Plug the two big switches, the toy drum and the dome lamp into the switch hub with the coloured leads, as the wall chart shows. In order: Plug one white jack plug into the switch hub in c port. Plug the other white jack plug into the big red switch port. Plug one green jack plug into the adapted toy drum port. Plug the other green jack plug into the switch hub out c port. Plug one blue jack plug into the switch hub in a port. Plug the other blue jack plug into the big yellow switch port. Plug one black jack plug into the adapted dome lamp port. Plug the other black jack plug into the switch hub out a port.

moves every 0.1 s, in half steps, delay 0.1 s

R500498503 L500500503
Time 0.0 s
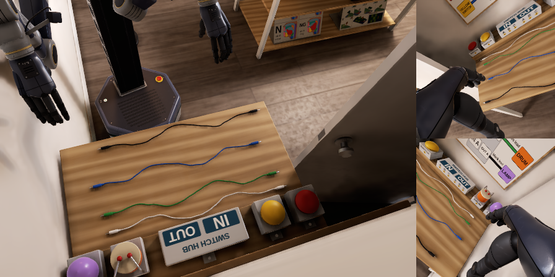C565 R415675356500600500549500413096t515488623i521606624m504606625r487607622l472604602e385691407 L516693424500600500451500587096t515512623i521394624m504394625r487393622l472396602e448689463

Lm500502500
Li498500500m500519499r500511501l500502501
R502498504 Li496500500m500544485r500542494l502524507
Li495500500m501556462r502564467l506554496
Lm502542456r503552448l507562468
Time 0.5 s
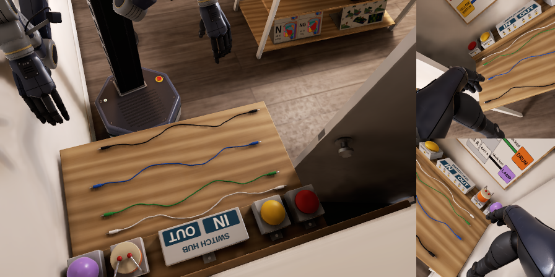C565 R415675356500600500549500413096t515488623i521606624m504606625r487607622l472604602e385691407 L516693424500600500451500587087t515512623i518395624m504427618r487421620l473410608e448689463

Li498500500m502519468r502525456l504538454
Lm501504487l502512463
Lm501501494r500500495l500499483
Lm500500495r500499495l501500494
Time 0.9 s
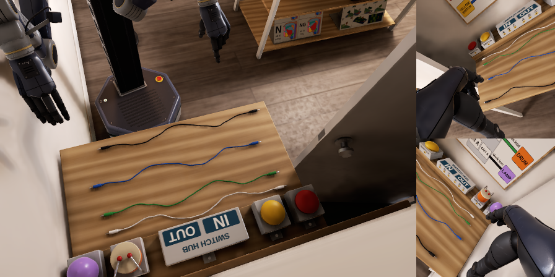C565 R415675356500600500549500413096t515488623i521606624m504606625r487607622l472604602e385691407 L516693424500600500451500587072t515512623i516395624m506456579r490461571l478461563e448689463

Rm500498500 Ll500500498
Ri498500500m500481499r500489501l500498501
Ri496500500m500456485r500458494l502476507
Ri495500500m502444462r502436467l506446496
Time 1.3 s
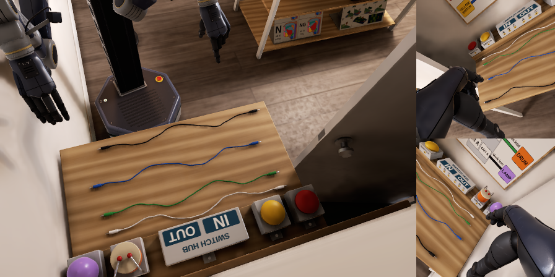C565 R415675356500600500549500413092t515488623i519606624m504585623r487591622l472598605e385691407 L516693424500600500451500587072t515512623i516395624m506456574r490460567l478461560e448689463

Rm502458456r503448447l507438468
Ri498500500m502481468r502475456l504462454
Rl502488462
Rm500499494l500500484
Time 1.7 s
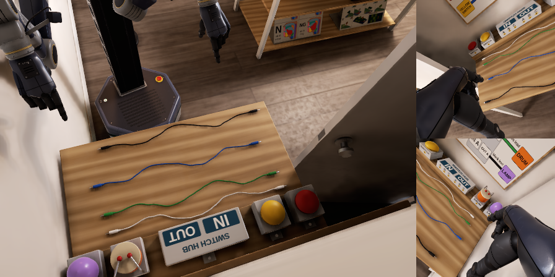C565 R415675356500600500549500413071t515488623i516604624m506544580r490539572l478538570e385691407 L516693424500600500451500587072t515512623i516395624m506456574r490460567l478461560e448689463

Rm500500495r500501495l501500495
L503498503
L510496501498498496500
Rl500500499 L521492498500496492500e521514503
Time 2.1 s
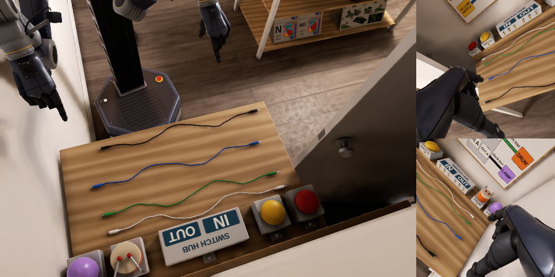C565 R415675356500600500549500413072t515488623i516605624m506543574r490540567l479539560e385691407 L517693423501600500451501587072t515512623i516395624m506456574r490460567l478461560e449689463

L532490494499496486500e537526507
L544488494498496482500e547534510
L548490492498494479500e555540517
L548496489500494479500e562544527
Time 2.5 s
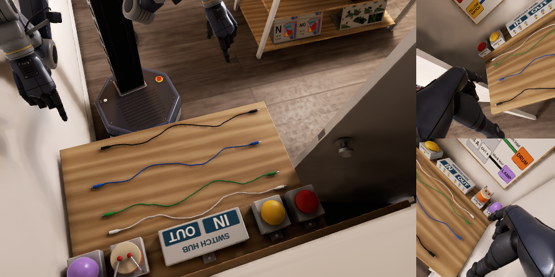C565 R415675356500600500549500413072t515488623i516605624m506543574r490540566l479539560e385691407 L525691421512599499449507585072t515512623i516394624m506456574r490460566l478461560e455693464

L546506488502496477500e565546535
L542520489505498477500e565548545
L532534491506500481500e561546555
L524550495508500485500e557542562
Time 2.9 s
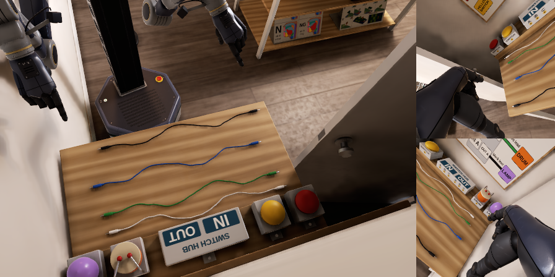C565 R415675356500600500549500413072t515488623i516605624m506543574r490540566l479539560e385691407 L535693418528596503448513584072t515512623i516394624m506456574r490460566l478461560e469703471

L514566499509502490500e549538566
L504578504510504495500e537534566
L498582509510504501500e529526564
L491582513510502504500e520520558
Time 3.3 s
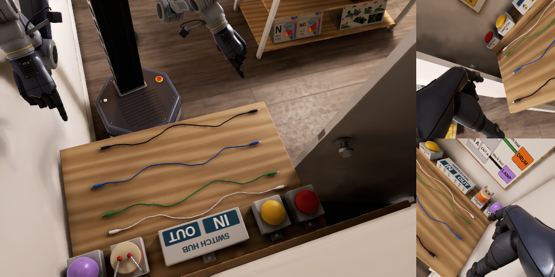C565 R415674356500600500549500413072t515488623i516605624m506543574r490540566l479539560e385691407 L537711418534594511450508586072t515512623i516394624m506456574r490460566l478461560e481713489

L487576515509502505500e511516550
L484564515507502504500e506512541
L485548513504502504500e504508528
L489530509503500506500e502504515
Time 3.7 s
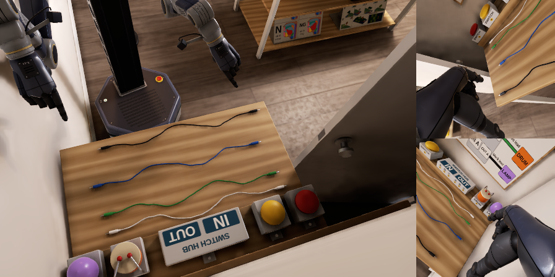C565 R415675356500600500549500413072t515488623i516605624m506543574r490540566l479539560e385691407 L534724421531594516451502587072t515512623i516394624m506456574r490460566l478461560e483716497

L496512504
L500502503500500500500
L500498503
hold
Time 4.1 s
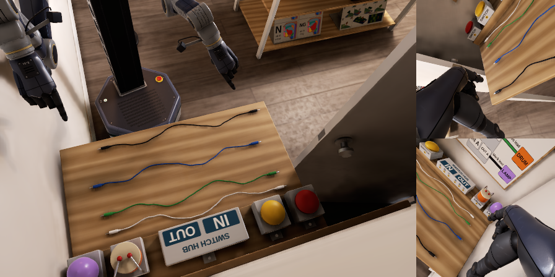C565 R415675356500600500549500413072t515488623i516605624m506543574r490540566l479539560e385691407 L533727422530594517451500587072t515512623i516394624m506456574r490460566l478461560e483716499

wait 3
L500498503
hold
L499498504
hold
hold
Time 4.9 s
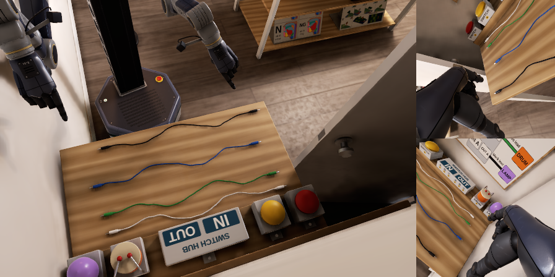C565 R415675356500600500549500413072t515488623i516605624m506543574r490540566l479539560e385691407 L533726422530594517451500587072t515512623i516394624m506456574r490460566l478461560e483716499

R507518507497500503500t500505501i500495501 Lt500495501i500505501
R515540511496500507500t500512501i500489501 Lt500488501i500511501
R525562517493500510500i500488501 Lt500488501i500512501
R529578521491500513500t500511499i499487494 Lt500489499i499514494
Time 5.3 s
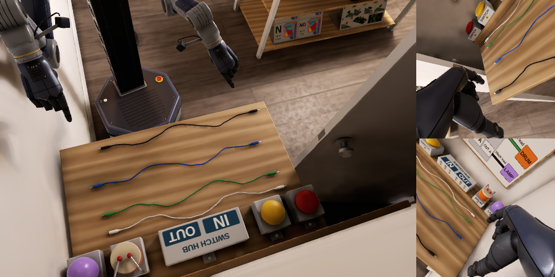C565 R417681357497600498549500413059t515496624i516597625m506543574r490540566l479539560e385694410 L533727422530594517451500587060t515504624i516403625m506456574r490460566l478461560e483716500

R532586524491500516500t500510493i500487487 Lt500490493i500514487
R534588522491500516500t500513486i501487483 Lt500487485i501513483
R532588521491500513500t500512484i501489488 Lt500489484i501510488
R532588521491500513500t501511488i501489494 L501500501t501490488i501510494
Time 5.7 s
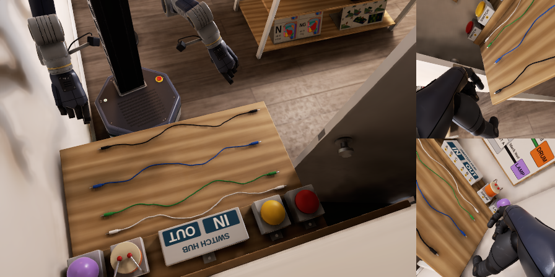C565 R424700361485599492549500413035t515511615i516579610m506543574r490540566l479539560e386706423 L533727422530594517451500587035t516488615i516421610m506456574r490460566l478461560e483716500

R534588522491500516500t501512494i501490499 L501500501500502500500t501488495i501510499
R532586521491500516500t501510498 Lt501490498i501510500
R526572519492500512500t501510499i500495500 L500498503500500500500t501489499i500505500
R519556515495500509500t500503500i500499500 Lt500497500
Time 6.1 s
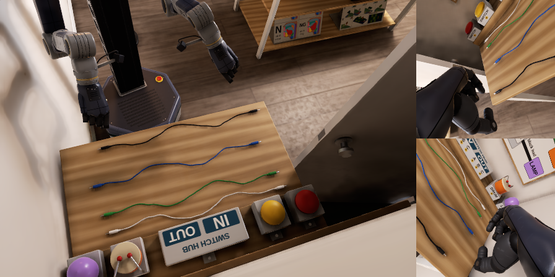C565 R431719365474596486549500413017t517524606i517568608m506543574r490540566l479539560e386713437 L534727422530594517452500588016t517476606i517433608m506457574r490460566l478461560e483716500

R515538511495500506500t500500499i501494498m500500499r500501498l500500499 Lt500496498i501508496m500500498r500500498l501500498
R509526508496500504500t500497500i500497500m500500501r500501500l501500500 Lt500502500i500502500m500500501r500500499l501500500
R503512506t501502500m500500501 L499500501t501499500m500500501
Rr500500501l500500501 Lt501496499i501503500m500499500l500500499
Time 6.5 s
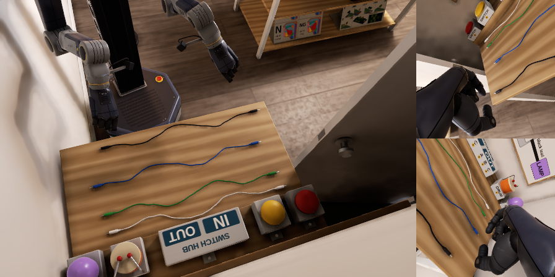C565 R433726366470594483548500413013t517526606i518564607m506543574r490541566l479539559e385715443 L534727422530594517452500587011t517473606i518437607m506457574r490460566l479461559e483716499

Rt500502499i500498499 Lt501487496i502511495m500500497r500500497l500500497
Rt501509497i502490496m500500498r500500498l500501498 Lt500499500i500499500m500500501r500500501l500500501
Rt500501500i500500501m500501500r500499500l501500500 Lt500503502m500500501r500500501l500500501
Rt500500501i499503501 Lm500500502
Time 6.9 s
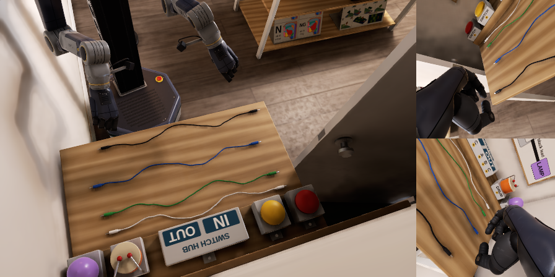C565 R433726366470594483549500413005t518532605i519559606m506543573r490541565l479539559e385715443 L534727422530594517452500587002t518466604i519441605m506457573r490460565l479461559e483716499

Rr500500501l500500501
hold
hold
hold
R499506501e497508494 L499506501e501508499
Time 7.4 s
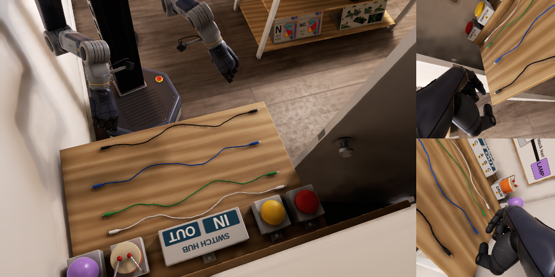C565 R433726366470594483548500413010t517530606i517565608m506544574r490540566l478539560e385715443 L534727422530594517452500587009t518470607i518436607m506457574r490460566l478461559e483716500

R500518503e497518494 L499518501e501518499
R499522501e500522497 L499522501e501522499
R499512501e501514499 L500512503e501514499
L500502503
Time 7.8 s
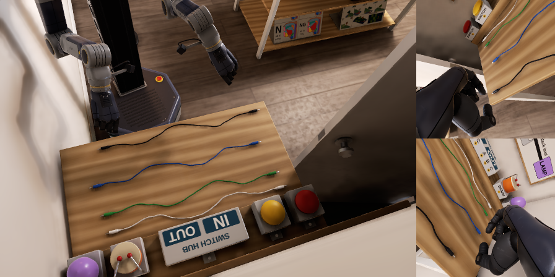C565 R433730366470594483549500413010t517530606i517565608m506544574r490540566l478539560e385718443 L533731422530594517452500587009t518470607i518436607m506457574r490460566l478461559e483719500

hold
hold
hold
hold
B503501499
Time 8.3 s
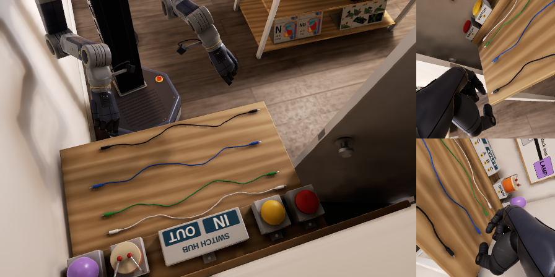C565 R433730366470594483549500413010t517530606i517565608m506544574r490540566l478539560e385719443 L534730422530594517452500587009t518470607i518436607m506457574r490460566l478461559e483720500

B510502496
B519504493
B527506490
B535508487
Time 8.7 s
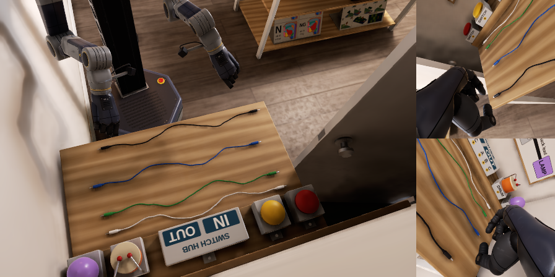C565 R435730363470594483547499412010t517530606i517565608m506544574r490540566l478539560e387719440 L536730417530594516453500588009t518470607i518436607m506457574r490460566l478461559e485720496

B542510484
B548511482
B552511481
B555511480
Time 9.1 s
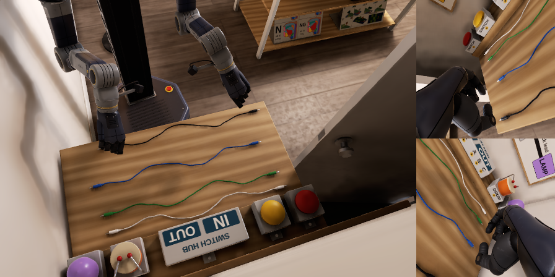C565 R441730347469594485543500410010t517530606i517565608m506544574r490540566l478539560e396719428 L544731396531594515457500590009t518470607i518436607m506457574r490460566l478461559e497720479

B557512479
B557512479
B556512479
B553511480
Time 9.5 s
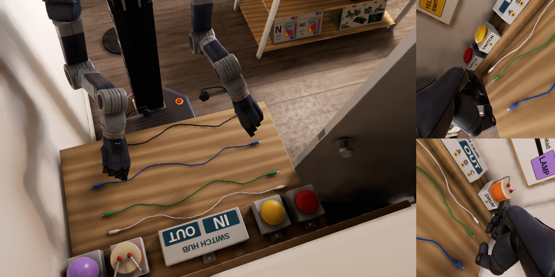C565 R447730326468594487537500407010t517530606i517565608m506544574r490540566l478539560e407719411 L553731369532594513463500593009t518470607i518436607m506457574r490460566l478461559e511720455

B548511482
B543510484
B537508487
B529506490
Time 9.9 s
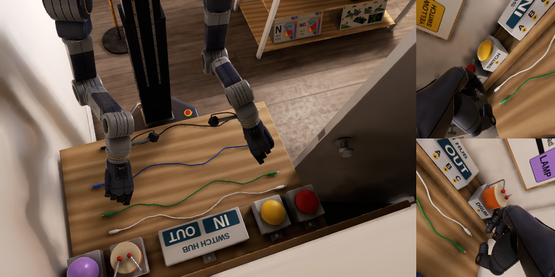C565 R451730309467594489532500405010t517530606i517565608m506544574r490540566l478539560e416719395 L560731346532594511468500595009t518470607i518436607m506457574r490460566l478461559e522720434

B520505492
B512503495
hold
hold
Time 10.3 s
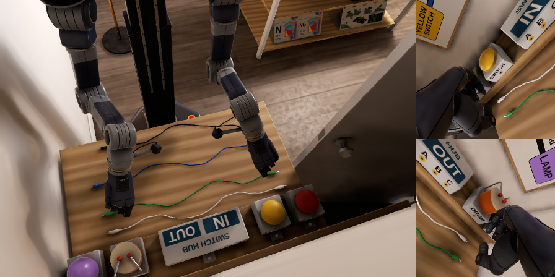C565 R452730302467594490530500405010t517530606i517565608m506544574r490540566l478539560e420719388 L562731337532594511470500595009t518470607i518436607m506457574r490460566l478461559e527720424

hold
hold
hold
hold
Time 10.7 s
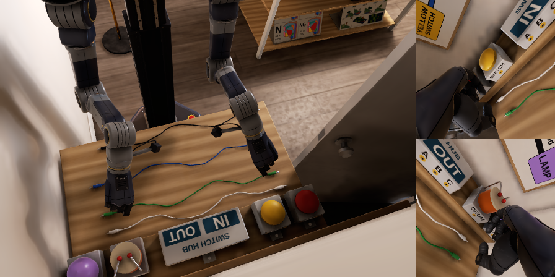C565 R452730303467594489530500405010t517530606i517565608m506544574r490540566l478539560e420719388 L561731337533594511470500595009t518470607i518436607m506457574r490460566l478461559e527720423

hold
hold
hold
hold
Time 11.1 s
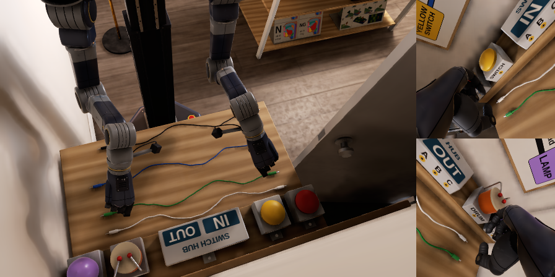C565 R452730303467594489530500405010t517530606i517565608m506544574r490540566l478539560e420719388 L561730337533594510470500595009t518470607i518436607m506457574r490460566l478461559e527720423

R494516495 L516512506t499507501i499493500
R489534485 L536528511501500501500t498515502i498485502
R482554478 L555546517504500501500t497516509i497478514
R477568471499500499500 L569558519504500501500t498518515i498478518
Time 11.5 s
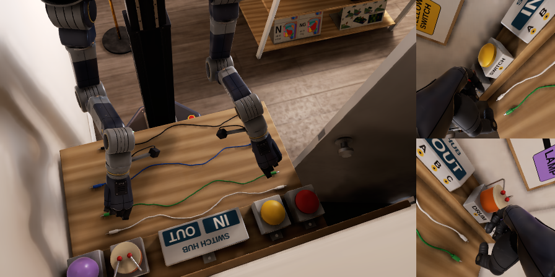C565 R450737300467594490530500405010t517530606i517565608m506544574r490540566l478539560e420719390 L568736339532594512470498595029t516483610i516422612m506457574r490460566l478461559e527720425

R474576469 L573564520504500501500t501515514
R474574469497500500500 L569566516504498501500t503510508
R479564473 L548562503t501505503
R482548478 L525554493t499502501
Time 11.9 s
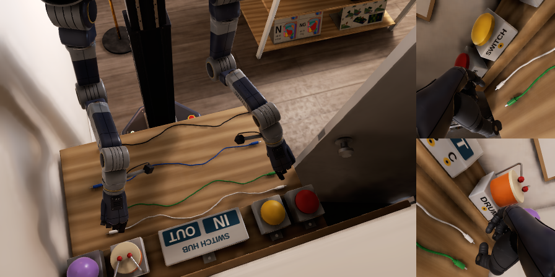C565 R445753293467594489530499405010t517530606i517565608m506544574r490540566l478539560e419720392 L583751342531594516469494595051t517498624i515407626m506457574r490460566l478461559e529721427

R488532486 L509540490
R493522493 L502526491
R494510497499500499500
L500502500
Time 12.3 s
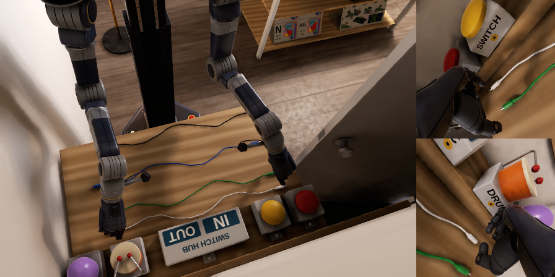C565 R443759290468594489530499405010t517530606i517565608m506544574r490540566l478539560e419720391 L584757340531594515469495595052t515499624i515407626m506457574r490460566l478461559e529720426

R500498503
hold
L499498501
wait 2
L497498500
hold
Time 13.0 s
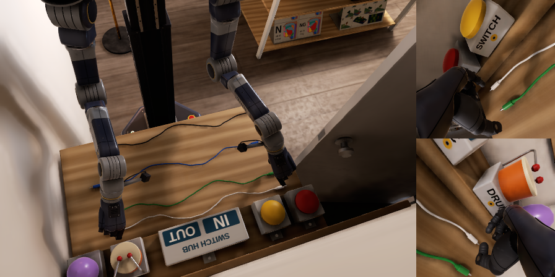C565 R443759290468594489530499405010t517530606i517565608m506544574r490540566l478539560e419720392 L584757340531594515469495595052t515499624i515407626m506457574r490460566l478461559e529720426

hold
hold
L501508496
L502518489
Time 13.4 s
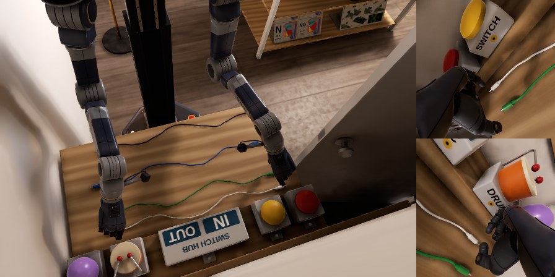C565 R443758290468594489530499405010t517530606i517565608m506544574r490540566l478539560e419720392 L584757339531594515469495595052t515499624i515407626m506457574r490460566l478461559e529720426

L502522486
L501524487
L500526494
L499526501
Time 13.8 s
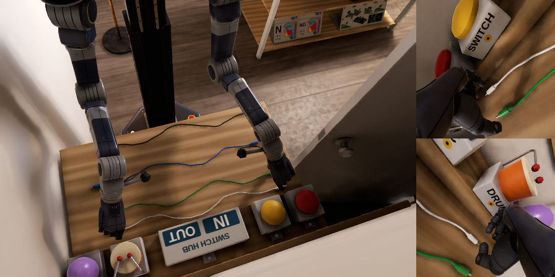C565 R443759290468594489530499405010t517530606i517565608m506544574r490540566l478539560e419720391 L584763336531594515469495595052t515499624i515407626m506457574r490460566l478461559e530720424

L498520509
L495516514
L495508520
L493502526
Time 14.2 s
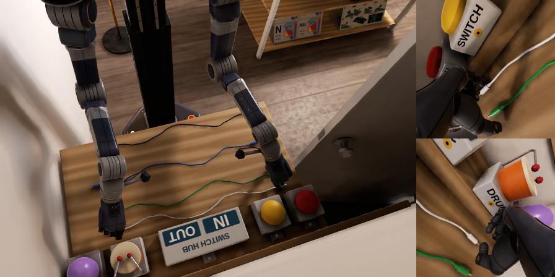C565 R443758290468594488530499405010t517530606i517565608m506544574r490540566l478539560e419720392 L584767338531594515469495595052t515499624i515407626m506457574r490460566l478461559e529720426

L491498525
L495498517
L498498509
hold
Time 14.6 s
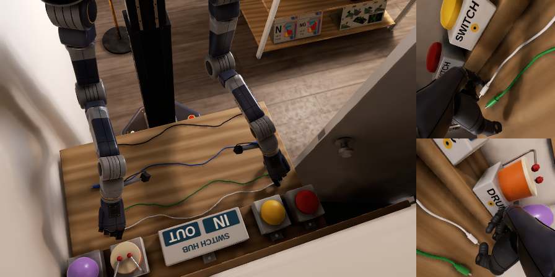C565 R443758290468594489530498405010t517530606i517565608m506544574r490540566l478539560e419720392 L582767342531594515469495595052t515499624i515407626m506457574r490460566l478461559e527721430

L499500501
hold
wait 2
L501476493497502500500t500498500
L503456484496502499500t500495497i500507494
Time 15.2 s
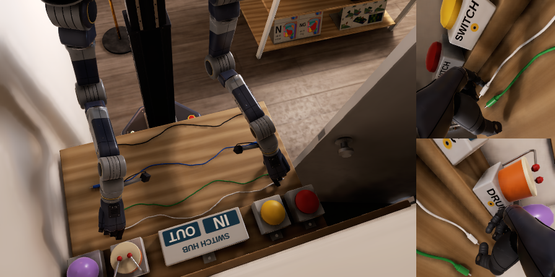C565 R443758290468594488530498405010t517530606i517565608m506544574r490540566l478539560e419720391 L582766341531594514470495595052t515499624i515407626m506457574r490460566l478461559e528721430

L505458477494502497500t500490490i500510488
L503472479494504497500t500488483i501512482
L503482481493504499500t500491485i501510487
L504488487494502497500t501490491i502510494
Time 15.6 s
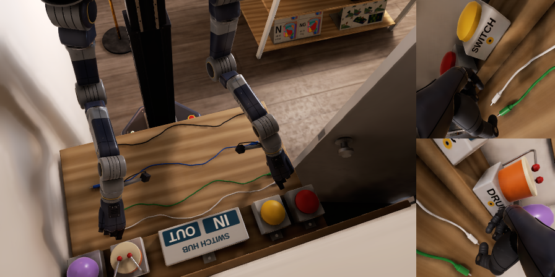C565 R443759290468594489530499405010t517530606i517565608m506544574r490540566l478539560e419720391 L583759337533594510472499596033t516486612i516421611m506457574r490460566l478461559e529721427

Lt501490497i501510499
Lt501488499i501511500
L499498501t501491500i500505500
Lt500498500i500501499
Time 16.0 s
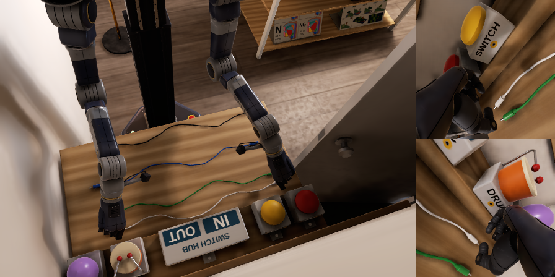C565 R443758290468594489530499405010t517530606i517565608m506544574r490540566l478539560e419720391 L584758335534594508472501596015t517474607i517433608m506457574r490460566l478461559e529721427

Lt500501498i501506497m500500499r500500499l501500499
Lt500502500i500502500m500499500r500500501l501500500
Lt500498500m500500501
Lt500499500i500501500m500500501r500500501l500500501
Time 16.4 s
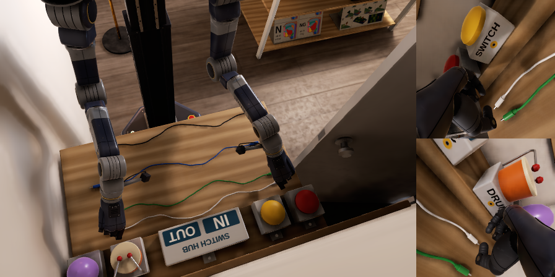C565 R443759290468594489530499405010t517530606i517565608m506544574r490540566l478539560e419720392 L584758335534594508472501596012t517473606i518436607m506456574r490460566l479461559e529721427

Lt501491497i502509496m500500498r500499498l500500499
Lt500499500i500501500m500500499r500500499l500500501
Li499497502
Lt500503502m500500501r500500501l500500501
R500506500 L499506501501496501500m500500501
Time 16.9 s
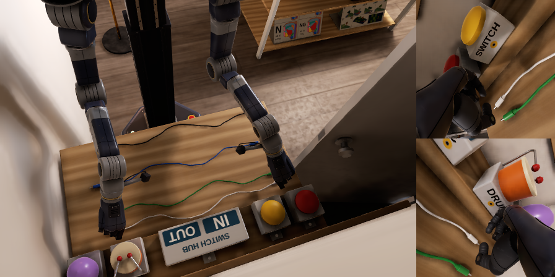C565 R443759290468594489530499405010t517530606i517565608m506544574r490540566l478539560e419720391 L584758335534594508472501596007t517469606i518438607m506457573r490460566l479461560e529721427

R505524494 L497524494504486504500i500499500
R511542491500502500500 L495542490507478504500
R510548492499504499500 L495548490509478502500
R505546494 L497546494506484503500
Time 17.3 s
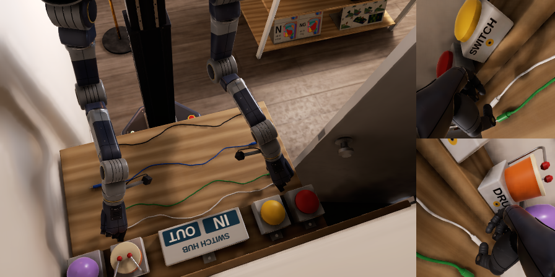C565 R444765289468594489529499404010t517530606i517565608m506544574r490540566l478539560e419720390 L583765334530594516461497592010t517471607i518435608m506457574r490460566l479461560e530719422

R503534497 L499534499
R501520499i500501500 L499522501500498500500
R500512500 L500512500
R500508500 L500506500
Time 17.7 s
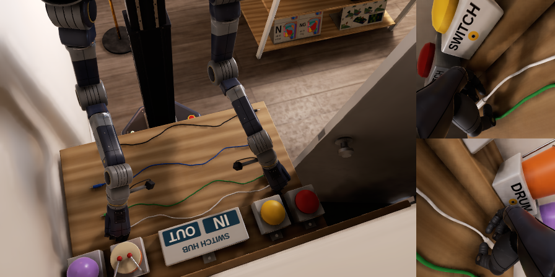C565 R445771288468594488528497404009t517530606i518564607m506544574r490540566l478539560e420720390 L583772334528594519456495590010t517471607i518435608m506457574r490460566l479461560e530719421

L499504501
Ri500501501
hold
Rt500500501 L500504503
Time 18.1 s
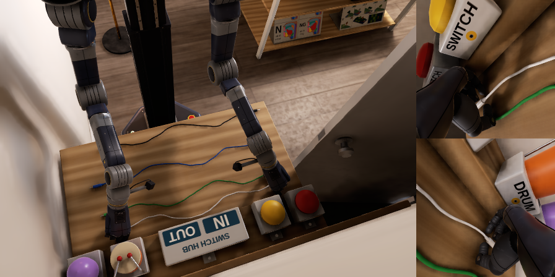C565 R445772288468594488528497404009t517530606i518564607m506544574r490540566l478539560e420719390 L583772334528594519456495590010t517471607i518435608m506457574r490460566l479461560e530719420

Ri499502501
hold
L500502503501500501500
R499500501497500500500 L501500501
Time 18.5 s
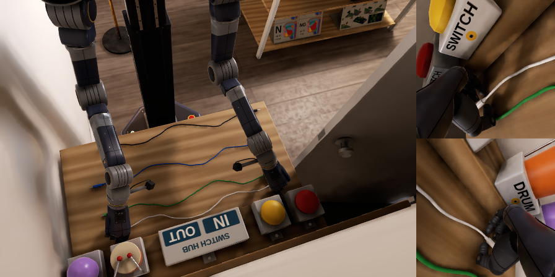C565 R445772288468594488528497404009t517530606i518564608m506544574r490540566l478539560e420719390 L583772333528594519456495590010t517471607i518436608m506457574r490460566l479461560e530719420

R499500501493500499500i500503501 L503496500504500501500t501500499
R497500503491502498500 L504496498506500503500
R496500504491502498500i500502500 L504498496506500503500
R496502504491500498500t501499501 L505502494506500503500t499500500
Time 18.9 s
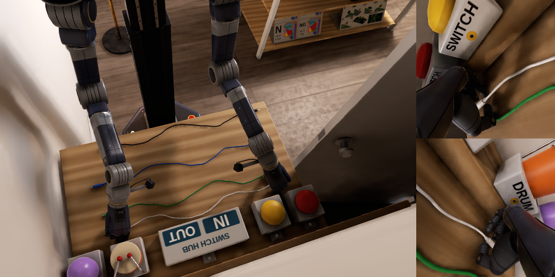C565 R445772288469594484528493404010t517530606i518566608m506544574r490540566l478539560e420720392 L583772334527594522457491590009t518471606i518436608m506457574r490460566l479461560e530718419

R497502506491500498500i500499500 L505504494t499500501
Rt501498501i500498500 L504504496i499496501
Rt501497501 Li499495501
Ri500499499 Li499494501
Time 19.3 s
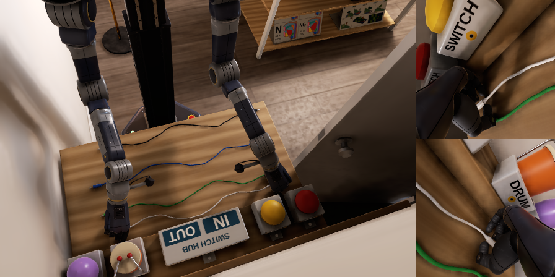C565 R444772289471593479527487405009t518531606i518565608m506544574r490540566l478539560e420721395 L583772333527594523457490590008t517471607i518439607m506457574r490460566l479461560e531718417

hold
Rt500503501i500494500 Lt500495500i500503501
Ri500495500
R499504501i501495500 Lt500495500i500504501
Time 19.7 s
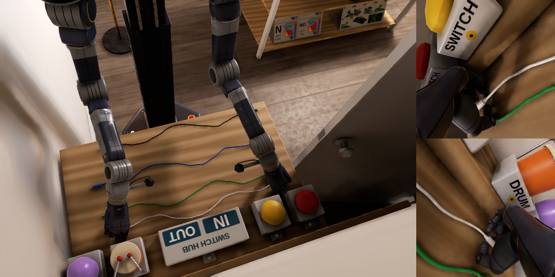C565 R444772289471593479527487405008t518531606i518564608m506544574r490540566l478539560e420721395 L583772333527594523457490590007t517470607i518439607m506457574r490460566l479461560e531718417

Rt501502501i501495500 Lt500497500i500504501
Rt501502501i501495500 L499504501t500498500i500504501
Ri500495500 Lt500498500i500504501
Rt500503500i500495499 Lt500497500i500504500
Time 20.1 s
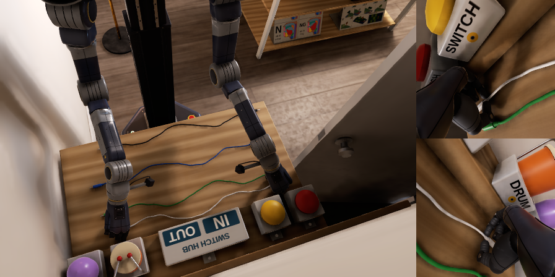C565 R445772289471593479527488405001t517535606i519557608m506544574r490540566l478539560e420721395 L584772332526594523457490590000t517465607i519446608m506457574r490460566l479461560e531717416

Ri500495499 Lt500500498i500501499
Rt501503500 Lt501497497i501503497m500500498r500500498l500500498
Rt501499500i500499499 Lt501494495i501506496m500500497r500500497l501500497
Rt501502499i501496498m500500499r500500498l500500499 Lt501494497m500500497
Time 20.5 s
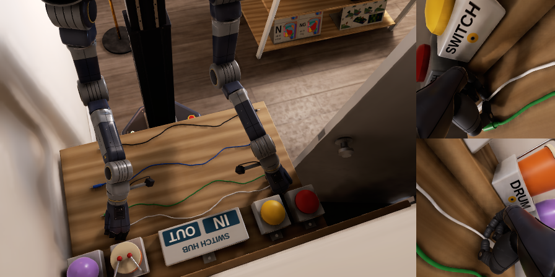C565 R445772289471593479527487405000t517536606i519554608m506544574r490540566l478539560e420721395 L584772332526594524457489589000t517465606i519446607m506457574r490460566l478461560e531717416

Rt501505497i501493496m500500497r500500497l501500497 Lt501493497m500500497r500500497l501499497
Rt501506497 L499504504501500501500m500500497r500500497
Rm500500497r500500497l501501497 Lm500500497l501500498
R499500501i501494497m500500497r500500497l501500498 L499502504m500500497r500500497l500500498
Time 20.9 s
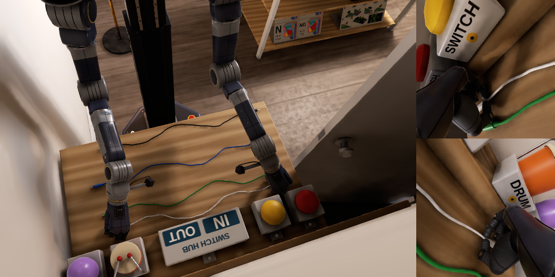C565 R444772289471593479527487405000t517537605i519553607m506544571r490540563l479539557e420721395 L584772332526594524457489589000t518465607i519447607m507456569r490460561l479460556e531717416

R497494503m500500497l500500498 L499496504
R499482504m500500497r500500497l500500498 L499484504i501506497m500500497r500499497l500500498
R503460506499496501500t501505498i501495497m500500497l500500498 L500466503501506499500t500494497i501505498m500500497l500499498
R511448512499490501500t501503499i501497498m500500497r500501497l500501498 L500456503501512499500t500496498i501503499
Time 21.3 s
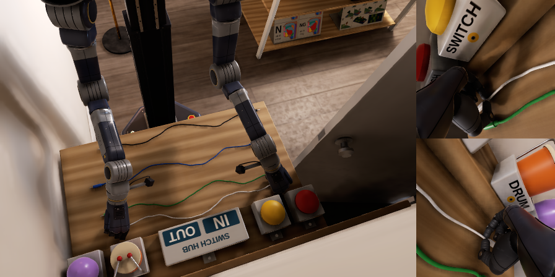C565 R445770289470593479528488405000t517537605i519552608m506544568r490540560l479540554e420721396 L584770333526593525457488590000t518465607i519447607m507456566r490459558l479460553e531718416

R522452523499478501500m500500497 L504464504503524497500m500499499r499498499
R533460532499468504500m500500499r500502499 L506480505501534496500m500499501r499499500
R539468538499464504500 L507490504501536496500r500499501l500500501
R539474538499464504500m500500501r500501501 L506496505503536494500
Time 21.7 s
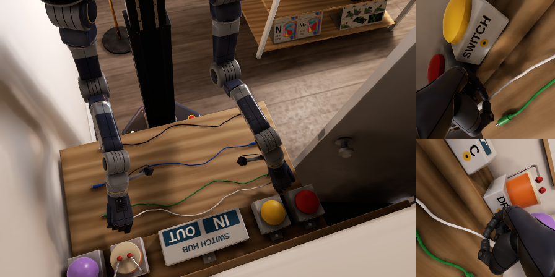C565 R449761293472592474542487410000t517536606i520552608m506544565r490541558l478541553e420722400 L585764333532593521472488595000t518465606i520447608m507456565r490458557l478459552e532718418

R539476538499462504500 L506496503503538494500r500500501
R539476538500462503500l500500501 L506498505503538494500
R537476536500464503500 L506496505501538496500m500501501
R539476535497464503500 L506496505501538496500
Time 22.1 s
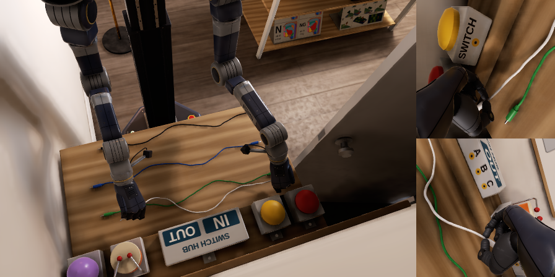C565 R458755300478592466566488426000t517536606i520552608m506544566r490542559l478541553e420722406 L586763333540591513499487599000t518465606i520447608m507455565r490458559l478459553e533719421

R541478535497464503500 L509496505503536494500
R544480535499464504500 L509498505503536494500
R547482532500462503500 L507498504503538494500
R550486529500462503500m500500501 L506498505504538496500
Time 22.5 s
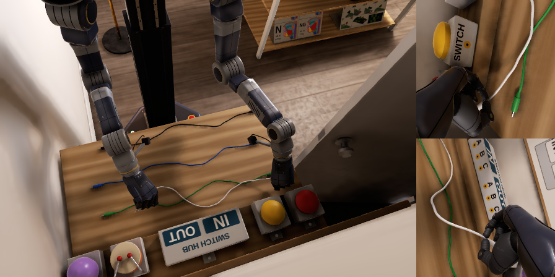C565 R468751308485590460584490446000t517536606i520552608m506544566r490542559l478541554e420722408 L588762333546589502526485595000t518465606i520447608m507456566r490458559l478459553e535719422

R555490526499464504500 L507496507504538496500
R562494524499464504500 L507496507501538496500
R569498519499464501500 L509496505501536496500
R577504516499464501500e490492440 L507496504503536494500
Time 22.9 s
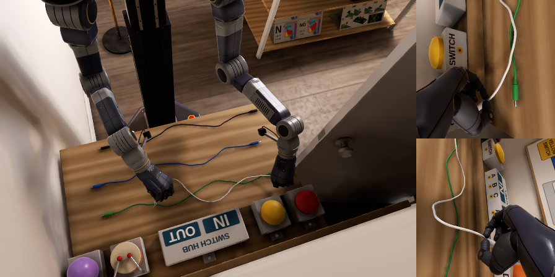C565 R481748313494590456596492472000t517536606i520552608m506544567r490542559l478541554e419722404 L590762334548587490552481584000t518465606i520447608m507456566r490458559l478459553e538718422

R587512508499464504500e493486424 L507496504503538494500
R592520502499464504500i500496498m500500499 L509498505503538494500
R599524501499464501500t501504499m500500498r500500499l500500499 L509498505504538496500
R590526495499470501500t501505498i501495497r499501498l500501498 L509496505504536496500
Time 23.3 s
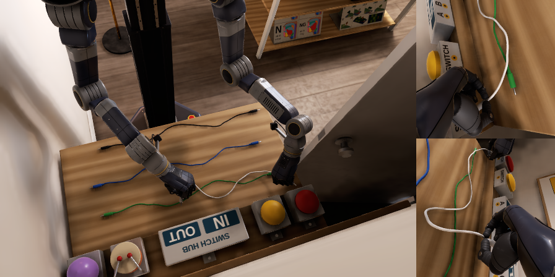C565 R500751314504589455600495499000t517536606i519552608m506544567r490542559l478541554e419719389 L592761334547585478572477566000t518465606i520447608m507456566r490458559l478459553e542716420

R566532487500480500500t501506498i501494497m500501498 L506496505501528496500
R539534478499488499500t501507497i501493496m500501498r500501498 L504496504500522497500
R516526479 L502498504501516499500
R505518486r500500499l500500499 L500496503501510499500
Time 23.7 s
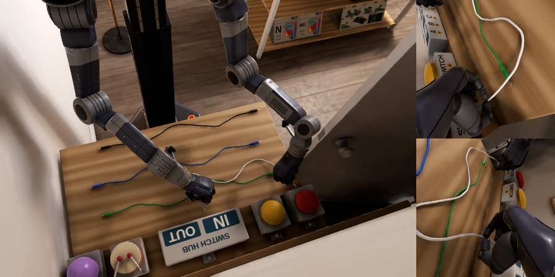C565 R516759311510589456599497516000t517537606i519552608m506545564r490543557l478542552e425713374 L594761334543584468585474546000t518465606i520447608m507456566r490458559l478459553e547714418

R501508493t501505498i501494497
Rt501503499i501496498
Rm500499501r500499501l501500501
Rm500499502r500499502l501499502
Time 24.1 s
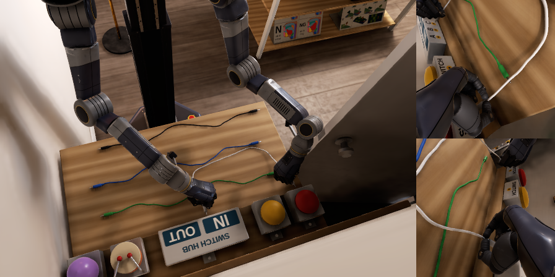C565 R517761309511589456599496516000t517537606i519552609m506545563r490543556l478542551e426713373 L594761334543584467586473544000t518465606i520447608m507456566r490458559l478459553e548714417

L499498501499502499500
R499500499m500500502 L499498499494510495500
R498500496503500500500 L498498496491516492500
R498498496 L500498494491518492500
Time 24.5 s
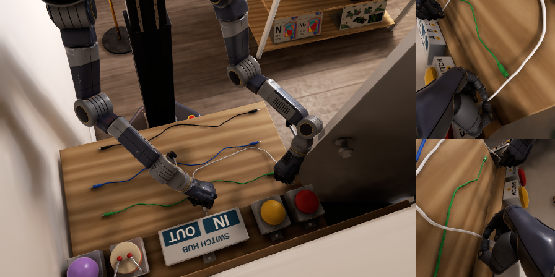C565 R517761309511589456599496516000t517536606i519552609m506544565r490542558l478541553e426713373 L594761334543583464587473541000t518465606i520447608m507456566r490458559l478459553e547714418

R500498494500502500500 L500498494491518492500
R500500494 L500498494
R500498494500500500500 L500500494
R501498496 L500498494
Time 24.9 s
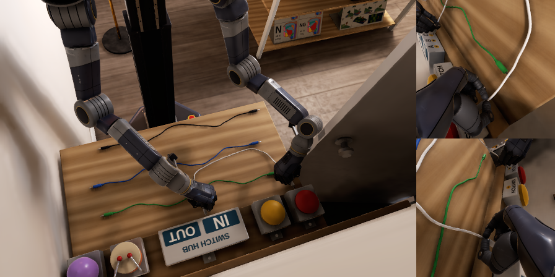C565 R517761307510590457599496515000t517536606i519552609m506544566r490542558l478541553e426712372 L594761332543578455590470533000t518465606i520447608m507456566r490458559l478459553e548714418

R503498494 L501498496
R501498493r500500501l500500501 L501498496
R498496496 L501496496
R497494500501496501500 L499494499504500501500
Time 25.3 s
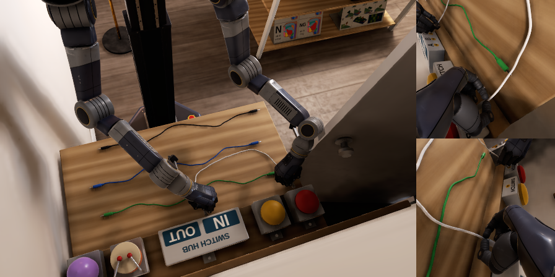C565 R517761306510590457599496516000t518536606i519552609m506544566r490542559l478541553e427711370 L595761331542579455590470533000t518464606i520447608m507456566r490458559l478459553e549713417

R497490500503494503500t500504498 L496490502510500504500
R494488500507490504500t500505498i501495497r500500499l501500499 L496488502516498503500
R494486500509488505500t500506497i501494496m500500499r500501498 L499486501517498505500
R494486497509488505500m500501498l500501498 L499486501519498506500
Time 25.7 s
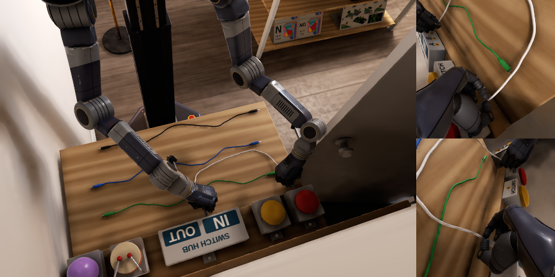C565 R517760306510591460598498520000t518536606i519552609m506544566r490542559l478541554e428709368 L595759331541582461590470531000t518464606i520447608m507456566r490458559l478459553e551712414

R496484499509488505500t500507497i501493496r500501498 L499484501520498505500
R494482497509488505500t500508496i501493495m500500498 L499484501520498505500
R496484496507488504500l500500499 L497486500517498505500
R497490497m500500499r500500499 L497492500
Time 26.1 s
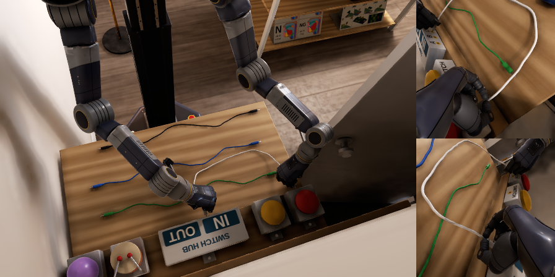C565 R516757307510594468596500529000t518536606i519552609m506545564r490543557l478542552e429706363 L595757331538589474591469528000t518464606i520447608m507456566r490458559l478459553e555707409

hold
hold
R500496497 L499498499
R500496494t500510495i502490494 L500498497t500496499i500505498m500499499
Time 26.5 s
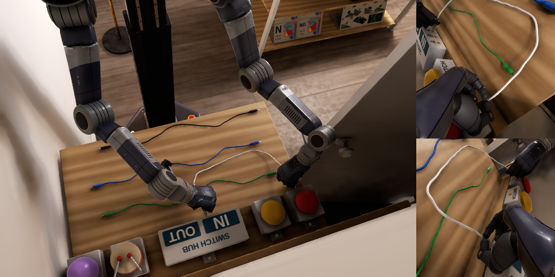C565 R516757307510595470595500532000t518537606i519552609m506545563r490543556l478542551e430705362 L594756331537590478591469527000t518464606i520447608m507456566r490458559l478459553e556705407

R501496493t500511494i502489493 L501498496t500496498i500505497m500499498r500500499l501500499
R502494491 L501498496r500499498l500499499
R502494491 L500498494t500496498i501505497m500500498l500499498
R501496493
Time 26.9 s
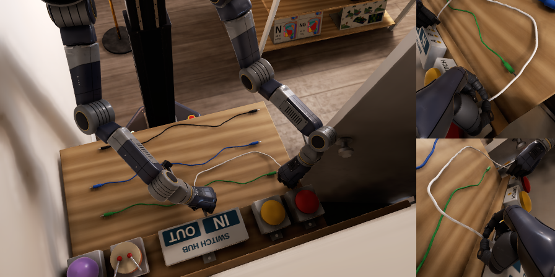C565 R516756306510595470595500532000t519537606i520552609m506545563r490543556l478541551e431704361 L595756330537590478591469527000t518464606i519447608m507455565r490458558l478459553e556705406

R500496492 L500498497
R501496490 L501498496
R502494489 L501498493
R502494486 L500498494
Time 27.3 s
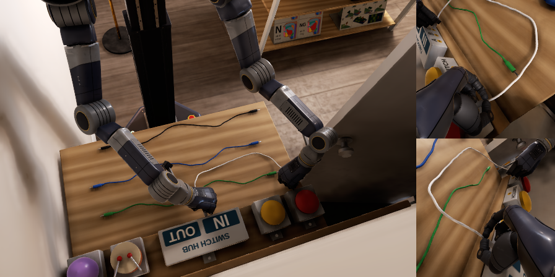C565 R516756305510595470595500532000t519537606i520552609m506545563r490543556l478542551e431703361 L595756329537590477591469527000t518464606i519447608m507456564r490457557l478458551e557704406

R501494484 L501498496
R501494484 L501498496
R501494484 L500498494
R502494483 L500500494
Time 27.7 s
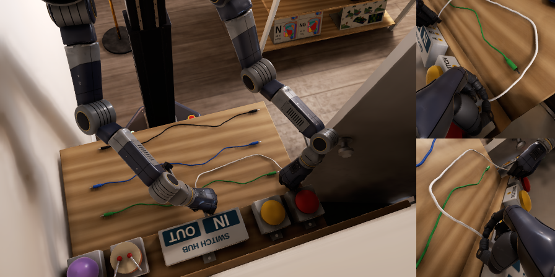C565 R517756305510595470595500532000t520537606i520552609m506545563r490543556l478541551e432703360 L596756328537590477591469527000t518464606i519448608m507456563r490457557l478458551e558703405

L500500497
Li501505496r500500499
Lt500495498i501506496m500499499
Lt500494497i501507495
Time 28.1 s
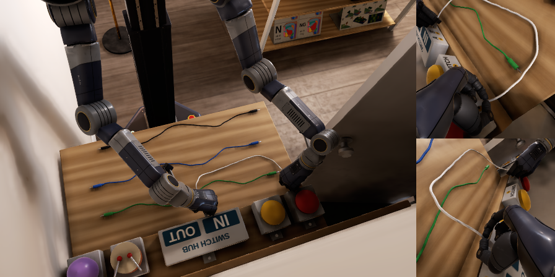C565 R517756304510595470595500532000t520537606i520552609m506545563r490543556l478542551e432702359 L596756328537590477591469527000t518464606i519448608m507456563r490457556l478458551e558702404

Rt499511495 Lt501492496i502509494
R497498497t498507497i500494495m500499502r500499502l501500501 Lt501491496
R496498504t498499500i499504498m500499506r500499504l501499503 Li502510493
Rt498493500i498511499m500499510r500497507l501497506
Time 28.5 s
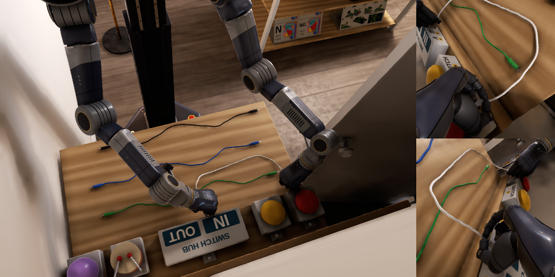C565 R517756304510595470595500532000t519537606i519553609m506544564r490542557l478541551e432703360 L596756328537590477591469527000t518463606i519448608m507455563r490457556l478458551e558702404

Rt499492501i499512499r500498508l501498507 Lt501490495i502510494
R497498503t499493501l500499505
R497494506i499503500m500500502r500500502
R497482506t500499500r500500501l500500501
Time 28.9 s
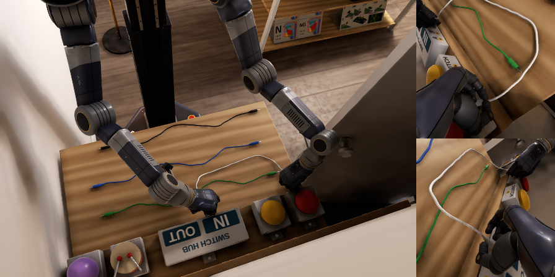C565 R517756304510595469595500532009t518530607i518564607m506544573r490540565l479539558e431703360 L596756327537590477591469527000t518463606i519448608m507455563r490457556l478458551e558703404

R497470506
R496466507
R496468507
R497480506
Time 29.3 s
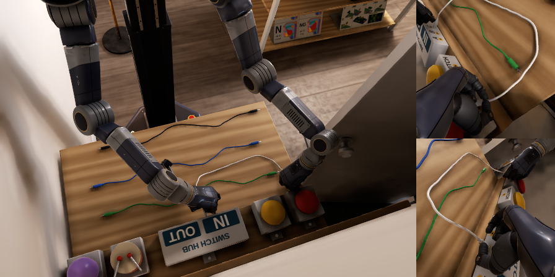C565 R516750305510595469595500532010t518529607i518565607m507543574r490540566l479539559e430703360 L596756327537590477591469527000t518463606i519448608m507455563r490457556l478458551e558703404

hold
hold
L494498519
R499498501 L484500539501498501500
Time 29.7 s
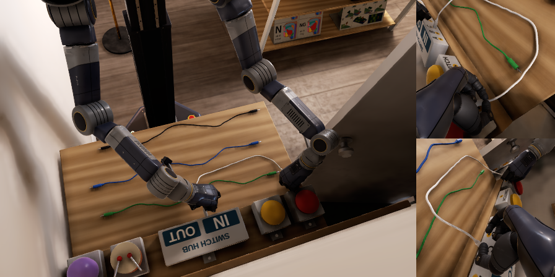C565 R516748305510595469595500532010t518529607i518565607m507543574r490540566l479539559e430703360 L596756327537590477591469527000t518463606i519448608m507455563r490457556l478458551e558703404

L469504555497490506500t501491496i502509495
L456506560493482510500t500494497i501506496
L450508555492478515500t500494498
L453510543491476516500t501493497i502507496
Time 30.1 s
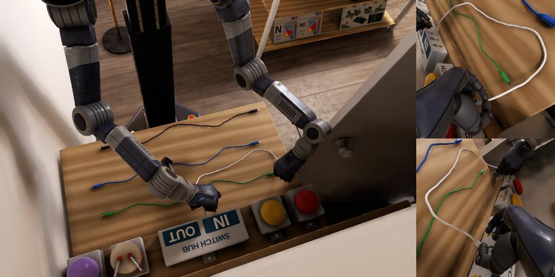C565 R516748305510595469595500532010t518529607i518565607m507543574r490540566l479539559e430703360 L590757338535591477590473534000t518463606i519448608m507455563r490457556l478458551e551711414

L452512538491474516500t500494497i501506496
L452512538489474515500t501495498
L452512538488476516500i500506496
L454514539491476516500
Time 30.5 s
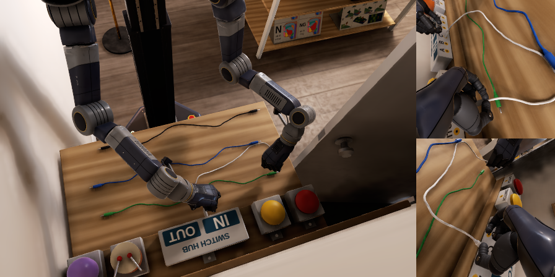C565 R516748305510595469595500532010t518529607i518565607m507543574r490540566l479539559e430703360 L578760348528593476583489554000t517463606i519448609m507455563r490457556l478458551e536720428

L456528536491476516500
L461544532491480513500
L477546520495488506500
L492538506499496501500
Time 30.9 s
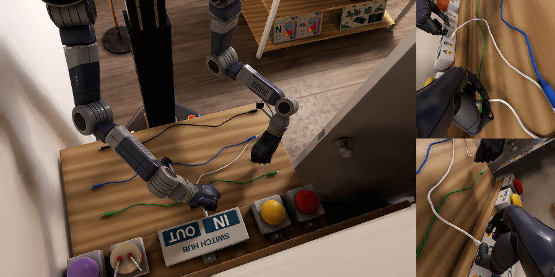C565 R516748305510595469595500532010t518529607i518565607m507543574r490540566l479539559e430703360 L569767355522594474574501567000t518463606i520448609m507455563r490457556l478458551e527722438

L499524501
L499514501
L499506501
hold
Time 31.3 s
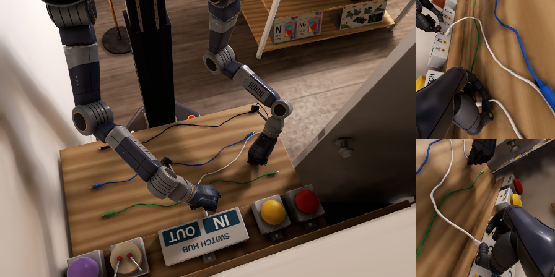C565 R516748305510595469595500532010t518529607i518565607m507543574r490540566l479539559e430703360 L569772355522594474573502568000t517463606i520448609m507455563r490457556l478458551e527722438

Lt501494497i501507496
Lt501493496i501508495
Lt501492496
Li501509494
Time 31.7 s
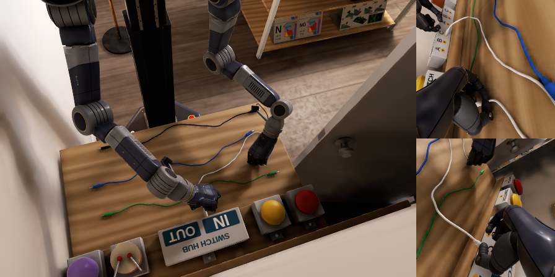C565 R516748305510595469595500532010t518529607i518565607m507543574r490540566l479539559e430703360 L569772355522594474573502568000t517463606i519448609m507455563r490457556l478458551e527722438

Lt501496498i501503497m500501503r500501502l500501501
Lt500503500i499494499m500501506r500501504l501502505
Lt500508502i497488500m499501510r500502508l501502508
Lt501509503i498488500m499500506
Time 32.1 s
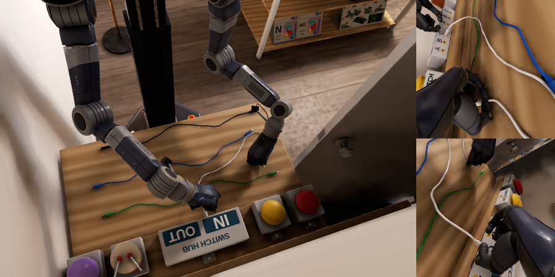C565 R516748305510595469595500532010t518529607i518565607m507543574r490540566l479539559e430703360 L569772355522594474573502568000t517463605i520447608m507456565r490458558l478459553e527722438

Lt500507501i498492500m500500506r500500504
Li499497500m500500502r500500502
Lr500500502
Lt500500499i500501500m500500501
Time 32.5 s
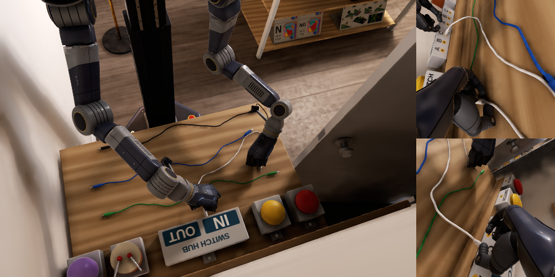C565 R516748305510595469595500532010t518529607i518565607m507543574r490540566l479539559e430703360 L569772355522594474573501568011t517471607i517435608m506456573r490459564l479460559e527722438

L499500501
L499502501t500499500
hold
hold
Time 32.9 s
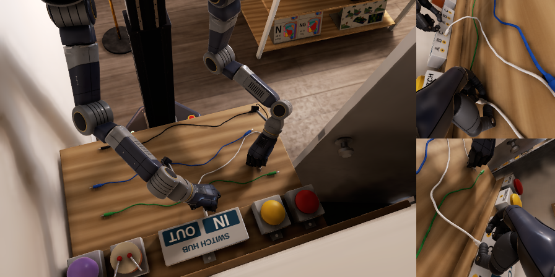C565 R516748305510595469595500532010t518529607i518565607m507543574r490540566l479539559e430703360 L569772355522594474573502568011t517471606i518435608m506456574r490460566l479460559e527722438

hold
L500498503500508500500t501500500
L500496503500518500500
L501496501500526500500
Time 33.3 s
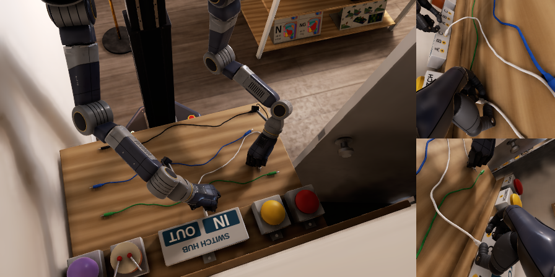C565 R516748305510595469595500532010t518529607i518565607m507543574r490540566l479539559e430703360 L569772355521594474575502566010t517471607i518435608m506456574r490460566l479460559e527722437

L500498500500530500500
L500498500500534500500
L500498500500534500500
L501498501499534501500
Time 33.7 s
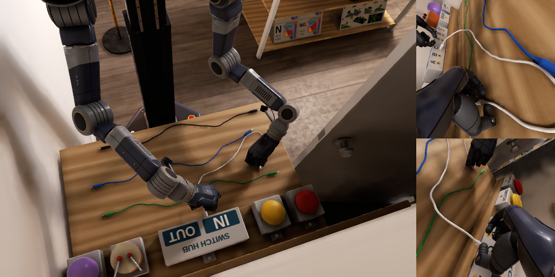C565 R516748305510595469595500532010t518529607i518565607m507543574r490540566l479539559e430703360 L569772355514594469589502545010t518471607i518435608m506456574r490460566l479460559e534721431

L501500501499534501500
L500500500500534500500
L500500500501534499500
L500502503500526500500
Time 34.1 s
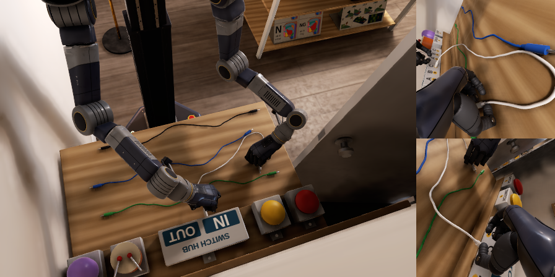C565 R516748305510595469595500532010t518529607i518565607m507543574r490540566l479539559e430703360 L569772354506594466597502524010t518471606i518435608m506456574r490460566l479460559e539719427

L499506501500514500500
L499506501500506500500
Lt499500500
Lt499500501
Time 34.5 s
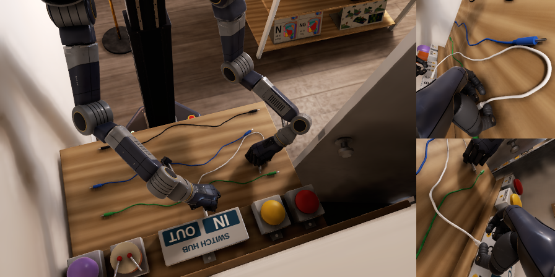C565 R516748305510595469595500532010t518529607i518565607m507543574r490540566l479539559e430703360 L569772354502594466599502510010t518470606i518436607m506456574r490460566l479460559e543717424

hold
L499504501500502500500i500500501
L501504501501512499500t500501501
L504502498501520499500
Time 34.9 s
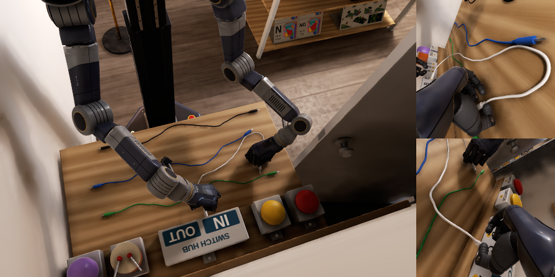C565 R516748305510595469595500532010t518529607i518565607m507543574r490540566l479539559e430703360 L569772354500594466600502506009t517470606i518435607m506456574r490460566l479460559e544717423

L504504496500518500500
L504506493500512500500
L501506496500506500500
Lt500502501
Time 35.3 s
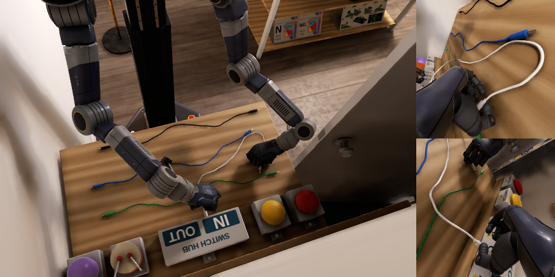C565 R516748305510595469595500532010t518529607i518565607m507543574r490540566l479539559e430703360 L570772353496594466600502496009t517470606i518436607m506456574r490460566l479460559e548715420

hold
hold
L500504500i499499502
hold
L500504497t500502502
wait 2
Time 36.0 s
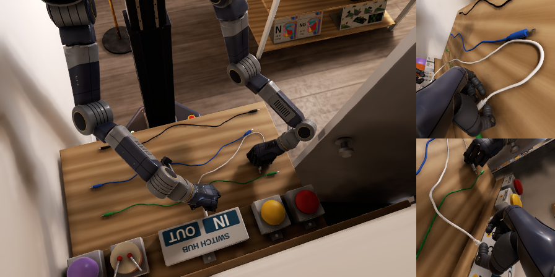C565 R516748305510595469595500532010t518529607i518565607m507543574r490540566l479539559e430703360 L570772353496594466600502496010t517470606i518436608m506456574r490460566l479460559e548715420

hold
Lt500496500i500505500
hold
Lt500496500i501505500
L499504501t500497500i500505500
hold
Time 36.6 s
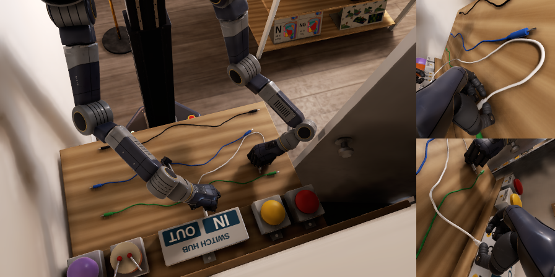C565 R516748305510595469595500532010t518529607i518565607m507543574r490540566l479539559e430703360 L570772352496594466600502496004t517467606i518440607m506456574r490460566l479460559e548715419

Li500504501
Lt500498500i500504501
Li500504501
Lt500497500i500504500
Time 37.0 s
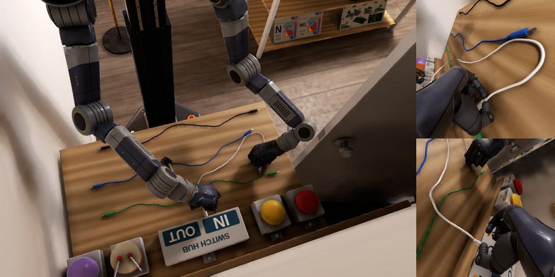C565 R516748305510595469595500532010t518529607i518565607m507543574r490540566l479539559e430703360 L570772353496594466600502496000t517464606i519445607m506456574r490460566l479460559e548715420

Lt501501500i500500501
Lt501499499i501502499m500500499r500500499
Lt501496498i501504498m500500497r500500497l500500498
Lt501494497i501506497
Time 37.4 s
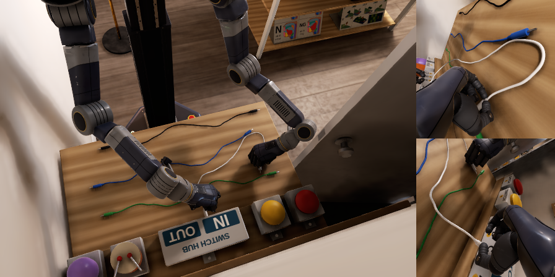C565 R516748305510595469595500532010t518529607i518565607m507543574r490540566l479539559e430703360 L570772353496594466600502496000t517464606i519445607m506456574r490460566l479460559e548715420

Lm500500497r500500497l501500497
Lm500500497r500500497
Lm500500497l501499498
L500500503m500500497r500500497l500500498
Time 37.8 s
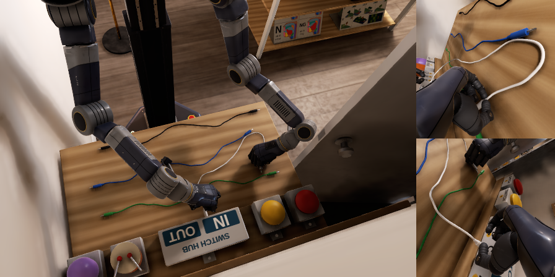C565 R516748305510595469595500532010t518529607i518565607m507543574r490540566l479539559e430703360 L570772353496594466600502496000t518463605i519446607m507456570r490460562l479460556e548715420

L500494503m500500497l500500498
L500478500t500495498m500500497r500499497l500500498
L500456500500498497500t500496499i501504499m500500497l500499498
L508438497498492493500t500498499i500503499
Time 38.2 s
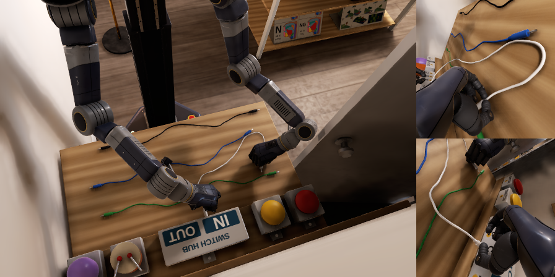C565 R516748305510595469595500532010t518529607i518565607m507543574r490540566l479539559e430703360 L570769353497594466600502496000t518463606i519446607m507456566r490459559l479460553e547715420

L521426492495482487500r499499499
L531426487495474482500t500497499m500500501r499499500
L535436486493470481500l500500501
L537454480493470481500r500500501
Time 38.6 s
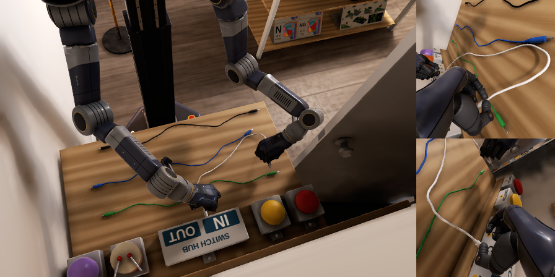C565 R516748305510595469595500532010t518529607i518565607m507543574r490540566l479539559e430703360 L576754350512592464599491511000t517463606i519446608m507456565r490458558l478459553e546716422

L543478474493470481500
L546502464493470481500m500500501
L549528458495470479500i501504498
L543542458495476482500t501496498
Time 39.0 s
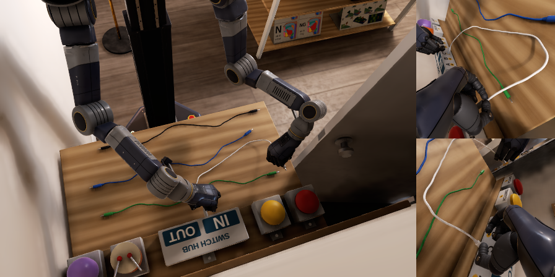C565 R516748305510595469595500532010t518529607i518565607m507543574r490540566l479539559e430703360 L587751343533588465592479534000t517463606i519446608m507456566r490458559l478459553e545716420

L531544460497486489500i501505498m500499499r500499499l500500499
L518538468497494494500t501495497i501506497m500499498r500499498l500499498
L507528477t501494497m500500497
L504516487499500499500t501493497i501507496m500500498r500499498
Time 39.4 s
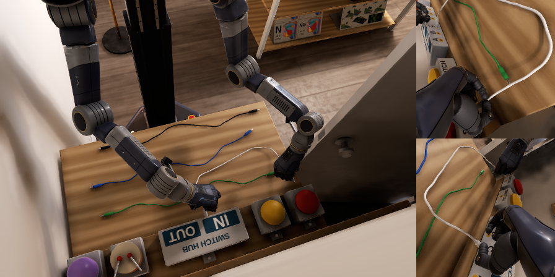C565 R516748305510595469595500532010t518529607i518565607m507543574r490540566l479539559e430703360 L594759336542584467586473543000t518463606i519447608m507455565r490458558l478459553e547714418

Lt500494498i501506497
Lt500496499i501504498
Lt500497499i501503498m500500501r500501501
Li501504498m500500502r500501502l501501501
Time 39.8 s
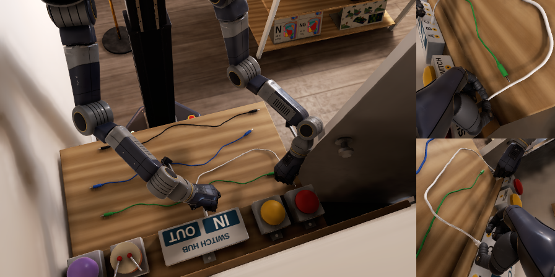C565 R516748305510595469595500532010t518529607i518565607m507543574r490540566l479539559e430703360 L594762334543584467586473543000t517463606i519447608m507455563r490457556l478458551e547714417

L499498499503502500500l501501502
L498494496506504500500m500500502
L500492494508506500500
L500492494510508501500
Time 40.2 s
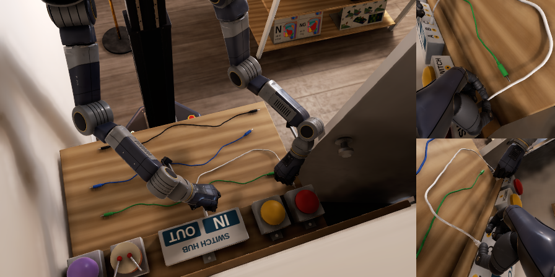C565 R516748305510595469595500532010t518529607i518565607m507543574r490540566l479539559e430703360 L594761333543585468587472541000t517463607i519447609m507455565r490458558l478459553e548713416

L500492494509506502500
L500496494504504501500
L500498494
L500498494
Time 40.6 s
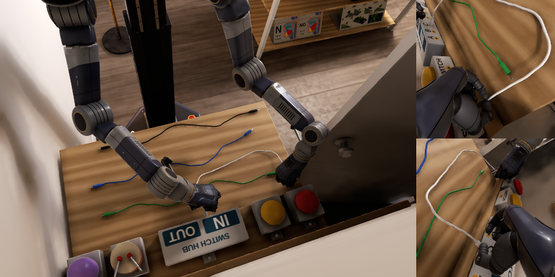C565 R516748305510595469595500532010t518529607i518565607m507543574r490540566l479539559e430703360 L595760332540587471589471536000t517463607i519447609m507455566r490458558l478459553e551710412

L500496494
L500496494
L500498497t500496498r500500501
L499494499503500500500
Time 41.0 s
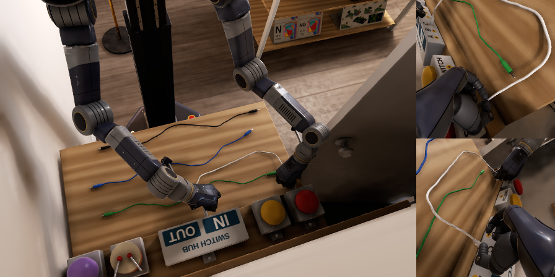C565 R516748305510595469595500532010t518529607i518565607m507543574r490540566l479539559e430703360 L595760331540587471589471536000t518463607i519447609m507455566r490458558l478459553e552709411

L499490501506502500500t500495497i500505497r499500500
L499486501506504500500t500494497i501505497m500500499r500500499l500500499
L499484501506504500500i501506496m500500498r500499498l500499498
L497484500507504501500t500493496i501507496m500500497r500499498
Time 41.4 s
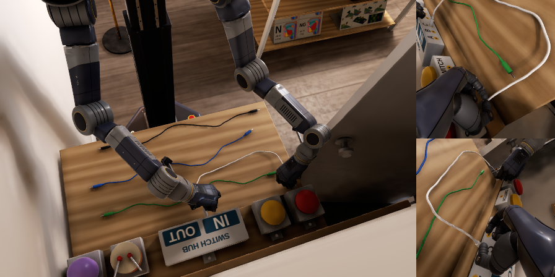C565 R516748305510595469595500532010t518529607i518565607m507543574r490540566l479539559e430703360 L595759331540588474589469533000t518463607i519447609m507455566r490458558l478459553e553708410

L497484500507506501500t500492496r500499498
L499484499507506501500
L499486499
L499490499503500500500
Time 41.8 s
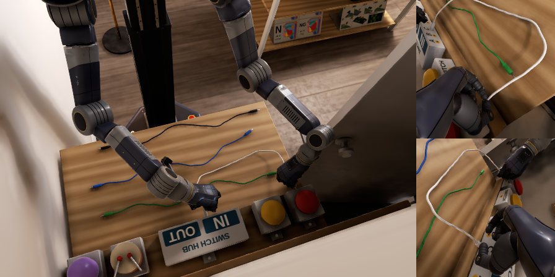C565 R516748305510595469595500532010t518529607i518565607m507543574r490540566l479539559e430703360 L594757331538590477591469528000t518463607i519447609m507455563r490457556l478458551e555706408

L500494500
hold
hold
hold
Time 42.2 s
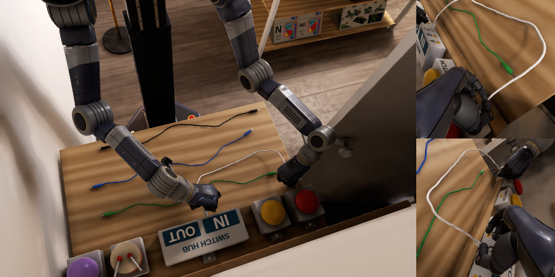C565 R516748305510595469595500532010t518529607i518565607m507543574r490540566l479539559e430703360 L595756331538590478591468528000t518463607i519447609m507455563r490457556l478458551e555706407

L500496497
L500496494t501489494i502510494
Li502510493
L501494493
L501496493t500488493i501510493
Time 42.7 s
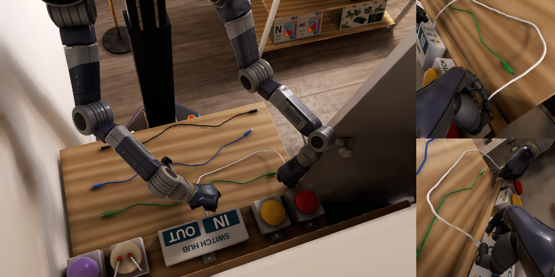C565 R516748305510595469595500532010t518529607i518565607m507543574r490540566l479539559e430703360 L595756331538590478591469528000t519463607i520447608m507455563r490457556l478458551e556705406

L501496493
L501496493
L501494493
L501494490
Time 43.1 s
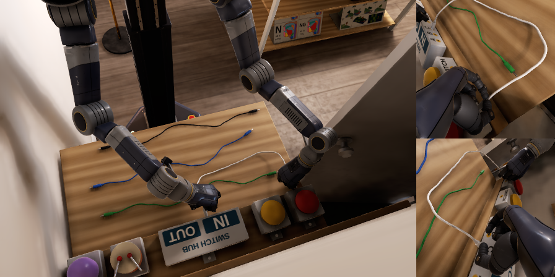C565 R516748305510595469595500532010t518529607i518565607m507543574r490540566l479539559e430703360 L595756330538590479591469528000t519463607i521447608m507455563r490457556l478458551e556704406

L502494489
L502494489
L504494487
L504494487
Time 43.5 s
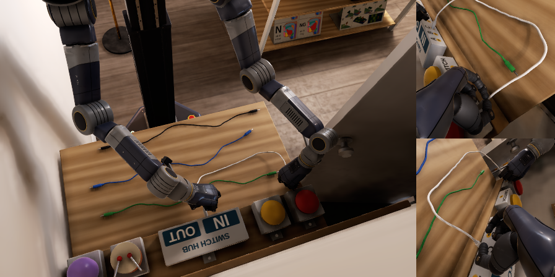C565 R516748306510595469595500532010t518529607i518565607m507543574r490540566l479539559e430703360 L595756329537590479591469527000t520462606i521447608m507455563r490457556l478458551e557703405

L502492486
hold
L504494487
hold
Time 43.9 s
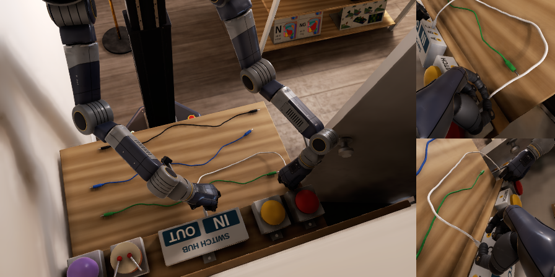C565 R516748306510595469595500532010t518529607i518565607m507543574r490540566l479539559e430703360 L595756329537590479591469527000t520462606i521447608m507455563r490457556l478458551e557703404

hold
L504490487
hold
L502490486
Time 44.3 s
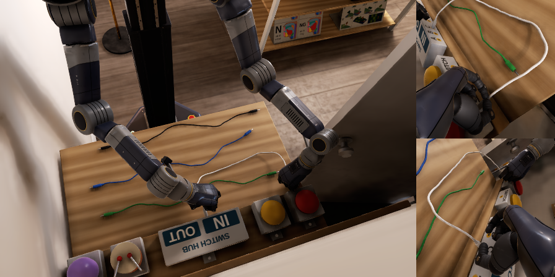C565 R516748306510595469595500532010t518529607i518565607m507543574r490540566l479539559e430703360 L596756329537590479591469527000t520462606i521447608m507455563r490457556l478458551e557703404

L498494490
L497494492
L498496490
L501498493
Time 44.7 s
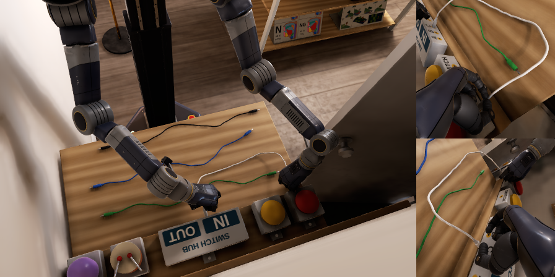C565 R516748306510595469595500532010t518529607i518565607m507543574r490540566l479539559e430703360 L596756328538590479591469528000t520462606i521447608m507455563r490457556l478458551e557703404

L504498493
L504496493
L504492493
L502492491
hold
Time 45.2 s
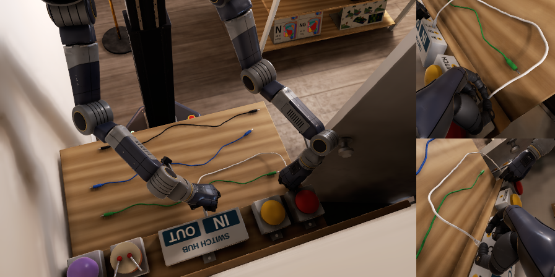C565 R516748305510595469595500532010t518529607i518565607m507543574r490540566l479539559e430703360 L596756328537590479591469527000t520462606i521447608m507455563r490457556l478458551e557702404

L501492490
hold
hold
L499496499t498491495i500510494
L496498504t498498499i499503497m500501505r500502503l501502502
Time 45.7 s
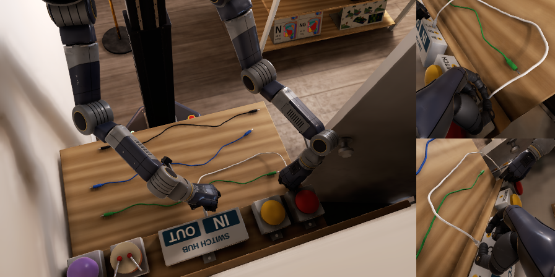C565 R516748306510595469595500532010t518529607i518565607m507543574r490540566l479539559e430703360 L596756328538590479591469527000t520462606i521447608m507455563r490457556l478458551e557703404

Lt498505500i498493499m499499507r500502507l501502506
L497498503t498508502i497489500m499501510r500502508l501502507
R497496503 L497494503t498509502i498488500r500501506
R494496503500502500500 L496490504t499506500i499493501m500500502r500501503l500501502
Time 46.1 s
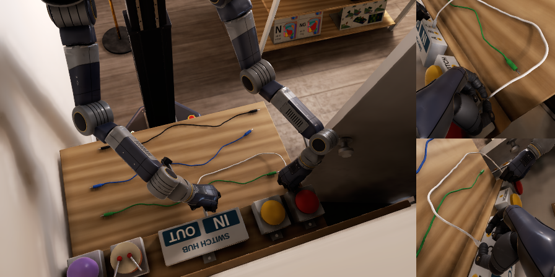C565 R516748305510595469595500532010t518529607i518565607m507543574r490540566l479539559e430703360 L595756328538590478591468528003t518466606i519442607m506456570r490459562l479460556e557703405

R493496505500506500500 L495480506t500501499i499498500m500500501r500500502l500500502
R489494506500512500500 L490468508l500500501
R485492508499518499500e482510511 L486460512499492501500
R481492509499522499500 L484458515496484502500m500500501
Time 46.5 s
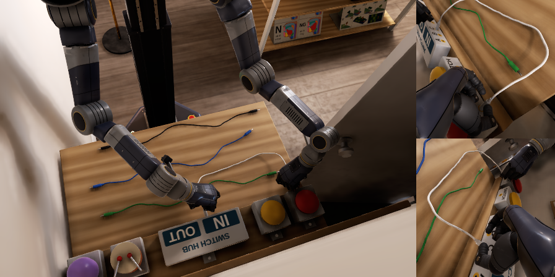C565 R515747306508595469597500525010t518529607i518565607m507543574r490540566l479539559e427705362 L594751329538590478591469528010t518471607i518435608m506457574r490460566l479461560e556705406

R475492513500528500500 L484466518494474503500
R472490516500534500500 L483478519493466505500
R470488516500536500500 L483486519492464503500
R470488516500536500500 L484490521492464503500
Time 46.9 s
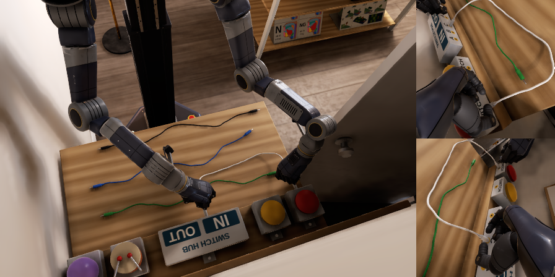C565 R509746308501595468600500503010t518529607i518565607m507543574r490540566l479539559e423710369 L591745333540590482583473548010t518471607i518435608m506457574r490459566l479461560e550711412

R468490514499536501500 L484492521492464503500
R464490510497536500500 L485492519492462503500
R461492508499536499500 L487494518492462503500
R455496505500538500500 L485496516492464503500
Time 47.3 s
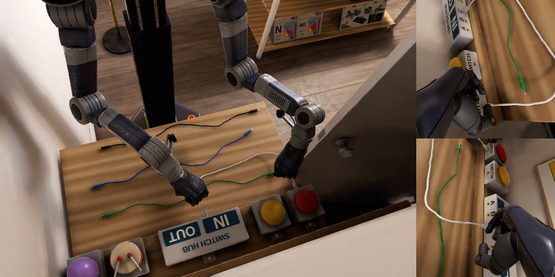C565 R502743311493594468597499476010t518529607i518565607m507543574r490540566l479539559e421715378 L588743338542590488567479571010t518471607i518435608m506457574r490459566l479461560e543716418

R449498503499538501500 L487498515493464502500
R442500501499536501500 L486500512492464503500
R436504499500536500500 L485504511492464503500
R430508494500536500500 L488506511492464503500
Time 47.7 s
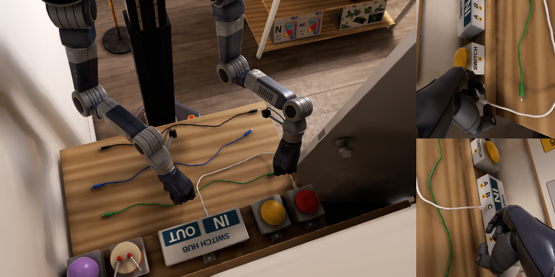C565 R490743311484594471586499450010t518529607i518565607m507543574r490540566l479539559e420719388 L585743341542591494545485588010t518471607i518435608m506457574r490459566l479461560e536719424

R423510490499536501500 L488508508492464503500
R416512486499536501500 L489510506492462503500
R410514483499536501500 L489512503492462503500
R404516481500536500500 L490514502492464503500
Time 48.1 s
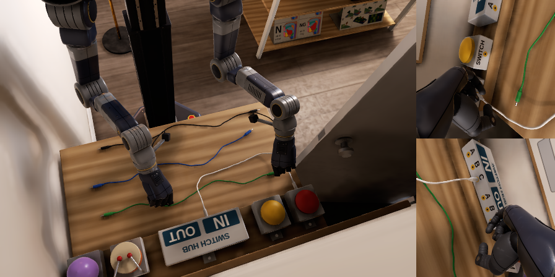C565 R475746309477594475572499430010t518529607i518565607m507543574r490540566l479539559e419721395 L583745342540592500522491597010t518471607i518435608m506457574r490459566l479461560e532720427

R404516481500536500500 L489516501492464503500
R404518481499536501500 L489518501492464503500
R404518481499536501500 L490520502492464503500
R408518482497536500500 L490522502492464503500
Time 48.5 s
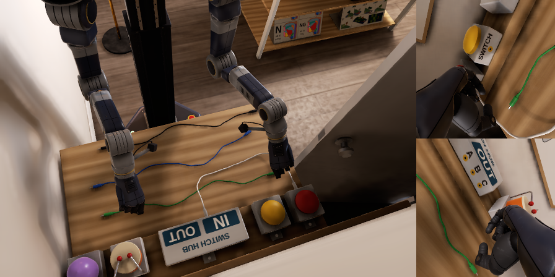C565 R451750305471594483547499412010t518529607i518565607m507543574r490540566l479539559e419722403 L581749342536593505491498600010t518471607i518435608m506457574r490459566l479461560e528721432

R427526488500528500500 L492526500494470503500
R450532493500518500500 L494530500496478502500
R474530496499510501500 L496532502497488500500
R493526499 L497526503
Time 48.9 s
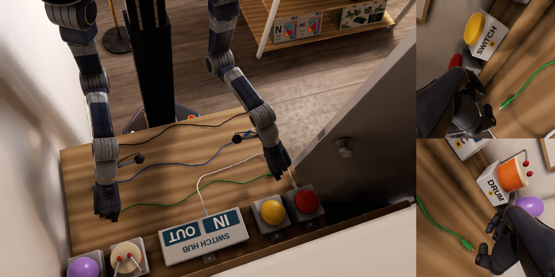C565 R438755302469594488531498405010t518529607i518565607m507543574r490540566l479539559e419722405 L579755342533594508472501596010t518471607i518435608m506457574r490459566l479461560e527722433

R500514503 L500514503
hold
hold
hold
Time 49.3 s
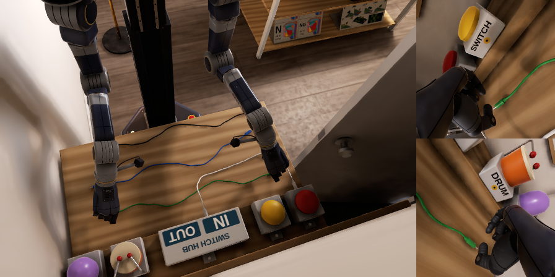C565 R437759302468594488529498404010t518529607i518565607m507543574r490540566l479539559e420722406 L579759342533594508471502596010t518471607i518435608m506457574r490459566l479461560e526722434

R504520501500502500500 L496520499
R507542501 L494542497500502500500
R507550501500502500500 L494550497
R504546504 L494546497500502500500
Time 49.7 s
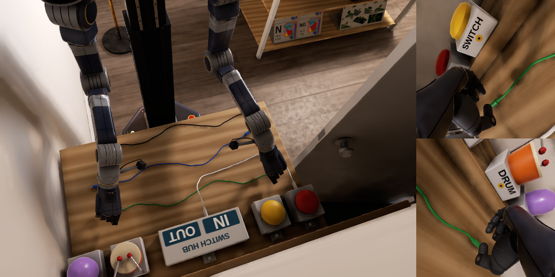C565 R438765302468594489528498404010t518529607i518565607m507543574r490540566l479539559e420722406 L579765342533594508472501596010t518471607i518435608m506457574r490459566l479461560e526722434

R502536504 L497536500
R500524503 L499522501
R499512501 L500512503
R500506500 L499508501
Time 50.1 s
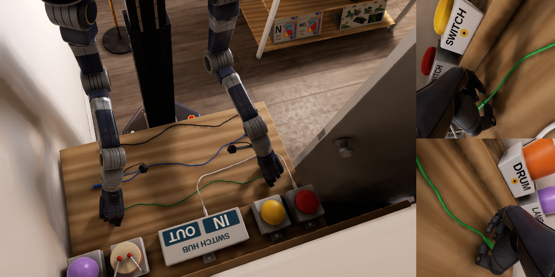C565 R438772302467594489528498404010t518529607i518565607m507543574r490540566l479539559e420722406 L578772341533594508472501596010t518471607i518435608m506457574r490459566l479461560e526722435

hold
Rt500501500
hold
Li500501500
Rt500504500i500496500 Lt500496500i500504500
Rt500505500 Li500505500
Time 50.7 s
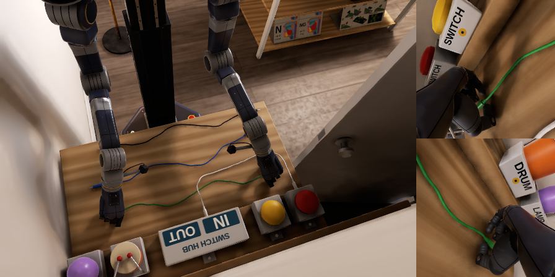C565 R438772302468594489528498404009t517530606i518564607m507543574r490540566l479539559e420722406 L578772341533594508472501596010t517471606i518435607m506457574r490459566l479461560e526722435

R500502503500502500500i500496500 Lt500496500
Ri500496500 Li500505500
R499500504500500500500i500496501 Lt500498500
Rt500501500i500496501 Li500505500
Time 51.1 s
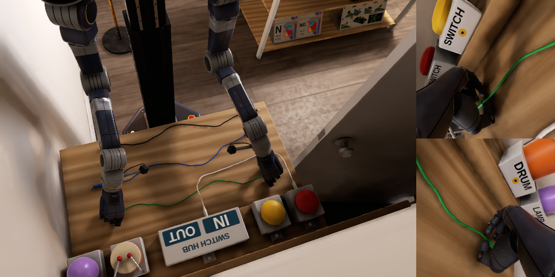C565 R438772302468594489527498404002t517535606i518560607m507543574r490540566l479539559e420722406 L578772341533594508472502596003t517466606i518440607m506457574r490459566l479461560e526722434

R499502501t500502500i500496500 Lt500498500i500504500
R499502501t500503500i500495500 Lt500497500i500504501
Rt500503500 Li500504500
Rt500503500i500496500 Lt500497500i500504500
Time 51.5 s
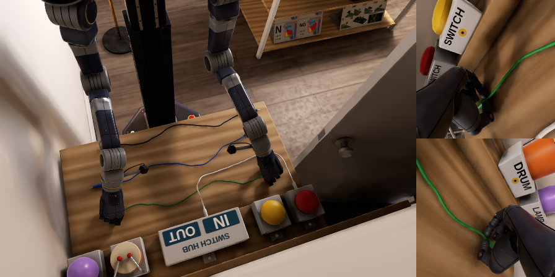C565 R438772302468594489527498404000t517537606i519555607m507543574r490540566l479539559e420722406 L578772341533594508472502596000t517464606i519445608m506457574r490459566l479461560e526722434

Rt500500499i500499500 Lt501500500i500501500
Rt501503498i501496498m500500499r500501499l500500499 Lt500499499i500503499r500500499
Rt501506497i501493497m500500497r500500497l501500497 Lt501496497i501505497m500500497r500500497l500500498
Rt501507497i501493497 Lt501494496i502507496l501500497
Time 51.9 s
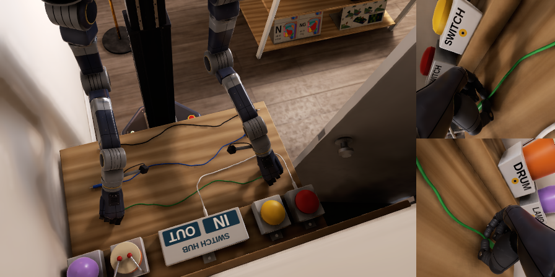C565 R438772302468594489527498404000t517537606i519554607m507543573r490540565l479539559e420722406 L578772341533594508472502596000t517463606i519445608m506457574r490459566l479461560e526722434

Rm500500497r500500497 Lm500500497r500500497
Rm500500497r500500497l501501497 Li501506497m500500497r500500497l501499497
Rm500500497 Lm500500497r500500497
R499496504m500500497r500500497 L500496503m500500497r500500497l500500498
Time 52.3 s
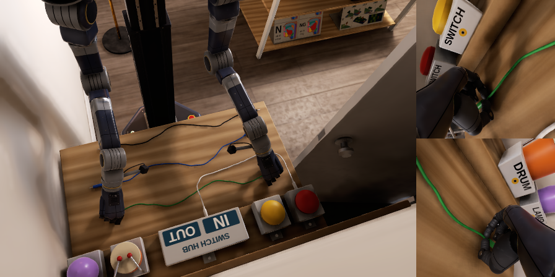C565 R438772302468594489527498404000t517537606i519554608m507544569r490540561l479539555e420722406 L578772341533594508472502596000t518463605i520447607m506457570r490460562l479460556e526722435

R499486504m500500497r500500497l500500498 L500486503m500500497r500500497l500500498
R499468501500496500500m500500497l500500498 L496466502500502500500t500495498i500505498m500500497l500500498
R501452501499490501500t501504498i501496498m500500497r500501498 L487450499500506500500t500497499i500503499m500500497r500499497l500499498
R502452504499480504500t501503499i501497499m500501498l500501499 L457448494499516499500t500498499m500499498r500499499
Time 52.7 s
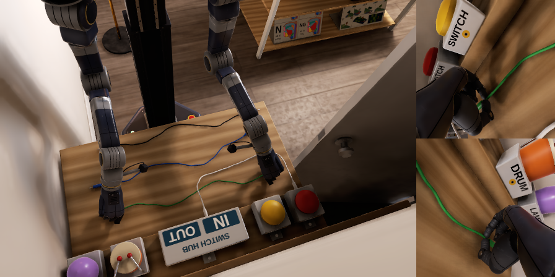C565 R438768302468594488529498404000t517537606i519553608m507544565r491540558l479540553e420722407 L578767341533594508473501596000t518463606i519447607m506457566r490460559l479460553e526722435

R502460504499470504500m500501500r499502500l500501500 L429454489499528499500m500499500r499498500
R502470504499464504500m500500501l500501501 L417462487500534497500l500500501
R503476506499464504500i500496498m500500502 L414466484497536497500t501496498
R504478504499464507500 L414470484497536497500t500497499
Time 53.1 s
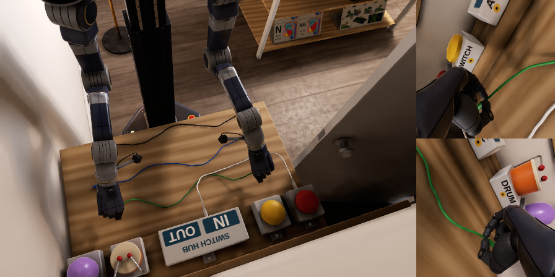C565 R439760303468593480550499414000t517537606i519553609m507544565r490542558l479541553e420722409 L563758338536593500494502600000t518463606i519447608m506456565r490458558l479459553e525722439

R504478504499464507500 L414468484499536499500
R503478506499464504500 L416470486499536499500m500500501
R503480506499464504500 L414474484499536499500
R503480506499462507500 L415478480499536499500
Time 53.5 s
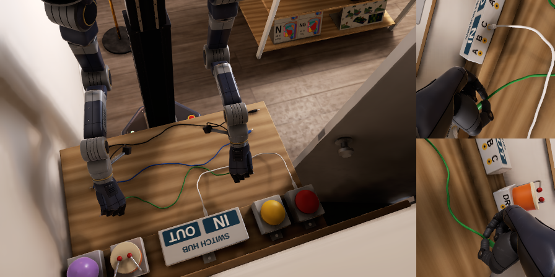C565 R440755303471591471572500430000t517537607i519553608m507544566r490542558l479541553e420722408 L544752334536593488522504598000t517463606i519447608m506456566r490458558l478459553e525722440

R503480506499462507500 L414480476497536497500
R503482503500464506500e483500480 L412486472497536497500
R504482501499464504500 L413492468499536499500
R504484501499464504500 L412498463499536499500
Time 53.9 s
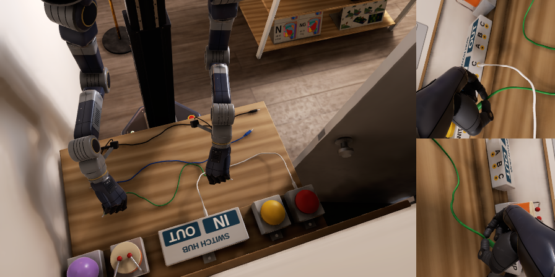C565 R441752303475590464587504450000t517537607i519553608m507544566r490542558l479541553e419722406 L527748329534592479544505590000t517463606i519447608m506456566r490458558l478459553e525722437

R508486500500464506500r500500501 L413502459497536497500r500501500
R508490497500464506500 L414508455497536497500
R510492495500464506500 L413512453499534499500t501496498i501504498
R512498489500464506500 L414514452499534499500t501495498i501505498m500500499r500499499l500499499
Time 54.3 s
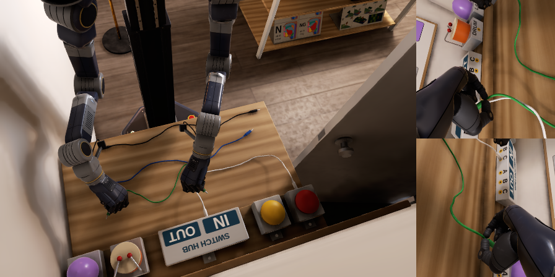C565 R443749303483589457597507476000t517537607i519553608m507544566r490542559l479541553e415721400 L508749319529591469567504574000t517463606i519447608m506456566r490458559l478459553e527721426

R518506484497464506500 L415516450497534497500i501505497m500500498r500499498l500499498
R525522472497464506500 L417518449496534499500t501494497i501506496
R531536463499466504500 L422520449497532500500t501493497i501507496m500499498r500499498
R528542458500476503500 L450526454499522499500
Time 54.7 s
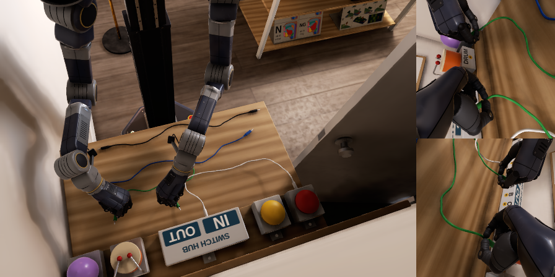C565 R448752297492588453599512506000t517537607i519553608m507544566r490542559l479541553e410718387 L486753307521590461585503552000t517463606i519447608m506456564r490458557l478459552e526714408

R522540461499486501500t501505498i501495497r500500499 L477532460499512501500
R516530474m500500499r500501498l500500499 L496528472499506501500
R508520485t501506497i501494496m500500498 L506518484
R504508496500500500500i501495497r500501498l500501498 L505508494t501494497i501506496
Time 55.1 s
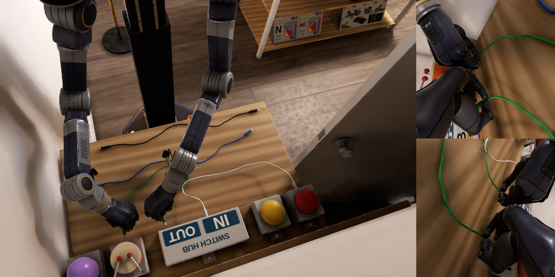C565 R452760289496588452598513515000t517537607i519553608m507544566r490542558l478541553e410715380 L481760298518589459590502544000t517462606i519447608m506455563r490457556l478458551e524710400

R501502501t501504498i501496498l500500499 L503502500t501496499i501504498
Rm500500501r500499500l500500501 Lt501497499m500501501r500501501l501500501
Rr500499501 Lm500501502r500501502
Rr500499502 Ll501501502
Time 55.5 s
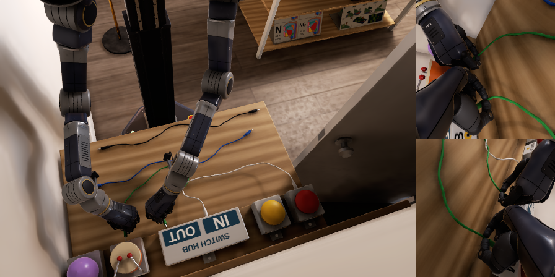C565 R452761288496588452598513515000t517537606i519553608m507544564r490543557l478541552e410715379 L481761298517589459590503544000t517463606i519447608m506455563r490457556l478458551e524710400

Lm500500502
R503496503
L502500504
R503498503
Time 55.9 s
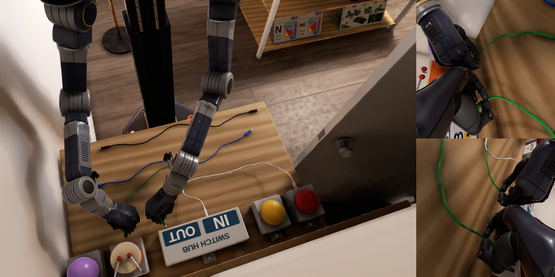C565 R452761288496588452598513515000t518537606i519553608m507544565r490542559l478541553e410715379 L481761298517589459590503544000t518463607i519447608m506456566r490458558l479459553e524710400

L503498503
hold
hold
R500498500497498500500 L500498500497500500500
R501498499496496502500 L501496499496502499500
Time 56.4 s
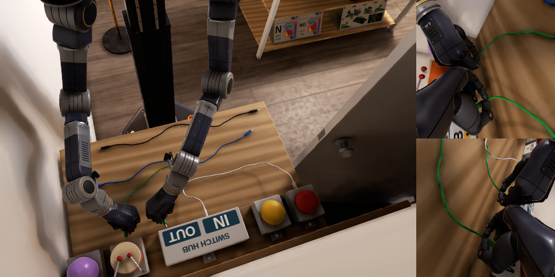C565 R453761288496588452598513515000t518537606i519553608m507544565r490542559l478541553e410715379 L482761298517589459590503544000t518463607i519447608m506456566r490458558l479459553e524710400

R501498499496496502500 L503496497496504499500
R503496497494496500500 L504496496496504499500
R504496496 L504498496
R504498496 L504498496
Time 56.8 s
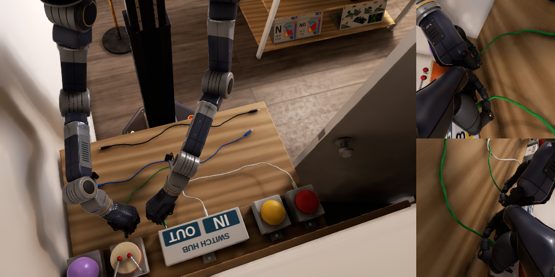C565 R453761287497586449597515518000t518537606i519553608m507544565r490542559l478541553e410714379 L482760296517588456591504542000t518463607i519447608m506456566r490458558l479459553e524710400

R503498494 L503498497
R503498494 L503498494
R503498494t500504498m500500501 L504500496
R503498497 L503498497
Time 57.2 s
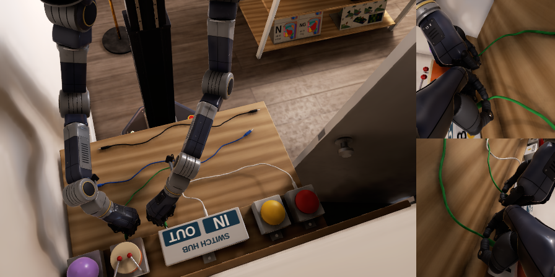C565 R453761286497586449597514518000t518537606i519553609m507544565r490542559l478541553e410714377 L482761295517588456591503542000t518463607i519447608m506456566r490458558l479459553e524709398

R503494500504498501500l501499501 L503494500503502500500t500496498r500500501
R501490501506496503500l501499500 L503490500504506501500
R501488501509494505500t500505498i501495497m500500499r500501499l501500499 L504488501509508502500t500495498i501505497m500500499r500500499l500500499
R501486501510492507500t500506497m500500498r500501498 L506486503511508502500t500494497i501506496m500500498l500499499
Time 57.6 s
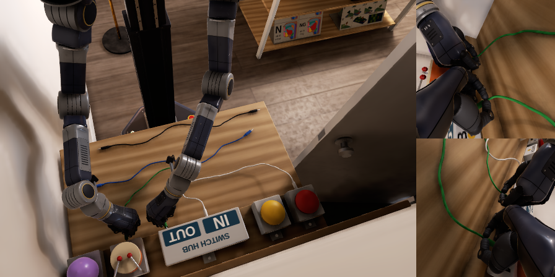C565 R453760286497587451597515520000t518537606i519553609m507544566r490542559l479540554e410713375 L482760295516589457592503540000t518463607i519447609m506456566r490458559l479459553e524708397

R500484500512492505500i501494496 L507484501511510502500r500499498l500499498
R500482500513492506500t500507497i501493496m500501498r500501498l500501499 L507482501511510502500t500493496i501507495m500499498r500499498
R501482499513490506500t500507496 L507480498511510502500t500492496
R501482499512492505500l500501499 L507482498511510502500
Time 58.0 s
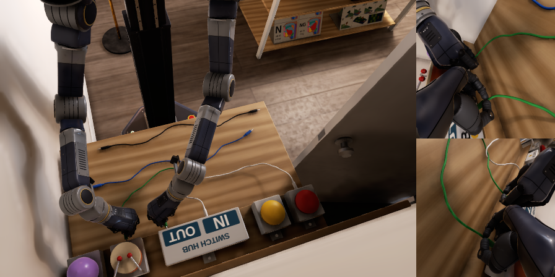C565 R453758286495591459595517527000t518537606i520553608m507545564r490543557l479541552e409709369 L483758296512593464594501533000t519463607i519447609m506455564r490457557l478459552e525705393

R501488499507496504500 L504488498507506501500
hold
hold
hold
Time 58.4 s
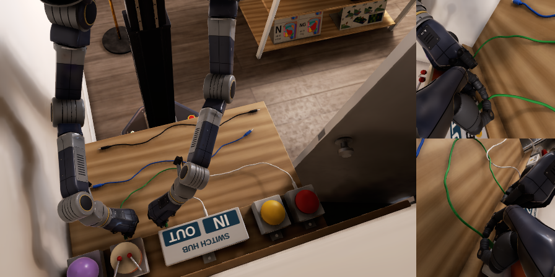C565 R453756286494593464593518531000t519537607i520553608m507545563r490543556l478542551e410706365 L483756296510595469596500529000t519463607i519447608m506455563r490457556l478459551e525702390

L503496500
R503496497t500510494i501491494 L504496498t500490494i502510494
R504496496t500511494i501490493 L504496496t500489494
R505496494 L504494493
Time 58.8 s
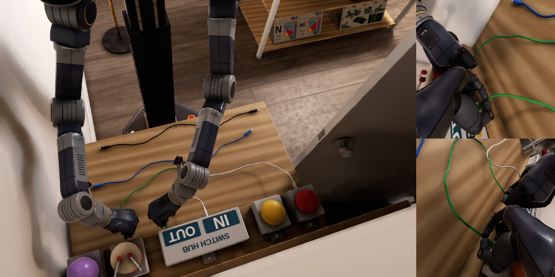C565 R453756286494593464593518532000t519537607i520553608m507545563r490543556l478542551e410706365 L483756296510595469596500529000t519463607i519447608m506455563r490457556l478459551e525702390

R504496493m500500499 L505494491
R504496493 L504498493
R504496493 L504496493499500501500
R504494493 L505494491
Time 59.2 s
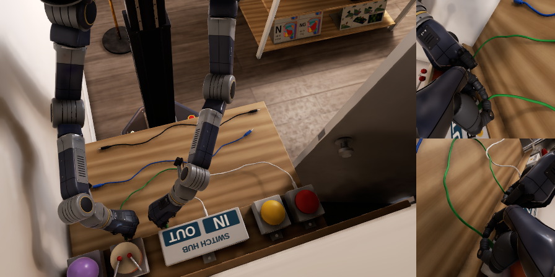C565 R453756285494593465593518532000t519537606i520553608m507545562r490543556l478542551e410705364 L483756295510595470596500529000t519463607i519447608m506455563r490457556l478459551e525701389

R504494490 L507494490
R505496488 L508494488
R505496488 L508494488
R505494488 L509494487
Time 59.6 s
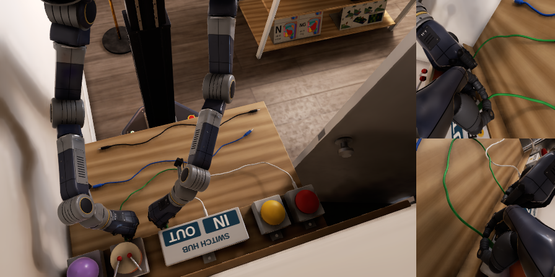C565 R453756285494593465593518532000t519538606i520553608m507545562r490543556l478542551e411704363 L483756294509595470596500529000t519462606i519447608m506455563r490457556l478459551e524700388

R505494486 L509494487
R506494484 L509494484
R506494484 L509494484
hold
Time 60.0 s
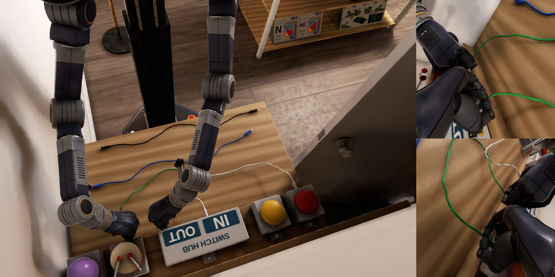C565 R453756284494594465593517532000t520538606i520553608m507545562r490543556l478542551e411704362 L484756294509595470596500528000t520462606i519447608m506455563r490457556l478459551e524699387

R505494486
hold
hold
hold
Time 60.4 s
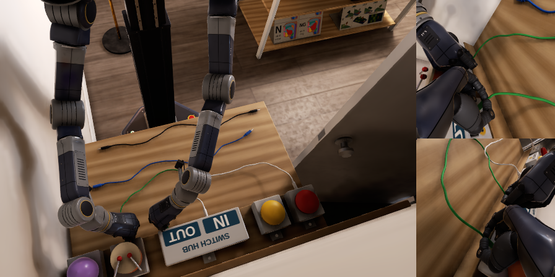C565 R454756283494593465593517532000t520538606i520553608m507545562r490543556l478542551e411703361 L484756293509595470596500529000t520462606i519447609m506455563r490457556l478459551e524698387

hold
R501496499 L504496498t499490495
R500498503t498505497i500495496m500499503r500499502l500499501 L500498503t498495497i501505496m500500502r500501502l500500501
R500498503t498497499i499505498m499498507r500499503l501498505 L499498504t498503499i500495498m500502507r500500504l500501503
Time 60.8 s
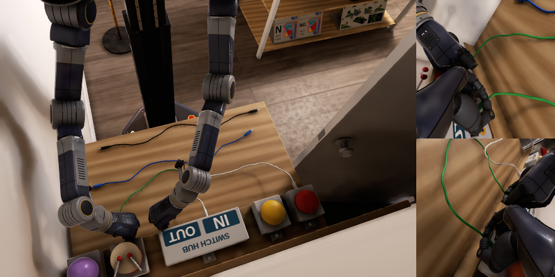C565 R454756283495593464593518532000t520538606i519553608m507545563r490543557l478542551e411704362 L484756293509595469596500529000t520462606i519447609m506455563r490457557l478458551e524699387

R500496503t498492502i499511500m499500508r500498508l500498505 Lt498508502i499489499m500502509r500502505l501502507
R502492504t498491503i498511500m499499509r500498507 L500494503t498509503i499489500m500501505r500501504l500501504
R500490506t499493502i499508501m500500506 L500490506t499507502m500500502
R502484507t499498499i499502500l500500502 L500478508t499502499m500500502r500500502l500500502
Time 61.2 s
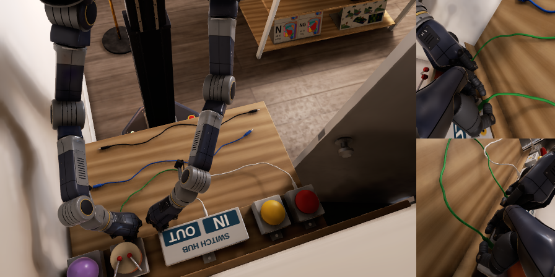C565 R454755283495593464593518532010t517529608i518565608m506543573r490540564l478540556e411704363 L484755293509595469596500529010t518471608i518436608m506457571r490459562l478460557e525700388

R502474510r500500502 L501466511500498500500t500500498m500500503r500500502
R501462514500504500500t500501499 L501460520500492500500m500500503
R498458517499510499500l500500501 L503458530500484500500i500501500r500500502
R495466520499520499500l501499502e487512520 L508468539500474500500l501500501
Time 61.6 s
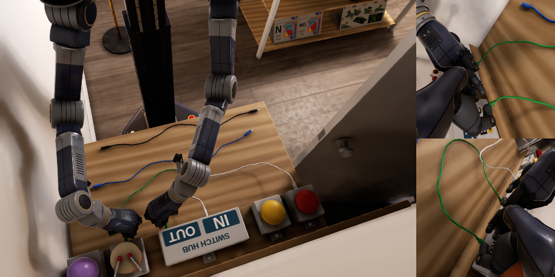C565 R454749285494593464594517529010t517530606i517565608m506544574r490540566l478540558e410705364 L484748296510595469594500533010t517471606i518435608m506457574r490459564l478460559e526702390

R494478522497528497500 L511482545500466500500
R494488522498530496500 L512490546500462500500r500501501l500501501
R493492520498530496500 L514490545499462499500
R491494519497530497500 L514492545499462499500
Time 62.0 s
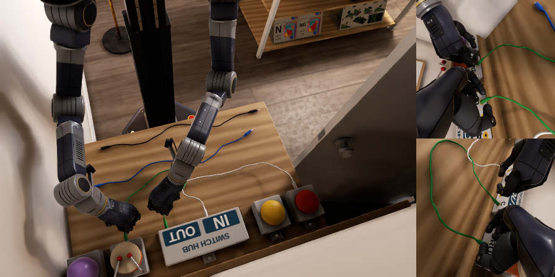C565 R452745290488593464599515507010t517530606i517565608m506544574r490540566l479539560e408711373 L487744306519594473581501559010t518471606i518436608m506457574r490460566l478461560e527712403

R493494520497530497500 L512494546500462500500
R493494520498530496500 L514494547500462500500
R493494520498530496500 L517492547501462499500
R493494520497530497500 L519494547501462499500
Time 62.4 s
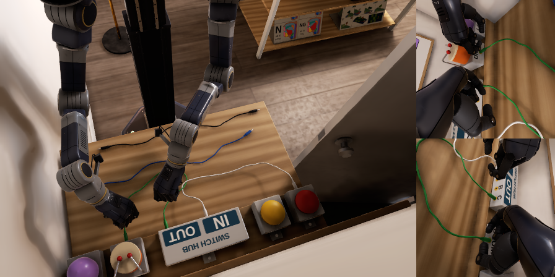C565 R449744294483593466598512484010t517530606i517565608m506544574r490540566l479539560e410715381 L490743316526594480561500579010t518471606i518436608m506457574r490460566l478461560e526717413

R493494520497530497500 L524496548500462500500
R493496520497530497500 L528498552499462499500
R493496520497530497500 L534498552499462499500
R490496520500528497500 L540500555500462500500
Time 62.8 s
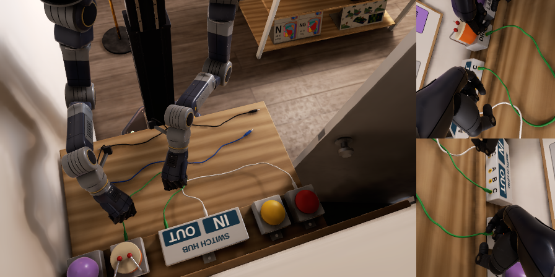C565 R448743297478592468593510464010t517530606i517565608m506544574r490540566l479539560e412718387 L496743326531594486539501592010t518471606i518436608m506457574r490460566l478461560e525719420

R488496522500528497500 L545502557501462499500
R488496522497530497500 L555506561501462499500
R487498523497530497500 L563508565500462500500
R486500525497530497500 L573510569500462500500
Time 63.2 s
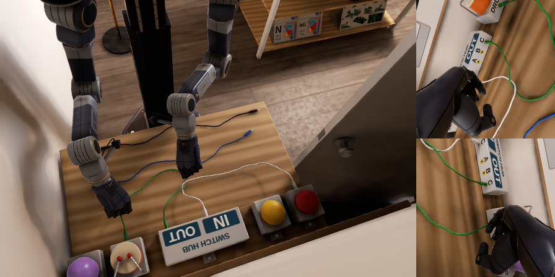C565 R444743302474593473581506442010t517530606i517565608m506544574r490540566l479539560e416721397 L508744340533594496507501600010t518471606i518436608m506457574r490460566l478461560e525722435

R484500526497530497500 L580512570501464499500
R482502529497530497500 L583514570501464499500
R479504532497530497500 L580514570500464497500
R475508534498530496500 L583514570500464497500
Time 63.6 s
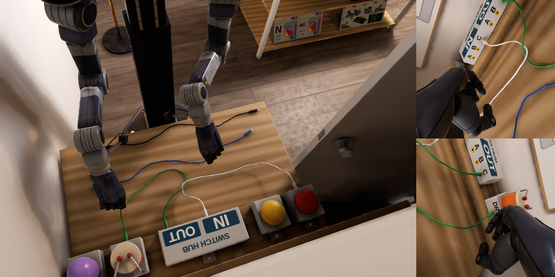C565 R440744309471593478566503425010t517530606i517565608m506544574r490540566l479539560e419722407 L526747356533594506479501598010t518471606i518436608m506457574r490460566l478461560e524722451

R469512537500530497500 L583514570500464500500
R461518543499530499500 L581514571500464500500
R456522549497530497500 L583514570501464499500
R452528553497530497500 L583514570501464499500
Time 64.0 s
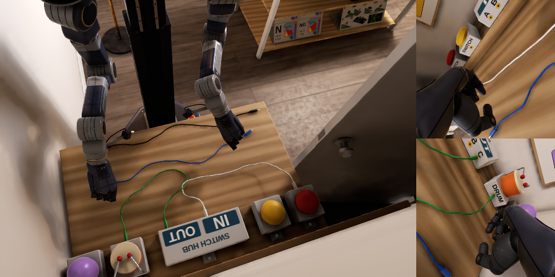C565 R432747318469594484547500412010t517530606i517565608m506544574r490540566l479539560e425721421 L544750371530594514454501589010t518471606i518436608m506457574r490460566l478461560e521719463

R450532552497528497500 L580516567499466499500
R462536539499522499500 L564522555499472499500
R477538525500514500500 L542530538501480499500
R489534512500506500500 L521532519501490499500
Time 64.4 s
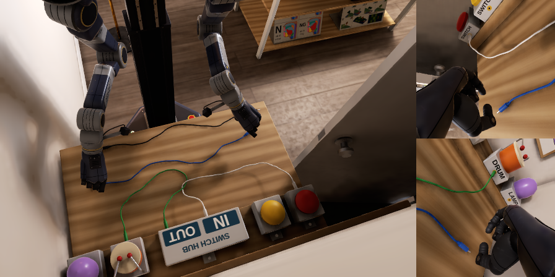C565 R425754326468594487533498405010t517530606i517565608m506544574r490540566l479539560e431719431 L558754382527594520437502578010t518471606i518436608m506457574r490460566l478461560e518717469

R496524504 L506526505
R499512501e509498502 L499516501
hold
hold
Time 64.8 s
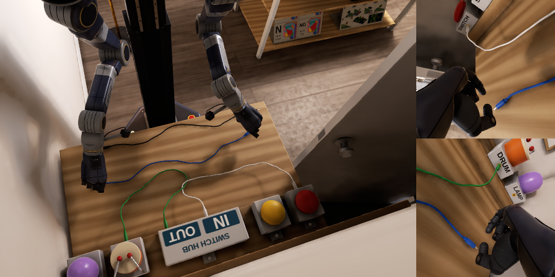C565 R424759327468594488531499405010t517530606i517565608m506544574r490540566l479539560e433718434 L559759383527594521435502576010t518471606i518436608m506457574r490460566l478461560e517716471

R501500501
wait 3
R499498499 L500498500
hold
R499500501
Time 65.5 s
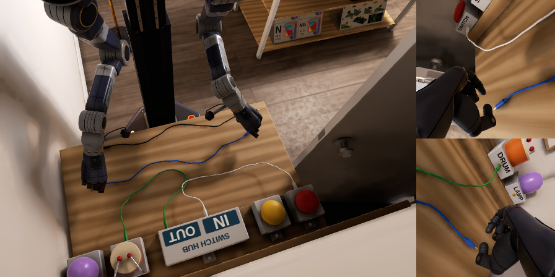C565 R424759327468594488531499405010t517530606i517565608m506544574r490540566l479539560e433718433 L559759383527594521435502576010t518471606i518436608m506457574r490460566l478461560e517716471

L499500501
hold
R502510504 L497510500
R506530505 L494530497500502500500
R506546505 L493546496500504500500
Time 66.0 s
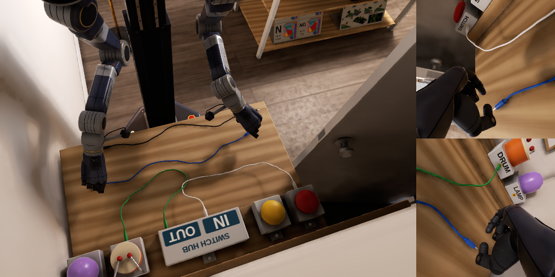C565 R424761327468594488531499405010t517530606i517565608m506544574r490540566l479539560e433717434 L559760383527594521435502576010t518471606i518436608m506457574r490460566l478461560e517716470

R503550506 L494550497
R502542504 L496542499500502500500
R500530503499500499500 L497530500
R499518501 L499518501
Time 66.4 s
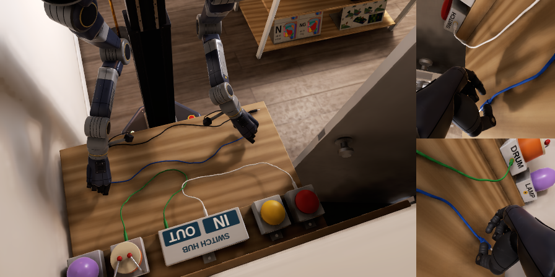C565 R425770328468594488531499405010t517530606i517565608m506544574r490540566l479539560e434717435 L558770382528594521437501578010t518471606i518436608m506457574r490460566l478461560e517716470

R500510503 L499510501
R501504501 L500504503
R500502503 L500502503
hold
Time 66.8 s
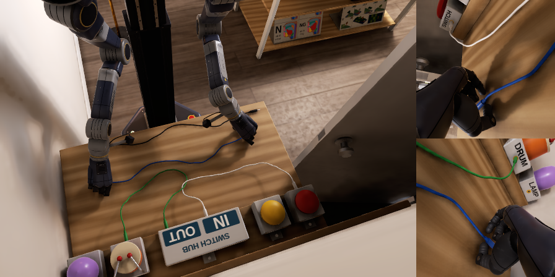C565 R425772328468594487531498405009t517530606i517565608m506544574r490540566l479539560e434717435 L558772382528594520437502578010t518471606i518436607m506457574r490460566l478461560e517716470

Rt500499500
hold
Rt500504500i500495500 Lt500495500i500504500
hold
Li500505500
Rt500502500i500495500 Li500504500
R499502501 Lt500499500i500504500
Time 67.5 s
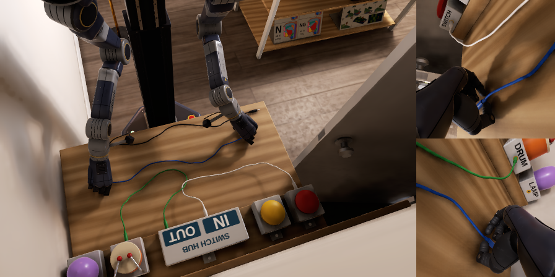C565 R425772328468594487531498405004t517533606i518561608m506544574r490540566l479539560e434717435 L558772382528594520437502578004t517467606i518439607m506457574r490460566l478461560e517716470

Rt500502500i500495500 Lt500498500i500504501
Rt500502500i500496500 Li500504501
Rt500503500i500496500 Lt500497501i500504501
Ri500496500 Lt500497500i500505500
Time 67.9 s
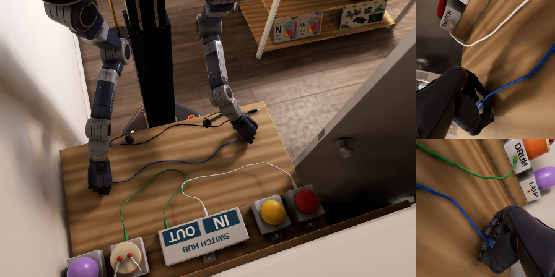C565 R425772327468594487531498405000t517536606i519556607m506544574r490540566l479539560e434717435 L558772382528594520437502578000t517464606i519444608m506457574r490460566l478461560e517716470

Rt500503500i500496500 Lt500497500i501505500
Rt500500499i500499500r500500499 Lt500500499i500501499
Rt501503498i501496498m500500498r500500498l500500498 Lt501497498i501504498m500500499r500500499l501499499
Rt501506496i501493496m500500497r500500497l500500497 Lt501494496i501507496m500500497r500500497l501500497
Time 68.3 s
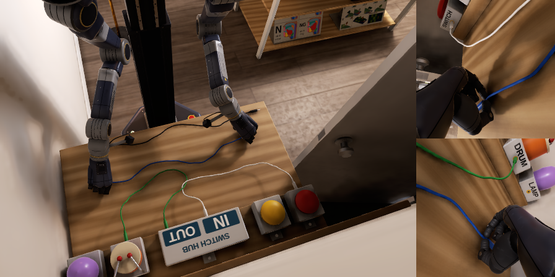C565 R425772327468594487531498405000t517537607i519554608m506544574r490540566l479539560e434717435 L558772382528594520437502578000t517463607i519446608m506457574r490460566l478461560e517716470

Rt501507497m500500497r500500497l501500497 Lt501493497
Ri501494497m500500497r500500497l501501497 Lm500500497r500500497l501500497
Rm500500497r500500497 Lm500500497r500500497l501499497
R500498503m500500497r500500497l500500498 L499498501m500500497
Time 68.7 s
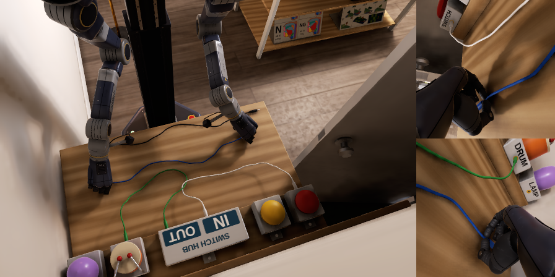C565 R425772327468594487531498405000t518537606i519554607m506544571r491540563l479539556e434717435 L558772382528594520437502578000t518463606i519447608m507457571r490460563l479461557e517716470

R500492503m500500497r499500497l500500498 L499492501m500500497r500500497l500500498
R501478501500498500500t501505498i501495498m500500497l500500498 L500476500t500494497i501506497m500500497r500500497l500500498
R503462500t501503499i501496499m500500497r500501497l500501498 L500458497500502500500t501496498i501504498m500500497l500500498
R516454501500490500500t500502499i500497499r500501498 L502444477499508499500t501497499r499499499l500499499
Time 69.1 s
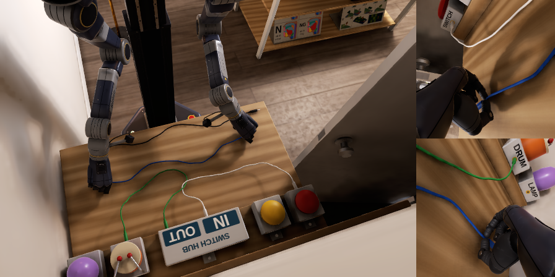C565 R425769328468594487532498405000t518537606i519554608m506544567r490540559l479540553e433717435 L558769382528594520437502578000t517463606i519447608m507456567r491460559l479460553e517716470

R538456500499478501500t500503499m500501499r500502499 L503436446499514499500m500499499r499498500
R551466497497470500500l500500501 L506436425501520499500
R555474496497466500500i501497498m500500501r500501501 L507442415501526499500
R554480494496466502500i501496498 L505452420500530497500
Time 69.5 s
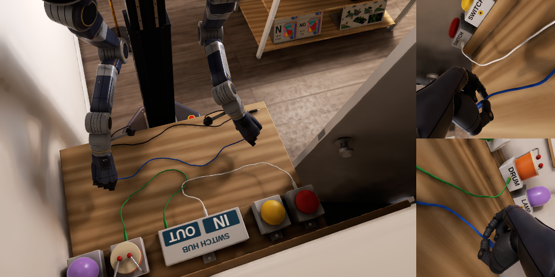C565 R432761327470594482545497411000t517537606i519553608m506544565r490542558l479541553e431717435 L559757372530594517445502583000t518463606i519447608m507456565r490459558l479459553e519719462

R555480496496466502500i501497498 L502466435500534497500
R555480499497466500500 L503478449500536497500t500496498
R552478499497468500500 L504486460498536496500
R554480497497468500500 L501492466497536497500
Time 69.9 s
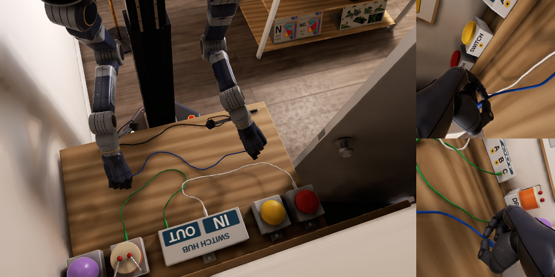C565 R446757325476593472569496427000t517537606i519553608m506544566r490542559l478540553e427719432 L560749355536593509470502596000t517463606i519447608m507456565r490458558l479459553e522722449

R554480497497466500500 L501494469499536499500t501495498i501505497m500500499r500499499l500499499
R554482497499466501500 L501498472500538497500t501495497i501506497m500500498r500499498
R555482496499468501500 L500500476500538497500t501494497
R559482497497468500500 L502502480500536497500t501493497i501507496l500500499
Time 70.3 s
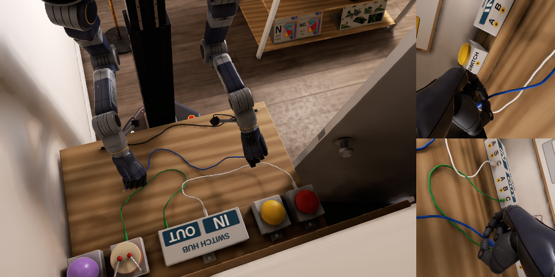C565 R458752324482592465585496447000t517537606i519553608m506544566r490542559l478540553e424721425 L560748347539592498498503600000t518463606i519447608m507456564r490458557l478459552e522722446

R562482497497466500500 L502502480498536496500r500499499
R568484497497466500500 L500504482498536496500m500499499
R573486496497468500500 L500506482500536497500
R581490497497468500500 L500508482500538497500
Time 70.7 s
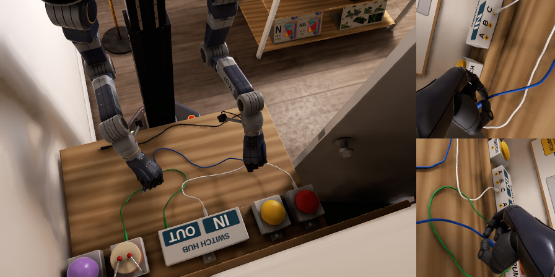C565 R471749322490591460594496467000t517537606i519553608m506544566r490542559l478540553e422722417 L561749343539591488522503598000t518462606i520447608m507455563r490457556l478459551e522722443

R586494497497468500500 L501506484500538497500
R591498498497470500500i500496498 L501506484500536497500
R592502500499474499500t500504498e498492422 L501506484500536497500t501494497
R592508500499478499500t501505497i501495497m500501499r500500499l500501499 L501508484500538497500t501495498i501506497
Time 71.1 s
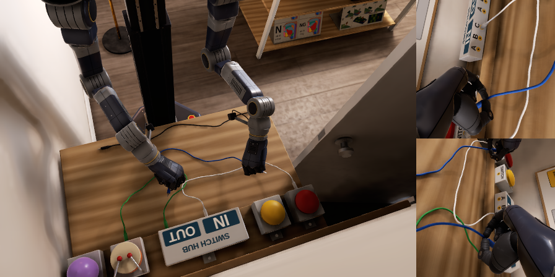C565 R493748321500590457600496493000t517537606i519553608m506544566r490542559l478540553e420721398 L561751338536590477551502586000t518462606i520447608m507455563r490457556l478459551e525722436

R591512498499482499500t501506497i501494497m500501498r499501498l500501498 L502508483500538497500i500505497
R594514501499486499500 L502506483500536497500t500496498
R592514500499486499500t501507497i501493496m500500498r500501498 L503506484500536497500i500504498m500501501r500501501
R592516500499486499500 L502508483500536497500m500501502l501500501
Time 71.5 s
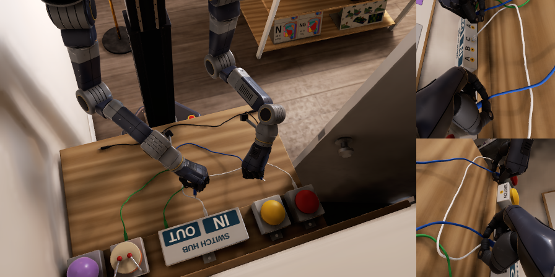C565 R514751320505590457600497506000t517537606i519553608m507545564r490543557l478541552e425717382 L561753333530590467573501568000t517463606i519447608m507455563r490457556l478459551e529721429

R591518498499486499500 L502512480500536497500t501497499m500501503r500501502
R576522493499488499500 L505518477500532497500t501497498l501501502
R551530482 L507524471501524499500
R526530477500498497500 L506526473501514499500
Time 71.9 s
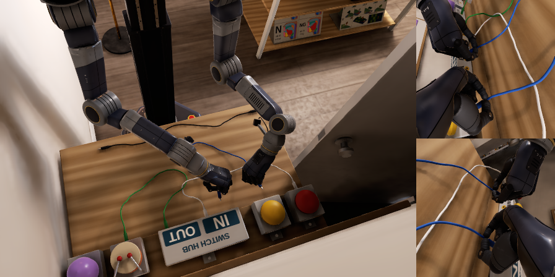C565 R532756319509590457599497515000t517537606i519553608m507545563r490543556l478541551e436711371 L562756328522589461588499548000t517463607i519447609m507456565r490458558l479459553e535718420

R509522481 L505522480t501496498i501504497
R499514489t501506497i501494496 L501514490
R498504496499500499500t501504498i501496498
Rt501503499i501497498m500500501r500500501 L499500501m500500501
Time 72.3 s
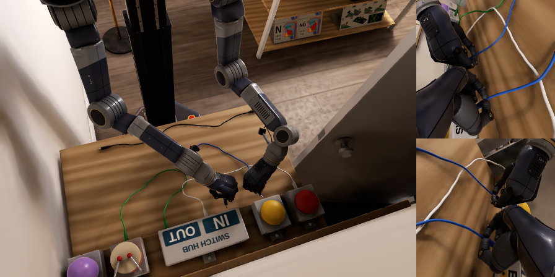C565 R534761315510590457599497516000t517537606i519553608m507545563r490543556l478541551e438709369 L563761324521589460590498544000t517463606i519447608m507456566r490458558l479460553e537717417

R499498501499500499500m500500502r500499502l501500501
Rl501499502
Rm500500502
hold
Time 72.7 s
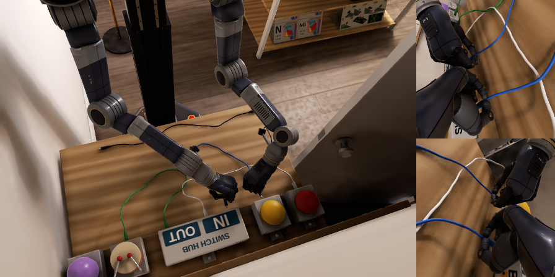C565 R535761315510589457599496516000t518537606i519553608m507545565r490542558l479541553e438709370 L563761324521589460590499544000t518463606i519447608m507456566r490458558l479460553e537717417

R497498503
R496498504
hold
hold
hold
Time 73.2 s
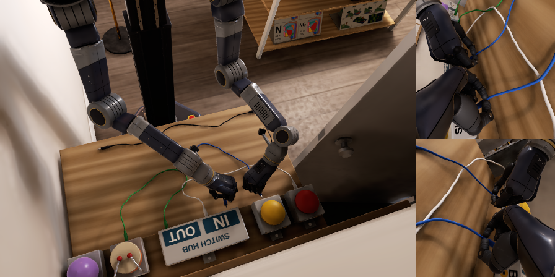C565 R534761315511589457599496516000t518537606i519553608m507545566r490542558l479540553e437709370 L563761324521589460590498544000t518463606i519447608m507456566r490458558l479460553e537717417

R500498497497498500500 L499498499499502499500
R501498496494496500500 L498498496496504499500
R501498496494494500500 L500496494494504497500
R501498496494496500500 L501496496496504496500
R500498494 L500496494
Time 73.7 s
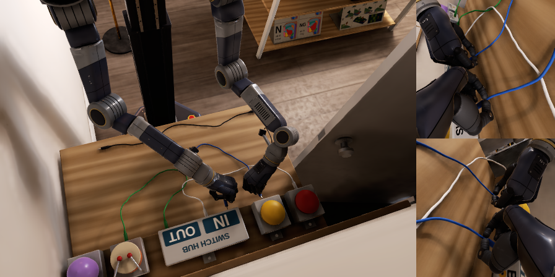C565 R535761314512588454598497519000t518537606i519553608m507545566r490542558l479540553e438709369 L563761323522588457591498542000t518463606i519447608m507456566r490458558l479460553e537717417

R500498494 L501498493
R500498494 L501498493
R501498496 L501498496
R503496494 L501496493
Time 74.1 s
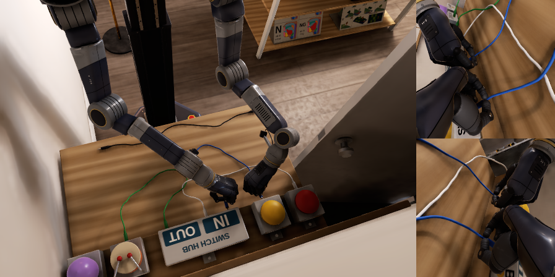C565 R535761312511588453598497519000t518537606i519553608m507545566r490542558l479540553e438708368 L563761321522588457591498541000t518463606i519447608m507456566r490458558l479460553e537716416

R501496496500498500500 L500498494
R499496499501496501500 L500496497501502501500
R496492499504496501500t500504498i501496498 L500492500504504501500t500495498
R494490500509494502500t500505497i501495497m500500499 L501488501508508500500i501505497m500500499l500499499
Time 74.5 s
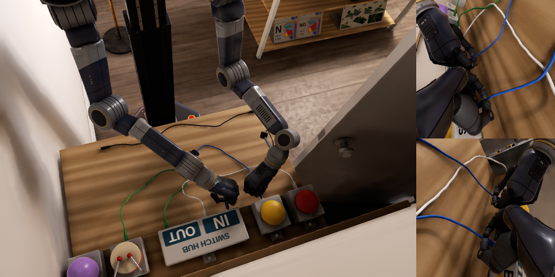C565 R536760312512588454598498521000t518537607i519554608m507545566r490542558l479540553e439707367 L564761320521588457591498541000t518463606i519447608m507456566r490458558l479460553e538716414

R494486500512492505500t500506497i501494497m500500498r499501499l500501499 L501484501511510502500t500494498i501506497m500500498r500499499
R496484499513490506500r499501498 L501482501513508504500t500493497i501507496m500500497r500499498l500499498
R496484499513490506500t499507496i500493496m500500498l500501498 L503482500514508502500m500499498
R496484499512490505500 L504482498514510502500t500492496m500499498
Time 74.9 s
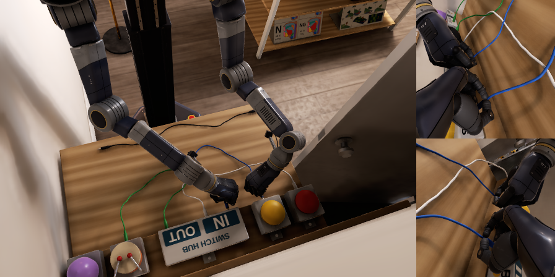C565 R535759312511592462597499526000t519537607i520553608m507545564r490543558l478541552e440704364 L564759321517591463594497535000t519463607i519447608m507456565r490457558l478459552e541713411

R496484496510490504500r500500499 L504482498511510502500
R497488497506494503500t500508496 L501488499507506501500r500500499
hold
hold
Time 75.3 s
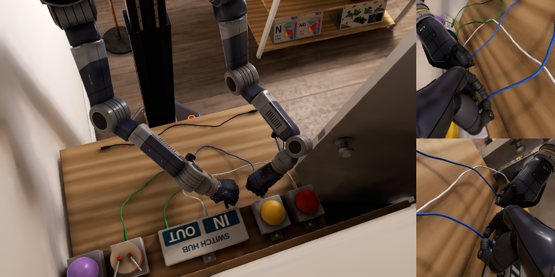C565 R534756312510595469595500532000t518537607i519553609m507545563r490543556l478542551e443701361 L564756322514595470596495529000t519463607i519447608m507455563r490457556l478459551e545710406

R499498499500500500500
Rt500509495i502491494 Lt500491495i502509494
R498496496t500511494i502490493 L501496496t500489494i502510493
R500496494 L503496494i502511493
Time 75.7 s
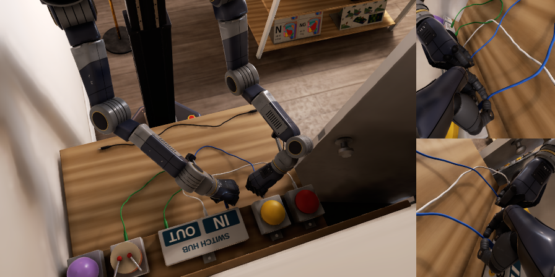C565 R534756312510595469595500532000t518537607i519553609m507545563r490543556l478542551e443701361 L564756322514595470596495529000t519463607i519447609m507455563r490457556l478459551e545710406

R501496493 L501496493
R501496493t500511494 L501496493
R501496490 L501496493
R501496490 L501496493
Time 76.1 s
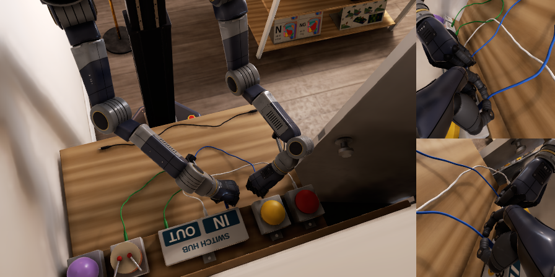C565 R535756311510595469595500532000t519538606i521553608m507545563r490543556l478542551e444700360 L565756321514595470596495529000t519462606i520447608m507455563r490457556l478459551e545709405

R501496493 L502496491
R500496492 L501496490
R501496490 L502496489
R502496489 L504496487
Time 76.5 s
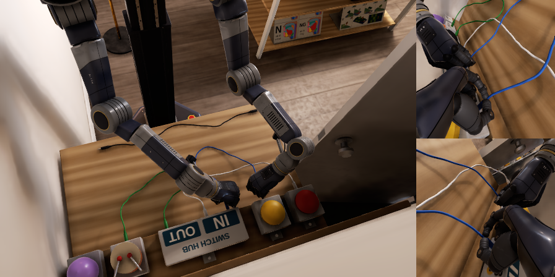C565 R535756311510595470595501532000t520538606i521553608m507545563r490543556l478542551e445699360 L565756320513595471596495529000t519462606i520447608m507455563r490457556l478459551e546708404

R502496486 L504496487
R502496486 L505494486
R502494483 L505494486
L505494483
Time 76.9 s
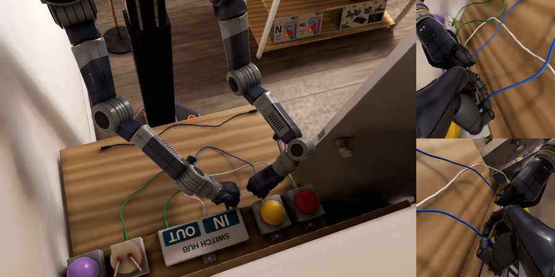C565 R535756310510595470595501533000t520538606i521553608m507545563r490543556l478542551e445699360 L565756320513595471596495529000t520462606i521447608m507455563r490457556l478459551e546708403

hold
R501496484
hold
hold
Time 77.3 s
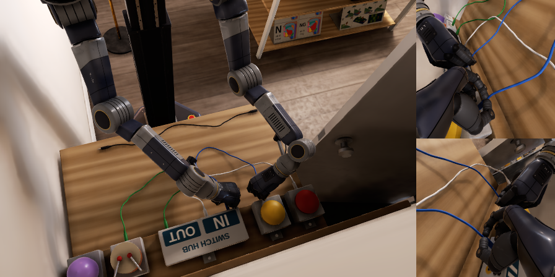C565 R535756310510595470594501533000t521538606i521553608m507545563r490543556l478542551e446698359 L565756319513595471596495528000t520462606i521447608m507455563r490457556l478459551e547707402

L502496491
hold
R501494493
hold
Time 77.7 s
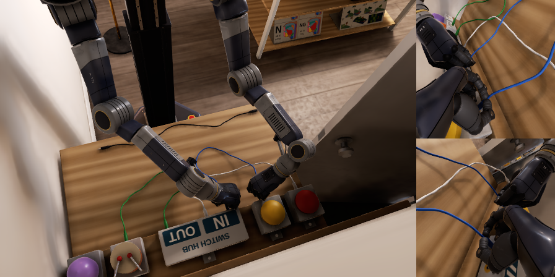C565 R535756309510595469595501533000t521538606i521553608m507545563r490543556l478542551e446698359 L565756319513595471596495528000t520462606i521447608m507455563r490457556l478459551e546707402

R498494490
R497496489
R497500489
R498502490
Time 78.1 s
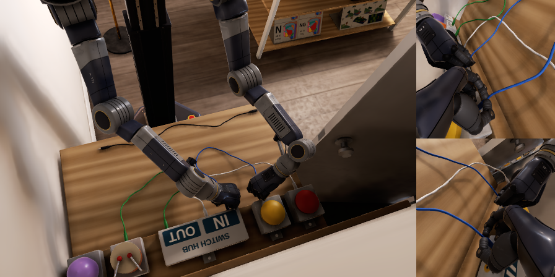C565 R535756309510595470594501533000t521538606i521554608m507545563r490543556l478542551e446698359 L565756319513595471596495529000t520462606i521447608m507455563r490457556l478459551e546707402

R501500490
R502500491
R505498491
R504496490
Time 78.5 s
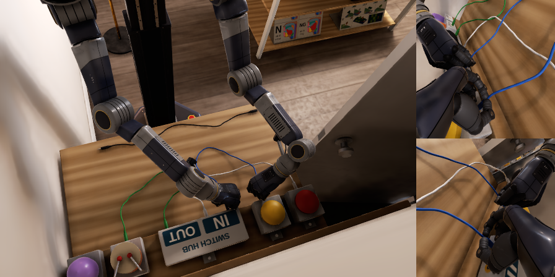C565 R535756309510595469595501533000t521538606i521553608m507545563r490543556l478542551e446698359 L565756319513595471596495529000t520462606i521447608m507455563r490457556l478459551e546707402

R501496490
R499496489
hold
hold
R498498496t498510495i500490494 L500496497i501510493
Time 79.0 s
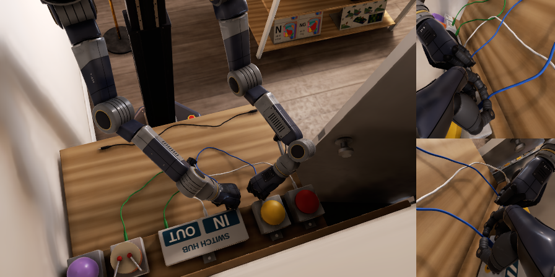C565 R535756309510595470595501533000t521538606i521553608m507545563r490543556l478542551e446698359 L565756319513595471596495529000t520462606i521447608m507455563r490457556l478459551e546707402

R497498503t498504497i499495496m500499503r500499502l500499501 L497498503t498495497i500505496m500501503r500501502l500501501
Rt497496500i498504499m500498507r500498506l501499503 L497498503t498503499i499495498m500502507r500501504l501501503
R497496500t498492500i499510499m500499507r500498508l501498507 L497496500t499508500i499489499m500503508r500502508l500502505
R497492500t498491501i498511500r500499507l501498507 L496492502t498509501i498488500m499500509
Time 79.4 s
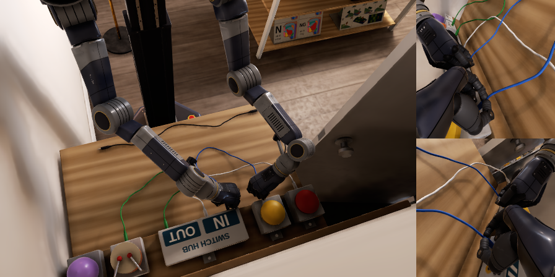C565 R535756309510595469595500532000t519537605i519554608m507543566r490542558l478541552e445699360 L565756319514594470596495529000t519463606i519446608m507456566r490458558l478459552e546708403

R497490503t499493501i499509501m500500502 L496490504
R496478507t500498500i500503500m500500502r500500502 L496484507t499502500i499498500r500500502l500500502
R493468510500502500500m500500504 L495474509m500500501r500500502l501500502
R490460518500508500500t500501500i500499500e479504497 L494462513500494500500t500499500i500501500
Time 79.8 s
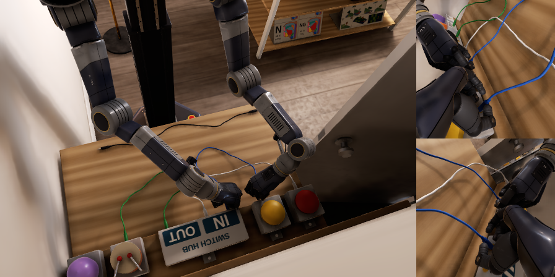C565 R535754309510595469595500532011t517529606i518565608m507543571r490540565l479539559e444699359 L565754319514594470596495529011t517471607i517434608m506456574r490459564l478461556e546708404

R484458523500514500500e469512502 L493458520500490500500l501500502
R475470531500524500500 L490466529499482499500
R469484537500532500500 L489480536499472499500
R469490540500536500500 L489488539499468501500
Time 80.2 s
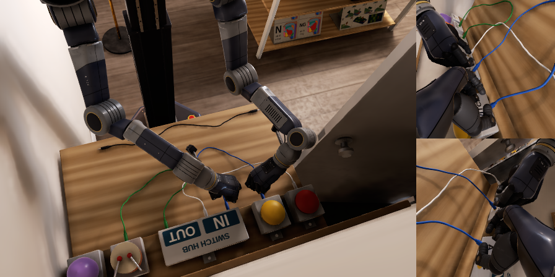C565 R531746315506594468598500518010t517529606i518565608m507543574r490540566l479539559e435705363 L564746324517594471592495539010t517471607i517435608m506457574r490459566l479461559e541713411

R469492540500536500500 L492492539499470501500
R469494537500536500500 L492494536499470501500
R469494537499538501500 L492496536499470499500
R468494536499538501500 L491496537499470499500
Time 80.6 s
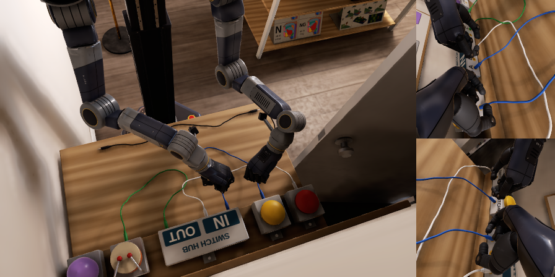C565 R525745322498594467600500495010t517529606i518565608m507543574r490540566l479539559e431711371 L562744331522594474582496557010t517471607i517435608m506457574r490459566l479461559e536717418

R469494537500536500500 L491494537499470501500
R468494536500536500500 L492494536499470501500
R465494536499536501500 L492494536499470499500
R461494537499536501500 L492496539499470499500
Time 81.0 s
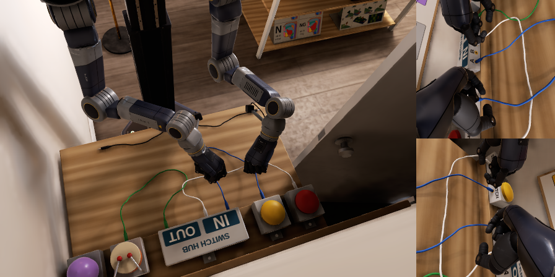C565 R518743330489594469594500467010t517529606i518565608m507543574r490540566l479539559e429716380 L561744340527594479567497574010t517471607i517435608m506457574r490459566l479461559e530721428

R457496539500536500500 L492496539499470501500
R451498539500536500500 L493496540499468501500
R444498538499538501500 L494496543499468499500
R434500540499538501500 L494498546499470499500
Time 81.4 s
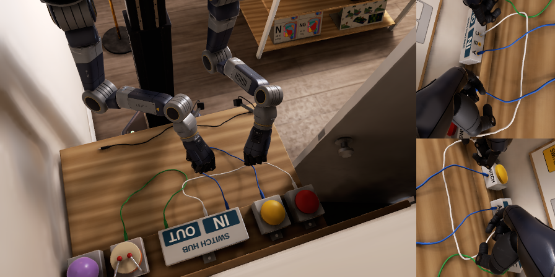C565 R508742338481594472582499443010t517529606i518565608m507543574r490540566l479539559e427720390 L560743348531594485547498588010t517471607i517435608m506457574r490459566l479461559e524722438

R424504542499536501500 L494500548499470501500
R413508540500530500500 L496502553499470501500
R403510536500526500500 L497502554499470499500
R398512532499522501500 L499502561499470499500
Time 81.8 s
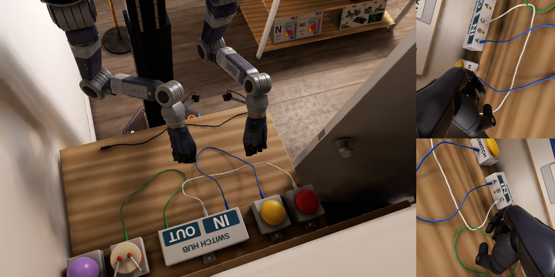C565 R492743347475594478564499423010t517529606i518565608m507543574r490540566l479539559e420722407 L559743359534594492526500597010t517471607i517435608m506457574r490459566l479461559e519722451

R399512528500518503500 L502504566500470500500
R399514525500514503500 L504508573500470500500
R399514525499514501500 L507512579497472500500
R399514525500514500500 L508516583497474500500
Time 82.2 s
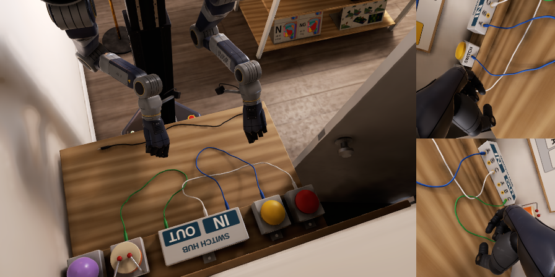C565 R470746353472594482552499415010t517529606i518565608m507543574r490540566l479539559e414718434 L560744373535594499503500600010t517471607i517435608m506457574r490459566l479461559e512718465

R398514526500514500500 L511518586500476500500e458456570
R399514525499514501500 L513518584500480500500e459452563
R401514526499514501500 L513520584500480500500
R401514526500514500500 L513522584500480500500
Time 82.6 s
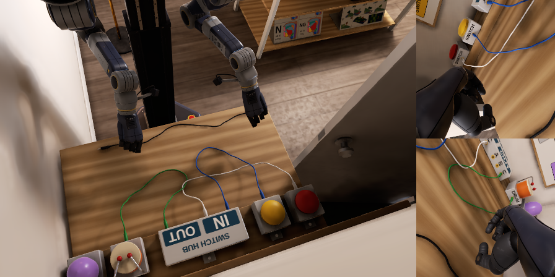C565 R445749360470594485542499409010t517529606i518565608m507543574r490540566l479539559e408702459 L563748394534594504483502599010t517471607i517435608m506457574r490459566l479461559e500705483

R403516523500514500500 L512522579500482500500
R423524517499510501500 L510528560500486500500
R450532511499508501500 L506536538500490500500
R476532505 L504532517
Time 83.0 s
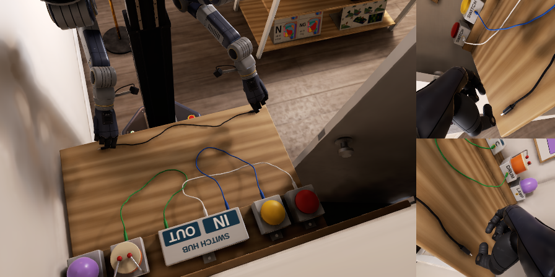C565 R426754364468594487534498406010t517529606i518565608m507543574r490540566l479539559e405693467 L565754409533594508471502596010t517471607i517435608m506457574r490459566l479461559e494697489

R493526502 L502524504
R500516500 L500514500
hold
hold
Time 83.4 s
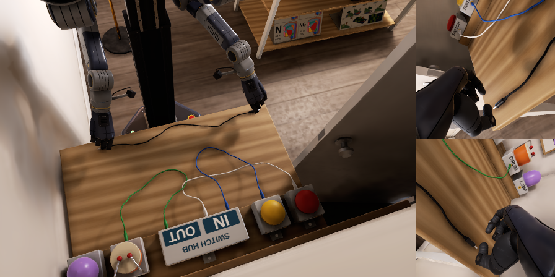C565 R425759365468594487532498405010t517529606i518565608m507543574r490540566l479539559e406693467 L566759411533594508470502595010t517471607i517435608m506457574r490459566l479461559e494697489

hold
hold
L501500499
R503500497
L501500499
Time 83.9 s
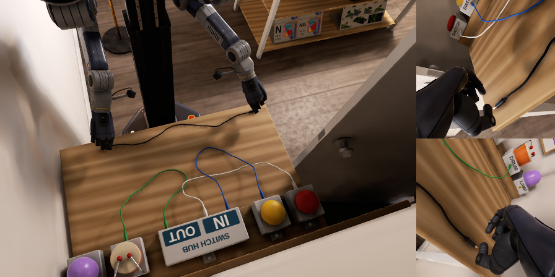C565 R425759365468594487532498405010t517529606i518565608m507543574r490540566l479539559e406693467 L566758410533594508470502595010t517471607i517435608m506457574r490459566l479461559e494697489

hold
hold
hold
R503522500 L497522497
R506542503500502500500 L494542495
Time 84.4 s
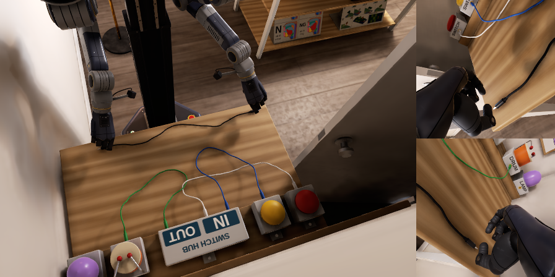C565 R425759365468594487532498405010t517529606i518565608m507543574r490540566l479539559e407694466 L566759410533594508470502595010t517471607i517435608m506457574r490459566l479461559e494697489

R507550501 L494550495
R506548500501502499500 L497548494
R503538500 L499538499
R500524500 L499524499
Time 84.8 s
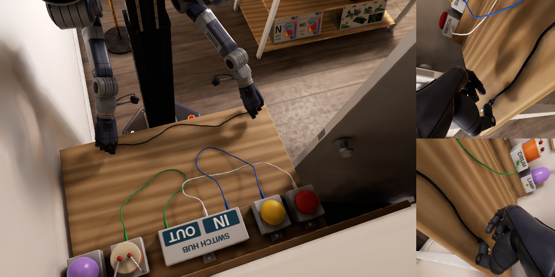C565 R426770365468594489531499405010t517529606i518565608m507543574r490540566l479539559e411697465 L565770409533594509470502595010t517471607i517435608m506457574r490459566l479461559e494700487

R499514501 L499514499
R499508501 L500508500
hold
R500502500
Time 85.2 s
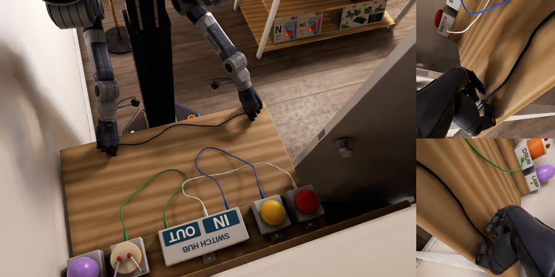C565 R426772365468594488531498405009t517530606i518565607m507543574r490540566l479539559e411697465 L565772409533594508470502595010t517470606i518435608m506457574r490459566l479461559e495700486

hold
hold
Rt500504500i500495500 Lt500496500i500505500
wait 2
Rt500502500i500496501 Lt500498500i500505500
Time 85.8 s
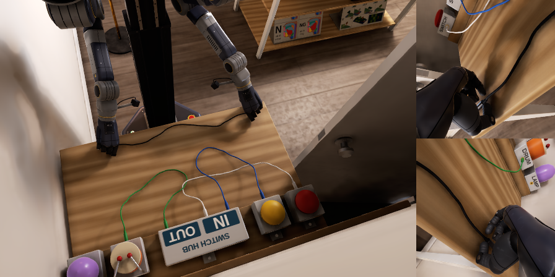C565 R426772365469594488531498405005t517532606i518561607m507543574r490540566l479539559e411697465 L565772409533594508470502595006t517468606i518438608m506457574r490459566l479461559e495700486

Rt500502500i500496501 Lt500498500
Ri500496501 Li500505500
Rt500503500i500495500 Lt500498500i500505500
Rt500503500i500495500 Lt500497500
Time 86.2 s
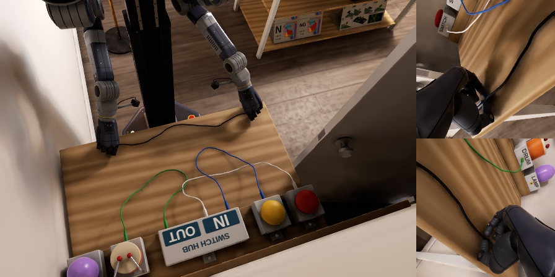C565 R426772365469594488531498405000t517535606i518557608m507543574r490540566l479539559e411697465 L565772409533594508470502595001t517465606i518442608m506457574r490459566l479461559e495700486

Rt500503500i500495500 Li500504500
Rt500499500i500499500 Lt500497500i500504500
Rt501502498i501497498m500500499r500500499l500501499 Lt500500499i500501499
Rt501506497i501494497m500500497r500500497l500500498 Lt501497498i501504498m500500498r500500498l500500499
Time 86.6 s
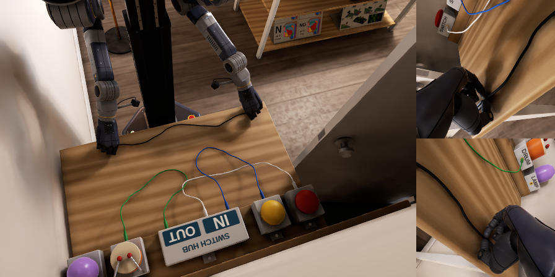C565 R426772365469594488531498405000t517536607i519554608m507543574r490540566l479539559e411697465 L565772409533594508470502595000t517463607i519446608m506457574r490459566l479461559e495700486

Rt501507497i501493497l501500497 Lt501494496i501507496m500500497r500500497l500500497
Rt501507497m500500497r500500497l501501497 Lt501493497m500500497
Rm500500497r500500497l501501497 Lm500500497r500500497
Rm500500497 Lm500500497r500500497l501499498
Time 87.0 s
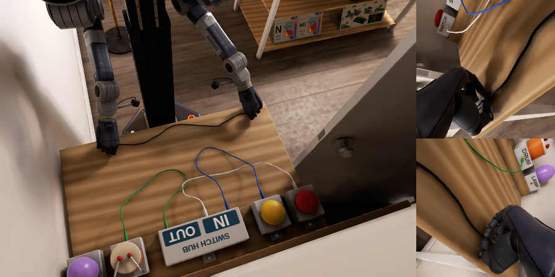C565 R426772365469594488531498405000t518537606i519553608m507543571r490540563l479539556e411697465 L565772409533594508470502595000t517463606i519446607m506457572r490460563l479461557e495700486

R499500501m500500497r500500497l500500498 L499500501m500500497l501499498
R499494501 L499494501m500500497r500500497l501499498
R500478500m500500497r500501497l500500498 L500480500m500500497l500500498
R501458496t500504498i501496498m500500497l500501498 L498462496500502500500t501496498i501505498m500500497r499500497l500500498
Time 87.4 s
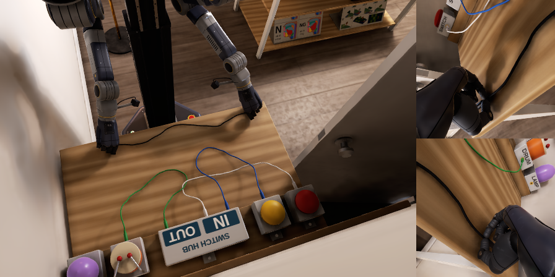C565 R426771365468594489531499405000t518537606i519553608m507543568r490540559l479540554e410697465 L564771409533594508470502595000t517463606i519447608m506457568r491459560l479460554e494700487

R499448475500496503500t500503499l500501499 L488452481500508500500t501498499i501503499m500500497r499499498
R496448442500492506500i501497498m500501499r500501500l500501500 L472454456500518497500m500499499l500499499
R494452417500490506500m500501501l500500501 L460460434500528497500l500499500
R497456408502488504500 L455468424499532499500m500499501r500499501l500500501
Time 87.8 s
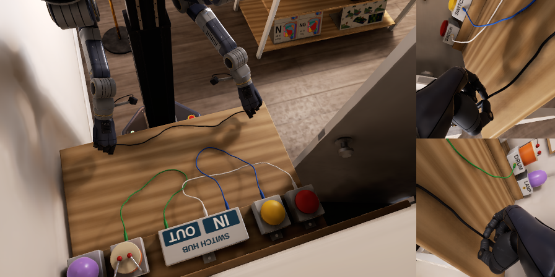C565 R425760356467593487535499406000t518537606i519553608m507544565r490542558l478541552e405703457 L560762403535594505479502598000t517463606i519447608m506456565r490459558l479459552e496700488

R498460407502486504500 L455472424499532499500
R498462407500484506500i500496498r500500501 L454474426497532497500
R497466408500480508500t500504498r499500500 L454472426497532497500
R496472412501474511500t501505497i501495497m500500499r500501499l501500499 L454472426499532499500e535536464
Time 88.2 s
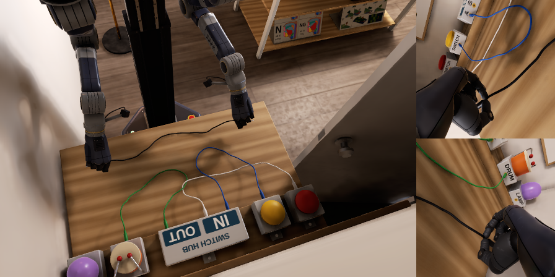C565 R425752336465592484545502411000t517537606i519553608m507544566r490542559l478541553e410716437 L550756386537593495504504600000t517463606i520447608m506455566r490458559l478459553e505706484

R496482418502470513500t501506497i501494496m500500498r500501498l500501499 L454474426499532499500e535538456
R495490428502468513500m500500497r500501498 L452478427499532499500
R496494439501466514500t501507497i501493496l500501499 L452480427499532499500
R494498446501466514500 L452482427497532497500
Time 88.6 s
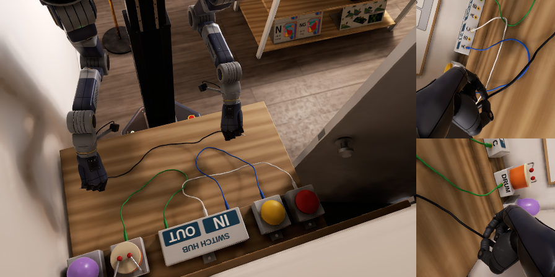C565 R423748318461589478564509423000t518537606i519553608m507544564r490543557l478542552e421722419 L540750369536592486528504596000t517463606i520447608m506455566r490458559l478459553e513715473

R495502452501468514500m500501499r500500499 L452486427497532497500
R496502456502468513500 L450490427499530499500
R495504461502466513500 L448496426499530499500t500497499i500504498m500500501
R495506463501466514500t500506497i501494496 L448500426499530499500
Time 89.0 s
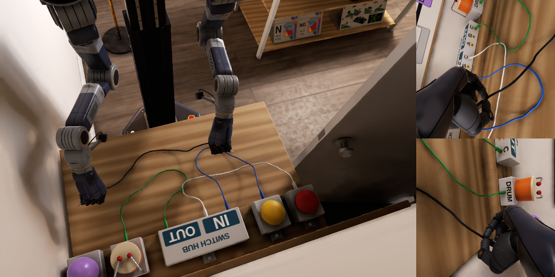C565 R423749308459586470578516439000t518537606i519553608m507545563r490543556l478542551e427722409 L530748354534592478547504588000t517463606i520447608m506455566r490458559l478459553e519719462

R494508465501468514500t501506497 L448504426497530500500
R497508465502468513500 L448508429496530499500t501496498m500500499
R497508465502468513500t501505498i501494497 L448510429497530497500t501495498i501505497m500500498r500499499l500499499
R495508466502468513500t501503499i501496498m500500501 L450512430499528499500t501494497r500499498l500499498
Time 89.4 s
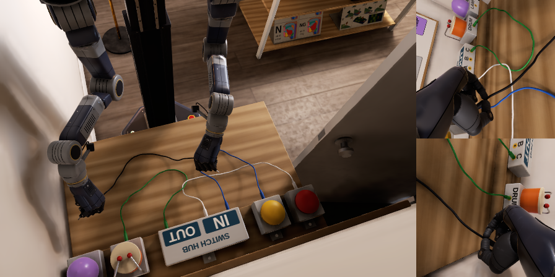C565 R422751298459582460589526463000t518537606i519553608m507545562r490543556l478542551e432720396 L517749336528591469568504573000t517463606i519447608m506456566r490458559l478459553e524722441

R495508466502466513500m499499502r500500501l501499501 L448514429497528500500i501506496m500500498
R495508466501466514500m499499503r500499502 L448514429496528499500t501493497i501507496r500499498
R495510466501468514500l501499502 L451514429497528497500
R497512462502468513500m500500502 L452516427499528499500m500499499
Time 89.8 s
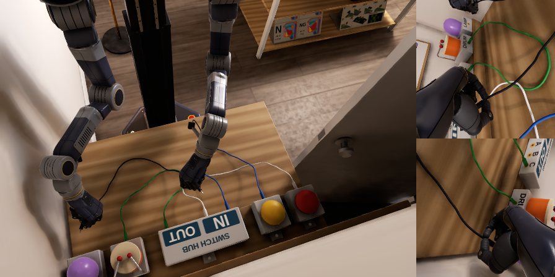C565 R421753291462579452592535484000t518537606i519553608m506544564r490542557l479541552e432718388 L507752321523590463581504559000t517463606i519447608m506455564r490457557l478458552e526721428

R498518460503472511500 L464522435497522500500
R502526462500480508500 L483528450497514500500
R507528469499490504500t500504498 L500528467
R509522481i501495497m500500499 L506522481
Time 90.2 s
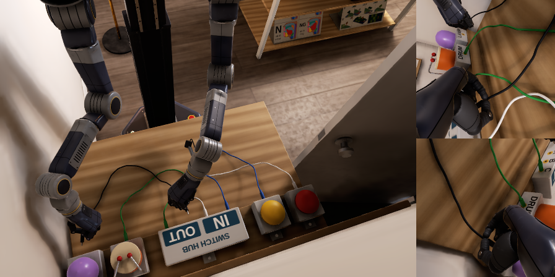C565 R420757282466577446590542503000t518537606i519553609m506544566r490542558l479541553e432715378 L499757307518589459589503545000t517462606i519447608m506455563r490457556l478458551e528716412

R505512491500500500500t501506497i501494496m500500498r500501499l500501499 L505514491t501494497i501506496
Rt501505498i501495497r500501498 Lt501496498i501504497
R501498501t500503499i500496498r500501499 Lt501497499i501504498m500501501r500501501
R501498501m500500501 Lm500501502l501501501
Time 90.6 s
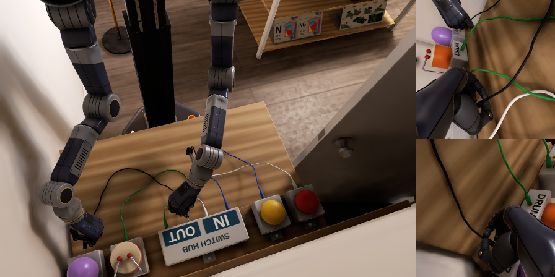C565 R421761278466577446590543505000t518537606i519553608m506544564r490542558l479541552e432713375 L500761303517589458589503545000t517462606i519447608m506455563r490457556l478458551e528715410

Rr500499501l500499501 Lm500501503r500501502l501501502
Rm500500502
hold
R502496504 L502500504
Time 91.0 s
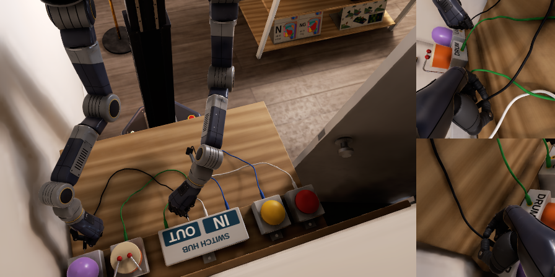C565 R421761278466577446590543504000t517537607i519553609m506544566r490542558l478541553e432713375 L500761303517589458589503545000t517463606i519447609m506456566r490458558l479459553e528715410

hold
L500498503
R500498503
L500498503
hold
R501498501499498501500 L501498501499502499500
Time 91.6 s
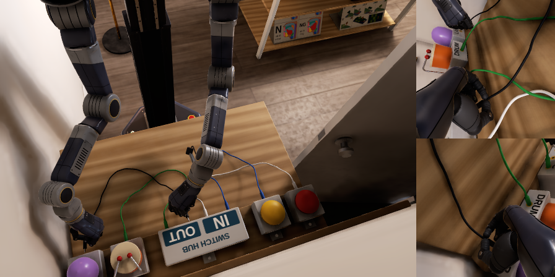C565 R422761279466577446590543505000t517537607i519553609m506544566r490542558l478541553e432713376 L500761304517589458589503545000t517463606i519447609m506456566r490458559l479459553e528715410

R501498499499496501500 L503496497499504499500
R503498497497496500500 L503496497496504499500
R504498496499496499500 L503498497496504499500
R504498496 L503498497
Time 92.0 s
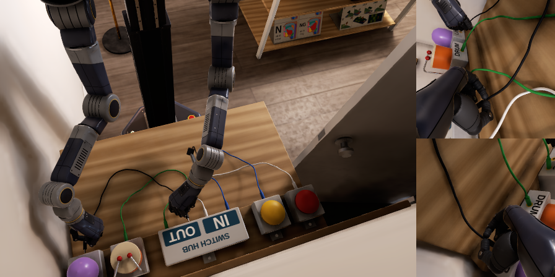C565 R422761278467576444590543506000t517537607i519553609m506544566r490542558l478541553e432713375 L500761303517588456591503542000t517463606i519447609m506456566r490458559l479459553e528715410

R504496496 L503498494
R503498497 L503498494
R503498497 L503498494
R503498494 L504498496
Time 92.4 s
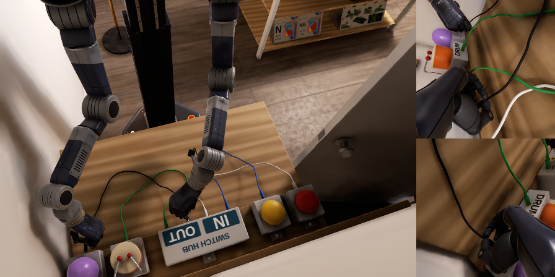C565 R422761276468577444590543507000t517537607i519553609m506544566r490542558l478541553e432713374 L500761301517588456591503542000t517463606i519447609m506456566r490458559l479459553e528714408

L504496496
R501496499501498501500 L503496500503502500500
R501490501504494504500t500504498i501495497 L501492501506506500500
R500488503507490507500 L503490503507508501500t500496498
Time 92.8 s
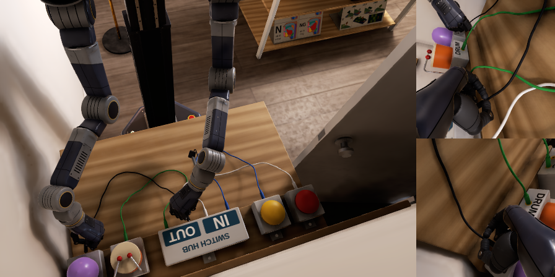C565 R423761276468577445590543509000t518537607i519553609m506544566r490542558l478541553e432712372 L501760300517589457591503541000t518463607i519447609m506456566r490458559l479459553e529713406

R500486503509488508500t500505498 L504486504511510502500t500495498i501505497m500500499l500500499
R501484501510488507500t500505497i501494496m500500499r500501499l501501499 L506484503511510502500t500494497i501506496m500500498r500500499l500499499
R501482501512488508500t500506497m500500498 L504484501511510502500r500499498
R503482500512488508500t501507497i502493496m500501497r500501498l500501499 L506484500511510502500t500493496i501507496m500499498l500499499
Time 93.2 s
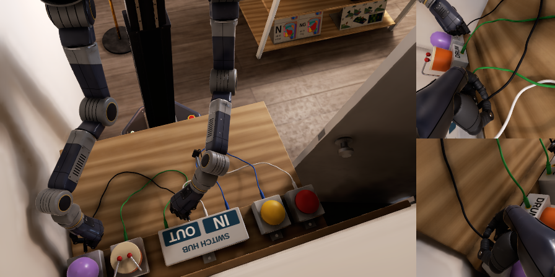C565 R422758276469579448586547520000t518537607i519553609m506544566r490542558l479541552e431709368 L501758301513592463594501534000t518463607i519447608m507456565r490458558l478459552e530710402

R503482500510488507500t501508496i502492495l500500499 L506484500511510502500
R501488499l500500499 L506488500507506501500r499500499l500500499
R501494501501496501500
R501496501
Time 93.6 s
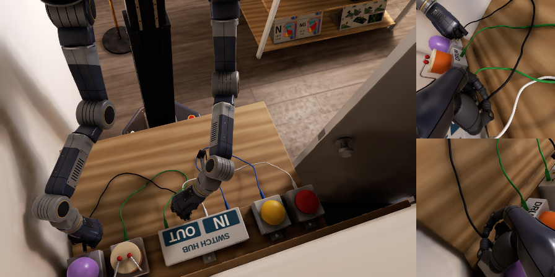C565 R422756276469581451583549528000t519537607i521552608m506545563r490543556l478542551e431707365 L501756302510594469596500529000t518463607i519447608m506455563r490457557l478458552e531708398

L501496501500500500500
hold
Rt499509495i499492495 L501498499t500491496i501508495
R504498498t500511494i500490494 Lt501489494i502510493
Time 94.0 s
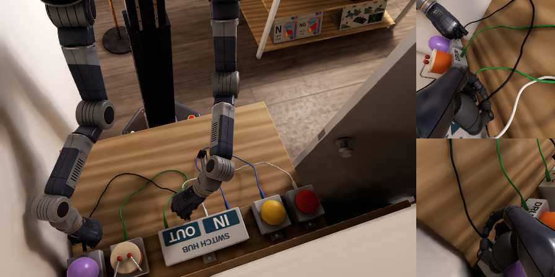C565 R422756276469581450583549529000t519537607i521552608m506545563r490543556l478542551e431707365 L501756302510595469596499529000t518463607i519447608m506455563r489457556l478458551e531708398

Ri500490493 L504496496
R505496494 L505496494
R504496493 L504496493
R504496493 L505496491
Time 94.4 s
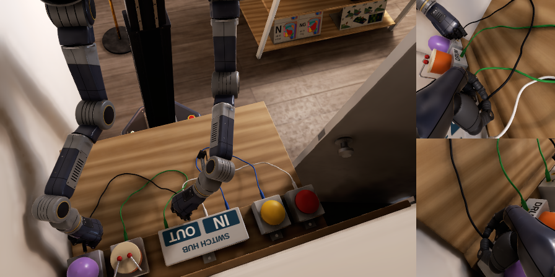C565 R423756276469581451583549529000t519537606i520553608m506545563r490543556l478542551e431706364 L501756301510595469596499528000t518463607i519447608m507455563r489457556l478458551e531707397

R505496491 L504498493
R505498494 L507496493
R507496493 L507494493
R505496491 L507496490
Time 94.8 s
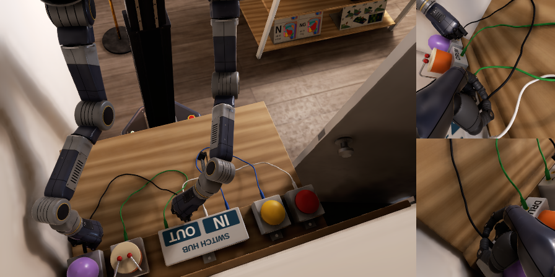C565 R423756275469581451583549529000t519537606i521553608m506545563r490543556l478542551e431706363 L502756300510595470596499528000t519463606i519447608m507455563r489457556l478458551e531706396

R507496490 L507496490
R505496488 L508496488
R506494487 L508494488
R506494487 L508494485
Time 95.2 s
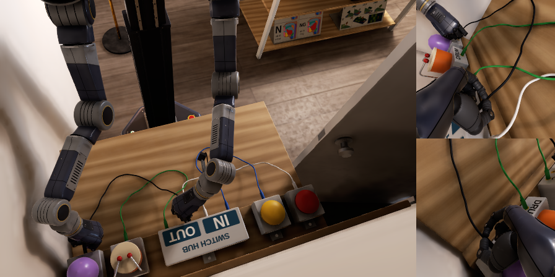C565 R423756275469582451583549529000t520537606i521553608m506545563r490543556l478542551e430705363 L502756300510595470596499528000t520462606i519447608m507455563r489457556l478458551e531706395

R508494485 L508494485
hold
L509494487
hold
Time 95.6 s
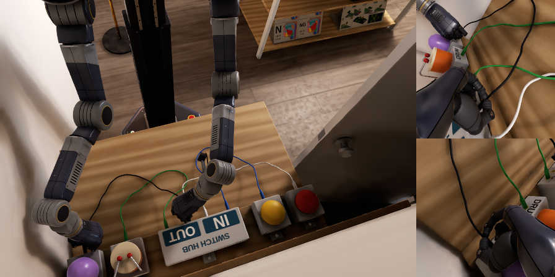C565 R423756274469582451583548529000t520537606i521553608m506545563r490543556l478542551e430704362 L502756300510595470596499528000t520462606i519447608m507455563r489457556l478458551e531705394

hold
R508494488
R509492487 L509492487
R506492487
R505494486 L506494487
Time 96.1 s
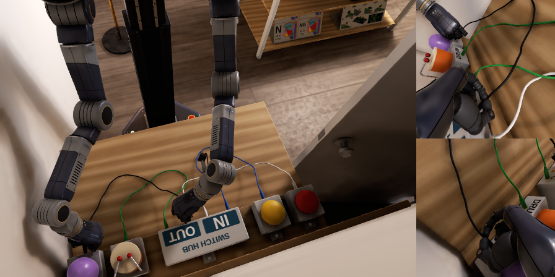C565 R423756274469582451583549529000t520537606i521553608m506545563r490543556l478542551e431704362 L502756299510595470596499528000t520462606i519447608m507455563r489457556l478458551e531705394

R504498490 L505496488
R504498493 L505498491
R507500493 L508498491
R510500492 L510498492
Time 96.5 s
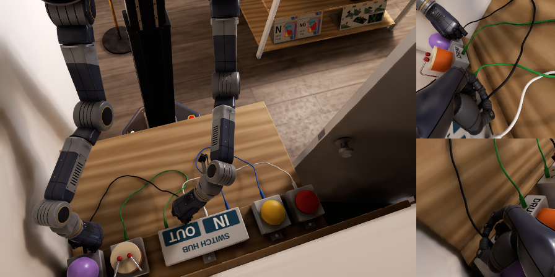C565 R423756273469581451583549529000t520537606i521553608m506545563r490543556l478542551e430704361 L502756299510595469596499528000t520462606i519447608m507455563r489457556l478458551e531705394

R510498492 L512496492
R510496492
L508494491
R507496493 L507494490
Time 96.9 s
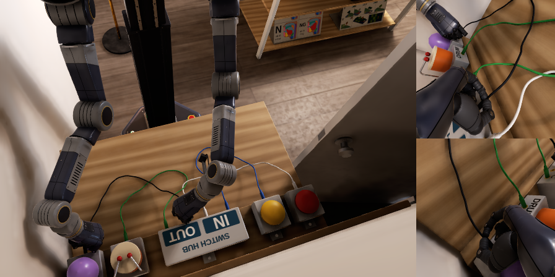C565 R424756273469581451583548529000t520537606i521553608m506545563r490543556l478542551e431704362 L502756299510595470596499528000t520462606i519447608m507455563r489457556l478458551e531705394

hold
hold
R501496499t499509495i500490494m500500501l500500501 L503496497t499491495i502509494
R499498504t498503498i499497496m500499505r499500503l501499503 L499498504t498498499i500501497m500500503r500500503l501501503
R500498506t498495500i499507499m500500507r500498508l501498507 L499498507t498505501i499492499m500503507r501503505l501502507
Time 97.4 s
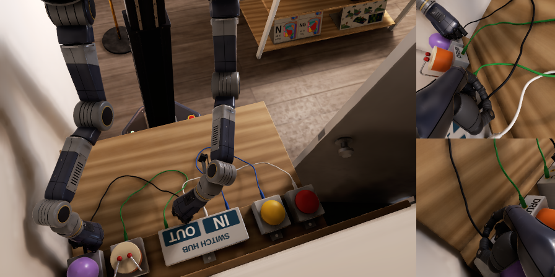C565 R424756273469581450583549529000t520537606i520553608m506545564r490543557l478541552e431705362 L502756299510595469596499529000t520462606i519446608m507455563r489457557l478459552e531706395

R502496504t498492502i499511500m500499509r500499506l500498505 L500496506t498509502i499489499m500503508r501502505l500501505
R502496504501500501500t498491502i498512500m500499507r500499503l500499504 L499494504t499510503i499489501m500501507r500501503l500501503
R502492507t499494500i498507500r500500502l500500503 L499492504t499505500i499495501m500499505r500500502l500500502
R503482508t500499499i499502500l501500504 L499482507r500500502
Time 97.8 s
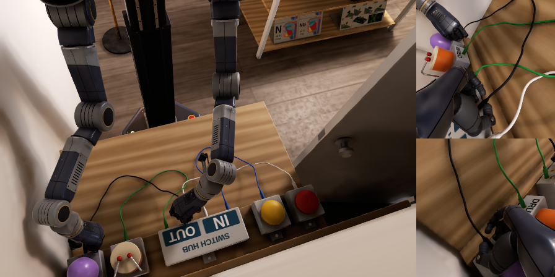C565 R424755274469581451583549529010t518529608i518565608m506544573r490541563l478539557e431705362 L502755299510595469596500529010t518471608i518435608m507457572r490459562l478460557e531706396

R505470513r500500502 L499468510r500500502
R508456524i500499500r500500502l500500501 L498454520r500500502l501500501
R507448536r500499501 L499448534r500500502
R507446561r500499501e513522533 L501446558r500500502
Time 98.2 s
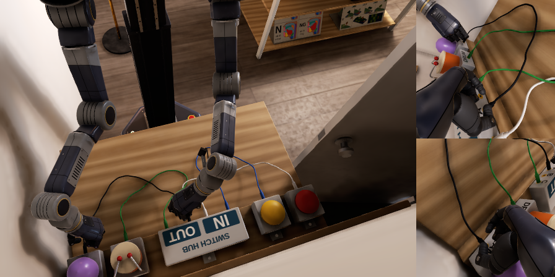C565 R425747278469581451582549529010t518529606i518565608m506543574r490541566l479539560e432707366 L502746303510594469596500529011t517471607i517435608m507456574r490460565l479460559e532708399

R506450583e514530547 L503450581
R505452593 L503454592
R503454592 L503456592
R502462578 L502462578
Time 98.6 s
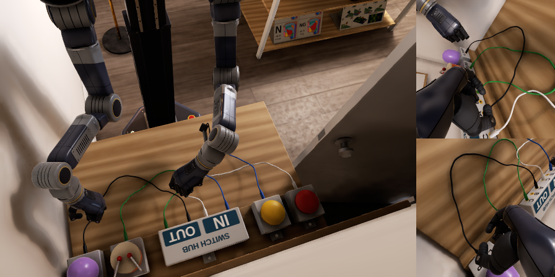C565 R426737295469581450582549529010t518530606i518565608m506543574r490540566l478539560e434713374 L502737319510594468596500529011t517471607i517435608m507456574r490460566l479460559e532714408

R502472561 L502472561
R501480541 L502482542
R503488527 L501488528
R501494514 L501492514
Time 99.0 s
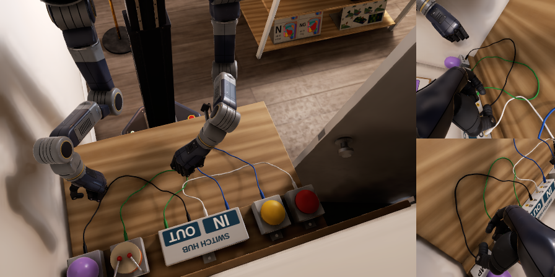C565 R427731307469581450582549529010t518530606i518565608m506543574r490540566l478539560e433717383 L503731331510594469596500529011t517471607i517435608m507456574r490460566l479460559e531718418

L500496506
hold
hold
R500498503
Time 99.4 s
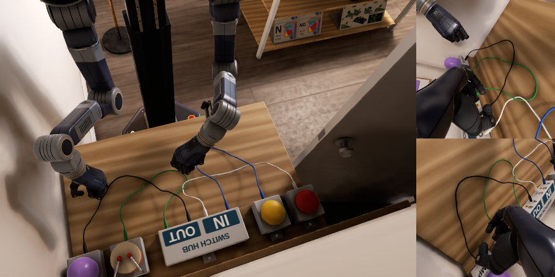C565 R427731307469581451582549529010t518530606i518565608m506543574r490540566l478539560e433717383 L503731332510595469596500529011t517471607i517435608m507456574r490460566l479460559e531718418

hold
hold
hold
hold
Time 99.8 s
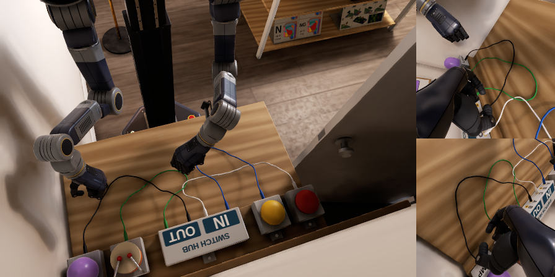C565 R427731307469581451582549529010t518530606i518565608m506543574r490540566l478539560e433717383 L503731332510595469596500529011t517471607i517435608m507456574r490460566l479460559e531718418

hold
hold
hold
hold
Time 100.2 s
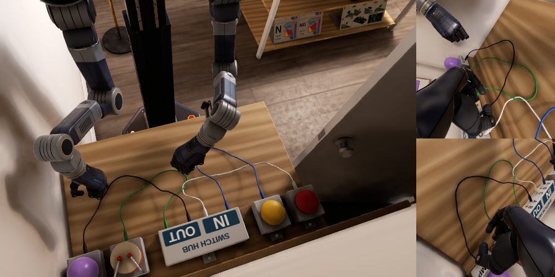C565 R427731307469581451582549529010t518530606i518565608m506543574r490540566l478539560e433717383 L503731332510595469596500529011t517471607i517435608m507456574r490460566l479460559e531718418

done
